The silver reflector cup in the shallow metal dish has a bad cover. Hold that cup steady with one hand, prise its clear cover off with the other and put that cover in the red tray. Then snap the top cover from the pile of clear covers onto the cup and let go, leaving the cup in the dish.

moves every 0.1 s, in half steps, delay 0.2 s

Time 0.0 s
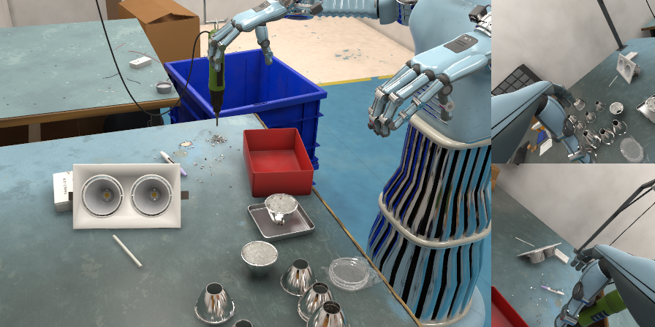C532 R503621550500600500405500468108t516523626i525655627m507655627r489656622l472656603e543606632 L572601440500600500595500532108t516477626i525345627m506345627r489344622l472344603e660608443

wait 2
Rr500488503l500497502
Rr499453501l502470515
Ri501500500r500421478l507429508
Rr501425450l509413473
Rr501456452l504440449
Rr501487476l502476457
Rr501498492
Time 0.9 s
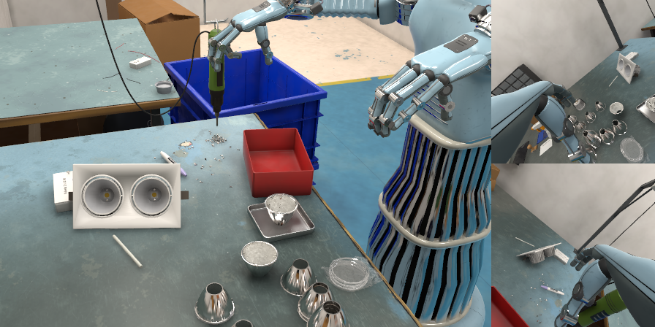C532 R503621550500600500405500468108t516523626i526655627m507655627r489577602l478584611e542606632 L572601440500600500595500532108t516477626i525345627m506345627r489344622l472344603e660608443

Rt500500499
R504504493t500512501i500488500m500488500r501499496l501500494 Lt500492501i500512500m500512500r500512500l500506503
R509512479500496500500t500512500 Lt500490502l500509503
R515526458502494501500t500511500i500488500m500488500 Lt500489500i500512500m500512500r500512500l500511502
R524540437504492501500t500511500i500488500m500488500 Lt500488500i500512500m500512500r500512500l500512500
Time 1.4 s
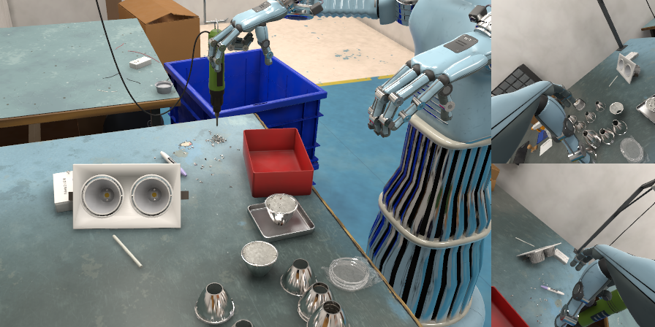C532 R503621549500600500405500468108t516525627i526652628m507653627r490563573l479560567e542606631 L572601440500600500595500532108t516476627i525348628m506347627r489347623l472346604e660608443

R528546423503490503500i500488500m500488500 Lt500489500i500512500m500512500r500512500l500511499
R530550417503488503500t500507499i500488500m500488500 Lt500493500i500512500m500512500r500512500l500511499
R532552416503488503500t500506499i500488500m500488500 Li500512500m500512500r500512500l500511499
R534552414503488503500t500508500i500488500m500488500 Lt500496498i500512500m500512500r500512500l500512500
R534552414504486501500t500512500i500488500m500488500e504518432 Lt500492500i500512500m500512500r500512500l500512500
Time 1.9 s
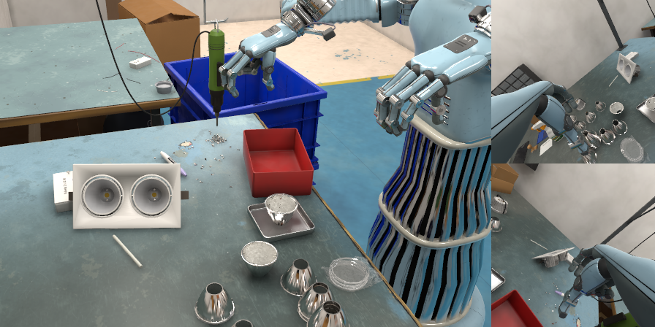C532 R509632532498600503408500460074t516541628i526631627m506632627r491563572l479560563e540612618 L572601440500600500595500532075t516460629i525369627m506368627r489368622l472366606e660608443

R532552416504486501500t500512500i500488500m500488500e506516434 Lt500488500i500512500m500512500r500512500l500512500
R532552416503488503500t500512499i500488500m500488500e511520435 Lt500488500i500512500m500512500r500512500l500512500
R532554416501490504500t500512499i500488500m500488500e516522433 Lt500488499i500512500m500512500r500512500l500512500
R529556421501490502500t500512499i500495500m500495500 L502498501t500488499i500505500m500505500r500505500l500505500
R526564430501492502500t500510501i500495500m500495500 Lt500488499i500505500m500505500r500505500l500504500
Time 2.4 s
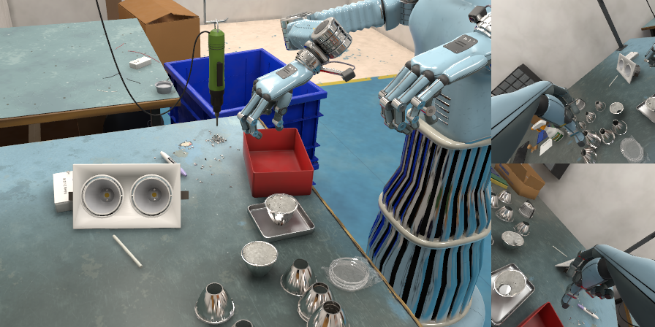C532 R519648506495600508414500449036t516558627i526610627m506611627r491563572l479560563e543619595 L572601440500600500595500532039t516445628i525390627m506389627r489389622l472387606e660608443

R523568442t500510500i500499500m501500500 Lt500490501
R518564453500498500500t500505499i499495499m500494499r500500498l501500498 Lt500491501i500501500m500501500r500502500
R512550468t500498500i500499500m500499500r500501500l501500500 Lt500495499i500504499m500503499
R507536481t500502500 Lt500502500i500501500m500501500
R504520491t500505499i500497499m500498499r500500499l501500499 Lt500500499m501500500
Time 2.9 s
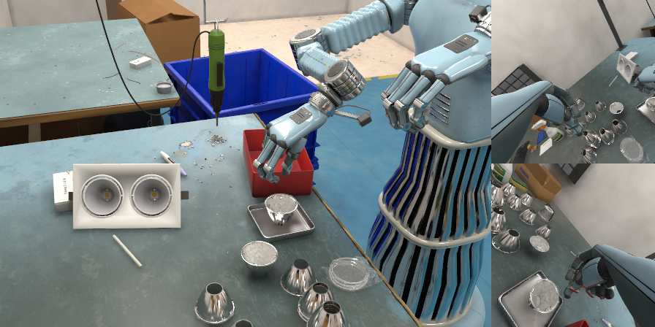C532 R525663490494599509417500445016t516572627i526604627m507605627r491563571l479560563e548625583 L572601440500600500595500532017t516429628i525396627m506396627r489395622l472393606e660608443

R501508498t500502498i500501500m500501500r499500500l501500500 Lt500497498i500502500m500501500
R502502499t500501500i500498500m500498500r499500499l501500499 Lt500497499i500499500m500499500
Rt500504498i499497499m500496499r500500497l501500497
Rt500499500i500501500m500501500r500500501l501500500 Lm500499500
Ri499513501m500511501
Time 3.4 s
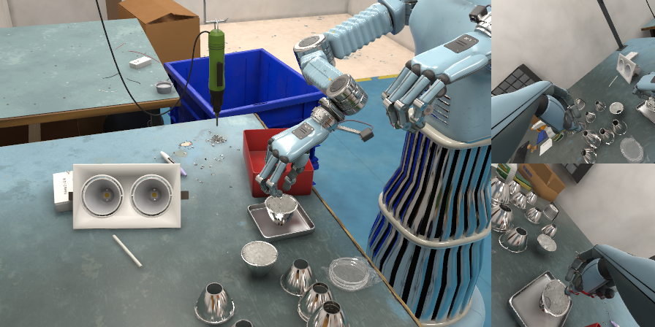C532 R526669487494599509417500445012t516575626i526603627m507603627r490563571l479561562e550628581 L572601440500600500595500532011t517425626i525398627m507397627r489395622l472393606e660608443

Ri498514503m499513504
Rt500499500i498514502m499514503
Ri499514501m499514502
Ri500514500m500514502
Ri500514499m500514501
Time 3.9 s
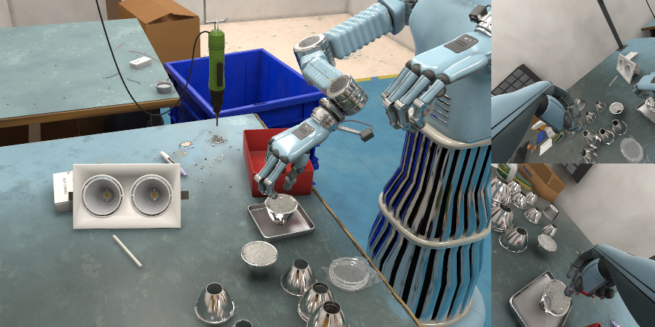C532 R526669487494599509417500445024t516574626i523614629m506614630r491563572l480560562e550628581 L572601440500600500595500532013t516426626i525397627m507396627r489395622l472393606e660608443

Ri500514498m500515500
Ri501514498m500515499
Ri501514497m500515498
Ri501514496m500515497
Ri501514496m500515497
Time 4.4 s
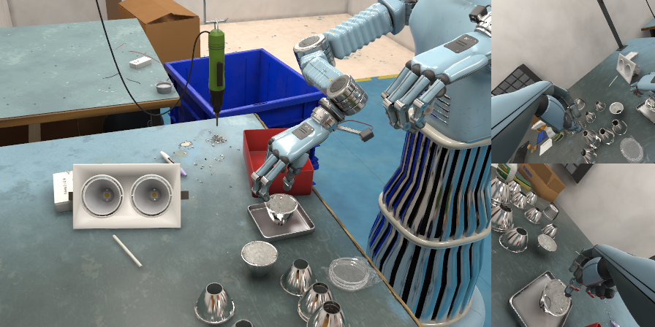C532 R526669487494599509417500445049t516574626i524639627m506640631r491563572l480561562e550628581 L572601440500600500595500532013t516426626i525397627m507396627r489395622l472393606e660608443

Ri501512496m500515496
Ri500509497m500513496
R500502500i500507498m500510497
R500506500m500507499
R500510500i500504500m500505500
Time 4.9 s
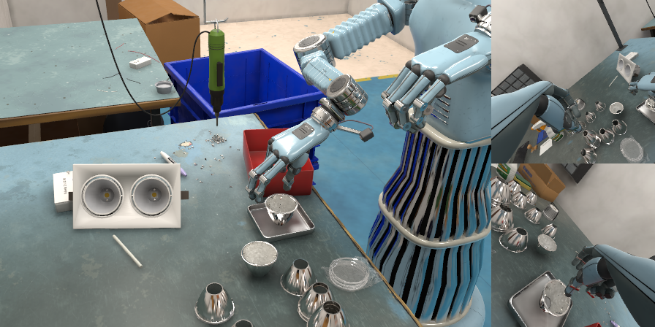C532 R526669487494599509417500445070t516574626i525658622m506662625r491563572l480561562e550628581 L572601440500600500595500532013t516426626i525397627m507396627r489395622l472393606e660608443

R499510502i501504500m500505500
R499510502i501504499m500505499
R498510501498500501500i501505499m500505499
R500512500i500505499m500505499
R500512500i500504499m500504500
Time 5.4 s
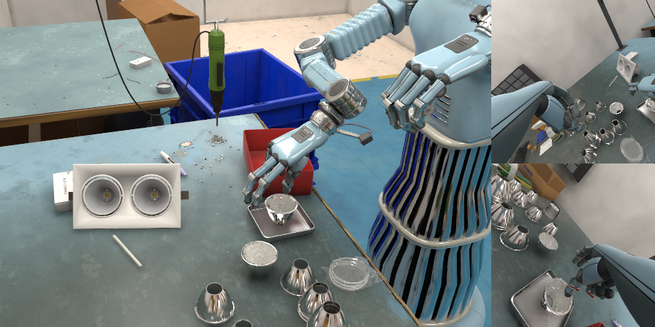C532 R526671487494599509417500445077t516574626i526665621m506671625r491563572l480561562e551629581 L572601440500600500595500532013t516426626i525397627m507396627r489395622l472393606e660608443

R500510500i500505498e498500501
R500508500501500502500i500504498
R499508502
R501506502
R501506502i500501500
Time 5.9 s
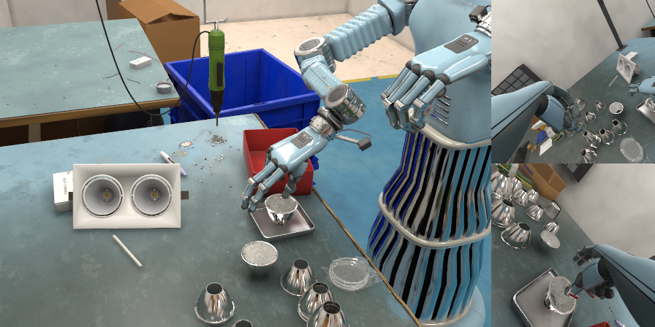C532 R525674487494599508417499444084t516575626i526673619m506676624r491563572l480561562e551630581 L572601440500600500595500532013t516426626i525397627m507396627r489395622l472393606e660608443

R500506500
R500506500
R500506500
R501506502
R501508502
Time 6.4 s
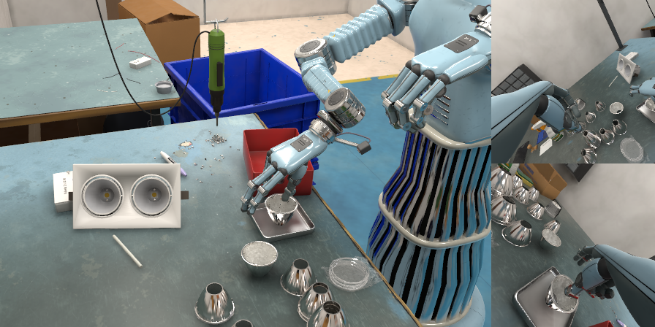C532 R525676487493599508417499444085t516574626i526674618m506676624r491563572l480561562e551631581 L572601440500600500595500532013t516426626i525397627m507396627r489395622l472393606e660608443

R500500500
hold
hold
hold
hold
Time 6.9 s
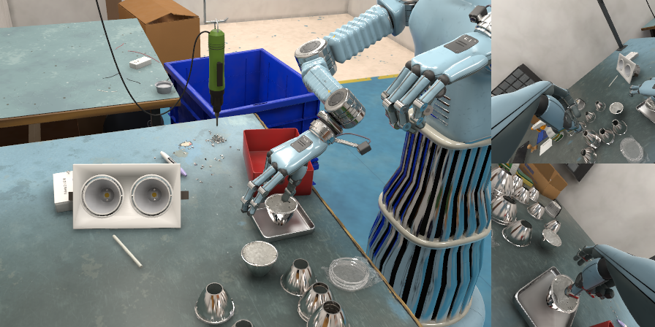C532 R525676487493599509417499444085t516574626i526674618m506676624r491563572l480561562e551631581 L572601440500600500595500532013t516426626i525397627m507396627r489395622l472393606e660608443

hold
R503492503
R506484507
R518486513
R533494522
R536500525
R529504521499500498500
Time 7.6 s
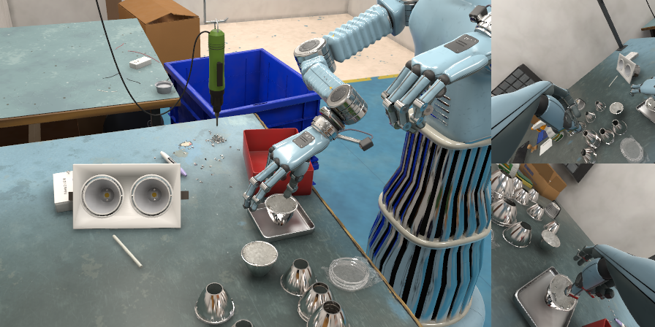C532 R527674489493599508417499444085t516574626i526674618m506676624r491563572l480561562e551631582 L572601440500600500595500532013t516426626i525397627m507396627r489395622l472393606e660608443

R518510513
R508516506500500500500
R502520501
R500522500
R500520500
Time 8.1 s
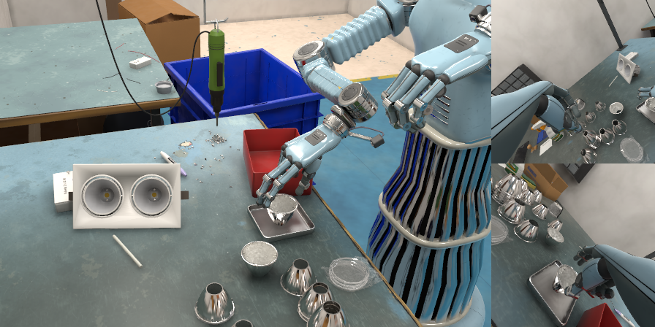C532 R534676493493599508417499444085t516574626i526674618m506676624r491563572l480561562e551634586 L572601440500600500595500532013t516426626i525397627m507396627r489395622l472393606e660608443

R500518500
R501510502
hold
hold
hold
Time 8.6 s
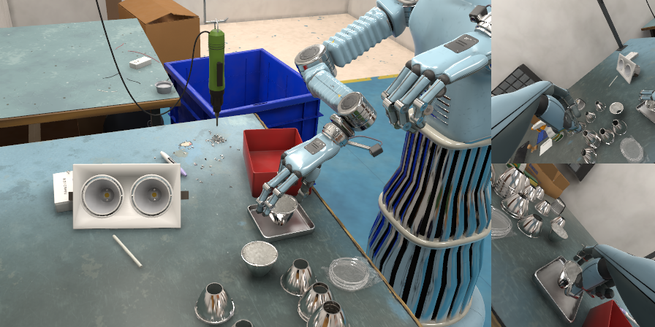C532 R534681493494599508417499444085t516574626i526674618m506676624r491563572l480561562e552637586 L572601440500600500595500532013t516426626i525397627m507396627r489395622l472393606e660608443

Rt498488503i499486508m501489505
Rt501504500i500486508m501487506
Rt501507499i500487507m501488505
Rt503517496i500492503m500492502
Rt502512496i499494501m500494500
Rt502509497i499494501m500495499
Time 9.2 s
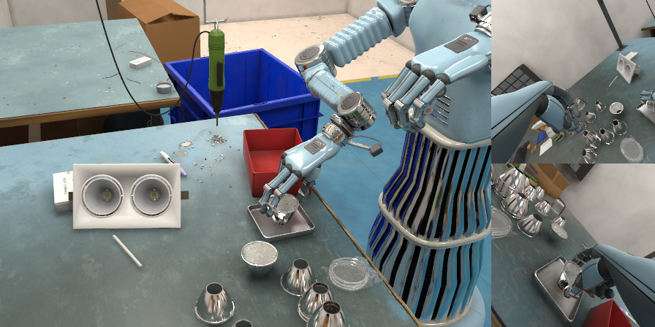C532 R534681493494599508417499444072t516575627i526661626m507664630r491563572l480561562e552637586 L572601440500600500595500532013t516426626i525397627m507396627r489395622l472393606e660608443

Rt501504499i499492502m500494500
Rt499498501i499489504m500492501
Rt499497501m500490502
Rt499497501
Rt499498501i499494502m500494501
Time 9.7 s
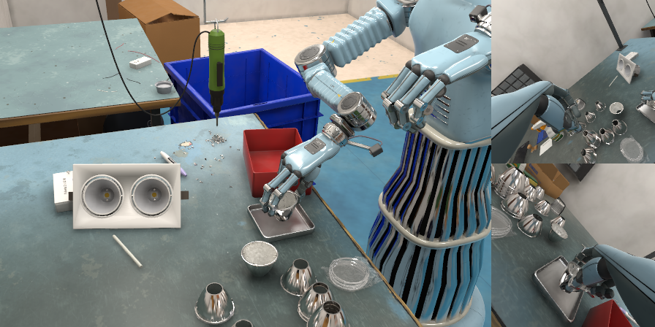C532 R534681493494599508417499444062t517580626i525656626m507659628r491563572l480561562e552637586 L572601440500600500595500532013t516426626i525397627m507396627r489395622l472393606e660608443

Ri499494502m500494501
Rt501505498i499494501
Rt502509497i499494501m500495500
Rt502512496i499494501m500494500 L497504505505498503500
Rt501509498i499493502 L493512512510498507500
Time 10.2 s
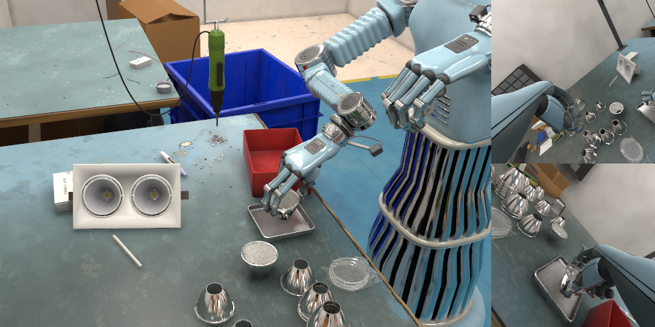C532 R534681493494599508417499444062t516572628i525649629m506653630r491563572l480561562e552637586 L572601440500600500595500532013t516426626i525397627m507396627r489395622l472393606e660608443

R500488500t500507499e493488498 L489522520518496512500
R500472500 L485530527525494514500
R500460500498500499500 L480534531530492517500
R501452502495500497500 L478536533530492518500
R499440504488502493500 L480536533530494518500
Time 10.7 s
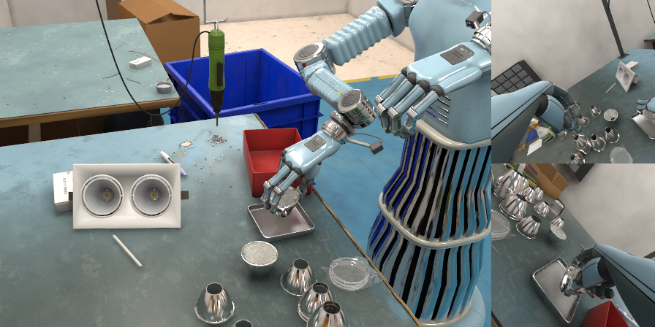C532 R534677493494600508417499444060t516575628i524649628m506652629r491563572l480561562e551634586 L569606446491598515593503536013t516426626i525397627m507396627r489395622l472393606e659619444

R499424504476504490500 L480538533530494518500
R497426511470506488500e488494537 L480538533530492518500
R497440518467506485500e490502546 L481538535530492518500
R497460526467506485500 L481538535530492518500
R499478534467506485500 L479540535532494518500
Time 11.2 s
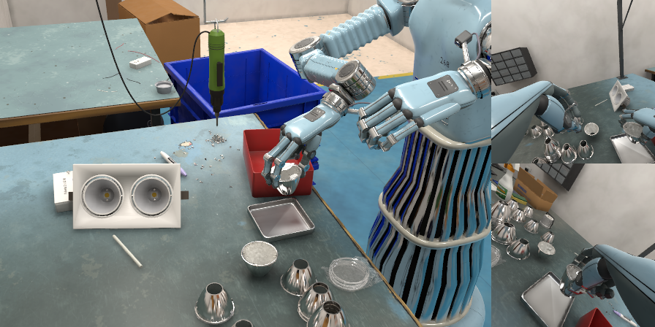C532 R534661493501600491415496447060t516575628i524649628m506652629r491563572l480561562e548632591 L563615454474588539590507543013t516426626i525397627m507396627r489395622l472393606e658635450

R498490538467506485500 L478540533530494518500
R496496538467506485500 L480540533530492517500
R498498538467506485500 L481540535530492517500
R498500538467506485500 L479540535530492518500
R498500538467506485500e534540569 L479540535530492518500
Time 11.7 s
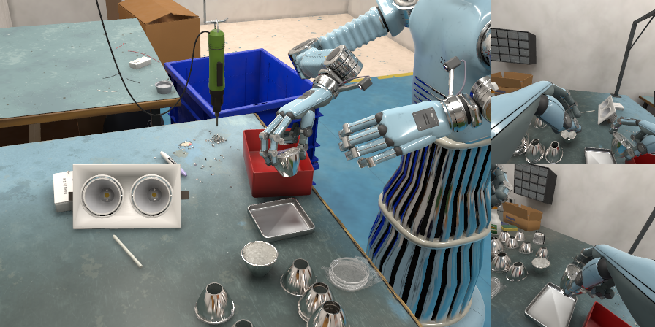C532 R533654502515589457411493455060t516574628i524649628m506652629r491563572l480561562e552643612 L556626466455565561585508553013t516426626i525397627m507396627r489395622l472393606e659658467

R498500538465508485500e539536566 L479540537530492518500
R498500538465508487500e545538562 L479540537530494518500
R498498538467506486500e551538556 L479542535530494518500
R500500537467506485500e554538551 L479542535530492517500
R500500535465506485500 L479540537530492517500e505530590
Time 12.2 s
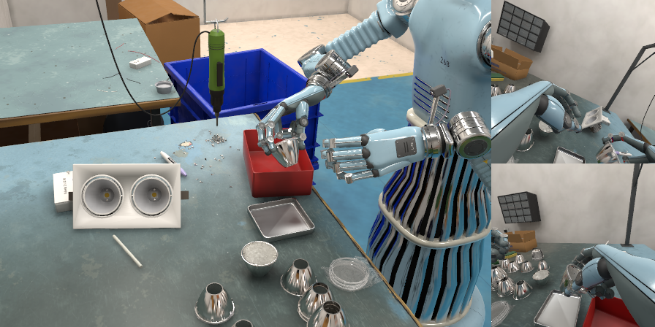C532 R533653510521570432408492462060t516574628i524649628m506652629r491563572l480561562e561651627 L550635475443539572580507560013t516426626i525397627m507396627r489395622l472393606e659671485

R500502535467506485500 L478542540530492517500e518518570
R500500535467506485500 L477540542528492517500e526508549
R502502535465506485500 L476538548522494512500e522504535
R501502533465506485500 L475534557515496508500e513502530
R501502531469506486500 L474528562507498504500e505504524
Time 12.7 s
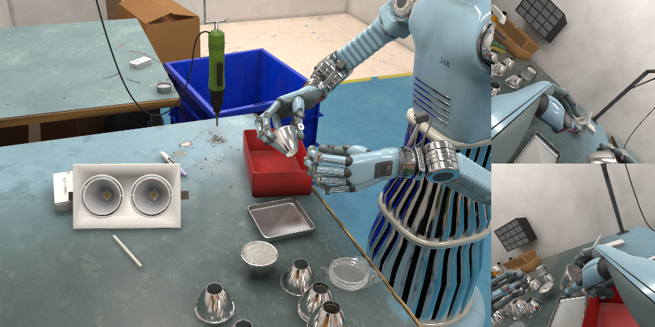C532 R533652519525542413405494470060t516574628i524649628m506652629r491563572l480561562e576660639 L543645486434508574575502567013t516426626i525397627m507396627r489395622l472393606e662678506

R500500529471506485500 L476522561502500501500e497504520
R500500523476506488500 L481516551e496502514
R501500516483504492500 L488510537e497500505
R500502508491502496500 L493506519e498500499
Le499500498
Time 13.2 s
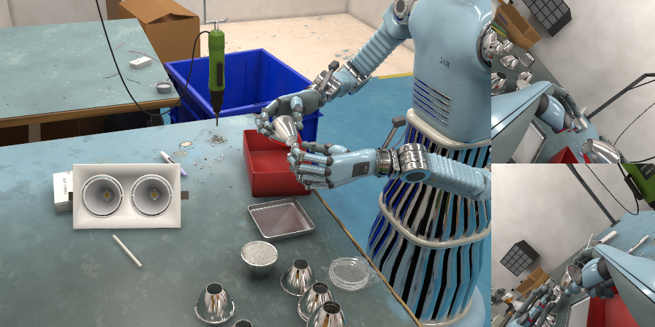C532 R533651527524511403403499476060t516574628i524649628m506652629r491563572l480561562e594668644 L536652502432500573573500568013t516426626i525397627m507396627r489395622l472393606e663679512

L500500500
hold
L500500500
L496502509502500501500e498500501
L490504522505500503500e496500501
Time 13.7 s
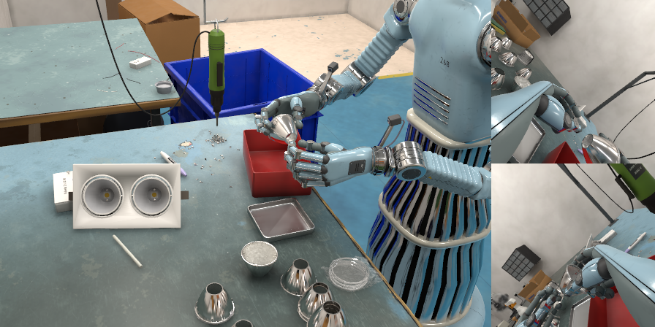C532 R533651527523508403403500477060t516574628i524649628m506652629r491563572l480561562e595669643 L535652504432500573573500568013t516426626i525397627m507396627r489395622l472393606e663679512

L487506527505500503500
L488506524504502501500
L490502522
L490500517
L489500513
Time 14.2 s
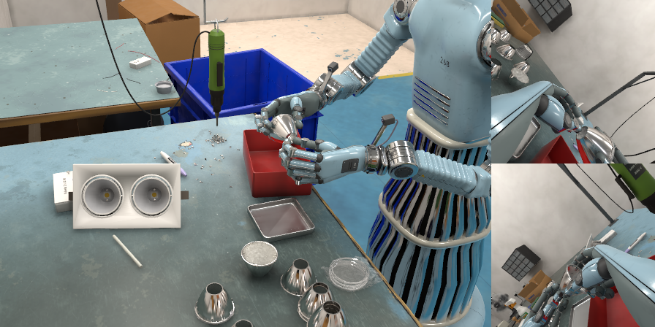C532 R533651527523508403403500477060t516574628i524649628m506652629r491563572l480561562e595668643 L533653509433497574574499567013t516426626i525397627m507396627r489395622l472393606e661679514

L491498513
L491498511
L490500509
L490500509
L490500509
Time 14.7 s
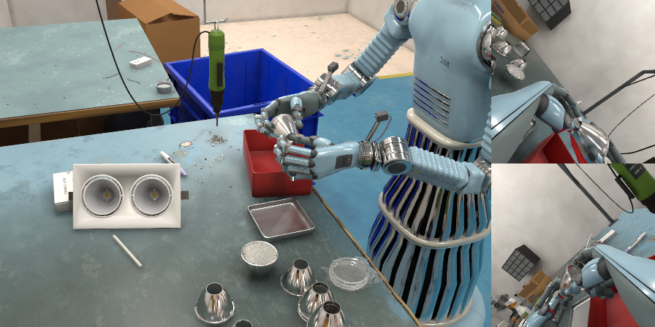C532 R533651528523508403403500477060t516574628i524649628m506652629r491563572l480561562e595668643 L530653513433497574574499567013t516426626i525397627m507396627r489395622l472393606e658680518

L491498507
L497498503
hold
hold
hold
Lt500495500i500505500m500505500r500505500l500505500
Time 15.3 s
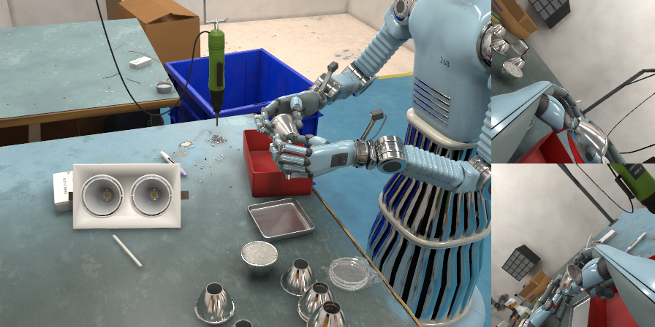C532 R533651528523508403403500477060t516574628i524649628m506652629r491563572l480561562e595668644 L528653514433497574574499567013t516425626i525397627m507396627r489395622l472393606e656680520

hold
Li500505500m500505500r500505500l500505500
Lt500502500i500505500m500505500r500505500l500505500
Lt500499499i500505500m500505500r500505500l500505500
Lt500499500i500504500m500505500r500505500
Lt500493498i499501499m500500499l501502500
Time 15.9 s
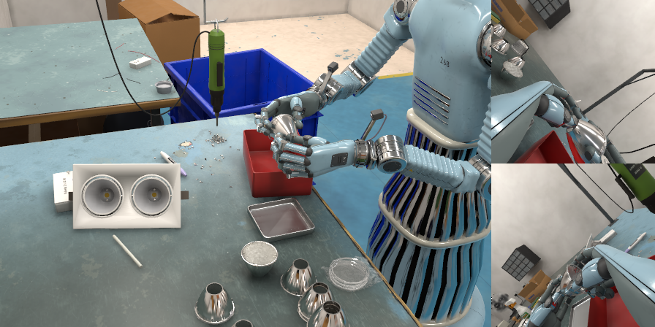C532 R533651527523508403403500477060t516574628i524649628m506652629r491563572l480561562e595668643 L528653514433497574574499567003t516421626i525403627m507402627r489401622l472399606e656680520

Lt501487495i499504498m500501499r500503500l501503500
L500500500t501484493i498506497m500502498
Lt502485494i499508498m499504499l500502500
Lt502485493i498509497m499506498
Lt502483492i498510497m499507498
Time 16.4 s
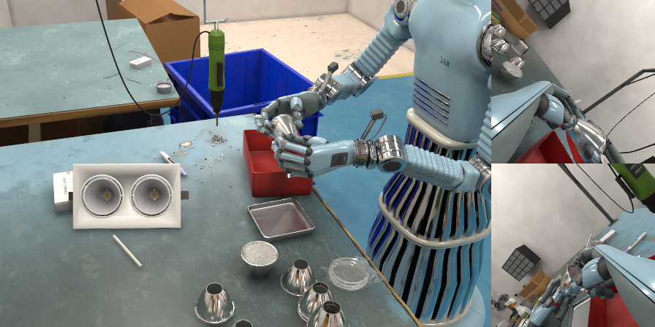C532 R533651527523508403403500477060t516574628i524649628m506652629r491563572l480561562e595669643 L528653514433497574574499567000t516417625i524406626m507404627r489407622l473404606e656680520

Lt502483492i498510496
Lt503482492i498512496m500508498r500501500l500501500
hold
Rt500501500i500512496m499511497 Lm500508497
Rt500501500i500514494m499515495 Lt503480491i498513496m500510497r500502500l500502500
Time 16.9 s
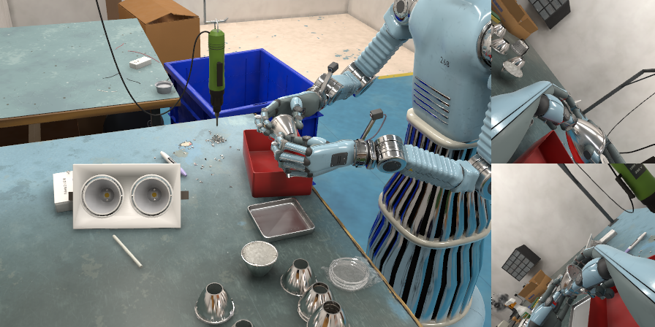C532 R533651527523508403403500477061t516574628i524649628m506653629r491563572l480561562e595669643 L528653514433497574574499567000t516416625i524407626m506404627r489408622l472405606e656680520

Ri500514494m499515495
Rt500500499i501512494m500509498
Rt500501500i501506498m500503501
Ri501504499m500501502
Ri500503500m500502502
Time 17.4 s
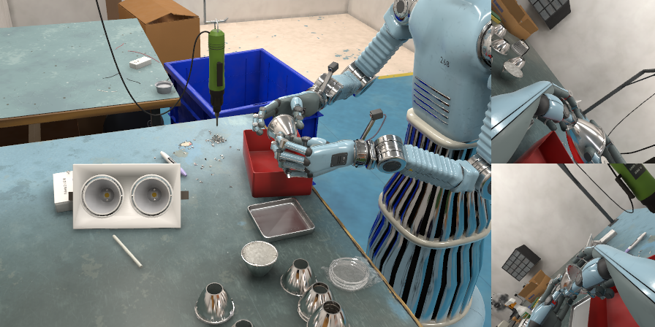C532 R533651527523508403403500477081t516572628i525668621m505670624r491563572l480561562e595669643 L528653514432497574574499568000t516416625i526407627m507403627r489410622l472407606e656680521

Rm500503501
Ri500502500
Ri500501500
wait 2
R505500503
R510502506
R508504506502498501500
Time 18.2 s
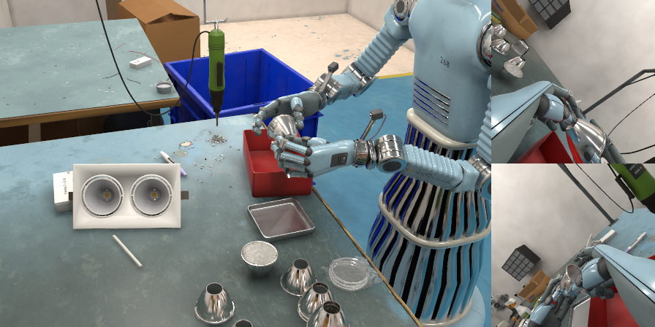C532 R533651527523508403403500477084t516572628i525672620m505673626r491563572l480561562e595669643 L528653514432497574574499568000t516416625i526407627m507403627r489410622l472407606e656680521

R504504507505496503500 Lt503485493i497511496
R500506508509496504500 Lt503488495i497509497m499509497
R498504509509496504500
R500502506507498502500
hold
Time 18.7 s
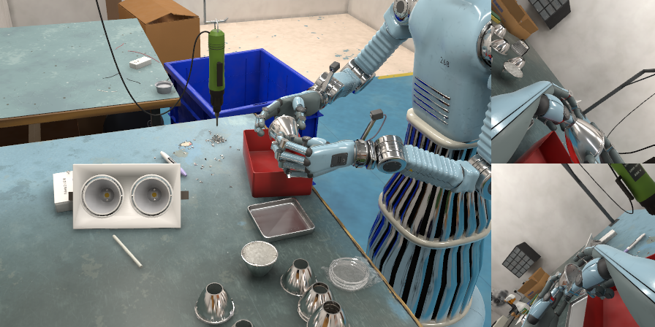C532 R535652529525512404403499475083t516573628i525672620m505673626r491563572l480561562e594667647 L528653514433497574574499567000t516416625i526407627m507404627r489410622l472407606e656680520

hold
hold
R503504497494502500500
R507508496491506498500
R506506498493506498500
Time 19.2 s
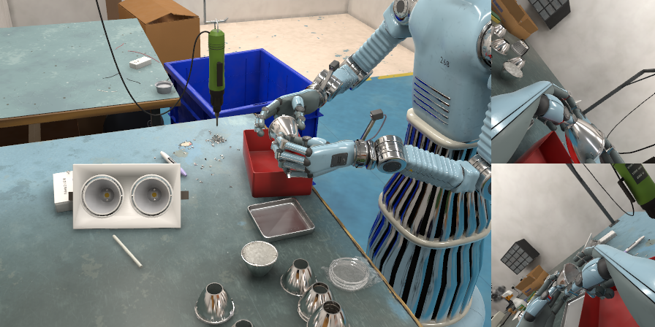C532 R535653530525515404403499474083t516573628i525672620m505673626r491563572l480561562e593665648 L528653514433497574574499567000t516416625i525407627m507404627r489410622l472407606e656680520

R502502499 Lt503485493i498510496m499509496
Lt503487495i498509497m499508497
hold
Rt501507498i500492504m501494501
Ri501488506m502487505
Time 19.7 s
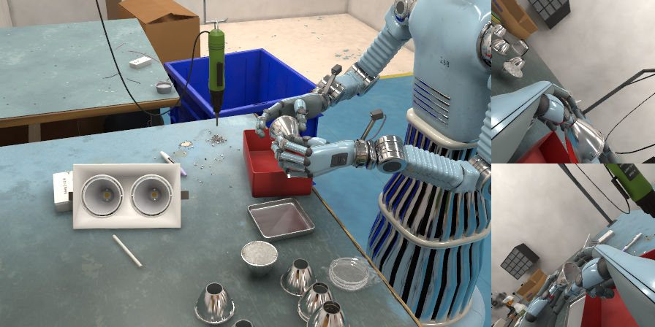C532 R535654529523510403403499477083t516574628i525672620m505673626r491563572l480561562e598669645 L528653514433497574574499567000t516417625i525407627m507404627r489410622l472407606e656680520

Rt503518494i501488507m502485506
Rt503517494i501490504m501487504 Lt504486493i498510496m499509496
Ri500488505m500486504 Lt503486494
Rm500484505 Li498509496
Lt503486494i497508497m499508497
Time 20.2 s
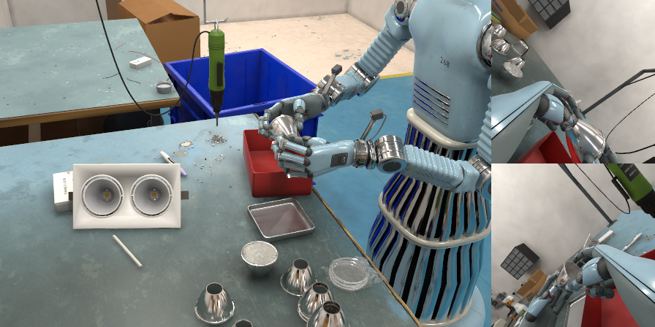C532 R535653529523510403403499477065t518582626i527663625m507664630r491563572l480561562e598669645 L528653514433497574574499567000t516417625i525408627m507404627r489410622l472407606e656680520

Rm501486504
hold
hold
R502498501t498508497i498491502m500490497r500500499
R504498501t499516494i498485505m500484499r500500497l500500498
Rt501524488i498479506m500477500r500499496l501500496
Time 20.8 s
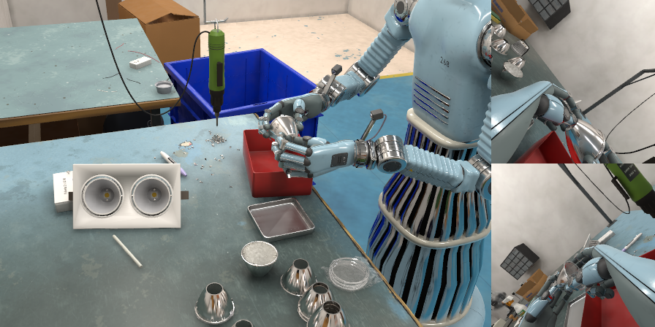C532 R535654529522510403403499477065t518581626i527662626m507662630r491563572l480561562e598669645 L528653514433497574574499567000t516417625i524408627m506405627r489410622l472407606e656680520

Rt503528486i498478507m500475503r500500496 Lt504484493i498510496m500508497
Rr500500496l501500496 Lt504482492i498511496
Rm501474504r500500496l501500497 Lt505480490i498512495m500510496
R501502504t503527489r499500496l501500497 Li497512495
R500502506i498479507r499500496l500500497
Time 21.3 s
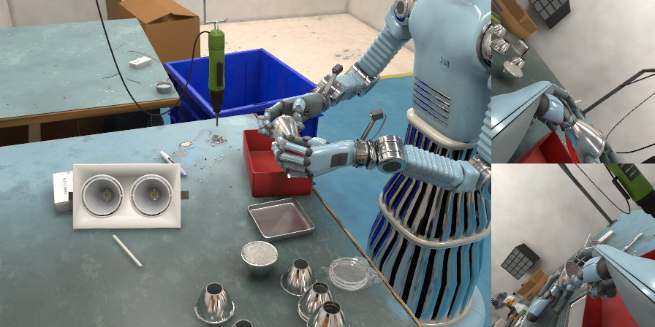C532 R536653529523510403403499477065t516580624i527660625m505662626r491562567l480561558e599669645 L528653514433497574574499567000t516417625i525408626m506405627r489410622l472407606e656680520

R499502511502502499500
R498502515502504499500t504528489i497480506r500500496l500500497
R496502516500504500500
R498500513r500501498l500501497
hold
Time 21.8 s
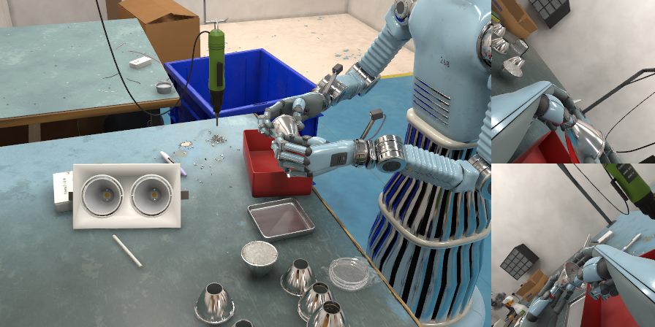C532 R536653530522510403402499478065t516579624i527660625m505662626r491561562l479561554e599669645 L528653515433497574574499567000t516417625i523408626m507405627r489410622l472407606e656680521

Rm501473504r499502499l500501498
R498502509
hold
Ri497481506r499502499
hold
R496500514502506499500
R495500520
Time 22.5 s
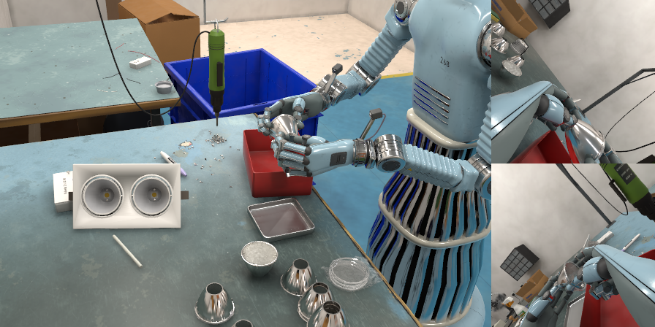C532 R536653531522510403402499478065t517580624i527660625m505662626r490564558l478562551e600669646 L528653515433497574574499567000t516418625i523408626m507405627r489410622l472407606e656680521

hold
L504500486500498500500
L504500484
Rm502472505
hold
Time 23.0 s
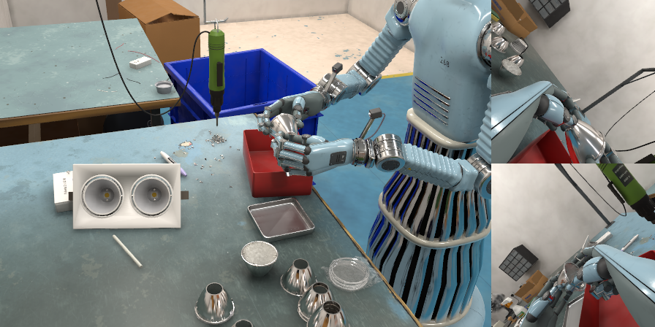C532 R536653532521510403402499479065t517579624i527660625m505662626r490564558l478562551e600669646 L527653516433496574574498567000t516418626i523409626m507406627r489410622l472407606e656680521

hold
R495502518501506502500
R494502523
Rt502528488i498478507m501475503 Lt503477489i499510496m499506498
R494502516502506499500
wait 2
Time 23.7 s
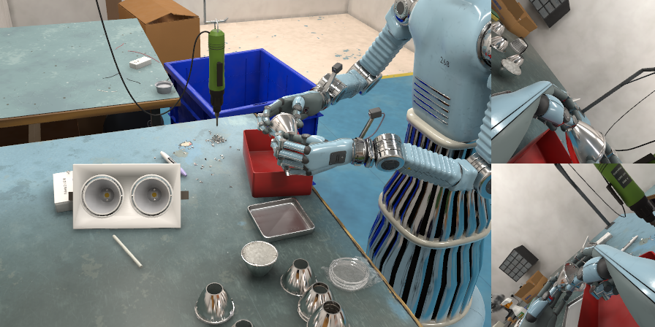C532 R535653533521510403402498479065t517579624i527659626m505662627r490564558l478562551e601668647 L527653517433496574574498567000t515419626i523410626m506407627r489410622l472407606e656680522

hold
R495502520500506500500
R494502524
hold
R493500521502508499500
hold
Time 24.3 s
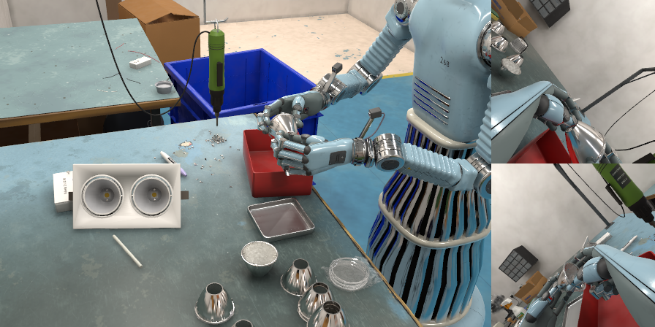C532 R535653533521510403402498479065t516579624i528659626m505662627r490564558l478562551e601668647 L527653517433496574575498567000t515419626i523410626m506407627r489410622l472407606e656680522

hold
hold
R492502523
R491502527
hold
R502500508 Lt502503501i502497501m501500500r500496500l500496500
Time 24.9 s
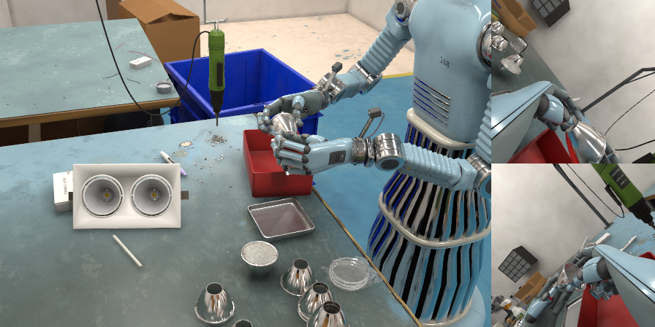C532 R535653534520510403402499480065t516579624i528659626m505662627r490564558l478562551e601668648 L527653517433496574575498567000t514419626i523410626m506407627r489410622l472408606e655680522

Lt502505502i502497501m501500500
R500500500500502500500 Lt502496499i500503500m500504499
Lt503481490i497512496m499508497
hold
L501500498
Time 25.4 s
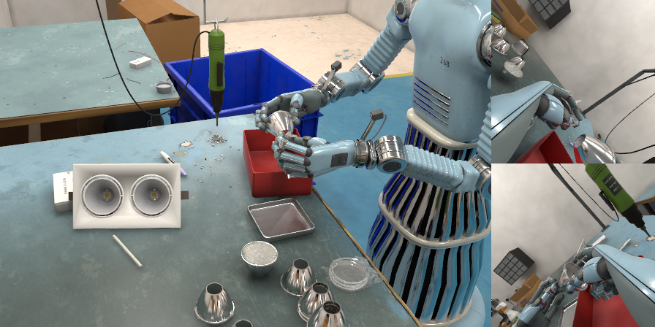C532 R534654537517511402401499483064t515580624i528659626m505662626r490564558l478562551e604668649 L528653514433497574574499567000t515413624i525408627m507406627r489407622l472404606e656680520

L505506488502508501500t502501501i499501500m500502500
L510512476502516501500t501503501i500499501m500501500
L511512474501518502500t501503500
L510508476501516502500t501500499
L506506486t500502500i501499500m499500500
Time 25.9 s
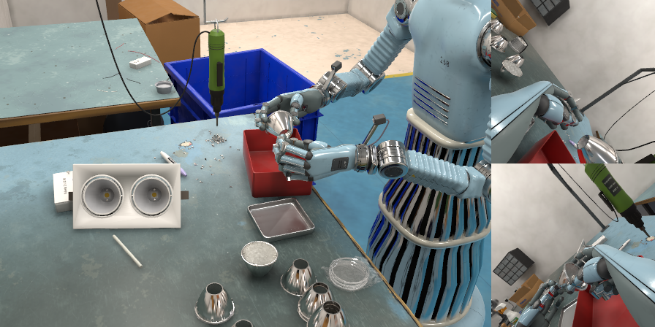C532 R534654537517511402401499483064t515580624i528659626m505662626r490564558l478562551e604668649 L529654512437495578578498563000t515413624i525408627m506406628r489406622l472404606e658679510

hold
Lt500501500
hold
Lt500501500i500499500m500499500
Lt499510503i501491503m501496501
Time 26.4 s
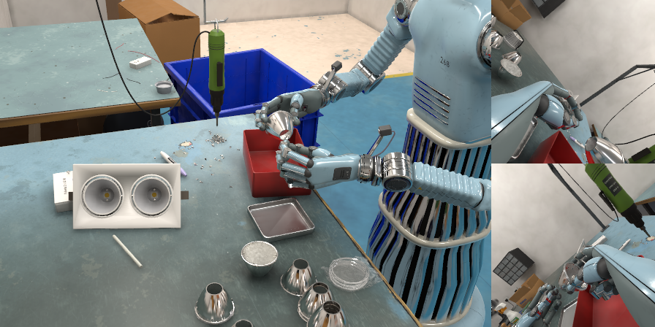C532 R534654537517511402401499483064t515580624i528659626m505662626r490564558l478562551e604668649 L531656509443495582582499557000t515415623i526406628m505406628r489406622l472404606e661676496

L500498500t499521506i503473506m501488504r500510493l502505498
Lt500540506i502458504m502464504r500523477l505517491
Lt501543502i502454498m501458501r501528459l508531472
Lt502536499i498473497m500458496r501517462l506528467
Lt501523497i497480495m500473496r501507479l503517469
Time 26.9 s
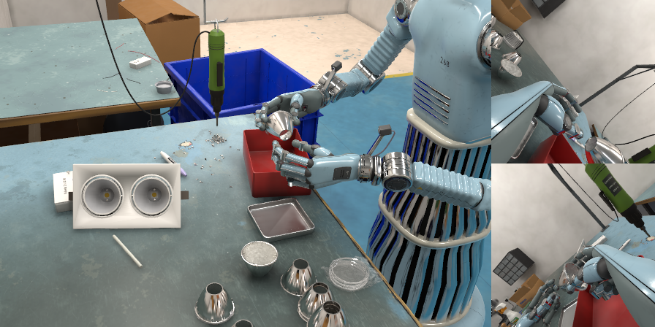C532 R534654537517511402401499483064t515580624i528659626m505662626r490564558l478562551e604668649 L531656509443495582582499557051t515444630i529372634m507382633r489424607l476415600e661676496

Lt501513497i497491496m500484496
Lt500507498r500501497
Lt500501500i499503499m500503499r500501494l501500497
Lt500480501i500512500m500512500l501500498
Lt500481500i500512500m500512500
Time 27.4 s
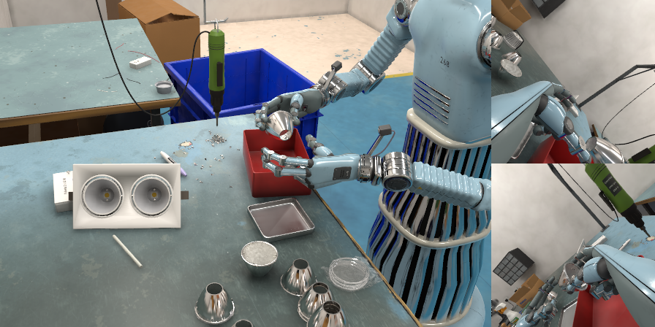C532 R534654537517511402401499483064t515580624i528659626m505662626r490564558l478562551e604668649 L531656509443495582582499557108t516476627i526346627m507346627r490437575l479439564e661676496

Li500511500m500512500
Li500512500m500512500r500500499
Li500512500m500512500
Li500512500m500512500
Lt500497498i500512500m500512500
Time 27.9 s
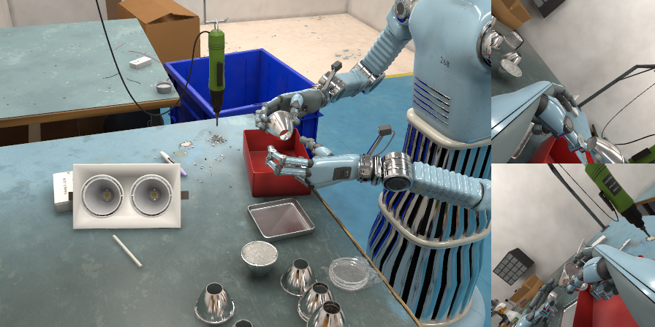C532 R534654537517511402401499483064t515580624i528659626m505662626r490564558l478562551e604668649 L531656509443495582582499557078t516459630i525365628m507365627r490437573l480439562e661676496

Lt500492500i500512500m500512500
Lt500488500i500512500m500512500
Lt500488500i500512500m500512500
Lt500488499i500512500m500512500
Lt500488499i500511500m500511500
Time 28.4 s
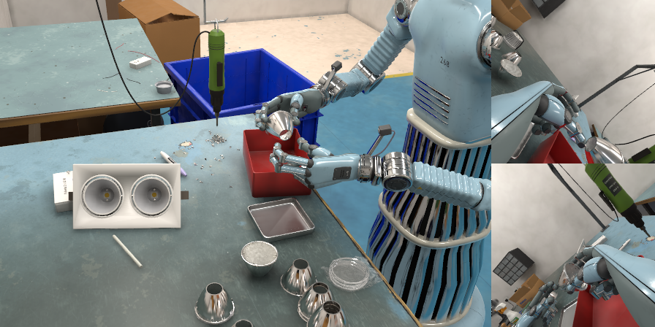C532 R534654537517511402401499483064t515580624i528659626m505662626r490564558l478562551e604668649 L531656509443495582582499557048t516448628i525384627m507384627r490437573l480439562e661676496

Lt500488499i500505500m500505500
Lt500490501i500503500m500503500
Lt500492501
Lt500494499i499506499m500506499r500500497l501500498
Lt500501500i500501500m500501500r500500499l501500500
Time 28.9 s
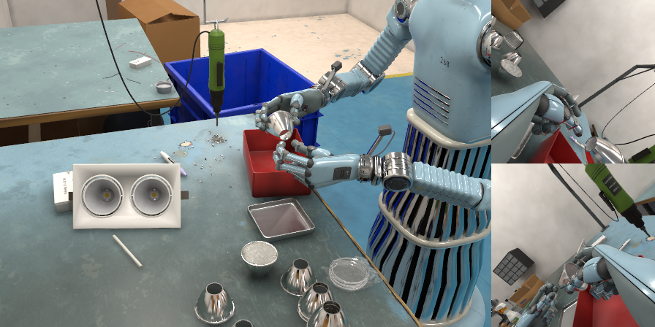C532 R534654537517511402401499483064t515580624i528659626m505662626r490564558l478562551e604668649 L531656509443495582582499557017t516429628i526395628m507395627r490437573l480439562e661676496

Lt500499500i500501500m500501500
Lt500499499i501498500m500498500l500500502
Rt505528489i496479506m501474504
Li500499500
hold
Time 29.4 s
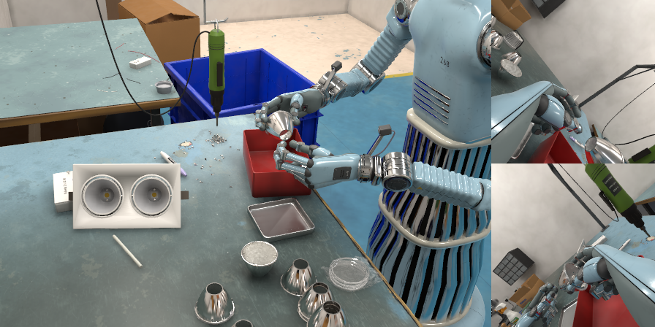C532 R534654537517511402401499483064t515580624i528659626m505662626r490564558l478562551e604668649 L531656509443495582582499557012t516425627i526397627m507397627r490437572l479439562e661676496

hold
L498500513
L494498524
L492498531
L492498531
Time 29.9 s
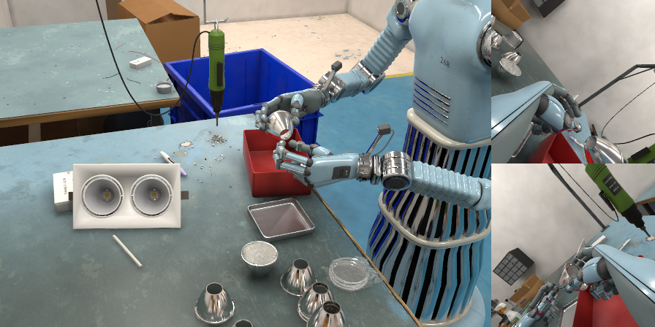C532 R534654537517511402401499483063t516581625i527659626m504662626r490564558l478562551e604668649 L530656510443495582582499557012t516425626i525397627m507397627r490437572l479439563e660676497

L493498525
L493498519
L494500516
L494500514
L493498512
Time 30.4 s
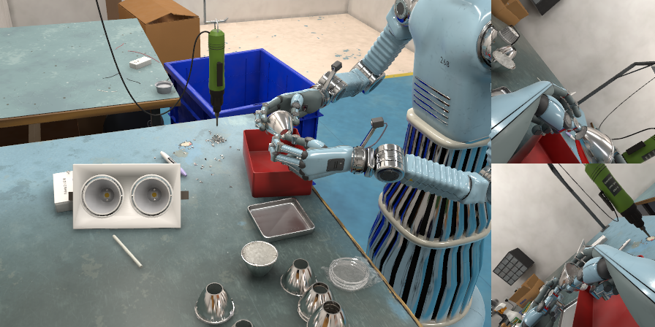C532 R534654537517511402401499483063t516581625i527659626m504662626r490564558l478562551e604668649 L528655517443495582582499557012t516425626i525397627m507397627r490437572l479439563e657678506

L493498510
L492498509
L490500509
L490500509
L492498509
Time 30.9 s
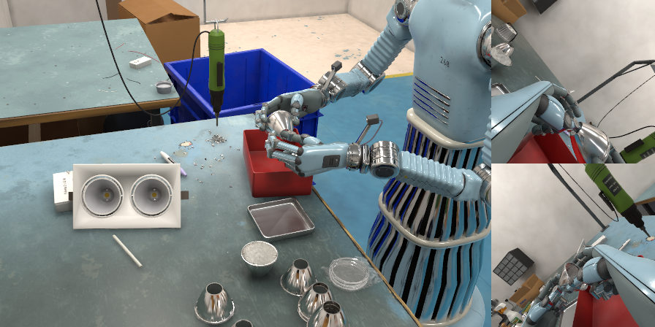C532 R534654537517511402401499483063t516581625i527659626m504662626r490564558l478562551e604668649 L526655520443495582582499557012t516425626i525397627m507397627r490437572l479439563e655679509

Rt503526488m503473505
hold
hold
L500500500t500497500i500505500m500504500
Lt500495500
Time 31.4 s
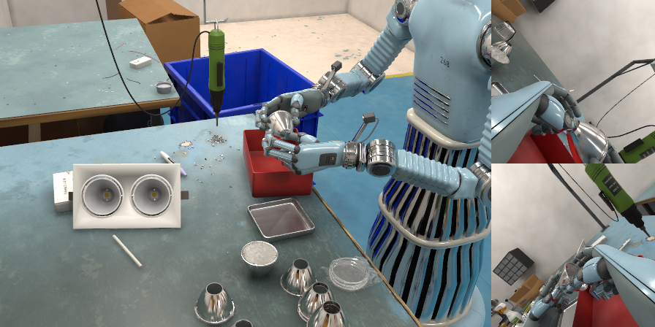C532 R534654537517511402401499483064t515580625i527659626m505662626r490564558l478562551e604668649 L524655522443495582582499557012t516425626i525397627m507397627r490437572l479439563e653680511

Li500505500m500504500
Lt500501500i500505500m500504500
Lt500507501i500505500m500504500
Li500504500m500504500
L500500500t500497499i500501500m501500500l501500500
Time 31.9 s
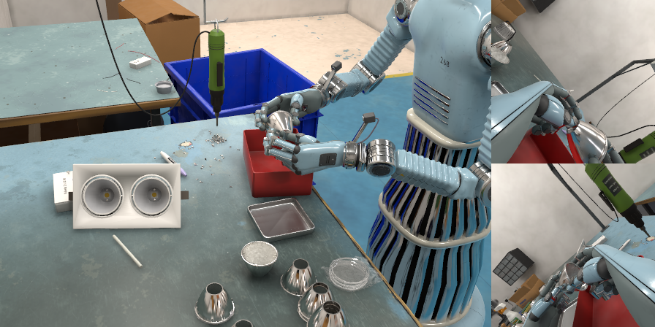C532 R534653537517511402401499483064t515580625i527659626m505662626r490564558l478562551e604668649 L524655522443495582582499557004t516424627i526404627m507402627r490437572l479439563e653680511

Lt501487497i499503499m500503499r500500497l501500498
Lt500493499i500501500m500502500r500499500l501500500
Lt500497499m500501500
Lt500492497i499504499m499504499r500500498l501500499
Lt501484492i498509496m499509496r500501496l501500497
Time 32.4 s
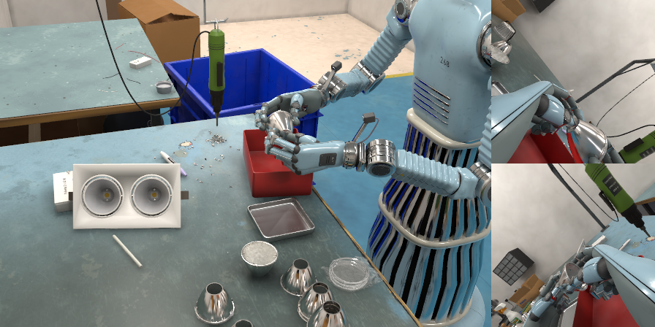C532 R534654537517511402401499483064t515580625i527659626m505662626r490564558l478562551e604668649 L524655522443495582582499557000t516422627i525408627m507406626r491437571l479439562e653680511

Lt502481491i497510496m499511496l501500496
Lm499510496r500500496l501500497
Lr500500496l501500497
Lr500500496l500500497
Lr499500496l500500497
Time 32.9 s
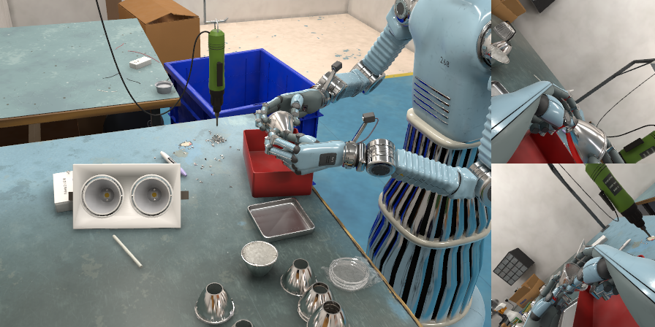C532 R534653537517511402401499483064t515580625i527658626m505662626r490564558l478562551e604669649 L524655522443495582582499557000t515420625i524410626m506407626r491438567l480439558e653680511

Lr499500496l500500497
hold
Lr500500497l500499497
hold
R497498505501502502500 Lr500499498l500499497
R496498507501506502500
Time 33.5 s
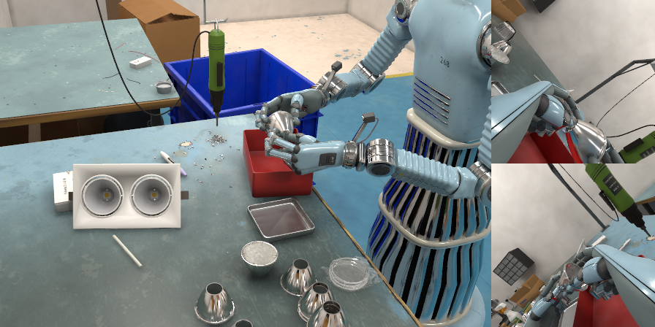C532 R534653537517510402401499483064t515580625i527658626m505662626r490564558l478562551e604669649 L524655522442495582582499558000t515420625i524410626m505408626r491439561l479438553e653680512

R494500508500508500500
R492500509500508500500 Lm501510495r499498499
hold
R494498508
Lt502483492r499498499
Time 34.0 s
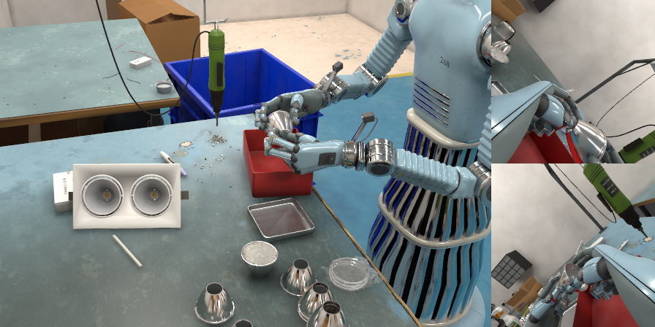C532 R533653537513510401401499486064t515579625i527658626m505661627r490564558l478562551e606670647 L524655522442495582582499558000t515420625i524410626m505407626r491438559l478437551e653680512

Rt504529487i498480506m501474504
hold
hold
R491500507501510502500
R487500506501514502500
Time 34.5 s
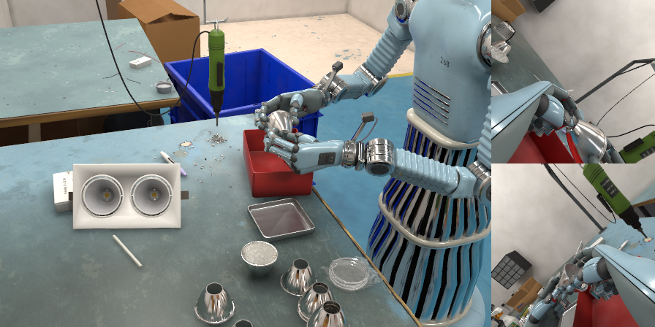C532 R533653537514510401401499486064t515579624i528657626m505661627r490564558l478562551e606670647 L524655523442495582582499558000t516420625i524410626m508407626r490436558l478437551e653680512

R490500507501512502500
R490500509
hold
L503500503502502499500m498510496
Lt503491495
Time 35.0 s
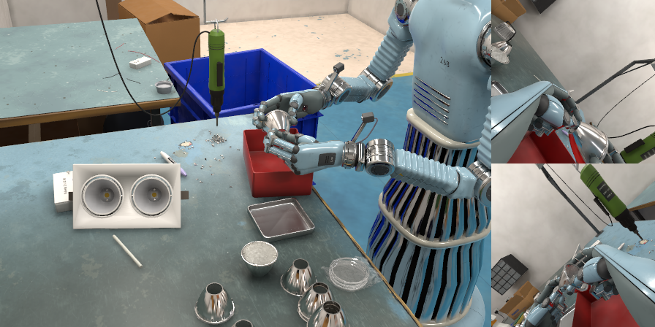C532 R532653538508510401400498492064t515578624i528656627m504661627r490564558l478562551e609672643 L524655521442495581582499558000t515413623i524411626m508407626r490436558l478437551e653680511

hold
L502498501
Lt503496498i499503498m499506497r500500502l501501503
Lt502506502i501493500m500497499r500500505l501500504
Lt502512504i502487501m500491500r500501512l502502510
Lt501512504i501488501m500491500l501501505
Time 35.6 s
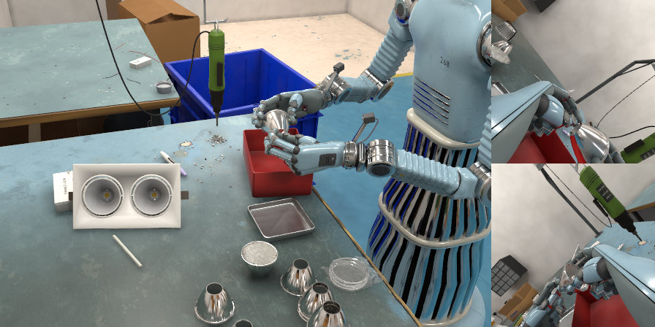C532 R531653538507510401400498493064t515578624i528657627m504661627r490564558l478562551e610673643 L524655521442494582582498558000t515413622i524410626m507406627r490436558l478437551e653680511

Ll501500503
Lr500500503l501500502
Lr500500502l501500502
Lt500503500l501500502
Rt505529488i497482505 Lt500503500l501500502
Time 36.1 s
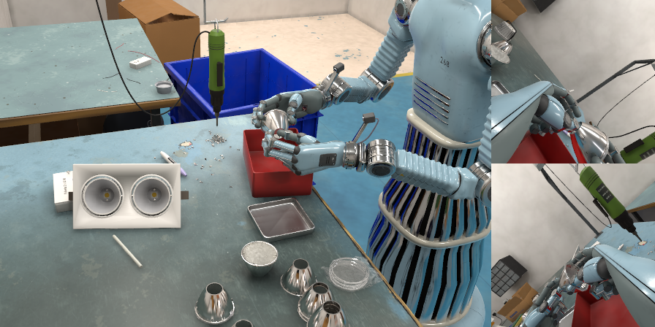C532 R531653538507510401400498493064t515579624i528657627m504661627r490564558l478562551e610673643 L524655522443494582582498557011t516424626i525396627m507397627r490437571l479439560e653680511

hold
L501500502t500503501
L496500507500496500500t500503501
L489500513502492499500
L487500518504492501500t500503501
L487500518502492501500
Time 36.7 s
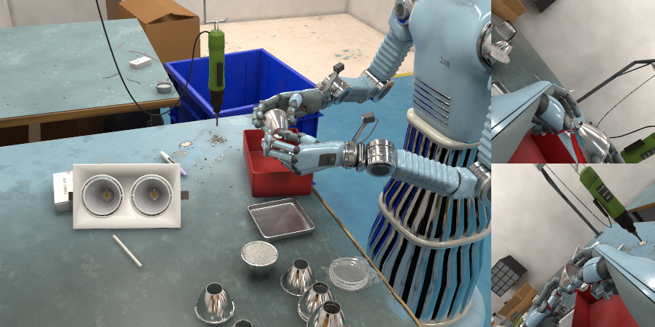C532 R531653538507510401400498493064t515579624i528657626m504661627r490564558l478562551e610673643 L524655522442494581581498558012t516425626i525396627m507397627r490437572l479439562e653680513

Lt500503502
L497498511t500504502
L498498509
hold
Lt500499500i500505500m500505500
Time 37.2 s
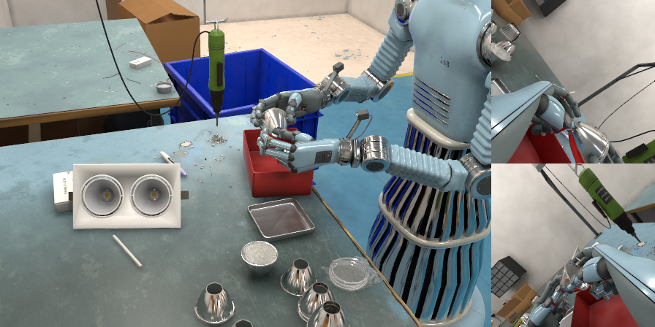C532 R531653539506510401400498494064t516580624i528658626m504662626r490564558l478562551e610673643 L521655524438493578578498562012t516425627i525396627m507397627r490437572l479439562e651680521

Lt500495500
Lt501500500i500505500
Lt500507501i500505500m500505500
Li500505500
Lt500506502i500504500m500505500
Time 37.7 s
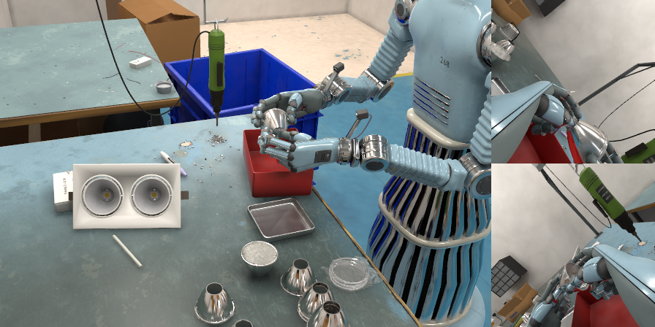C532 R531653538507510401400498493064t516580624i528658626m504662626r490564558l478562551e610673643 L521655525438493578578498562005t516423627i525402627m507401627r490437572l479439562e650680522

Lt501495498i499505499m500505499r500500498l501500500
Lt501486494i498508497m499509497r500500496l501500497
Lt502480491i497511496m499511496
Lt502481492i497512496m499513495r500500496l501500496
Lt502483493r500500496l501500497
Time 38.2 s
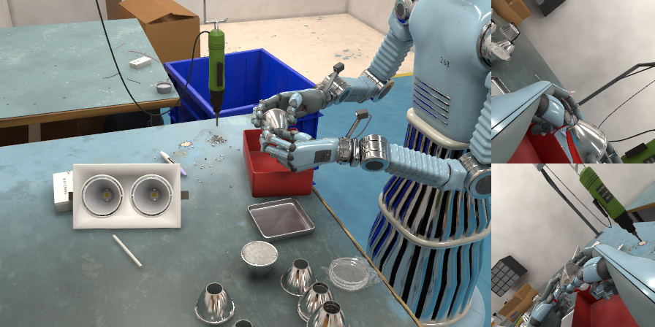C532 R531653538507510401400498493064t516580624i528658626m504662626r490564558l478562551e610673643 L521655525438493578578498562000t516421625i525409626m507408626r490437571l479439561e650680522

Lr500500496l501500497
R501500502500496500500 Lt503483492r500500496l500500497
R502498508500490500500 Lr500500496l500500497
R503498512502486499500
R503498512502488499500 Lt503484493i499509497m502511496r499500496l500499497
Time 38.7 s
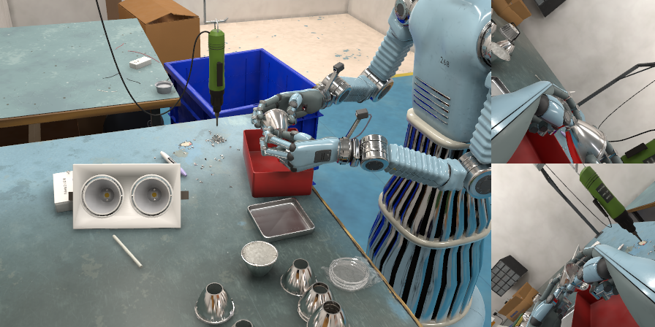C532 R531653539509510401400498491064t516580624i528658626m504662626r490564558l478562551e607671646 L521655525438493578578498562000t515420625i524411626m504409626r491438564l479439555e650680522

R504500507499492498500 Lt503482491i498509496m501511495l500499497
Lt503481491r499499497
Li497508497
R503500503 Lr500498498
hold
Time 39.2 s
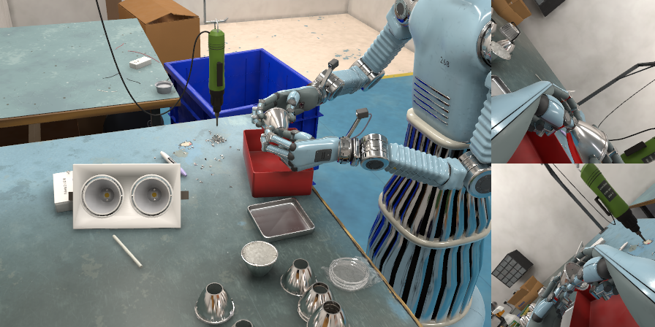C532 R532653540516510402401499484064t516580624i528659625m504662626r490564558l478562551e603667651 L521655525438493578578498562000t515422626i523412626m508409627r490438560l478438552e651680523

hold
R507500509502492499500
R510500514502484499500
R508500514t503526489i496479507m503472505
R507500509499494498500 L496500493500498500500
hold
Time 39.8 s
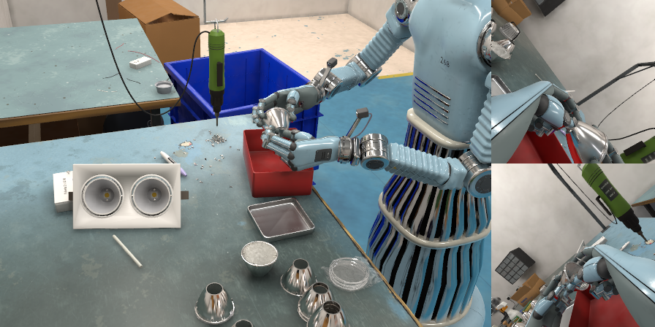C532 R532653542521511403402498479064t516581623i528660625m504663626r490564558l478562551e600663655 L522655526438493578578497562000t515422626i523413626m508410627r491436558l478438551e651680523

hold
hold
R503500497500506500500
R500500492500514500500
R499500490501518502500
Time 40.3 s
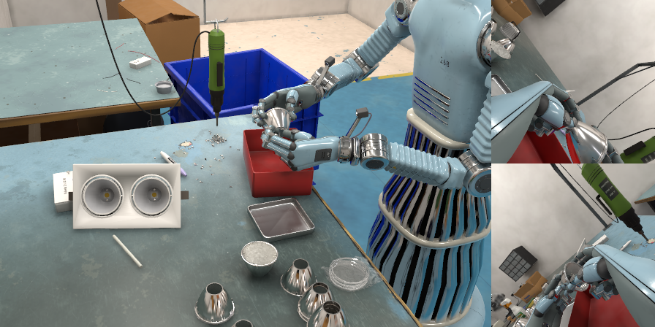C532 R533653542522510403403499477063t516582623i527659625m505663626r490564558l478562551e599662657 L521655526438493578578497562000t515423626i523413626m508410627r491436558l478438551e651680523

R495502489501520502500 L499498496
R492502488500522500500e541540439 Lt504484493i500505498m497510494r499499499l500500499
R492502488500520500500e539534439 Li500505498
R493502491502514501500 Lt504483492i499507497m497512493
Ri497483505m502474503 Lt504482491m497514492l501500500
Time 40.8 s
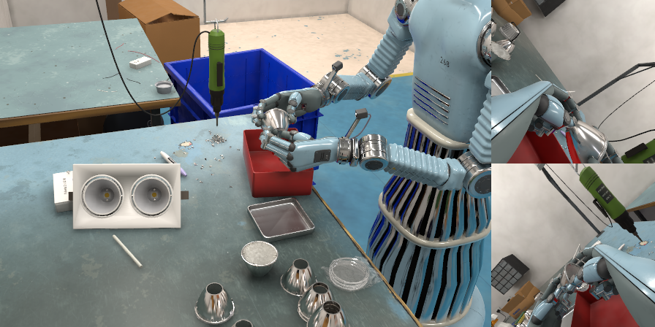C532 R531653539506510401400498494064t516579624i527657627m505661627r490564558l478562551e611673642 L521655525438493578578497562000t515421626i525412627m508409627r490436558l478437551e650680522

R493502498500506500500 Lm498514493
hold
Li496508496
hold
hold
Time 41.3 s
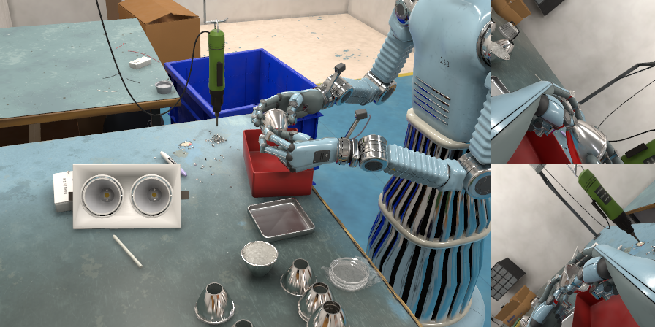C532 R531653538504510401400498496064t516579624i527656627m505661627r490564558l478562551e612674641 L521655525438493578579497562000t516419625i526411627m506409627r490436557l478437551e650680521

R495500504502508501500
R494500508501510502500
R494502508
hold
hold
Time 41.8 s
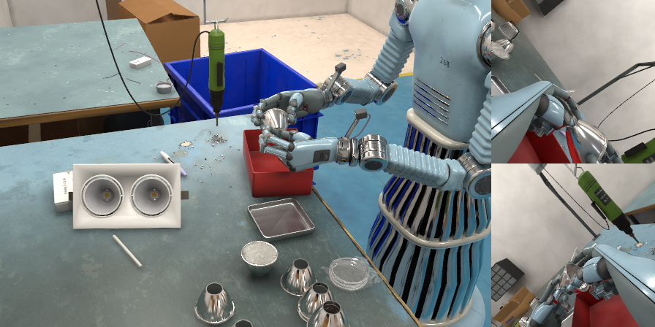C532 R531653539503510401400498497064t516579624i527656627m505661627r490564558l478562551e613674640 L520655525438493578579498562000t516420625i524410627m506409627r490436557l478437551e650680522

hold
R496498514
R496498528502500501500 L504498499
R497500526507494504500 L506496484
R498504515515490508500 L507496467
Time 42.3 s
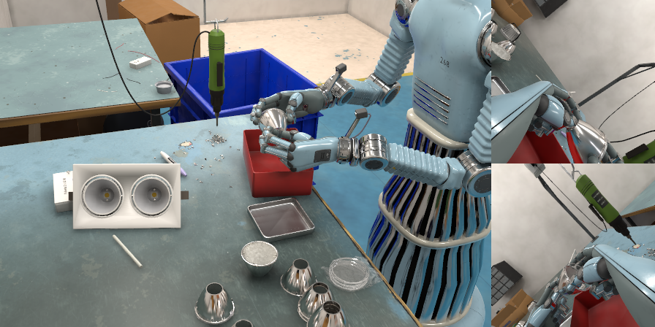C532 R530653541500510400400497500063t516579624i527656627m505660627r490564558l478562551e614675640 L521655525437493577578497563000t516420625i524410626m506408627r490436557l478437551e650680524

R497506505520484513500 L510496454500500500500t503486494i499508497m500511494l501500499
R498508501523480516500 L512494447500496500500t502489495i499506498m500510495
R498508501526478518500i499484505m501475504 L513496444498494499500
R499508498528478517500 L513498444496492499500m502508496l501500500
R499508498527478515500 L513500444498490499500
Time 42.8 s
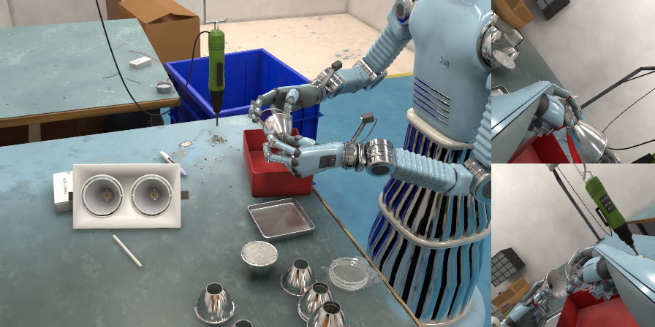C532 R530655544510525404401489487062t516580624i526656627m506661626r490564558l478562551e604666654 L523654516436493577577497564000t516420626i525411626m504410626r490436557l478437550e652680516

R499508498525478516500 L511500443498490499500
R499508498526478518500 L511500445496490499500
R501508496528478517500 L513500444498490499500
R501508498527478515500 L513500444498490499500m497510495
R499510498525478516500 L511500445496490499500
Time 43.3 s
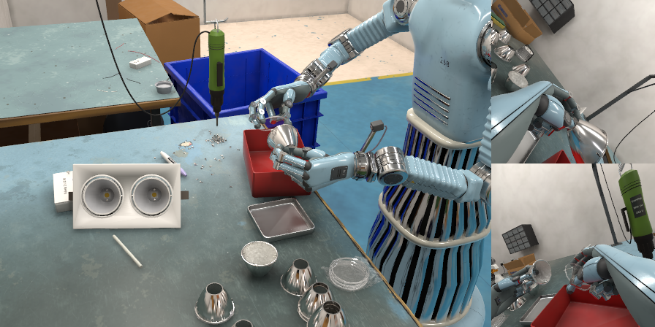C532 R530659544522550416409480463062t516580624i527656627m506661626r490564558l478562551e586647665 L526654500430497571571499570000t517422626i524411626m508409626r490436557l478437550e654679510

R499510498526478518500 L511500445498490499500
R501508496528478517500 L512500447498490499500
R503508495528478517500 L511500457498494499500
R503510495527478515500 L506500471498496499500
R501514498525478516500 L504498484
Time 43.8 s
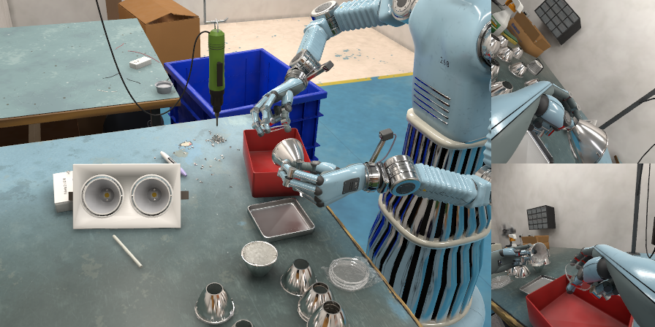C532 R531663544528573437423478440062t516580624i527656627m506661626r490564558l478562551e570626666 L529654484424499565565500576000t516422626i524411626m508409626r490436557l478437550e656679506

R501520498525478516500 L501498496500498500500
R503530495525480516500
R501540496523482514500
R503550495523480514500e466470460
R503556495523480514500e467478457
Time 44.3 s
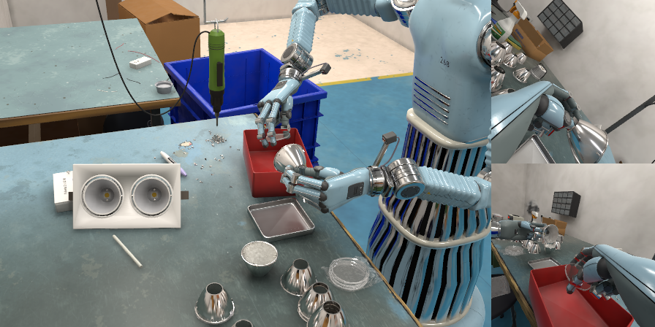C532 R531670544525590465441485420062t516580624i527656627m506661626r490564558l478562551e556607658 L530654480422500563563500578000t516422626i524411626m508409626r490436557l478437550e657678504

R503552495518486512500e472488460
R501544498513490509500e482502472
R502534499508494506500i499485505m500474504e491512484
R502530499505498503500e498518492
R500526500e501522496
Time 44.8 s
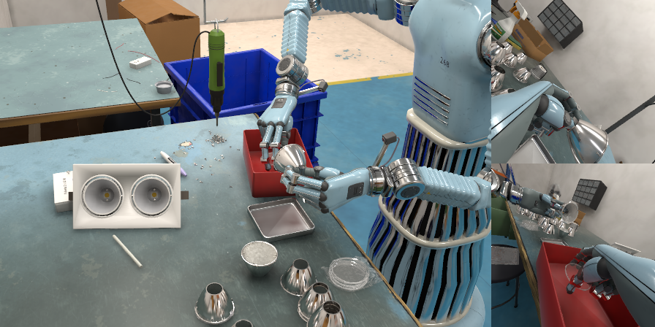C532 R531683544519597482454493412062t516580624i527656627m506661626r490564558l478562551e550605650 L530655480422500563563500578000t516422626i524411626m508409626r490436557l478437550e657679504

R502522499e501520498
Re502514501
R500502500
hold
hold
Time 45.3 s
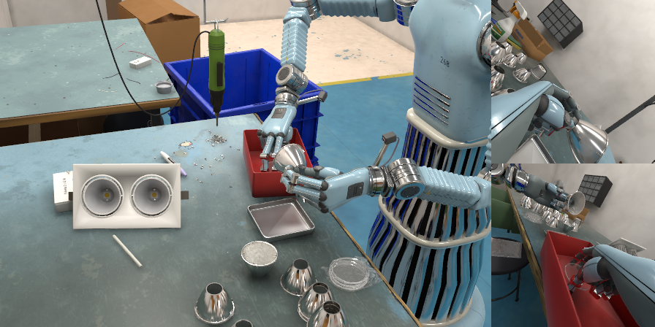C532 R531689544518597485455494411062t516580624i528656627m505661626r490564558l478562551e550610649 L530655480422500563563500578000t516422626i524411626m508409626r490436557l478437550e657678504

Rt500508499i501511495m500508498l501500500
Rt499497502i501514493m499511496
Ri501514492m499513494 Lt503487495i499504499
Rt500495502i502513491m498510496
Rt500499501i500507496m500505500
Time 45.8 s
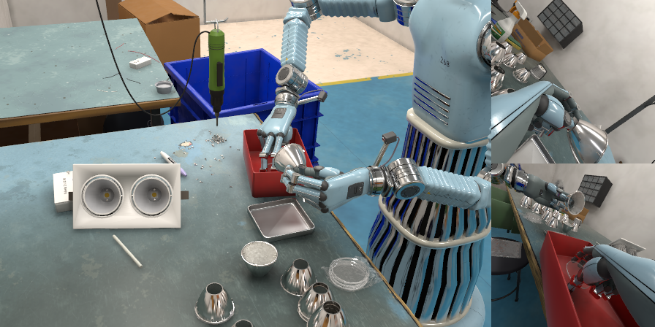C532 R531689544518597485454494411071t515581625i529668621m504670623r490564558l478562551e550610649 L530654480422500563563500578000t516422626i524411626m508409626r490436557l478437550e657678504

Ri498502500m502501503
hold
Ri498498502
Ri498499501m501500501
hold
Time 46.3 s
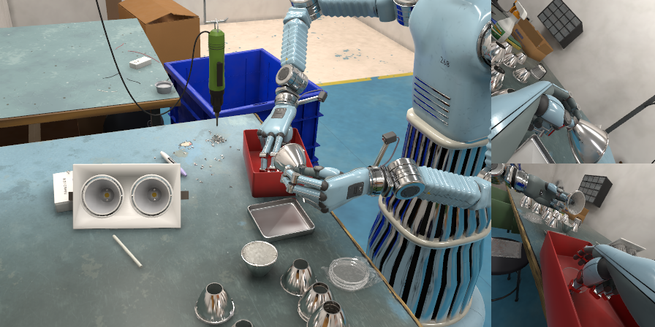C532 R531689544518597485455494411080t515579626i528675618m505676624r490564558l478562551e550610649 L530654480422500563563500578000t517421626i525410627m508410626r490436557l478437550e657678504

hold
R500482500
R500464500499500498500
R501444502496502495500
R501430502491506492500
R498422501488508487500
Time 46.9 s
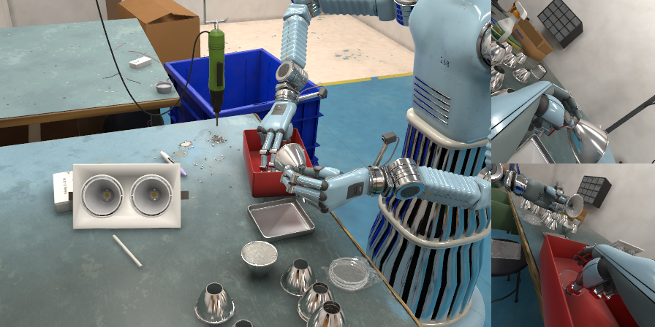C532 R531686544518597484454494411081t515579626i526675618m506677624r490564558l478562551e550606649 L530654480422500563563500578000t517421626i525410627m508410626r490436557l478437550e657678504

R498424499485510483500
R497440490482514482500
R499462482480516481500
R499478475477516477500
R498486471477516477500
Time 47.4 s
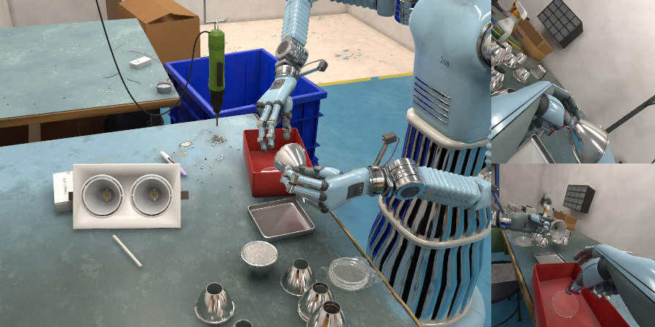C532 R531665542529590469444490418081t515579626i526675618m506677624r490564558l478562551e553598654 L530654480422500563563500578000t517421626i525410627m508410626r490436557l478437550e657678504

R500488471477516477500
R500488471477516477500
R498488471477518477500
R500490471477518479500
R500490471477518479500
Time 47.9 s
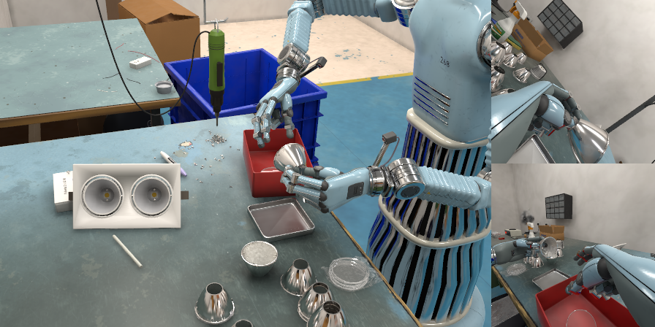C532 R531661534540576448431487428081t515579626i526675618m506677624r490564558l478562551e555611655 L530654480422500563563500578000t517421626i525410627m508410626r490436557l478437550e657678504

R500488471477518477500
R500488471477516477500
R502490470477516479500
R502490470477518479500
R504490470477518477500
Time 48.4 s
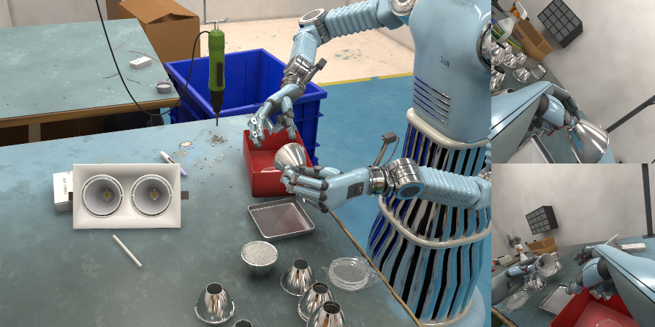C532 R531657525544553428418490443081t515579626i526675618m506677624r490564558l478562551e561633653 L530654480422501563563500578000t517421626i525410627m508410626r490436557l478437550e657678504

R504490470477518477500e539576460
R504490470479516479500e539570456
R506492469483512484500e538562452
R507496467487510489500e534552451
R512500463491506492500
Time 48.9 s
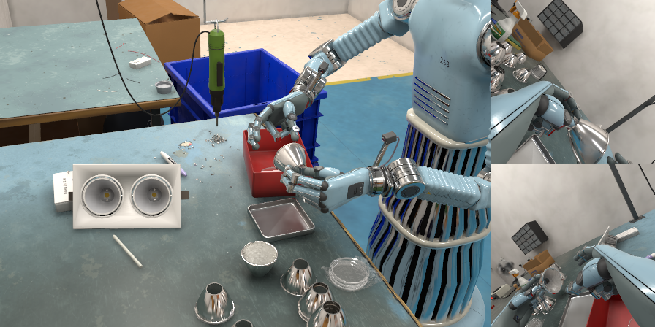C532 R531653517539528412409498458081t515578626i526675618m506677624r490564558l478562551e571654643 L530654480422501563563500578000t517421626i525410627m508410626r490436557l478437550e657678504

R516504460
R515506465
R513504471
R508502483
hold
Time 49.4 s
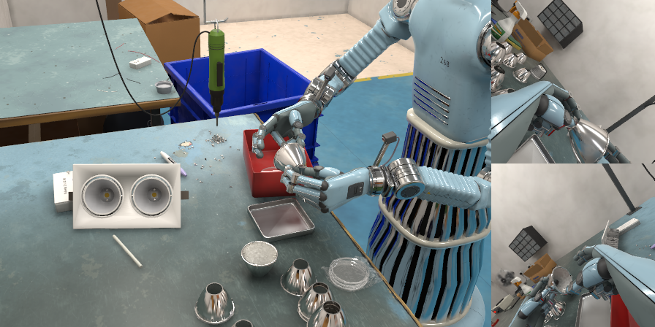C532 R534653506537520409407501463081t515578626i526675618m506677624r490564558l478562551e577665629 L530654480422500563563500578000t518421626i525410627m508410626r490436557l478437550e657678504

hold
hold
R506496490504502501500
R510492478507504504500 Lt501487494
R512492476507504502500
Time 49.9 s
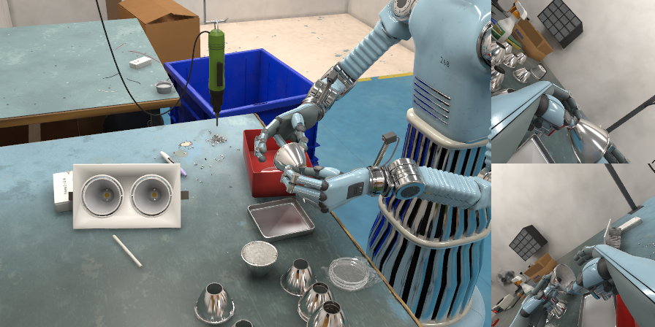C532 R535653504537520409407501463081t515578626i526675618m506677624r490564558l478562551e577665628 L530654480422500563563500578000t518421626i525410627m508410626r490436557l478437550e657678504

R510496478
R509500479501500502500
R507500481
R506500490500500500500
R501500498
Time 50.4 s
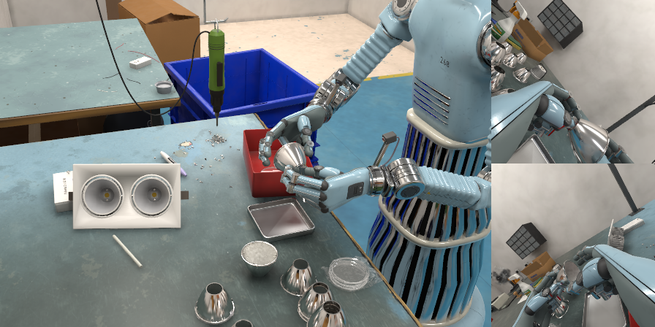C532 R538652498534524409406501465081t515578626i526675618m506677624r490564558l478562551e578667621 L530654480422500563563500578000t517421626i525410627m508410626r490436557l478437550e657678504

hold
hold
Rt500502500i500493504m501495502
Rt502508497i500493505m501492504
Rt502509497i500492505m501492504
Rt502510496i500492504m500492504
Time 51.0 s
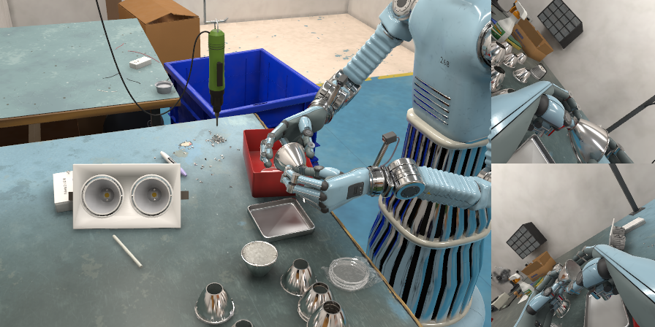C532 R538652497534524409406501465077t515580626i526671620m506674625r490564558l478562551e579668620 L530654480422500563563500578000t517421626i525410627m508410626r490436557l478437550e657678504

Rt502509496i500492504m500492503
Rm500492503
Lt501486494i499505497m497510495
Rt500507497 Lt501484493i498507497m497512494
Lt501485493i498506497
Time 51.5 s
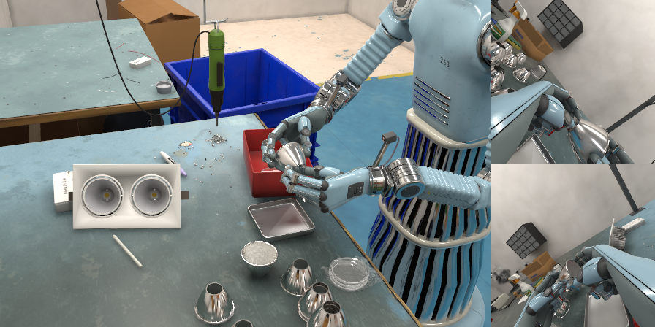C532 R538652497534524409406501465066t517586624i527667623m507668628r490564558l478562551e579668620 L530654480422500563563500578000t517422626i525410627m508410626r490436557l478437550e657678505

Lt501487495i499504499m497510496
hold
hold
Lt501494498i501488503m502489503
Lt501493498i501487504m502487505
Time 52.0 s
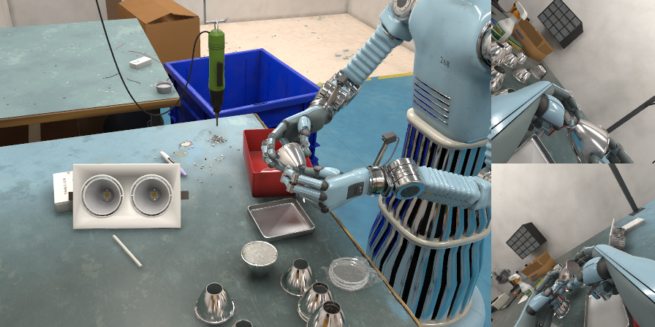C532 R538652497534524409406501465066t517585624i527667623m507668628r490564558l478562551e579668620 L530654480422501563563500578000t517422626i525410627m508410626r490436557l478437550e656678505

Li501486504m502487505
Lt501493498i500486502m502486504
Lt501493498i500486502m502486503
Lt501493497i501486501m502486502
Lt501493498i501486501m502486502
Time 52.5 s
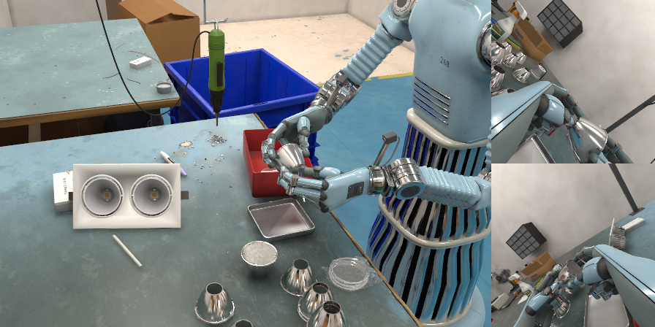C532 R538652497534524409406501465063t517588623i527666623m507668628r490564558l478562551e579668620 L530654481423500563563500577010t518419626i526392631m511392633r490436557l478437550e657678504

Lt501495498i502485500m503485501
Lt501492497i502485499m503485500
Li502485498m503485499
Lt501493497i502485497m503485498
Lt500501501i502485497m503485498
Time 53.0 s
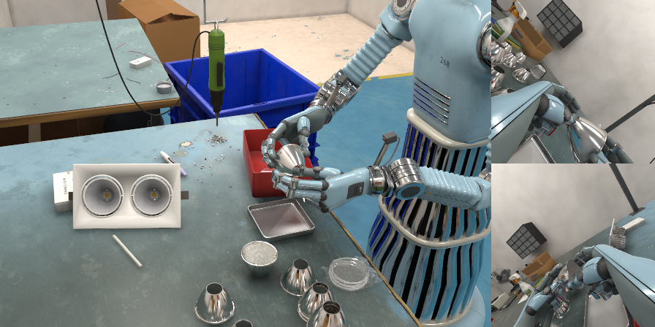C532 R538652497534524409406501465064t517587623i527666623m507668628r490564558l478562551e578668620 L530654481423500564564500577031t518416625i529368632m515369635r490436557l478437550e657678504

Rt500497501i500501499m500501499 Lt498509503i502486496m502485497
Rt500497501i500502499 Lt498512504i502486495m502485496
Rt500498501 Li501488495m502485495
Rt500499501m500501500 Lt499508502i501491497m502487496
Rt500499501 Lt499504501i501494498m502490497
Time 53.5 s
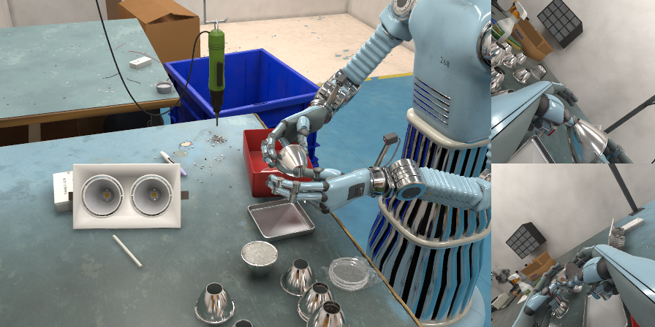C532 R537653498534525409406501465060t517589622i527665624m507667628r490564558l478562551e578668620 L530654480423500563563500577061t517423627i533345626m518345630r490436557l478437550e657678503

Rt500498501 Lt500499500i501495499m502493498
Rt500496501 Lt501494499i500495499m501494499
Rt500496501 Lt502490497i500496499m501495499
Rt500496501 Lt502489496i500495498m501495499
Rt500496501 Lt502493497i501495498
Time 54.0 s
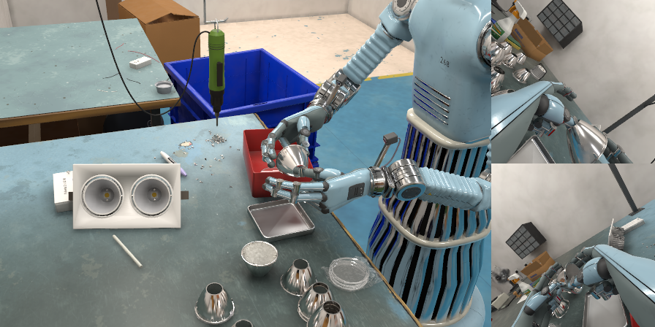C532 R538653498534525409406501465063t516587624i527665624m507667629r490564558l478562551e578667620 L530654480423500564564500577074t517422627i534334623m521330626r490436557l478437550e657678503

Lt501500500
Rt500498501 Lt500503501i500497499
hold
Rt500499501 Lt499503501
Rt499499501 Lt499503501
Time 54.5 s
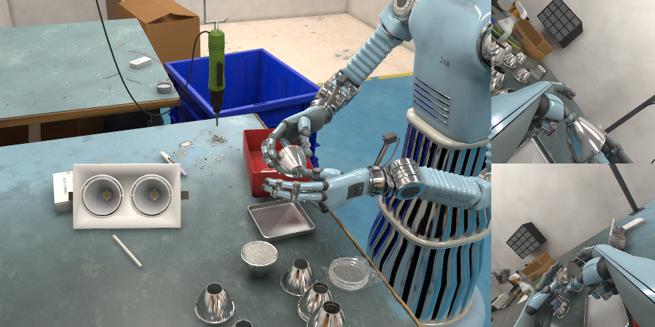C532 R538652497534524409406501465069t515582625i527665624m507669628r490564558l478562551e579668620 L530654480423500563563500577075t518418625i535328621m521326626r490436557l478437550e657678504

R502500499t499498501 Lt499505502
R504500499t499496501m500498501 Lt498508502
Rt499496501 Lt499508502
R502500501t499496501 Lt499504501
Rt500497501 Lt501497499
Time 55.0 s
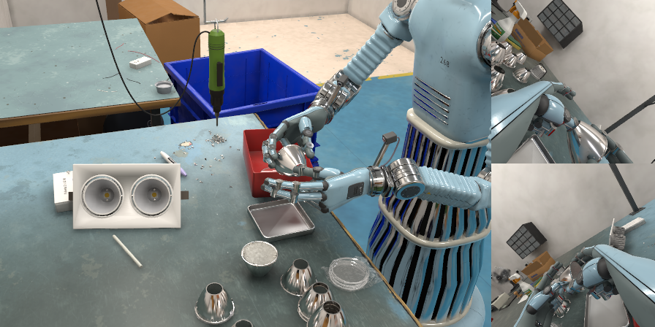C532 R538652497534524409406501465072t514579626i527665624m507668628r490564558l478562551e579668620 L530654480423500563563500577083t516426628i535328621m521326626r490436557l478437550e657678504

Rt500496501 Lt502490497
Rt499496501 Lt502488497
Rt499496501 Li496499499m493498500
Rt499496501 Lt500496499i494498498m491498499
Rt499495501 Lt500501501i493498498m490498499
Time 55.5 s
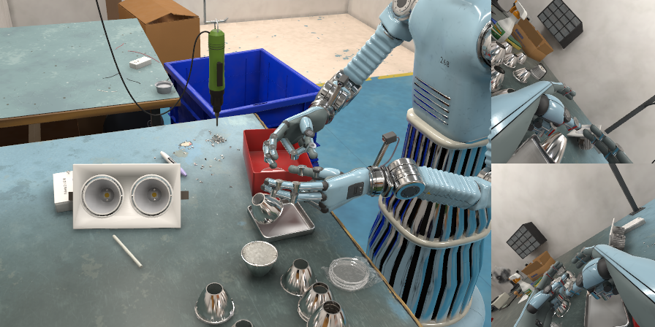C532 R538653497534524409406501465077t514573628i527665624m507667629r490564558l478562551e579668620 L530654480422500563563500578076t518419626i535328621m521326626r490436557l478437550e657678504

Rt499495501 Lm492499499
Rt499495501 Li497499499
Rt499495501 Lm497500499
Rt499495500 Lm498500499
Rt500497500
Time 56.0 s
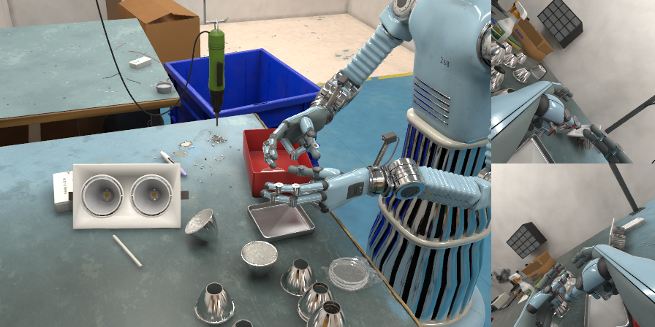C532 R538653497534524409406501465084t512566629i527665624m507667629r490564558l478562551e579668620 L530654480422500563563500578078t518419626i527326619m508323625r490436557l478437550e657678504

Rt499495500
Rt499495500
hold
Rt500498500
Rt501502500
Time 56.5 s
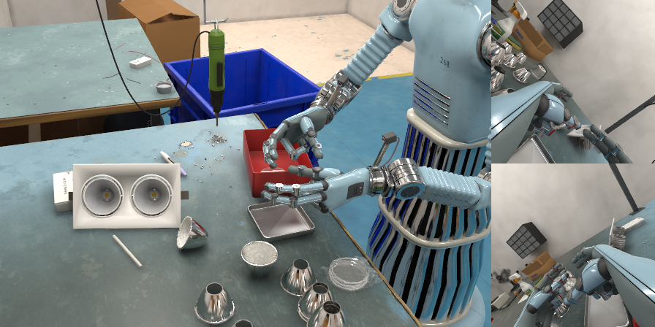C532 R538653497534524409406501465091t511559629i527665624m507667629r490564558l478562551e579668620 L530654480422500563563500578079t518419626i526325618m506323624r490436557l478437550e657678504

Rt501504500
Rt501499501i499490503m500493500r500499506l501499506 Lt499504501i499513506m500510503r500501506l502501505
R499496511502500501500t504480499i499478504m500476499r501499514l502498512 Lt499517501i499531509m501533504r500501515l502502512
R495490526505498503500t504477497m500478498l501499511 Lr501501513l501502511
R490482546509496504500i500487501 L496498499495502497500t499513500i500517503
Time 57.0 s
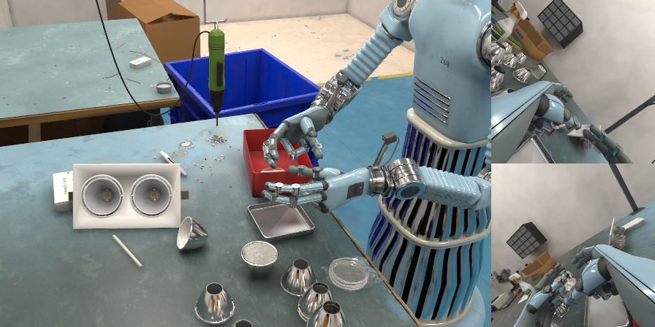C532 R538653497534525409406501465086t512559630i526659626m507663629r490563561l478561554e579668620 L530654480422500563563500578074t517421626i526333622m506330625r490436560l479438553e657678504

R486478562514496506500t501491498m500491499l501500502 L487498498490504494500t499526500i500513500m500511499r500500502
R485476571515494508500i500496500m500495500l501500500 L477496494482508488500i500512500m500511500
R486474575514494506500t501502498i500496499m500495500e461432584 L471496492477512484500t500505498i500512500m500512500
R484472575514494506500i500496500 L466494489472512481500t500488499i500513500m500512500
R484474575517494508500t500503500 L464492490470512482500t500488500i500512500m500512500
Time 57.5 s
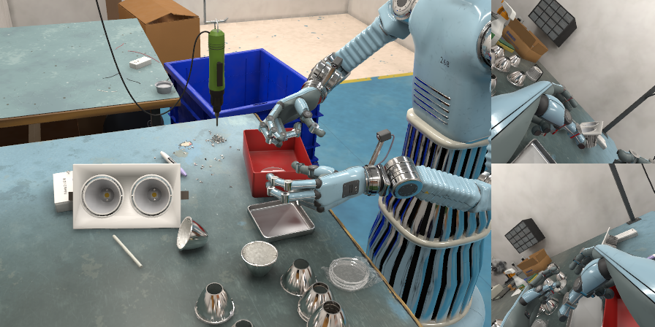C532 R535648513536536414408500462088t516536627i526641628m507639627r491563572l479561563e572659634 L526654480426512566567504574072t516454628i525366627m507364627r491437571l479440562e654677499

R486474575517494508500i500498500m500498500r499500499 L462492492470514482500t500490499i500512500m500512500
R486472575517494508500t500501500i500499500m500499500r499500500 L462492492469514480500i500505500m500512500
R486474568514494506500t500502500 L462494490469512480500i500505500m500505500
R486478562512494507500 L462494492470512482500t501500500i500501500m499500500
R488484547510496506500 L462494492470514482500t500497500i500503500m500501500r500500499
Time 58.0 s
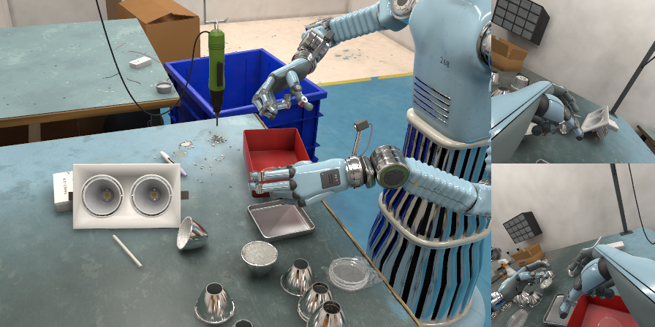C532 R531641535537552423410500457081t516540627i526637627m506637627r490563572l479561563e566633659 L515654477441546566578511562038t516437627i525381627m507383627r491437571l479440563e642666476

R493488533507498502500 L462494492472514481500t500499500i500500501m500501500r500500501
R497492518504498501500 L462494492472512481500t500496500i500502500m500503500r500500499l501500499
L461494494469512480500t500501500i500502500m500502500l501500500
L461494494469512480500r499500500
L461494494470514482500r500500501
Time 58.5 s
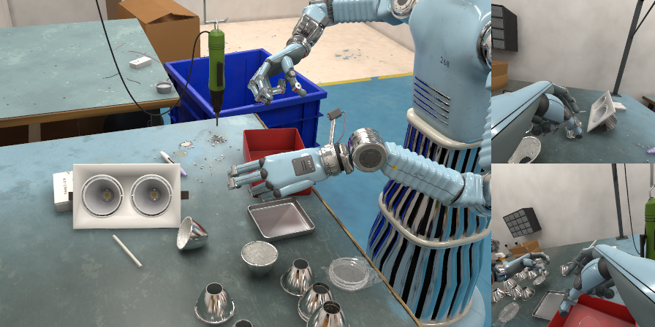C532 R529638543537557427411500455079t516541627i526637627m506637627r490563572l479561563e567621666 L506654475458570558586511550034t516435627i525384627m507384627r491437571l479440562e631655466

L463494494470514482500
L463494494470512482500
L462496496470512482500
L460496497470514482500
L462496496470514482500
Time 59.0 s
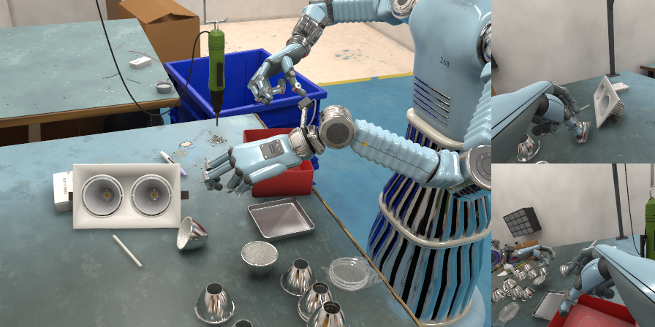C532 R529638543537557427411500455079t516541627i526637627m506637627r490563572l479561563e567621666 L497654472479590539593507535035t516436627i525385627m507385627r491437572l479440563e616640461

L462498496470512482500
L462498496470512482500
L462498496470512482500
L466508497475510486500
L470520496483508490500
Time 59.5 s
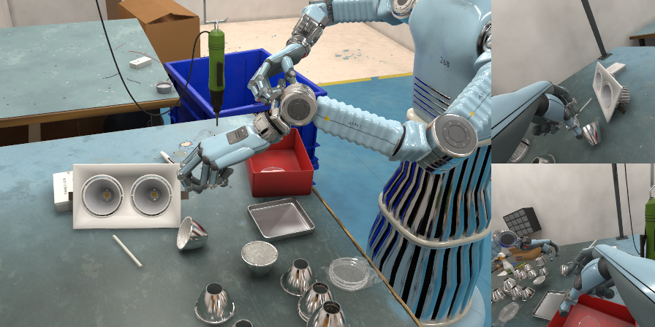C532 R529639543537557427411500455079t516541627i526637627m506637627r490563572l479561563e567621666 L486655469502599510598496521035t516436627i525385627m507385627r491437572l479440563e595624467

L476536494490504494500
L477546494496502499500
L482546495
L486536496
L493522498
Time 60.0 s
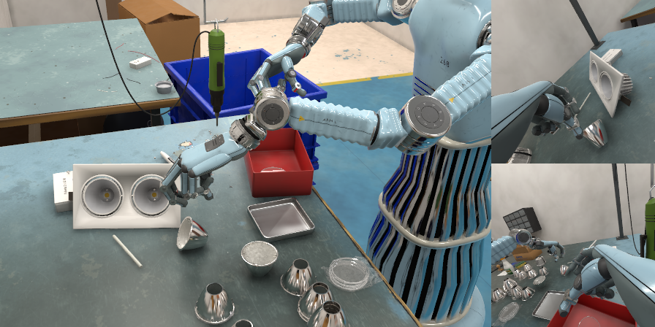C532 R529639543537557427411500455079t516541627i526637627m506637627r490563572l479561563e567621666 L480663468508600501598492517035t516436627i525385627m507385627r491437572l479440563e588622474

L498508499
hold
hold
L502514499
L504530499
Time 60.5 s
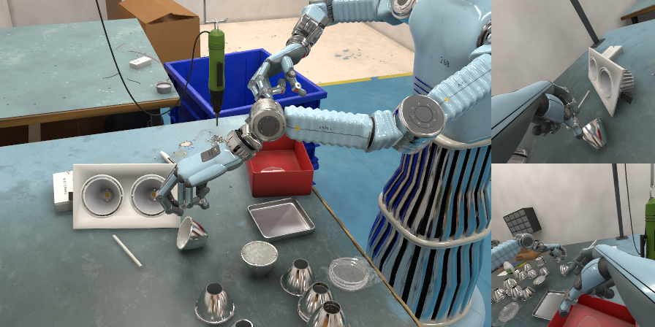C532 R529638543537557427411500455079t516541627i526637627m506637627r490563572l479561563e567621666 L478667467507600501598493517035t516437627i525385627m507385627r491437572l479440563e587623476

L504538499
L504534499
L504530499
Re498494501 L502526499
L500522500
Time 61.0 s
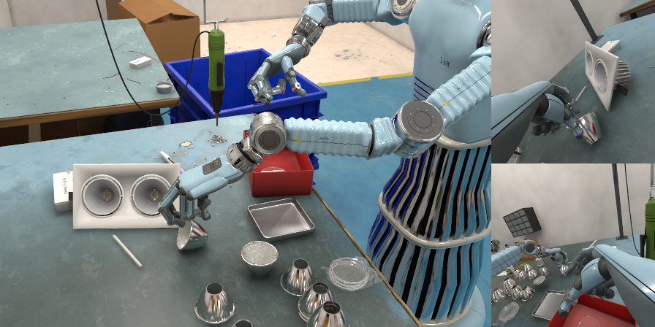C532 R529639543537557427411500455079t516541627i526637627m506637627r490563572l479561563e567621666 L479675467507600501598493518035t516437627i525385627m507385627r491437572l479440563e587626477

L500518500
L500510500
hold
hold
hold
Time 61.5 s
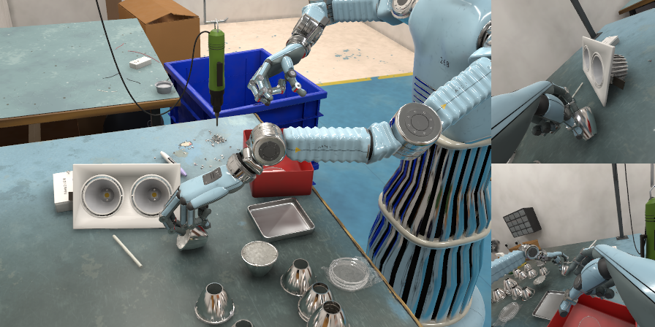C532 R529638543537557427411500455079t516541627i526637627m506637627r490563572l479561563e567620666 L479680467507600501598493518035t516437627i525385627m507385627r491437572l479440563e587628479

hold
hold
L502498499
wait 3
Lt500495499i500505500m500505500
hold
Lt500495500i500505500m500505500
Lt500496501i500505500m500505500
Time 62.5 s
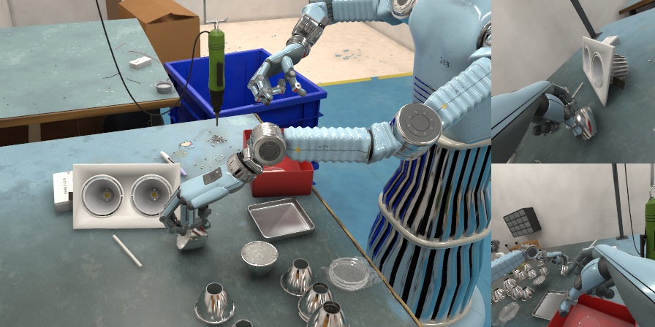C532 R529638543537557427411500455079t516541627i526637627m506637627r490563572l479561563e567620666 L479680467507600501598493518030t516434627i525388627m507387627r491437572l479440563e587628479

Lt500496500i500505500m500505500
Lt500496500i500505500m500505500
Li500505500m500505500
Li500505500m500505500
Lt500499500i500505500m500505500
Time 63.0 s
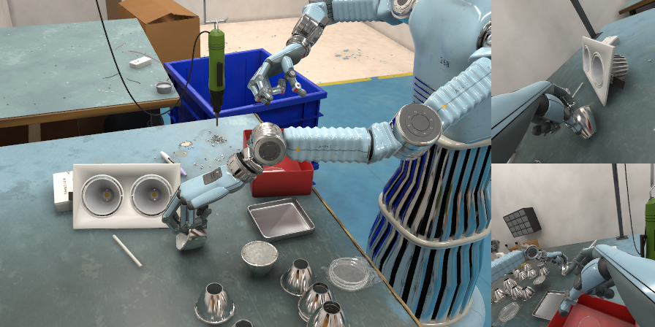C532 R529638543537557427411500455079t516541627i526637627m506637627r490563572l479561563e567620666 L479680467507600501598493518016t516427627i525395627m507395627r491437572l479440563e587628479

Lt500496500i500505500m500505500
Lt500494499i500505500m500505500
Lt500496500i500505500m500505500
Lt500503501i500500499m500500499
Lt500495498i500501499m500501499r500500499l501499499
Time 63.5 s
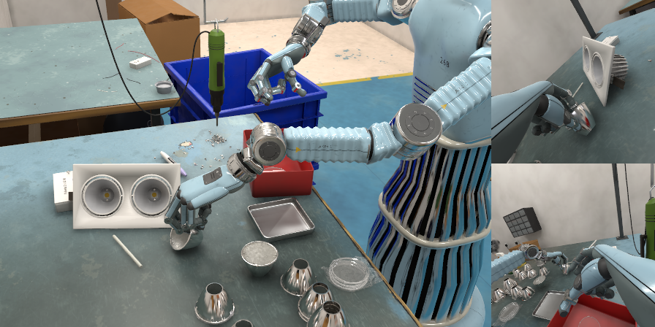C532 R529638543537557427411500455079t516541627i526637627m506637627r490563572l479561563e567620666 L479680467507600501598493518003t516422627i526403627m507403628r491437572l479440563e587628479

Lt501490497i499502499m500502499r500500496l501500497
Lt501486495i499506499m500506498l501500496
Lt501490496r500500496
Lm499506498r499500496l501500496
Li498506498r499500496
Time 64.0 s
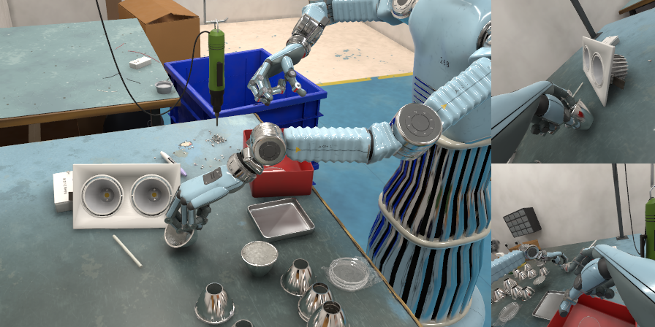C532 R529638543537557427411500455079t516541627i526637627m506637627r490563572l479561563e567620666 L479680467507600501598493518000t517418626i526403627m507404627r491437568l480440559e587628479

Lr499500496l501500497
Lt501492497r500500496l500500497
L502490501
L507476502r500500496l500500497
L513466502
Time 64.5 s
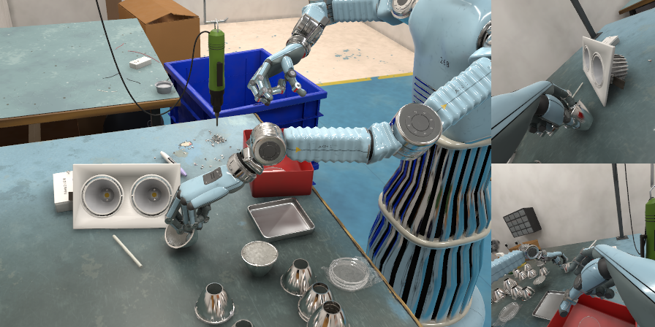C532 R529639543537557427411500455079t516541627i526637627m506637627r490563572l479561563e567620666 L479680467507600501598493518000t516419626i525404627m506404627r491438562l479439554e587628479

L516464506499500502500r499499498l500499498
L528466511494502508500
L547468520489506513500e562524447
L566474527485508519500r500498499l501499499
L578478534482510526500
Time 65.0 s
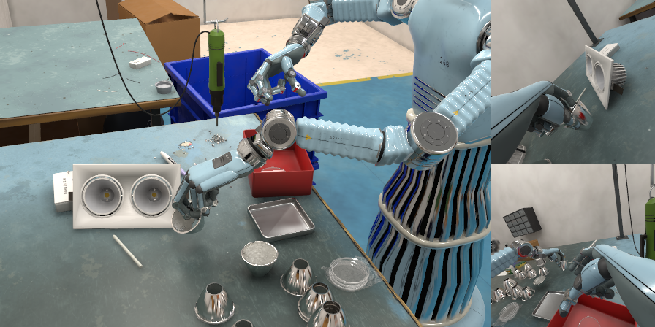C532 R529639543537557427411500455079t516541627i526637627m506637627r490563572l479561563e567620666 L484671469502600498599498517000t516419626i525404627m506404627r490438559l478438552e593630472

L584480539481512528500
L586480538479512529500
L586482538480512526500
L583484537480512526500
L576492533482510524500
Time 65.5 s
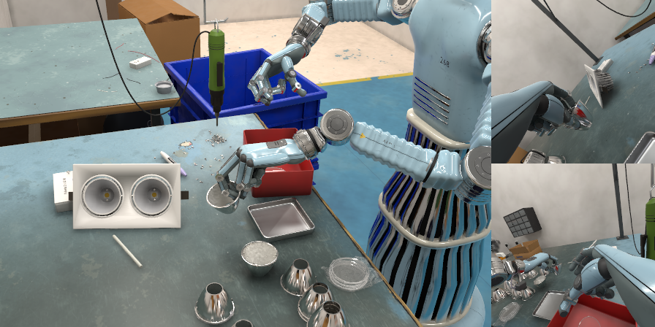C532 R529638543537557427411500455079t516541627i526637627m506637627r490563572l479561563e567620666 L504664477476595480597525505000t516419626i525404627m506404627r491436558l479437551e618641460

L563504526487508518500
L552516521489506513500
L544524517491504511500
L542530515493504510500
L541534513494504508500e554526520
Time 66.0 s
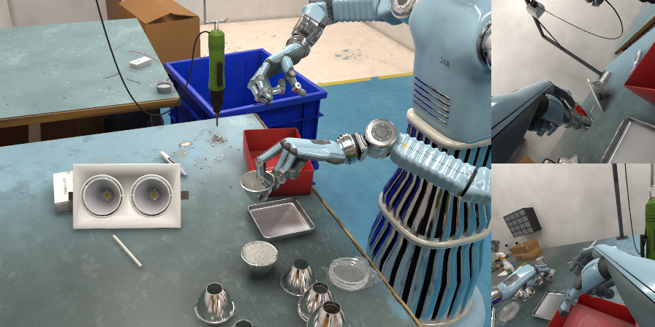C532 R529638543537557427411500455079t516541627i526637627m506637627r490563572l479561563e567620666 L521664484457586470590543493000t516419626i525404627m506404627r491436558l479437551e640651460

L539536514494502508500e553526525
L539540514496502507500
L535536513495502505500
L527528509495502505500
L518518505
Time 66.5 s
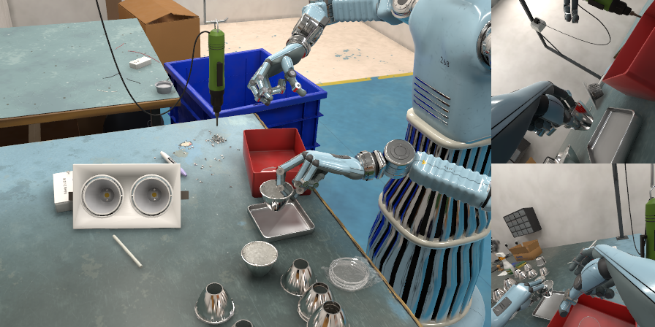C532 R529638543537557427411500455079t516541627i526637627m506637627r490563572l479561563e567620666 L532673488450580467586549489000t516419626i525404627m506404627r491436558l479437551e655659467

L509510504
hold
hold
hold
L500512500
L500524500t500493497i499507497r499499499
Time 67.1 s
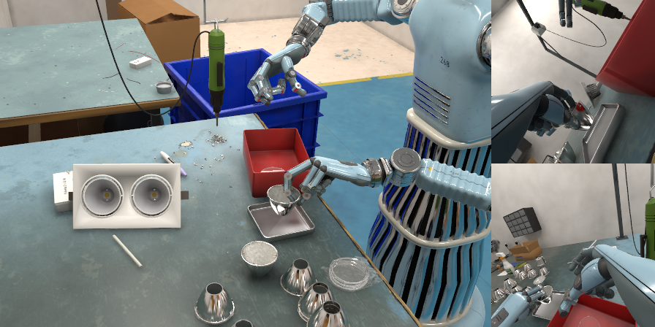C532 R529638543537557427411500455079t516541627i526637627m506637627r490563572l479561563e567620666 L535677489448579466585551487000t516419626i525404627m506404627r491436558l479437551e661662471

L500528500
L500526500
L500516500
hold
hold
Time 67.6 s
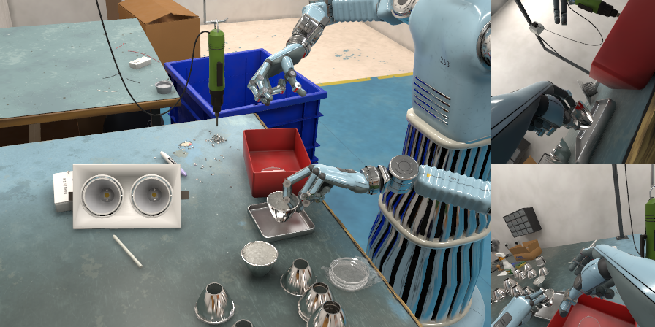C532 R529638543537557427411500455079t516541627i526637627m506637627r490563572l479561563e567620666 L535682489448579466585551487000t516419626i525404626m506405627r490436558l479437551e662665475

L502500499
hold
L500502500
L500502500
L500502500
L500504500
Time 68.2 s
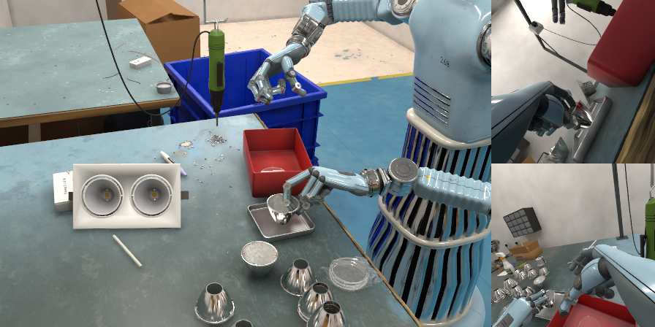C532 R529638543537557427411500455079t516541627i526637627m506637627r490563572l479561563e567620666 L535683489448579466585551487000t516419626i525405626m506405627r490436558l478437551e663665476

L500504500
hold
L502502499
L500504500
L500504500
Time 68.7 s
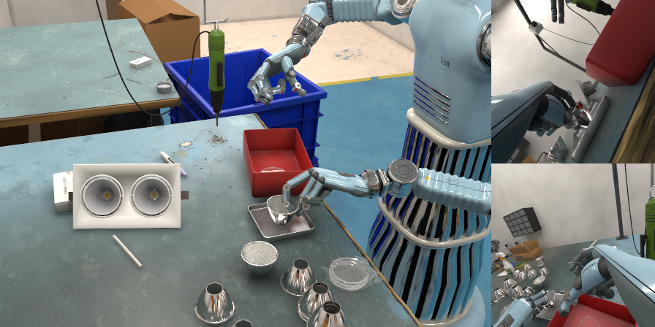C532 R529638543537557427411500455079t516541627i526637627m506637627r490563572l479561563e567620666 L535684489448579466585551487000t516419626i525405626m506405627r490436558l478437551e663665476

L500504500
hold
L500500500
hold
hold
Lt502492497m500506497
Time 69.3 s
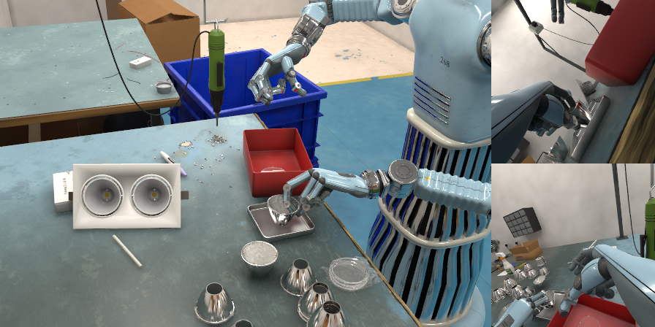C532 R529638543537557427411500455079t516541627i526637627m506637627r490563572l479561563e567620666 L535684489448579466585551487000t515419626i525405626m506405627r490436558l478437551e663666477

hold
hold
Lt501495499i499503499m499503499
Lt500499500i500501500m500501500l500499500
Lt500502500i500498500m500498500l500500501
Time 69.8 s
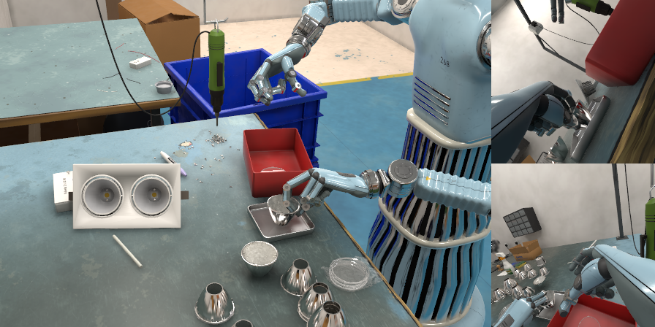C532 R529638543537557427411500455079t516541627i526637627m506637627r490563572l479561563e567620666 L535684489448579466585551487000t516420626i525405626m507405626r490436558l478437551e663666476

Lt500504500i500496500m500496500l500501500
Lt500507498i501491500m500490500r500501502l501501501
Lt500508502i500488501m500487501r500500502l501502504
Lt500506501i500491501m500491501r500501509l502501508
Lt500504500r500501506l501500505
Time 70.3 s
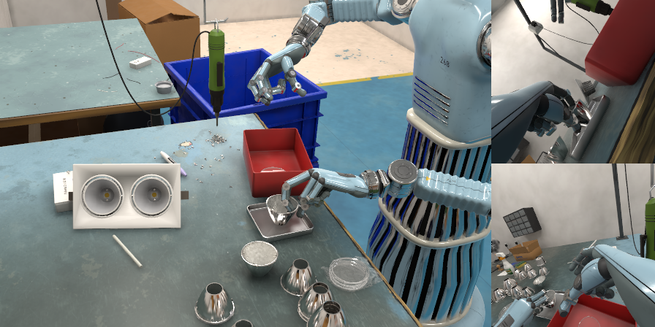C532 R529638543537557427411500455079t516541627i526637627m506637627r490563572l479561563e567620666 L535684489448579466585551487016t516428626i526396627m507395627r490436559l478438553e663666476

Lm500499500r500503506l501500502
Lr500502505l501500502
Lt500503500r500501504l501500502
Lt500501501l501500502
Lr500499502l501500502
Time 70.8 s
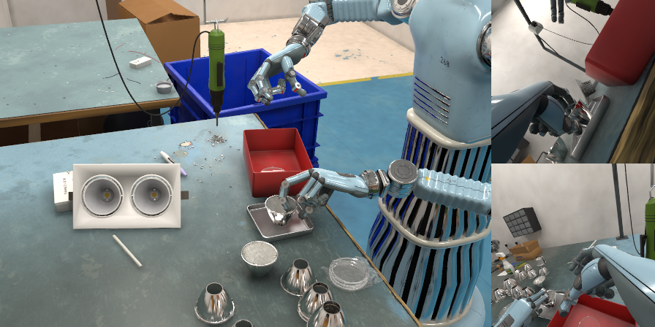C532 R529638543537557427411500455079t516541627i526637627m506637627r490563572l479561563e567620666 L535684489448579466585551487023t516431626i525391627m507391627r491439568l479439559e663666476

hold
Lt501496498r500499502l501500502
Lt501499499r500499501
L502492499
L504480501
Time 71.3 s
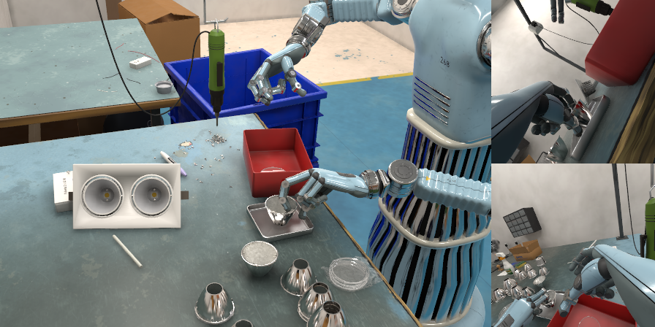C532 R529638543537557427411500455079t516541627i526637627m506637627r490563572l479561563e567620666 L535684489448579466585551487023t516431627i525391627m507391627r491438571l479439562e663666476

L506468500
L508462500
L508460500
L506464500
L504474501
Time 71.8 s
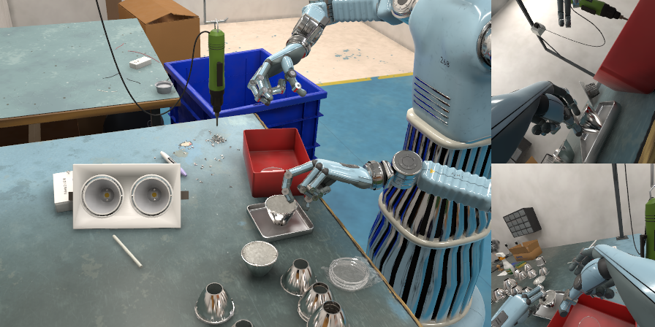C532 R529638543537557427411500455079t516541627i526637627m506637627r490563572l479561563e567620666 L537676489448579466585551487024t516431627i525391627m507391627r491438572l479439562e663662472

hold
hold
hold
hold
L510484493t500498501i500505500m500505500
L518468482t500495500
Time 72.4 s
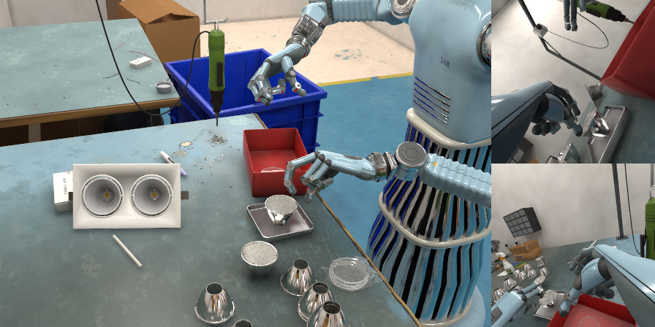C532 R529638543537557427411500455079t516541627i526637627m506637627r490563572l479561563e567620666 L537673489448579466585551487024t516431627i525391627m507391627r491438572l479439562e663661470

L525464472503494497500
L527468463509486493500t500498501i501500500m500500499
L526480459513478488500t500498500i500501499m500501499r500499498l501500499e502476479
L521492459517472485500t499500500m500501500r500499500l501500500e492486486
L521496457517470485500t500501499i500501500
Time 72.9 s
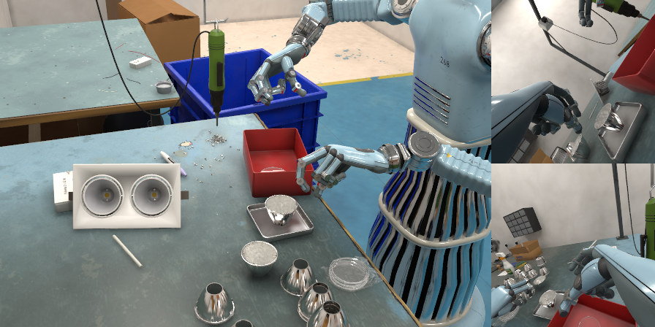C532 R529638543537557427411500455079t516541627i526637627m506637627r490563572l479561563e567620666 L543666482453582466588548495014t517426628i526395628m507395627r491438572l479439562e666655465

L521498457517470485500m500500501
L521498459516470483500t500500499
L521498459518470482500
L521498457518470482500
L521498457516470483500
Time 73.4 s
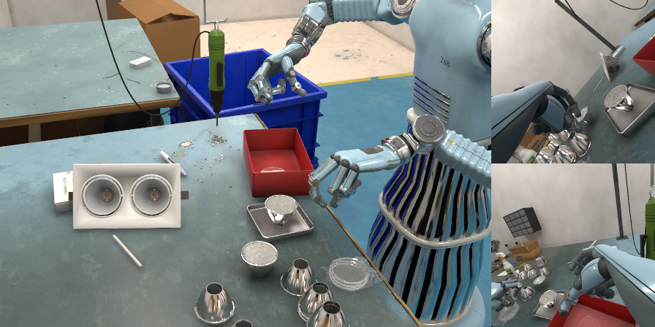C532 R529638543537557427411500455079t516541627i526637627m506637627r490563572l479561563e567620666 L550665471475592471591533527013t516426626i526396627m507396627r491437572l480439562e663653462

L521498457517470485500
L520500455517470485500e470492490
L520500455516470483500
L521500457517472485500
L519512465513480488500
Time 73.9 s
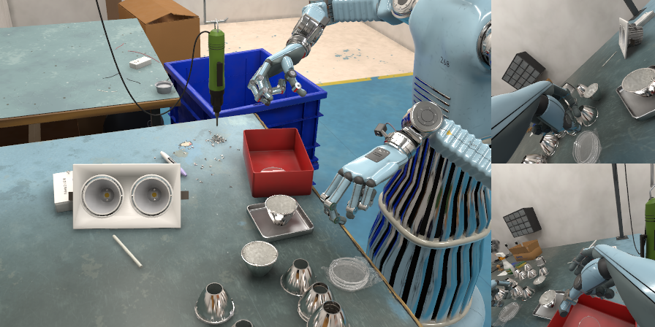C532 R529639543537557427411500455079t516541627i526637627m506637627r490563572l479561563e567620666 L557666459497599483582512555013t516426626i526396627m507396627r491437572l480439562e656652460

L519526472506486492500
L518538476503492495500
L517546481
L515542485
L512532490
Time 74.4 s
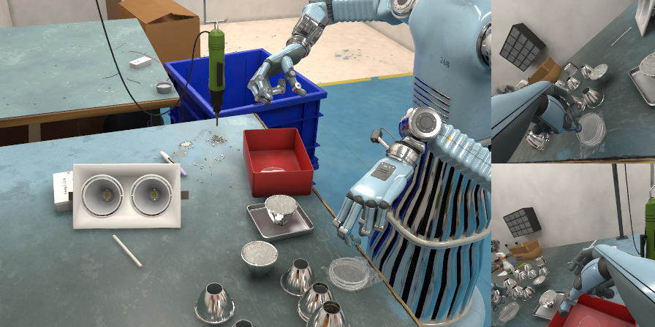C532 R529639543537557427411500455079t516541627i526637627m506637627r490563572l479561563e567620666 L562672451507599492574500567013t516426626i526396627m507396627r491437572l480439562e655652460

L507516494
hold
hold
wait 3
L499500502
hold
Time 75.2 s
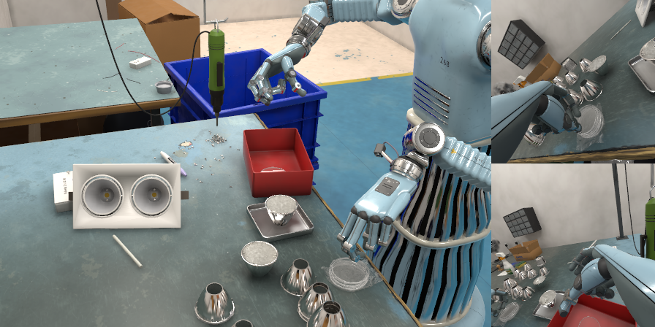C532 R529638543537557427411500455079t516541627i526637627m506637627r490563572l479561563e567620666 L564678449507599492574500567013t516426626i526396627m507396627r491437572l480439562e661653462

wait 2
Li499493501m499494501
Lm499493502
Li499493501m499493502
Li499493500m500493501
Li499493500m500493501
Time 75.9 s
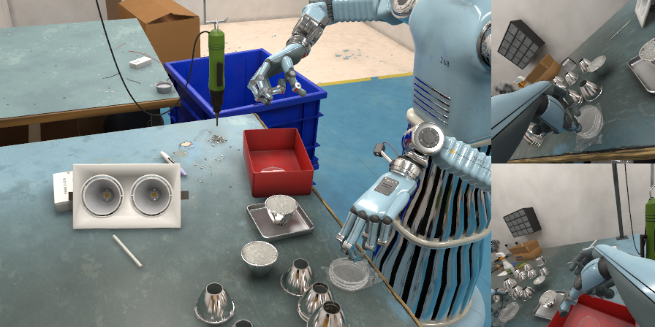C532 R529638543537557427411500455079t516541627i526637627m506637627r490563572l479561563e567620666 L564678449507599492574500567018t516426626i525391628m506391628r491437572l480439562e661653462

Li499493500m500493501
Li499493500m500493501
Li499493500m500493501
Li500493500m500493501
Li500493500m500493501
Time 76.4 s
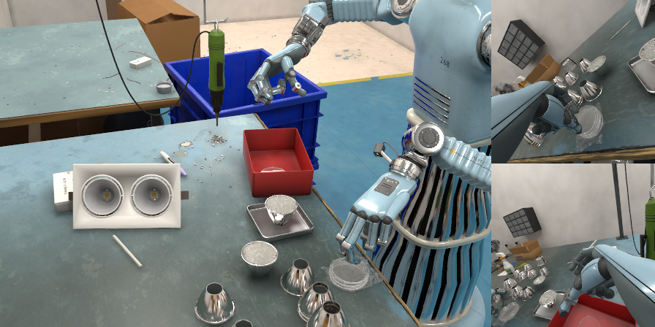C532 R529638543537557427411500455079t516541627i526637627m506637627r490563572l479561563e567620666 L564678449507599492574500567030t516427627i523381628m506381631r491437572l480439562e661653462

Li500493500m500493500
Li500493499m500493500
Li501493499m500493500
L502508501i501493499m500493500
L502516501i501493499m500493499
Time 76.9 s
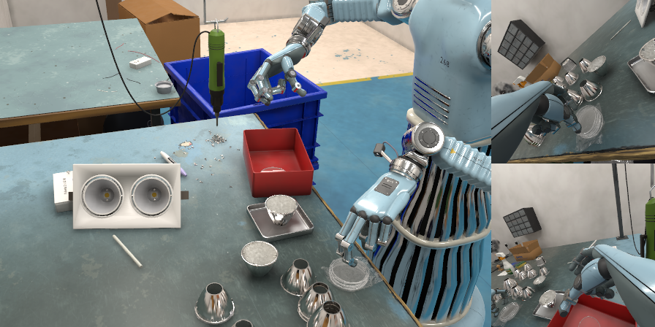C532 R529638543537557427411500455079t516541627i526637627m506637627r490563572l479561563e567620666 L564678449507599492574500567039t516426626i523370628m506370631r491437572l480439562e661653462

L502518501i500493499m500493499
L502518501i500493498m500493499
L502518501i500493498m500493499
L502516501i500493498m500493499
L502508501i501493498m500493499
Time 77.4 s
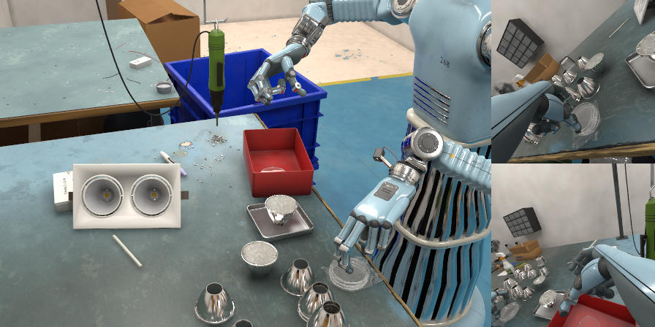C532 R529638543537557427411500455079t516541627i526637627m506637627r490563572l479561563e567620666 L564682450507599492574500567051t516426626i524358626m506358631r491437572l480439562e662655464

L502502501i501493498m500493498
Li501493497m500493498
Li500494498m500493498
Lm500494498
Li500498500m500494498
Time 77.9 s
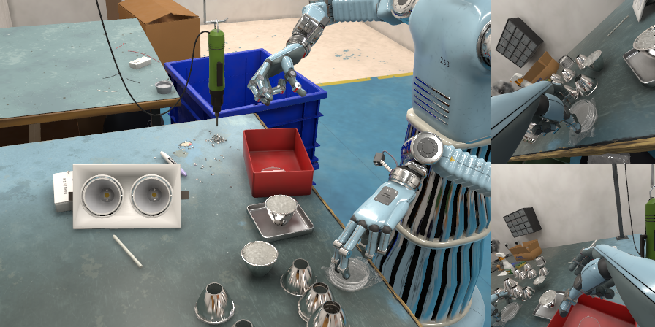C532 R529638543537557427411500455079t516541627i526637627m506637627r490563572l479561563e567620666 L565684450507599492574500567061t516426626i525348623m506348628r491437572l480439562e663655464

Li500498500m500494498
Lm500494498
Li500498500m500495499
Li500498500m500496499
L500500500i500498500m500497500
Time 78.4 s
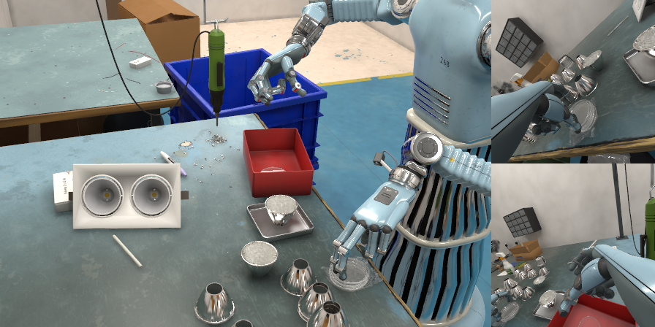C532 R529638543537557427411500455079t516541627i526637627m506637627r490563572l479561563e567620666 L565684450507599492574500567069t516426626i525343622m506337625r491437572l480439562e663655464

L500504500i500498500m500497500
L500508500i500498500
L500508500i500498500m500497500
Li500498500
Li500498499m500497499
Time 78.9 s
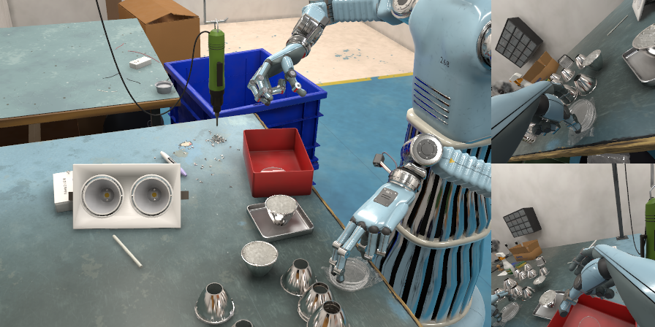C532 R529638543537557427411500455079t516541627i526637627m506637627r490563572l479561563e567620666 L565685450507599492574500567074t516426626i525339622m506332625r491437572l480439562e663656465

Li500498499
Li500498499m500498499
Lm500498500
Li500499500
Li500499500
Li500499500m500498500
L500502500i500499500
L500504500i500499500m500498500
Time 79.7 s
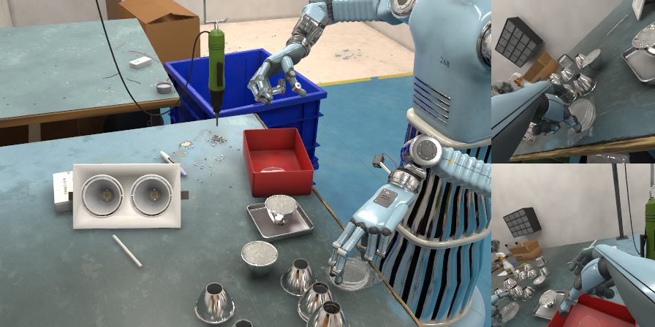C532 R529638543537557427411500455079t516541627i526637627m506637627r490563572l479561563e567620666 L565685450507599492574500567077t516424627i525335621m506327624r491437572l480439562e663656465

Li500498500m500498500
hold
Li500498500
Li500498499
L502502499i500498499
L502506499i500497499
L501508502
L501506502
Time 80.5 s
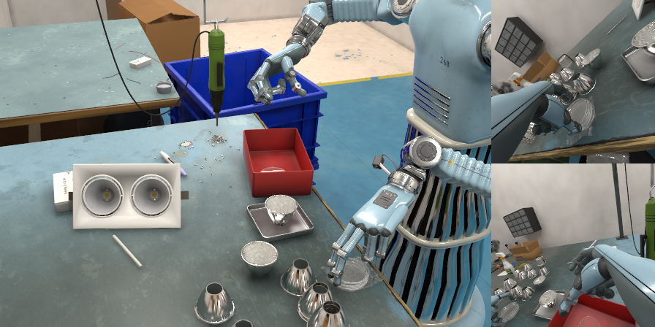C532 R529638543537557427411500455079t516541627i526637627m506637627r490563572l479561563e567620666 L565686450507599492574500567082t516426626i526331620m506324624r491437572l480439562e663656465

Li501498499
L500500500
Li500498499
Lt499503502i499506504m500506503
Lt500502501i500506504
Lt500498500i500506504m500506503
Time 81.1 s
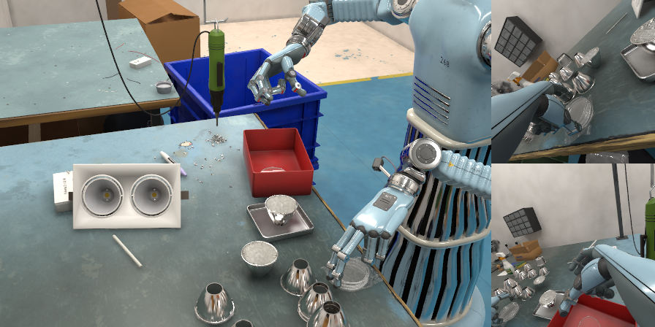C532 R529638543537557427411500455079t516541627i526637627m506637627r490563572l479561563e567620666 L565687450507599492574500567084t516426626i526327619m506324624r491437572l480439562e664656465

Lt501493498i500506503m500507503
Lt501493498i500506503
Lt501493498i500506503m500505501
Lt501493498i499506503m500503501
Lt501493498m500503500
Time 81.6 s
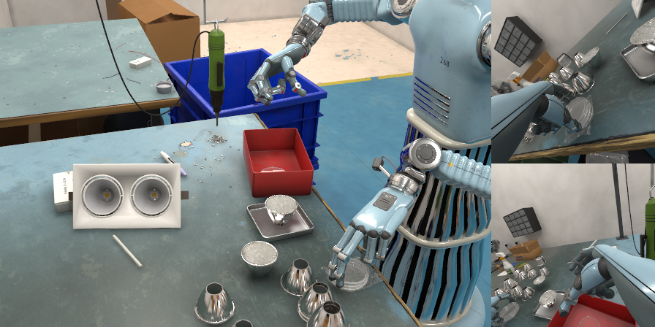C532 R529638543537557427411500455079t516541627i526637627m506637627r490563572l479561563e567620666 L565687450507599492574500567071t517423626i526336624m506334629r491437572l480439562e664656465

Lt501493498m501504501
Lt501496499
Lt500501501
hold
hold
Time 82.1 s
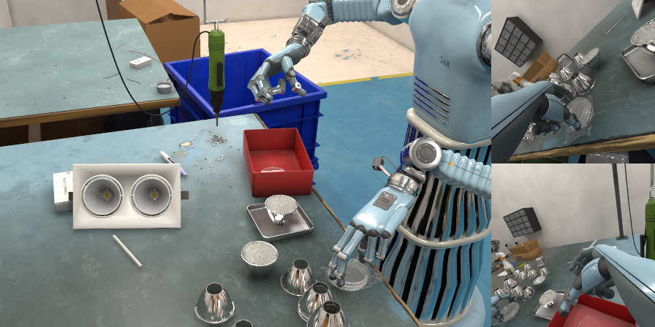C532 R529638543537557427411500455079t516541627i526637627m506637627r490563572l479561563e567620666 L565687450507599492574501567068t517420626i526336624m506335628r491437572l480439562e664656465

hold
Lt502490497
L500500500
L500490500
L500478500t501490497e497488488
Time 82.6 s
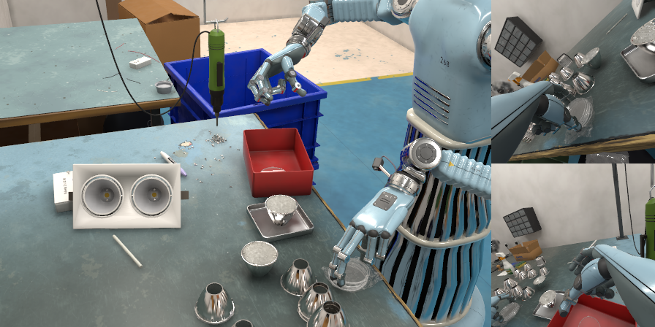C532 R529638543537557427411500455079t516541627i526637627m506637627r490563572l479561563e567620666 L565687450507599492574501567069t517423627i526338625m507337629r491437572l480439562e664656465

L501468502
L499460504t501491497
L496442507
L492432515
L483438528500502500500
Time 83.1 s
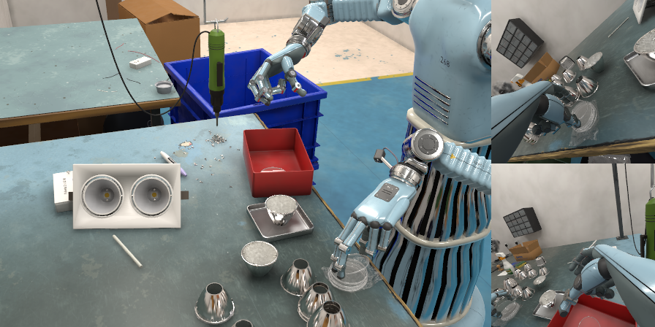C532 R529638543537557427411500455079t516541627i526637627m506637627r490563572l479561563e567620666 L565681450507599492574500567065t518417625i525340626m507333627r491437572l480439562e662654463

L470452542500504500500
L457472554500506500500
L450488564500508500500
L447494569500510500500
L447494569500510500500e426506517
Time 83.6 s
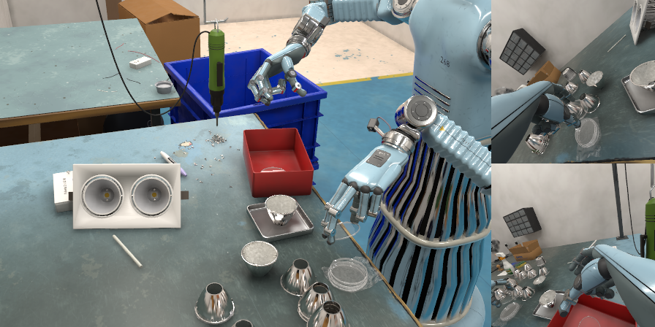C532 R529638543537557427411500455079t516541627i526637627m506637627r490563572l479561563e567620666 L558667459506599492576501565064t518417625i525340626m507333627r491437572l480439562e648653461

L447494569500508500500e425502521
L447494569500508500500
L447494569500510500500
L450496564500508500500
L459502553501506502500
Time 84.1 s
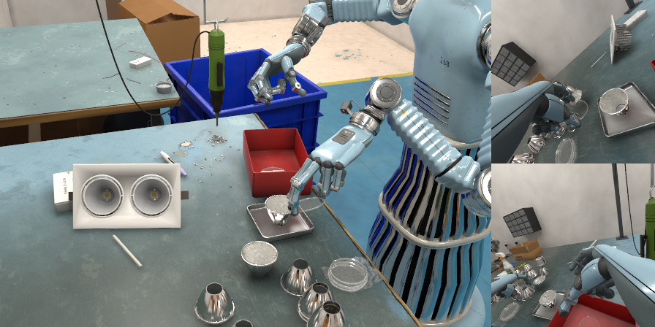C532 R529638543537557427411500455079t516541627i526637627m506637627r490563572l479561563e567620666 L544665478506599491581501559064t518417625i525340626m507333627r491437572l480439562e628655467

L472512541502506501500
L483524528
L490532517
L496532509
L500526506
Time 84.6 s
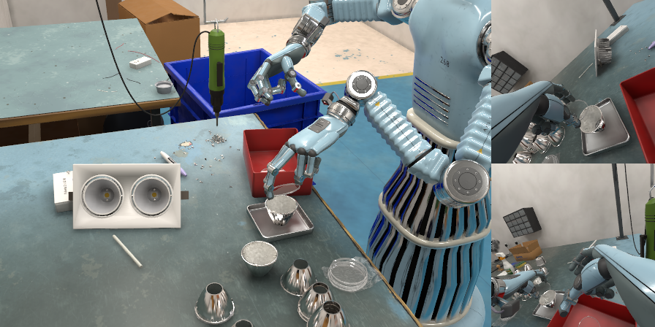C532 R529638543537557427411500455079t516541627i526637627m506637627r490563572l479561563e567620666 L534668491505599491584501555064t518417625i525340626m507333627r491437572l480439562e617656475

L501514504
hold
L500500500
hold
L502500499501500502500
L504500499511500509500
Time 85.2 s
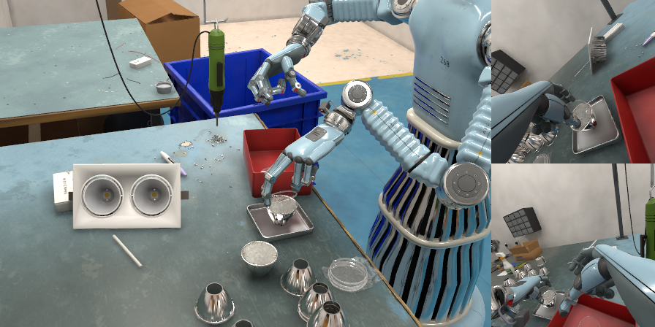C532 R529638543537557427411500455079t516541627i526637627m506637627r490563572l479561563e567620666 L533673493505599491584501554064t518417625i525340626m507333627r491437572l480439562e619658476

L505502496519500517500e543512490
L507502496525500522500
L509502495527500523500
L507504496527500523500
L507506496525500522500
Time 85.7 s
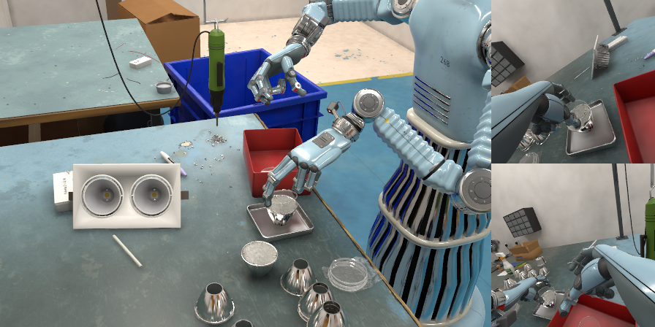C532 R529639543537557427411500455079t516541627i526637627m506637627r490563572l479561563e567620666 L534674493490599509584504555064t518417625i525340626m507333627r491437572l480439562e630662475

L505508496516500514500
L504510499509500508500
L502508499
hold
hold
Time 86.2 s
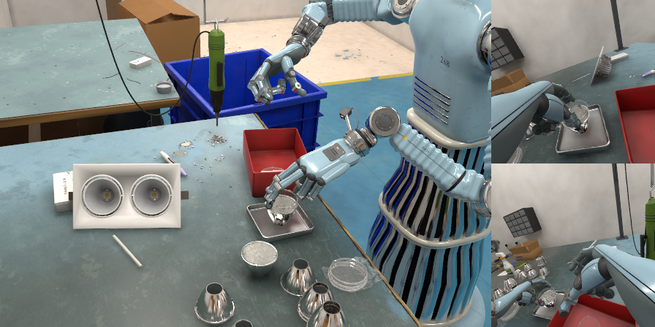C532 R529639543537557427411500455079t516541627i526637627m506637627r490563572l479561563e567620666 L534676493479595522583506555064t518417625i525340626m507333627r491437572l480439562e640665476

L500500500
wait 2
L502506499
L502512501
L502514501
L500512500
L500506500
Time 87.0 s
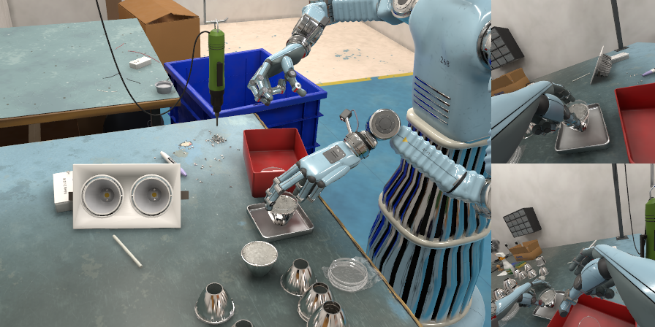C532 R529638543537557427411500455079t516541627i526637627m506637627r490563572l479561563e567620666 L534678493479595522583506555064t518417625i525340626m507333627r491437572l480439562e641666476

hold
hold
Lt500501501i500494497m500496499
Lm500495498
Li500494497m500494498
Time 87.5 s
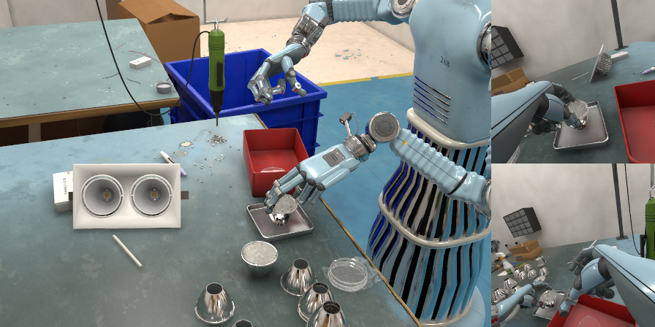C532 R529638543537557427411500455079t516541627i526637627m506637627r490563572l479561563e567620666 L534679493479595522583506555064t518417625i525340626m507333627r491437572l480439562e642666477

Lt500501500i501494496m500495498
Li501496498m500499500
hold
Lt500501501i500499500m500501500
hold
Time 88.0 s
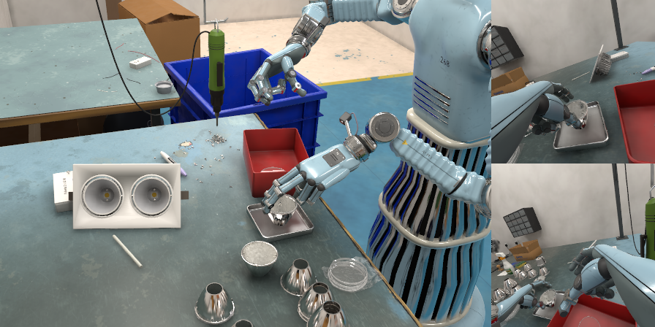C532 R529638543537557427411500455079t516541627i526637627m506637627r490563572l479561563e567620666 L534679493479595522583506555074t518419625i526330621m507326625r491437572l480439562e642666477

hold
L504496501t501495498
L507488504
L505478503i500500499
L500470500498500499500t500498499
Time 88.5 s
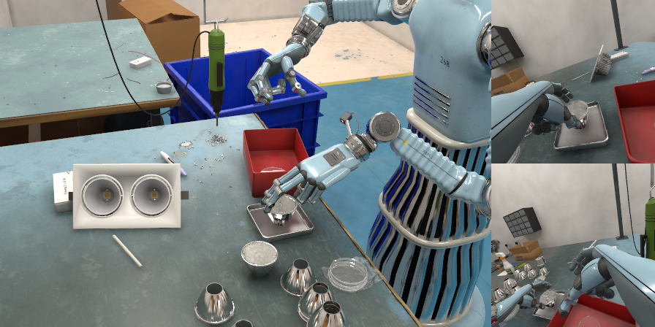C532 R529638543537557427411500455079t516541627i526637627m506637627r490563572l479561563e567620666 L535678494479595522583506555072t518417625i526330621m507326625r491437572l480439562e642666477

L491472496494500493500
L481478491488500489500t500500501e448478484
L471488485481500483500t499503501
L466494483477500477500
L467496485477498477500t500499500
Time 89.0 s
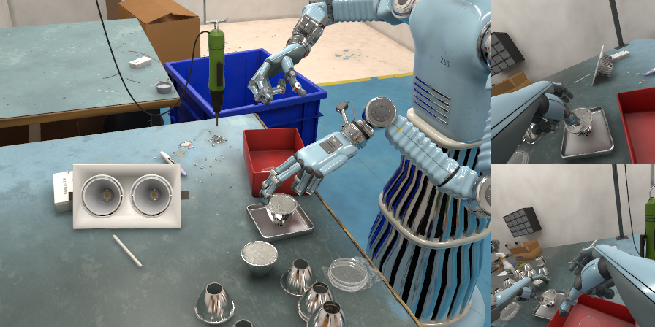C532 R529639543537557427411500455079t516541627i526637627m506637627r490563572l479561563e567620666 L533672492484598516583505555069t519414624i526330620m507326625r491437572l480439562e635663474

L474498489480498481500
L486498494489500491500
L495498497
hold
L500500500500500500500
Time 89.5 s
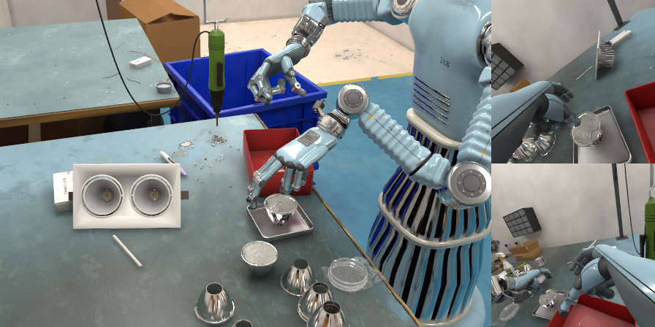C532 R529639543537557427411500455079t516541627i526637627m506637627r490563572l479561563e567620666 L527672488500600500583500555069t518414624i526330620m507326625r491437572l480439562e619656474

Lt499508502i500521507m500524502
Lt498512502i500527507m500530502
Lt498511502
Li500515501m500512500
L502500499i500513500m500512500
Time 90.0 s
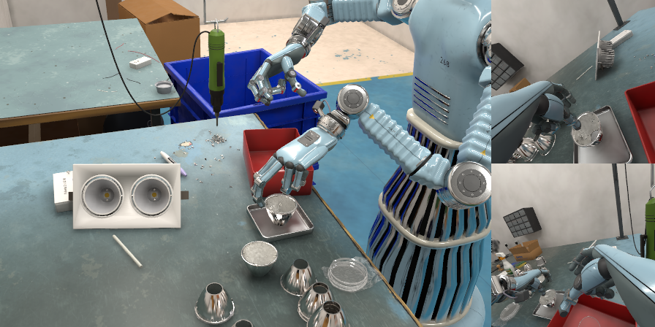C532 R529638543537557427411500455079t516541627i526637627m506637627r490563572l479561563e567620666 L526672488500600500583500555054t517423626i526352627m507352627r491437572l480439562e619656474

L502504499499500502500i500513500m500512500
L500506500i500513500m500512500
L500508500499500502500i500513500m500512500
L500510500497500503500i500513500m500512500
L500510500497500503500t500502501i500513500m500512500
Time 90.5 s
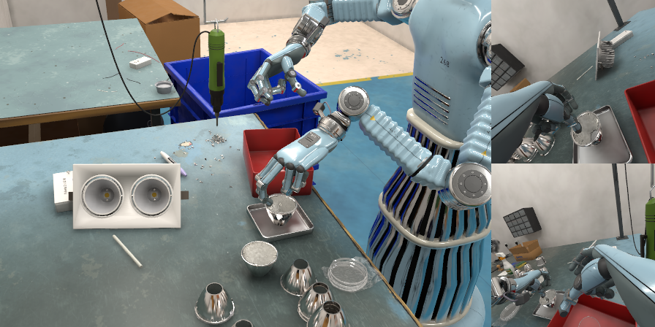C532 R529638543537557427411500455079t516541627i526637627m506637627r490563572l479561563e567620666 L526672488498600499583502555038t516426626i526373627m507370627r491437572l480439562e620657474

L500508500499500504500t500505501i500512500m500512500
Lt500505501i500512500m500512500
Lt500503501i500505500m500512500
Li500505500m500505500
Lm500505500
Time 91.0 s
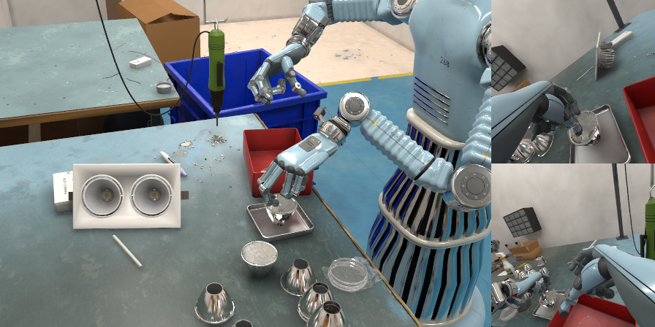C532 R529638543537557427411500455079t516541627i526637627m506637627r490563572l479561563e567620666 L526675488496600498583505555023t516430627i526393627m507389627r491437572l480439562e622658474

L502500499t500497500i499502500m500500499
Lt500491498i499504500m500504499r499500497l500500498
L502500499t500496499i500502500m500501500r499500500l500501500
L502500499t500495498i500505499m500504499r499500497l500500498
Lt500502500i500499501m500500501r500500501l501500502
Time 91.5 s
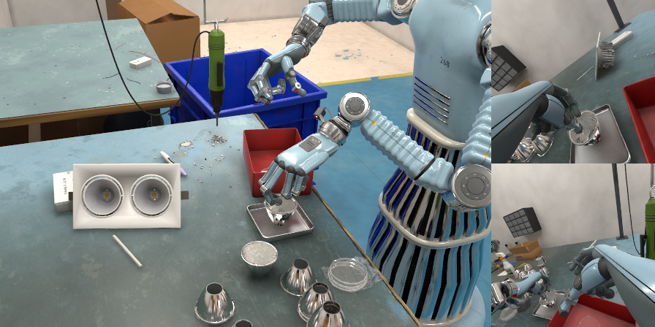C532 R529638543537557427411500455079t516541627i526637627m506637627r490563572l479561563e567620666 L526675488496600498583505555012t516424627i525397627m507395626r491437570l479439561e622658474

Lt500501500i500501500m500502500r500500499l501500500
Lt500503500i500497501m500499501r500500502l501500502
hold
L502502499
L502506499
L500508500
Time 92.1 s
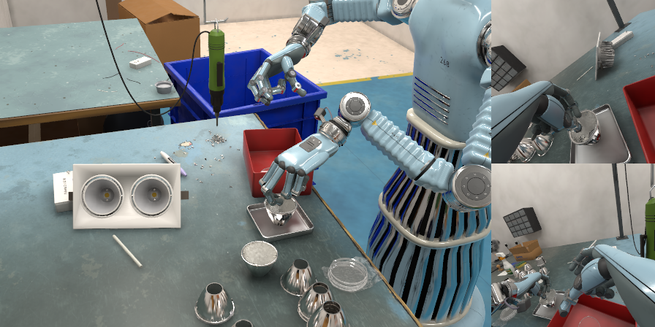C532 R529638543537557427411500455079t516541627i526637627m506637627r490563572l479561563e567620666 L527675488496600498583505555012t516425626i525397627m507397627r491437572l479439563e622658474

L500508500
L500506500
L500508500
L500512500
L500516500
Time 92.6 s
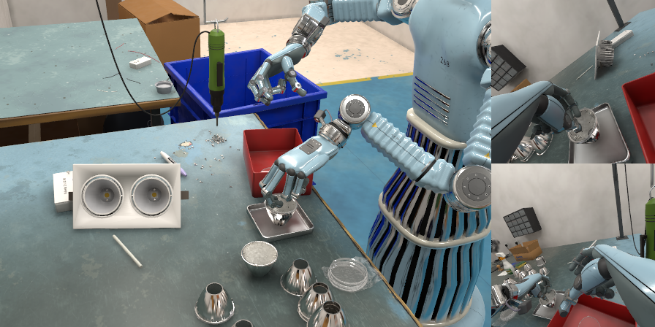C532 R529638543537557427411500455079t516541627i526637627m506637627r490563572l479561563e567620666 L527676488496600498583505555013t516426626i525396628m507396627r491437572l479439563e623659474

L500518500
L502520499
L502524499
L500528500
L500530500t500502501
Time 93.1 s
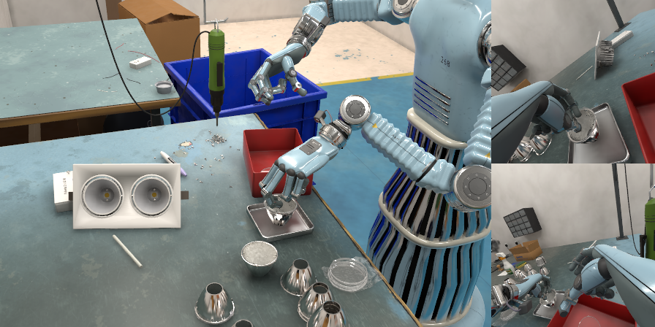C532 R529638543537557427411500455079t516541627i526637627m506637627r490563572l479561563e567620666 L527676488495600498583505555012t516425626i525396628m507396627r491437572l479439563e623659474

L498502499500500500500
L499502498499500498500
hold
Lt501501500
hold
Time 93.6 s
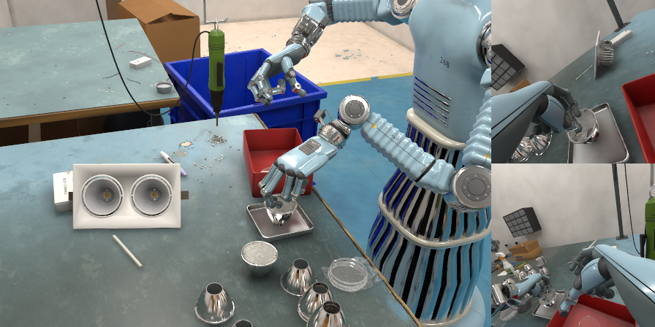C532 R529639543537557427411500455079t516541627i526637627m506637627r490563572l479561563e567620666 L526676488496600498583504555014t516426627i525396628m507396627r491437572l479439563e622659475

hold
L502486499498500501500t500504500i500497500m500496500
L502470499t500511503i500485500m500485500
L501456498t500519502i500474500m500476501
L505452495t500526501i500471500m500474501
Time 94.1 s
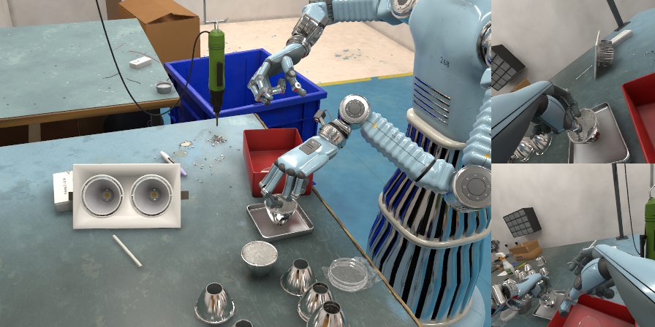C532 R529638543537557427411500455079t516541627i526637627m506637627r490563572l479561563e567620666 L527675488496600498583505555015t517428626i525396628m507396627r491437572l479439563e622659474

L514452484t500521499m500480499
L526458468i500491499m500489499
L541458447t500505498
L554458433t500502499e549476453
L558456427e559472450
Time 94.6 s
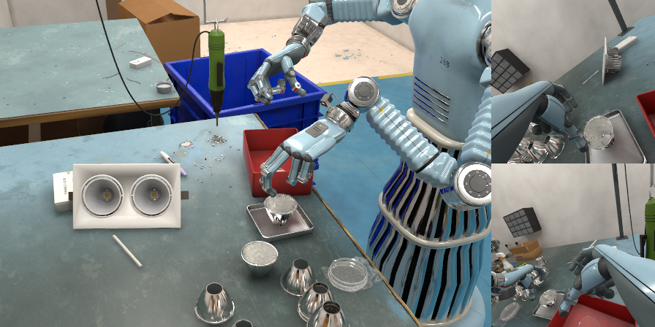C532 R529638543537557427411500455079t516541627i526637627m506637627r490563572l479561563e567620666 L530663484495600497583505555078t516457628i526363628m507364627r491437572l479439563e621655471

L560456425
L558456425
L556458428
L550462436
L541468447
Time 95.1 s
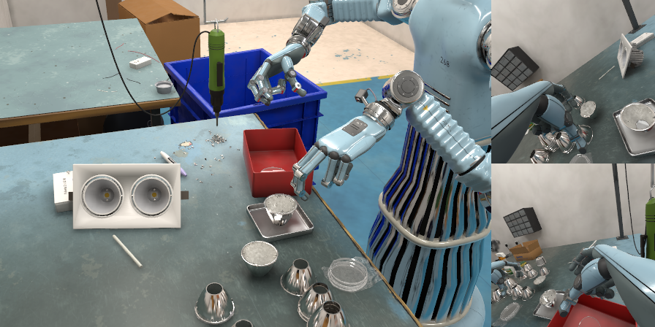C532 R529638543537557427411500455079t516541627i526637627m506637627r490563572l479561563e567620666 L545651464495600497584505555080t516459627i526363627m507363627r491437572l479439563e637648459

L529478463
L520486476
L511494487
L503498495
hold
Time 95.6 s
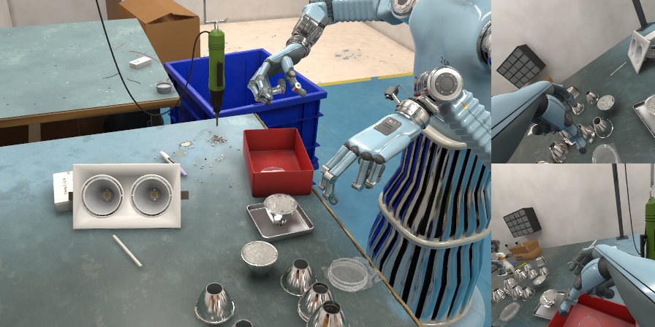C532 R529638543537557427411500455079t516541627i526637627m506637627r490563572l479561563e567620666 L555644452496600497584505555080t516459627i526363627m507363627r491437572l479439563e648644454

hold
hold
hold
hold
hold
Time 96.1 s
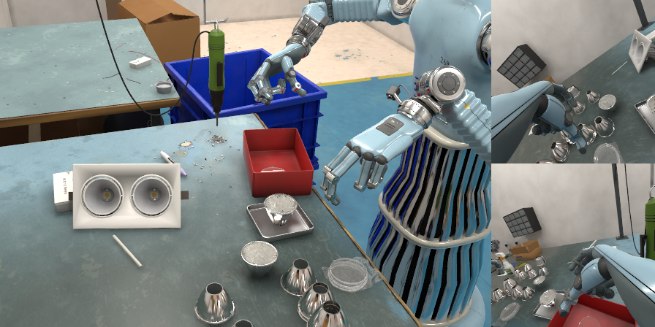C532 R529638543537557427411500455079t516541627i526637627m506637627r490563572l479561563e567620666 L555644451496600497583505555080t516459627i526363627m507363627r491437572l479439563e648643454

hold
hold
hold
hold
hold
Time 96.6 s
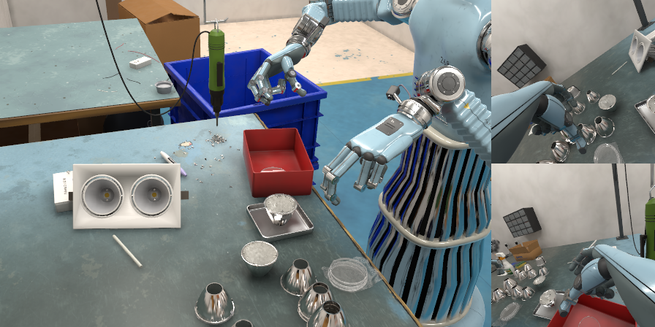C532 R529638543537557427411500455079t516541627i526637627m506637627r490563572l479561563e567620666 L555644451496600497583505555080t516459627i526363627m507363627r491437572l479439563e648643454

done
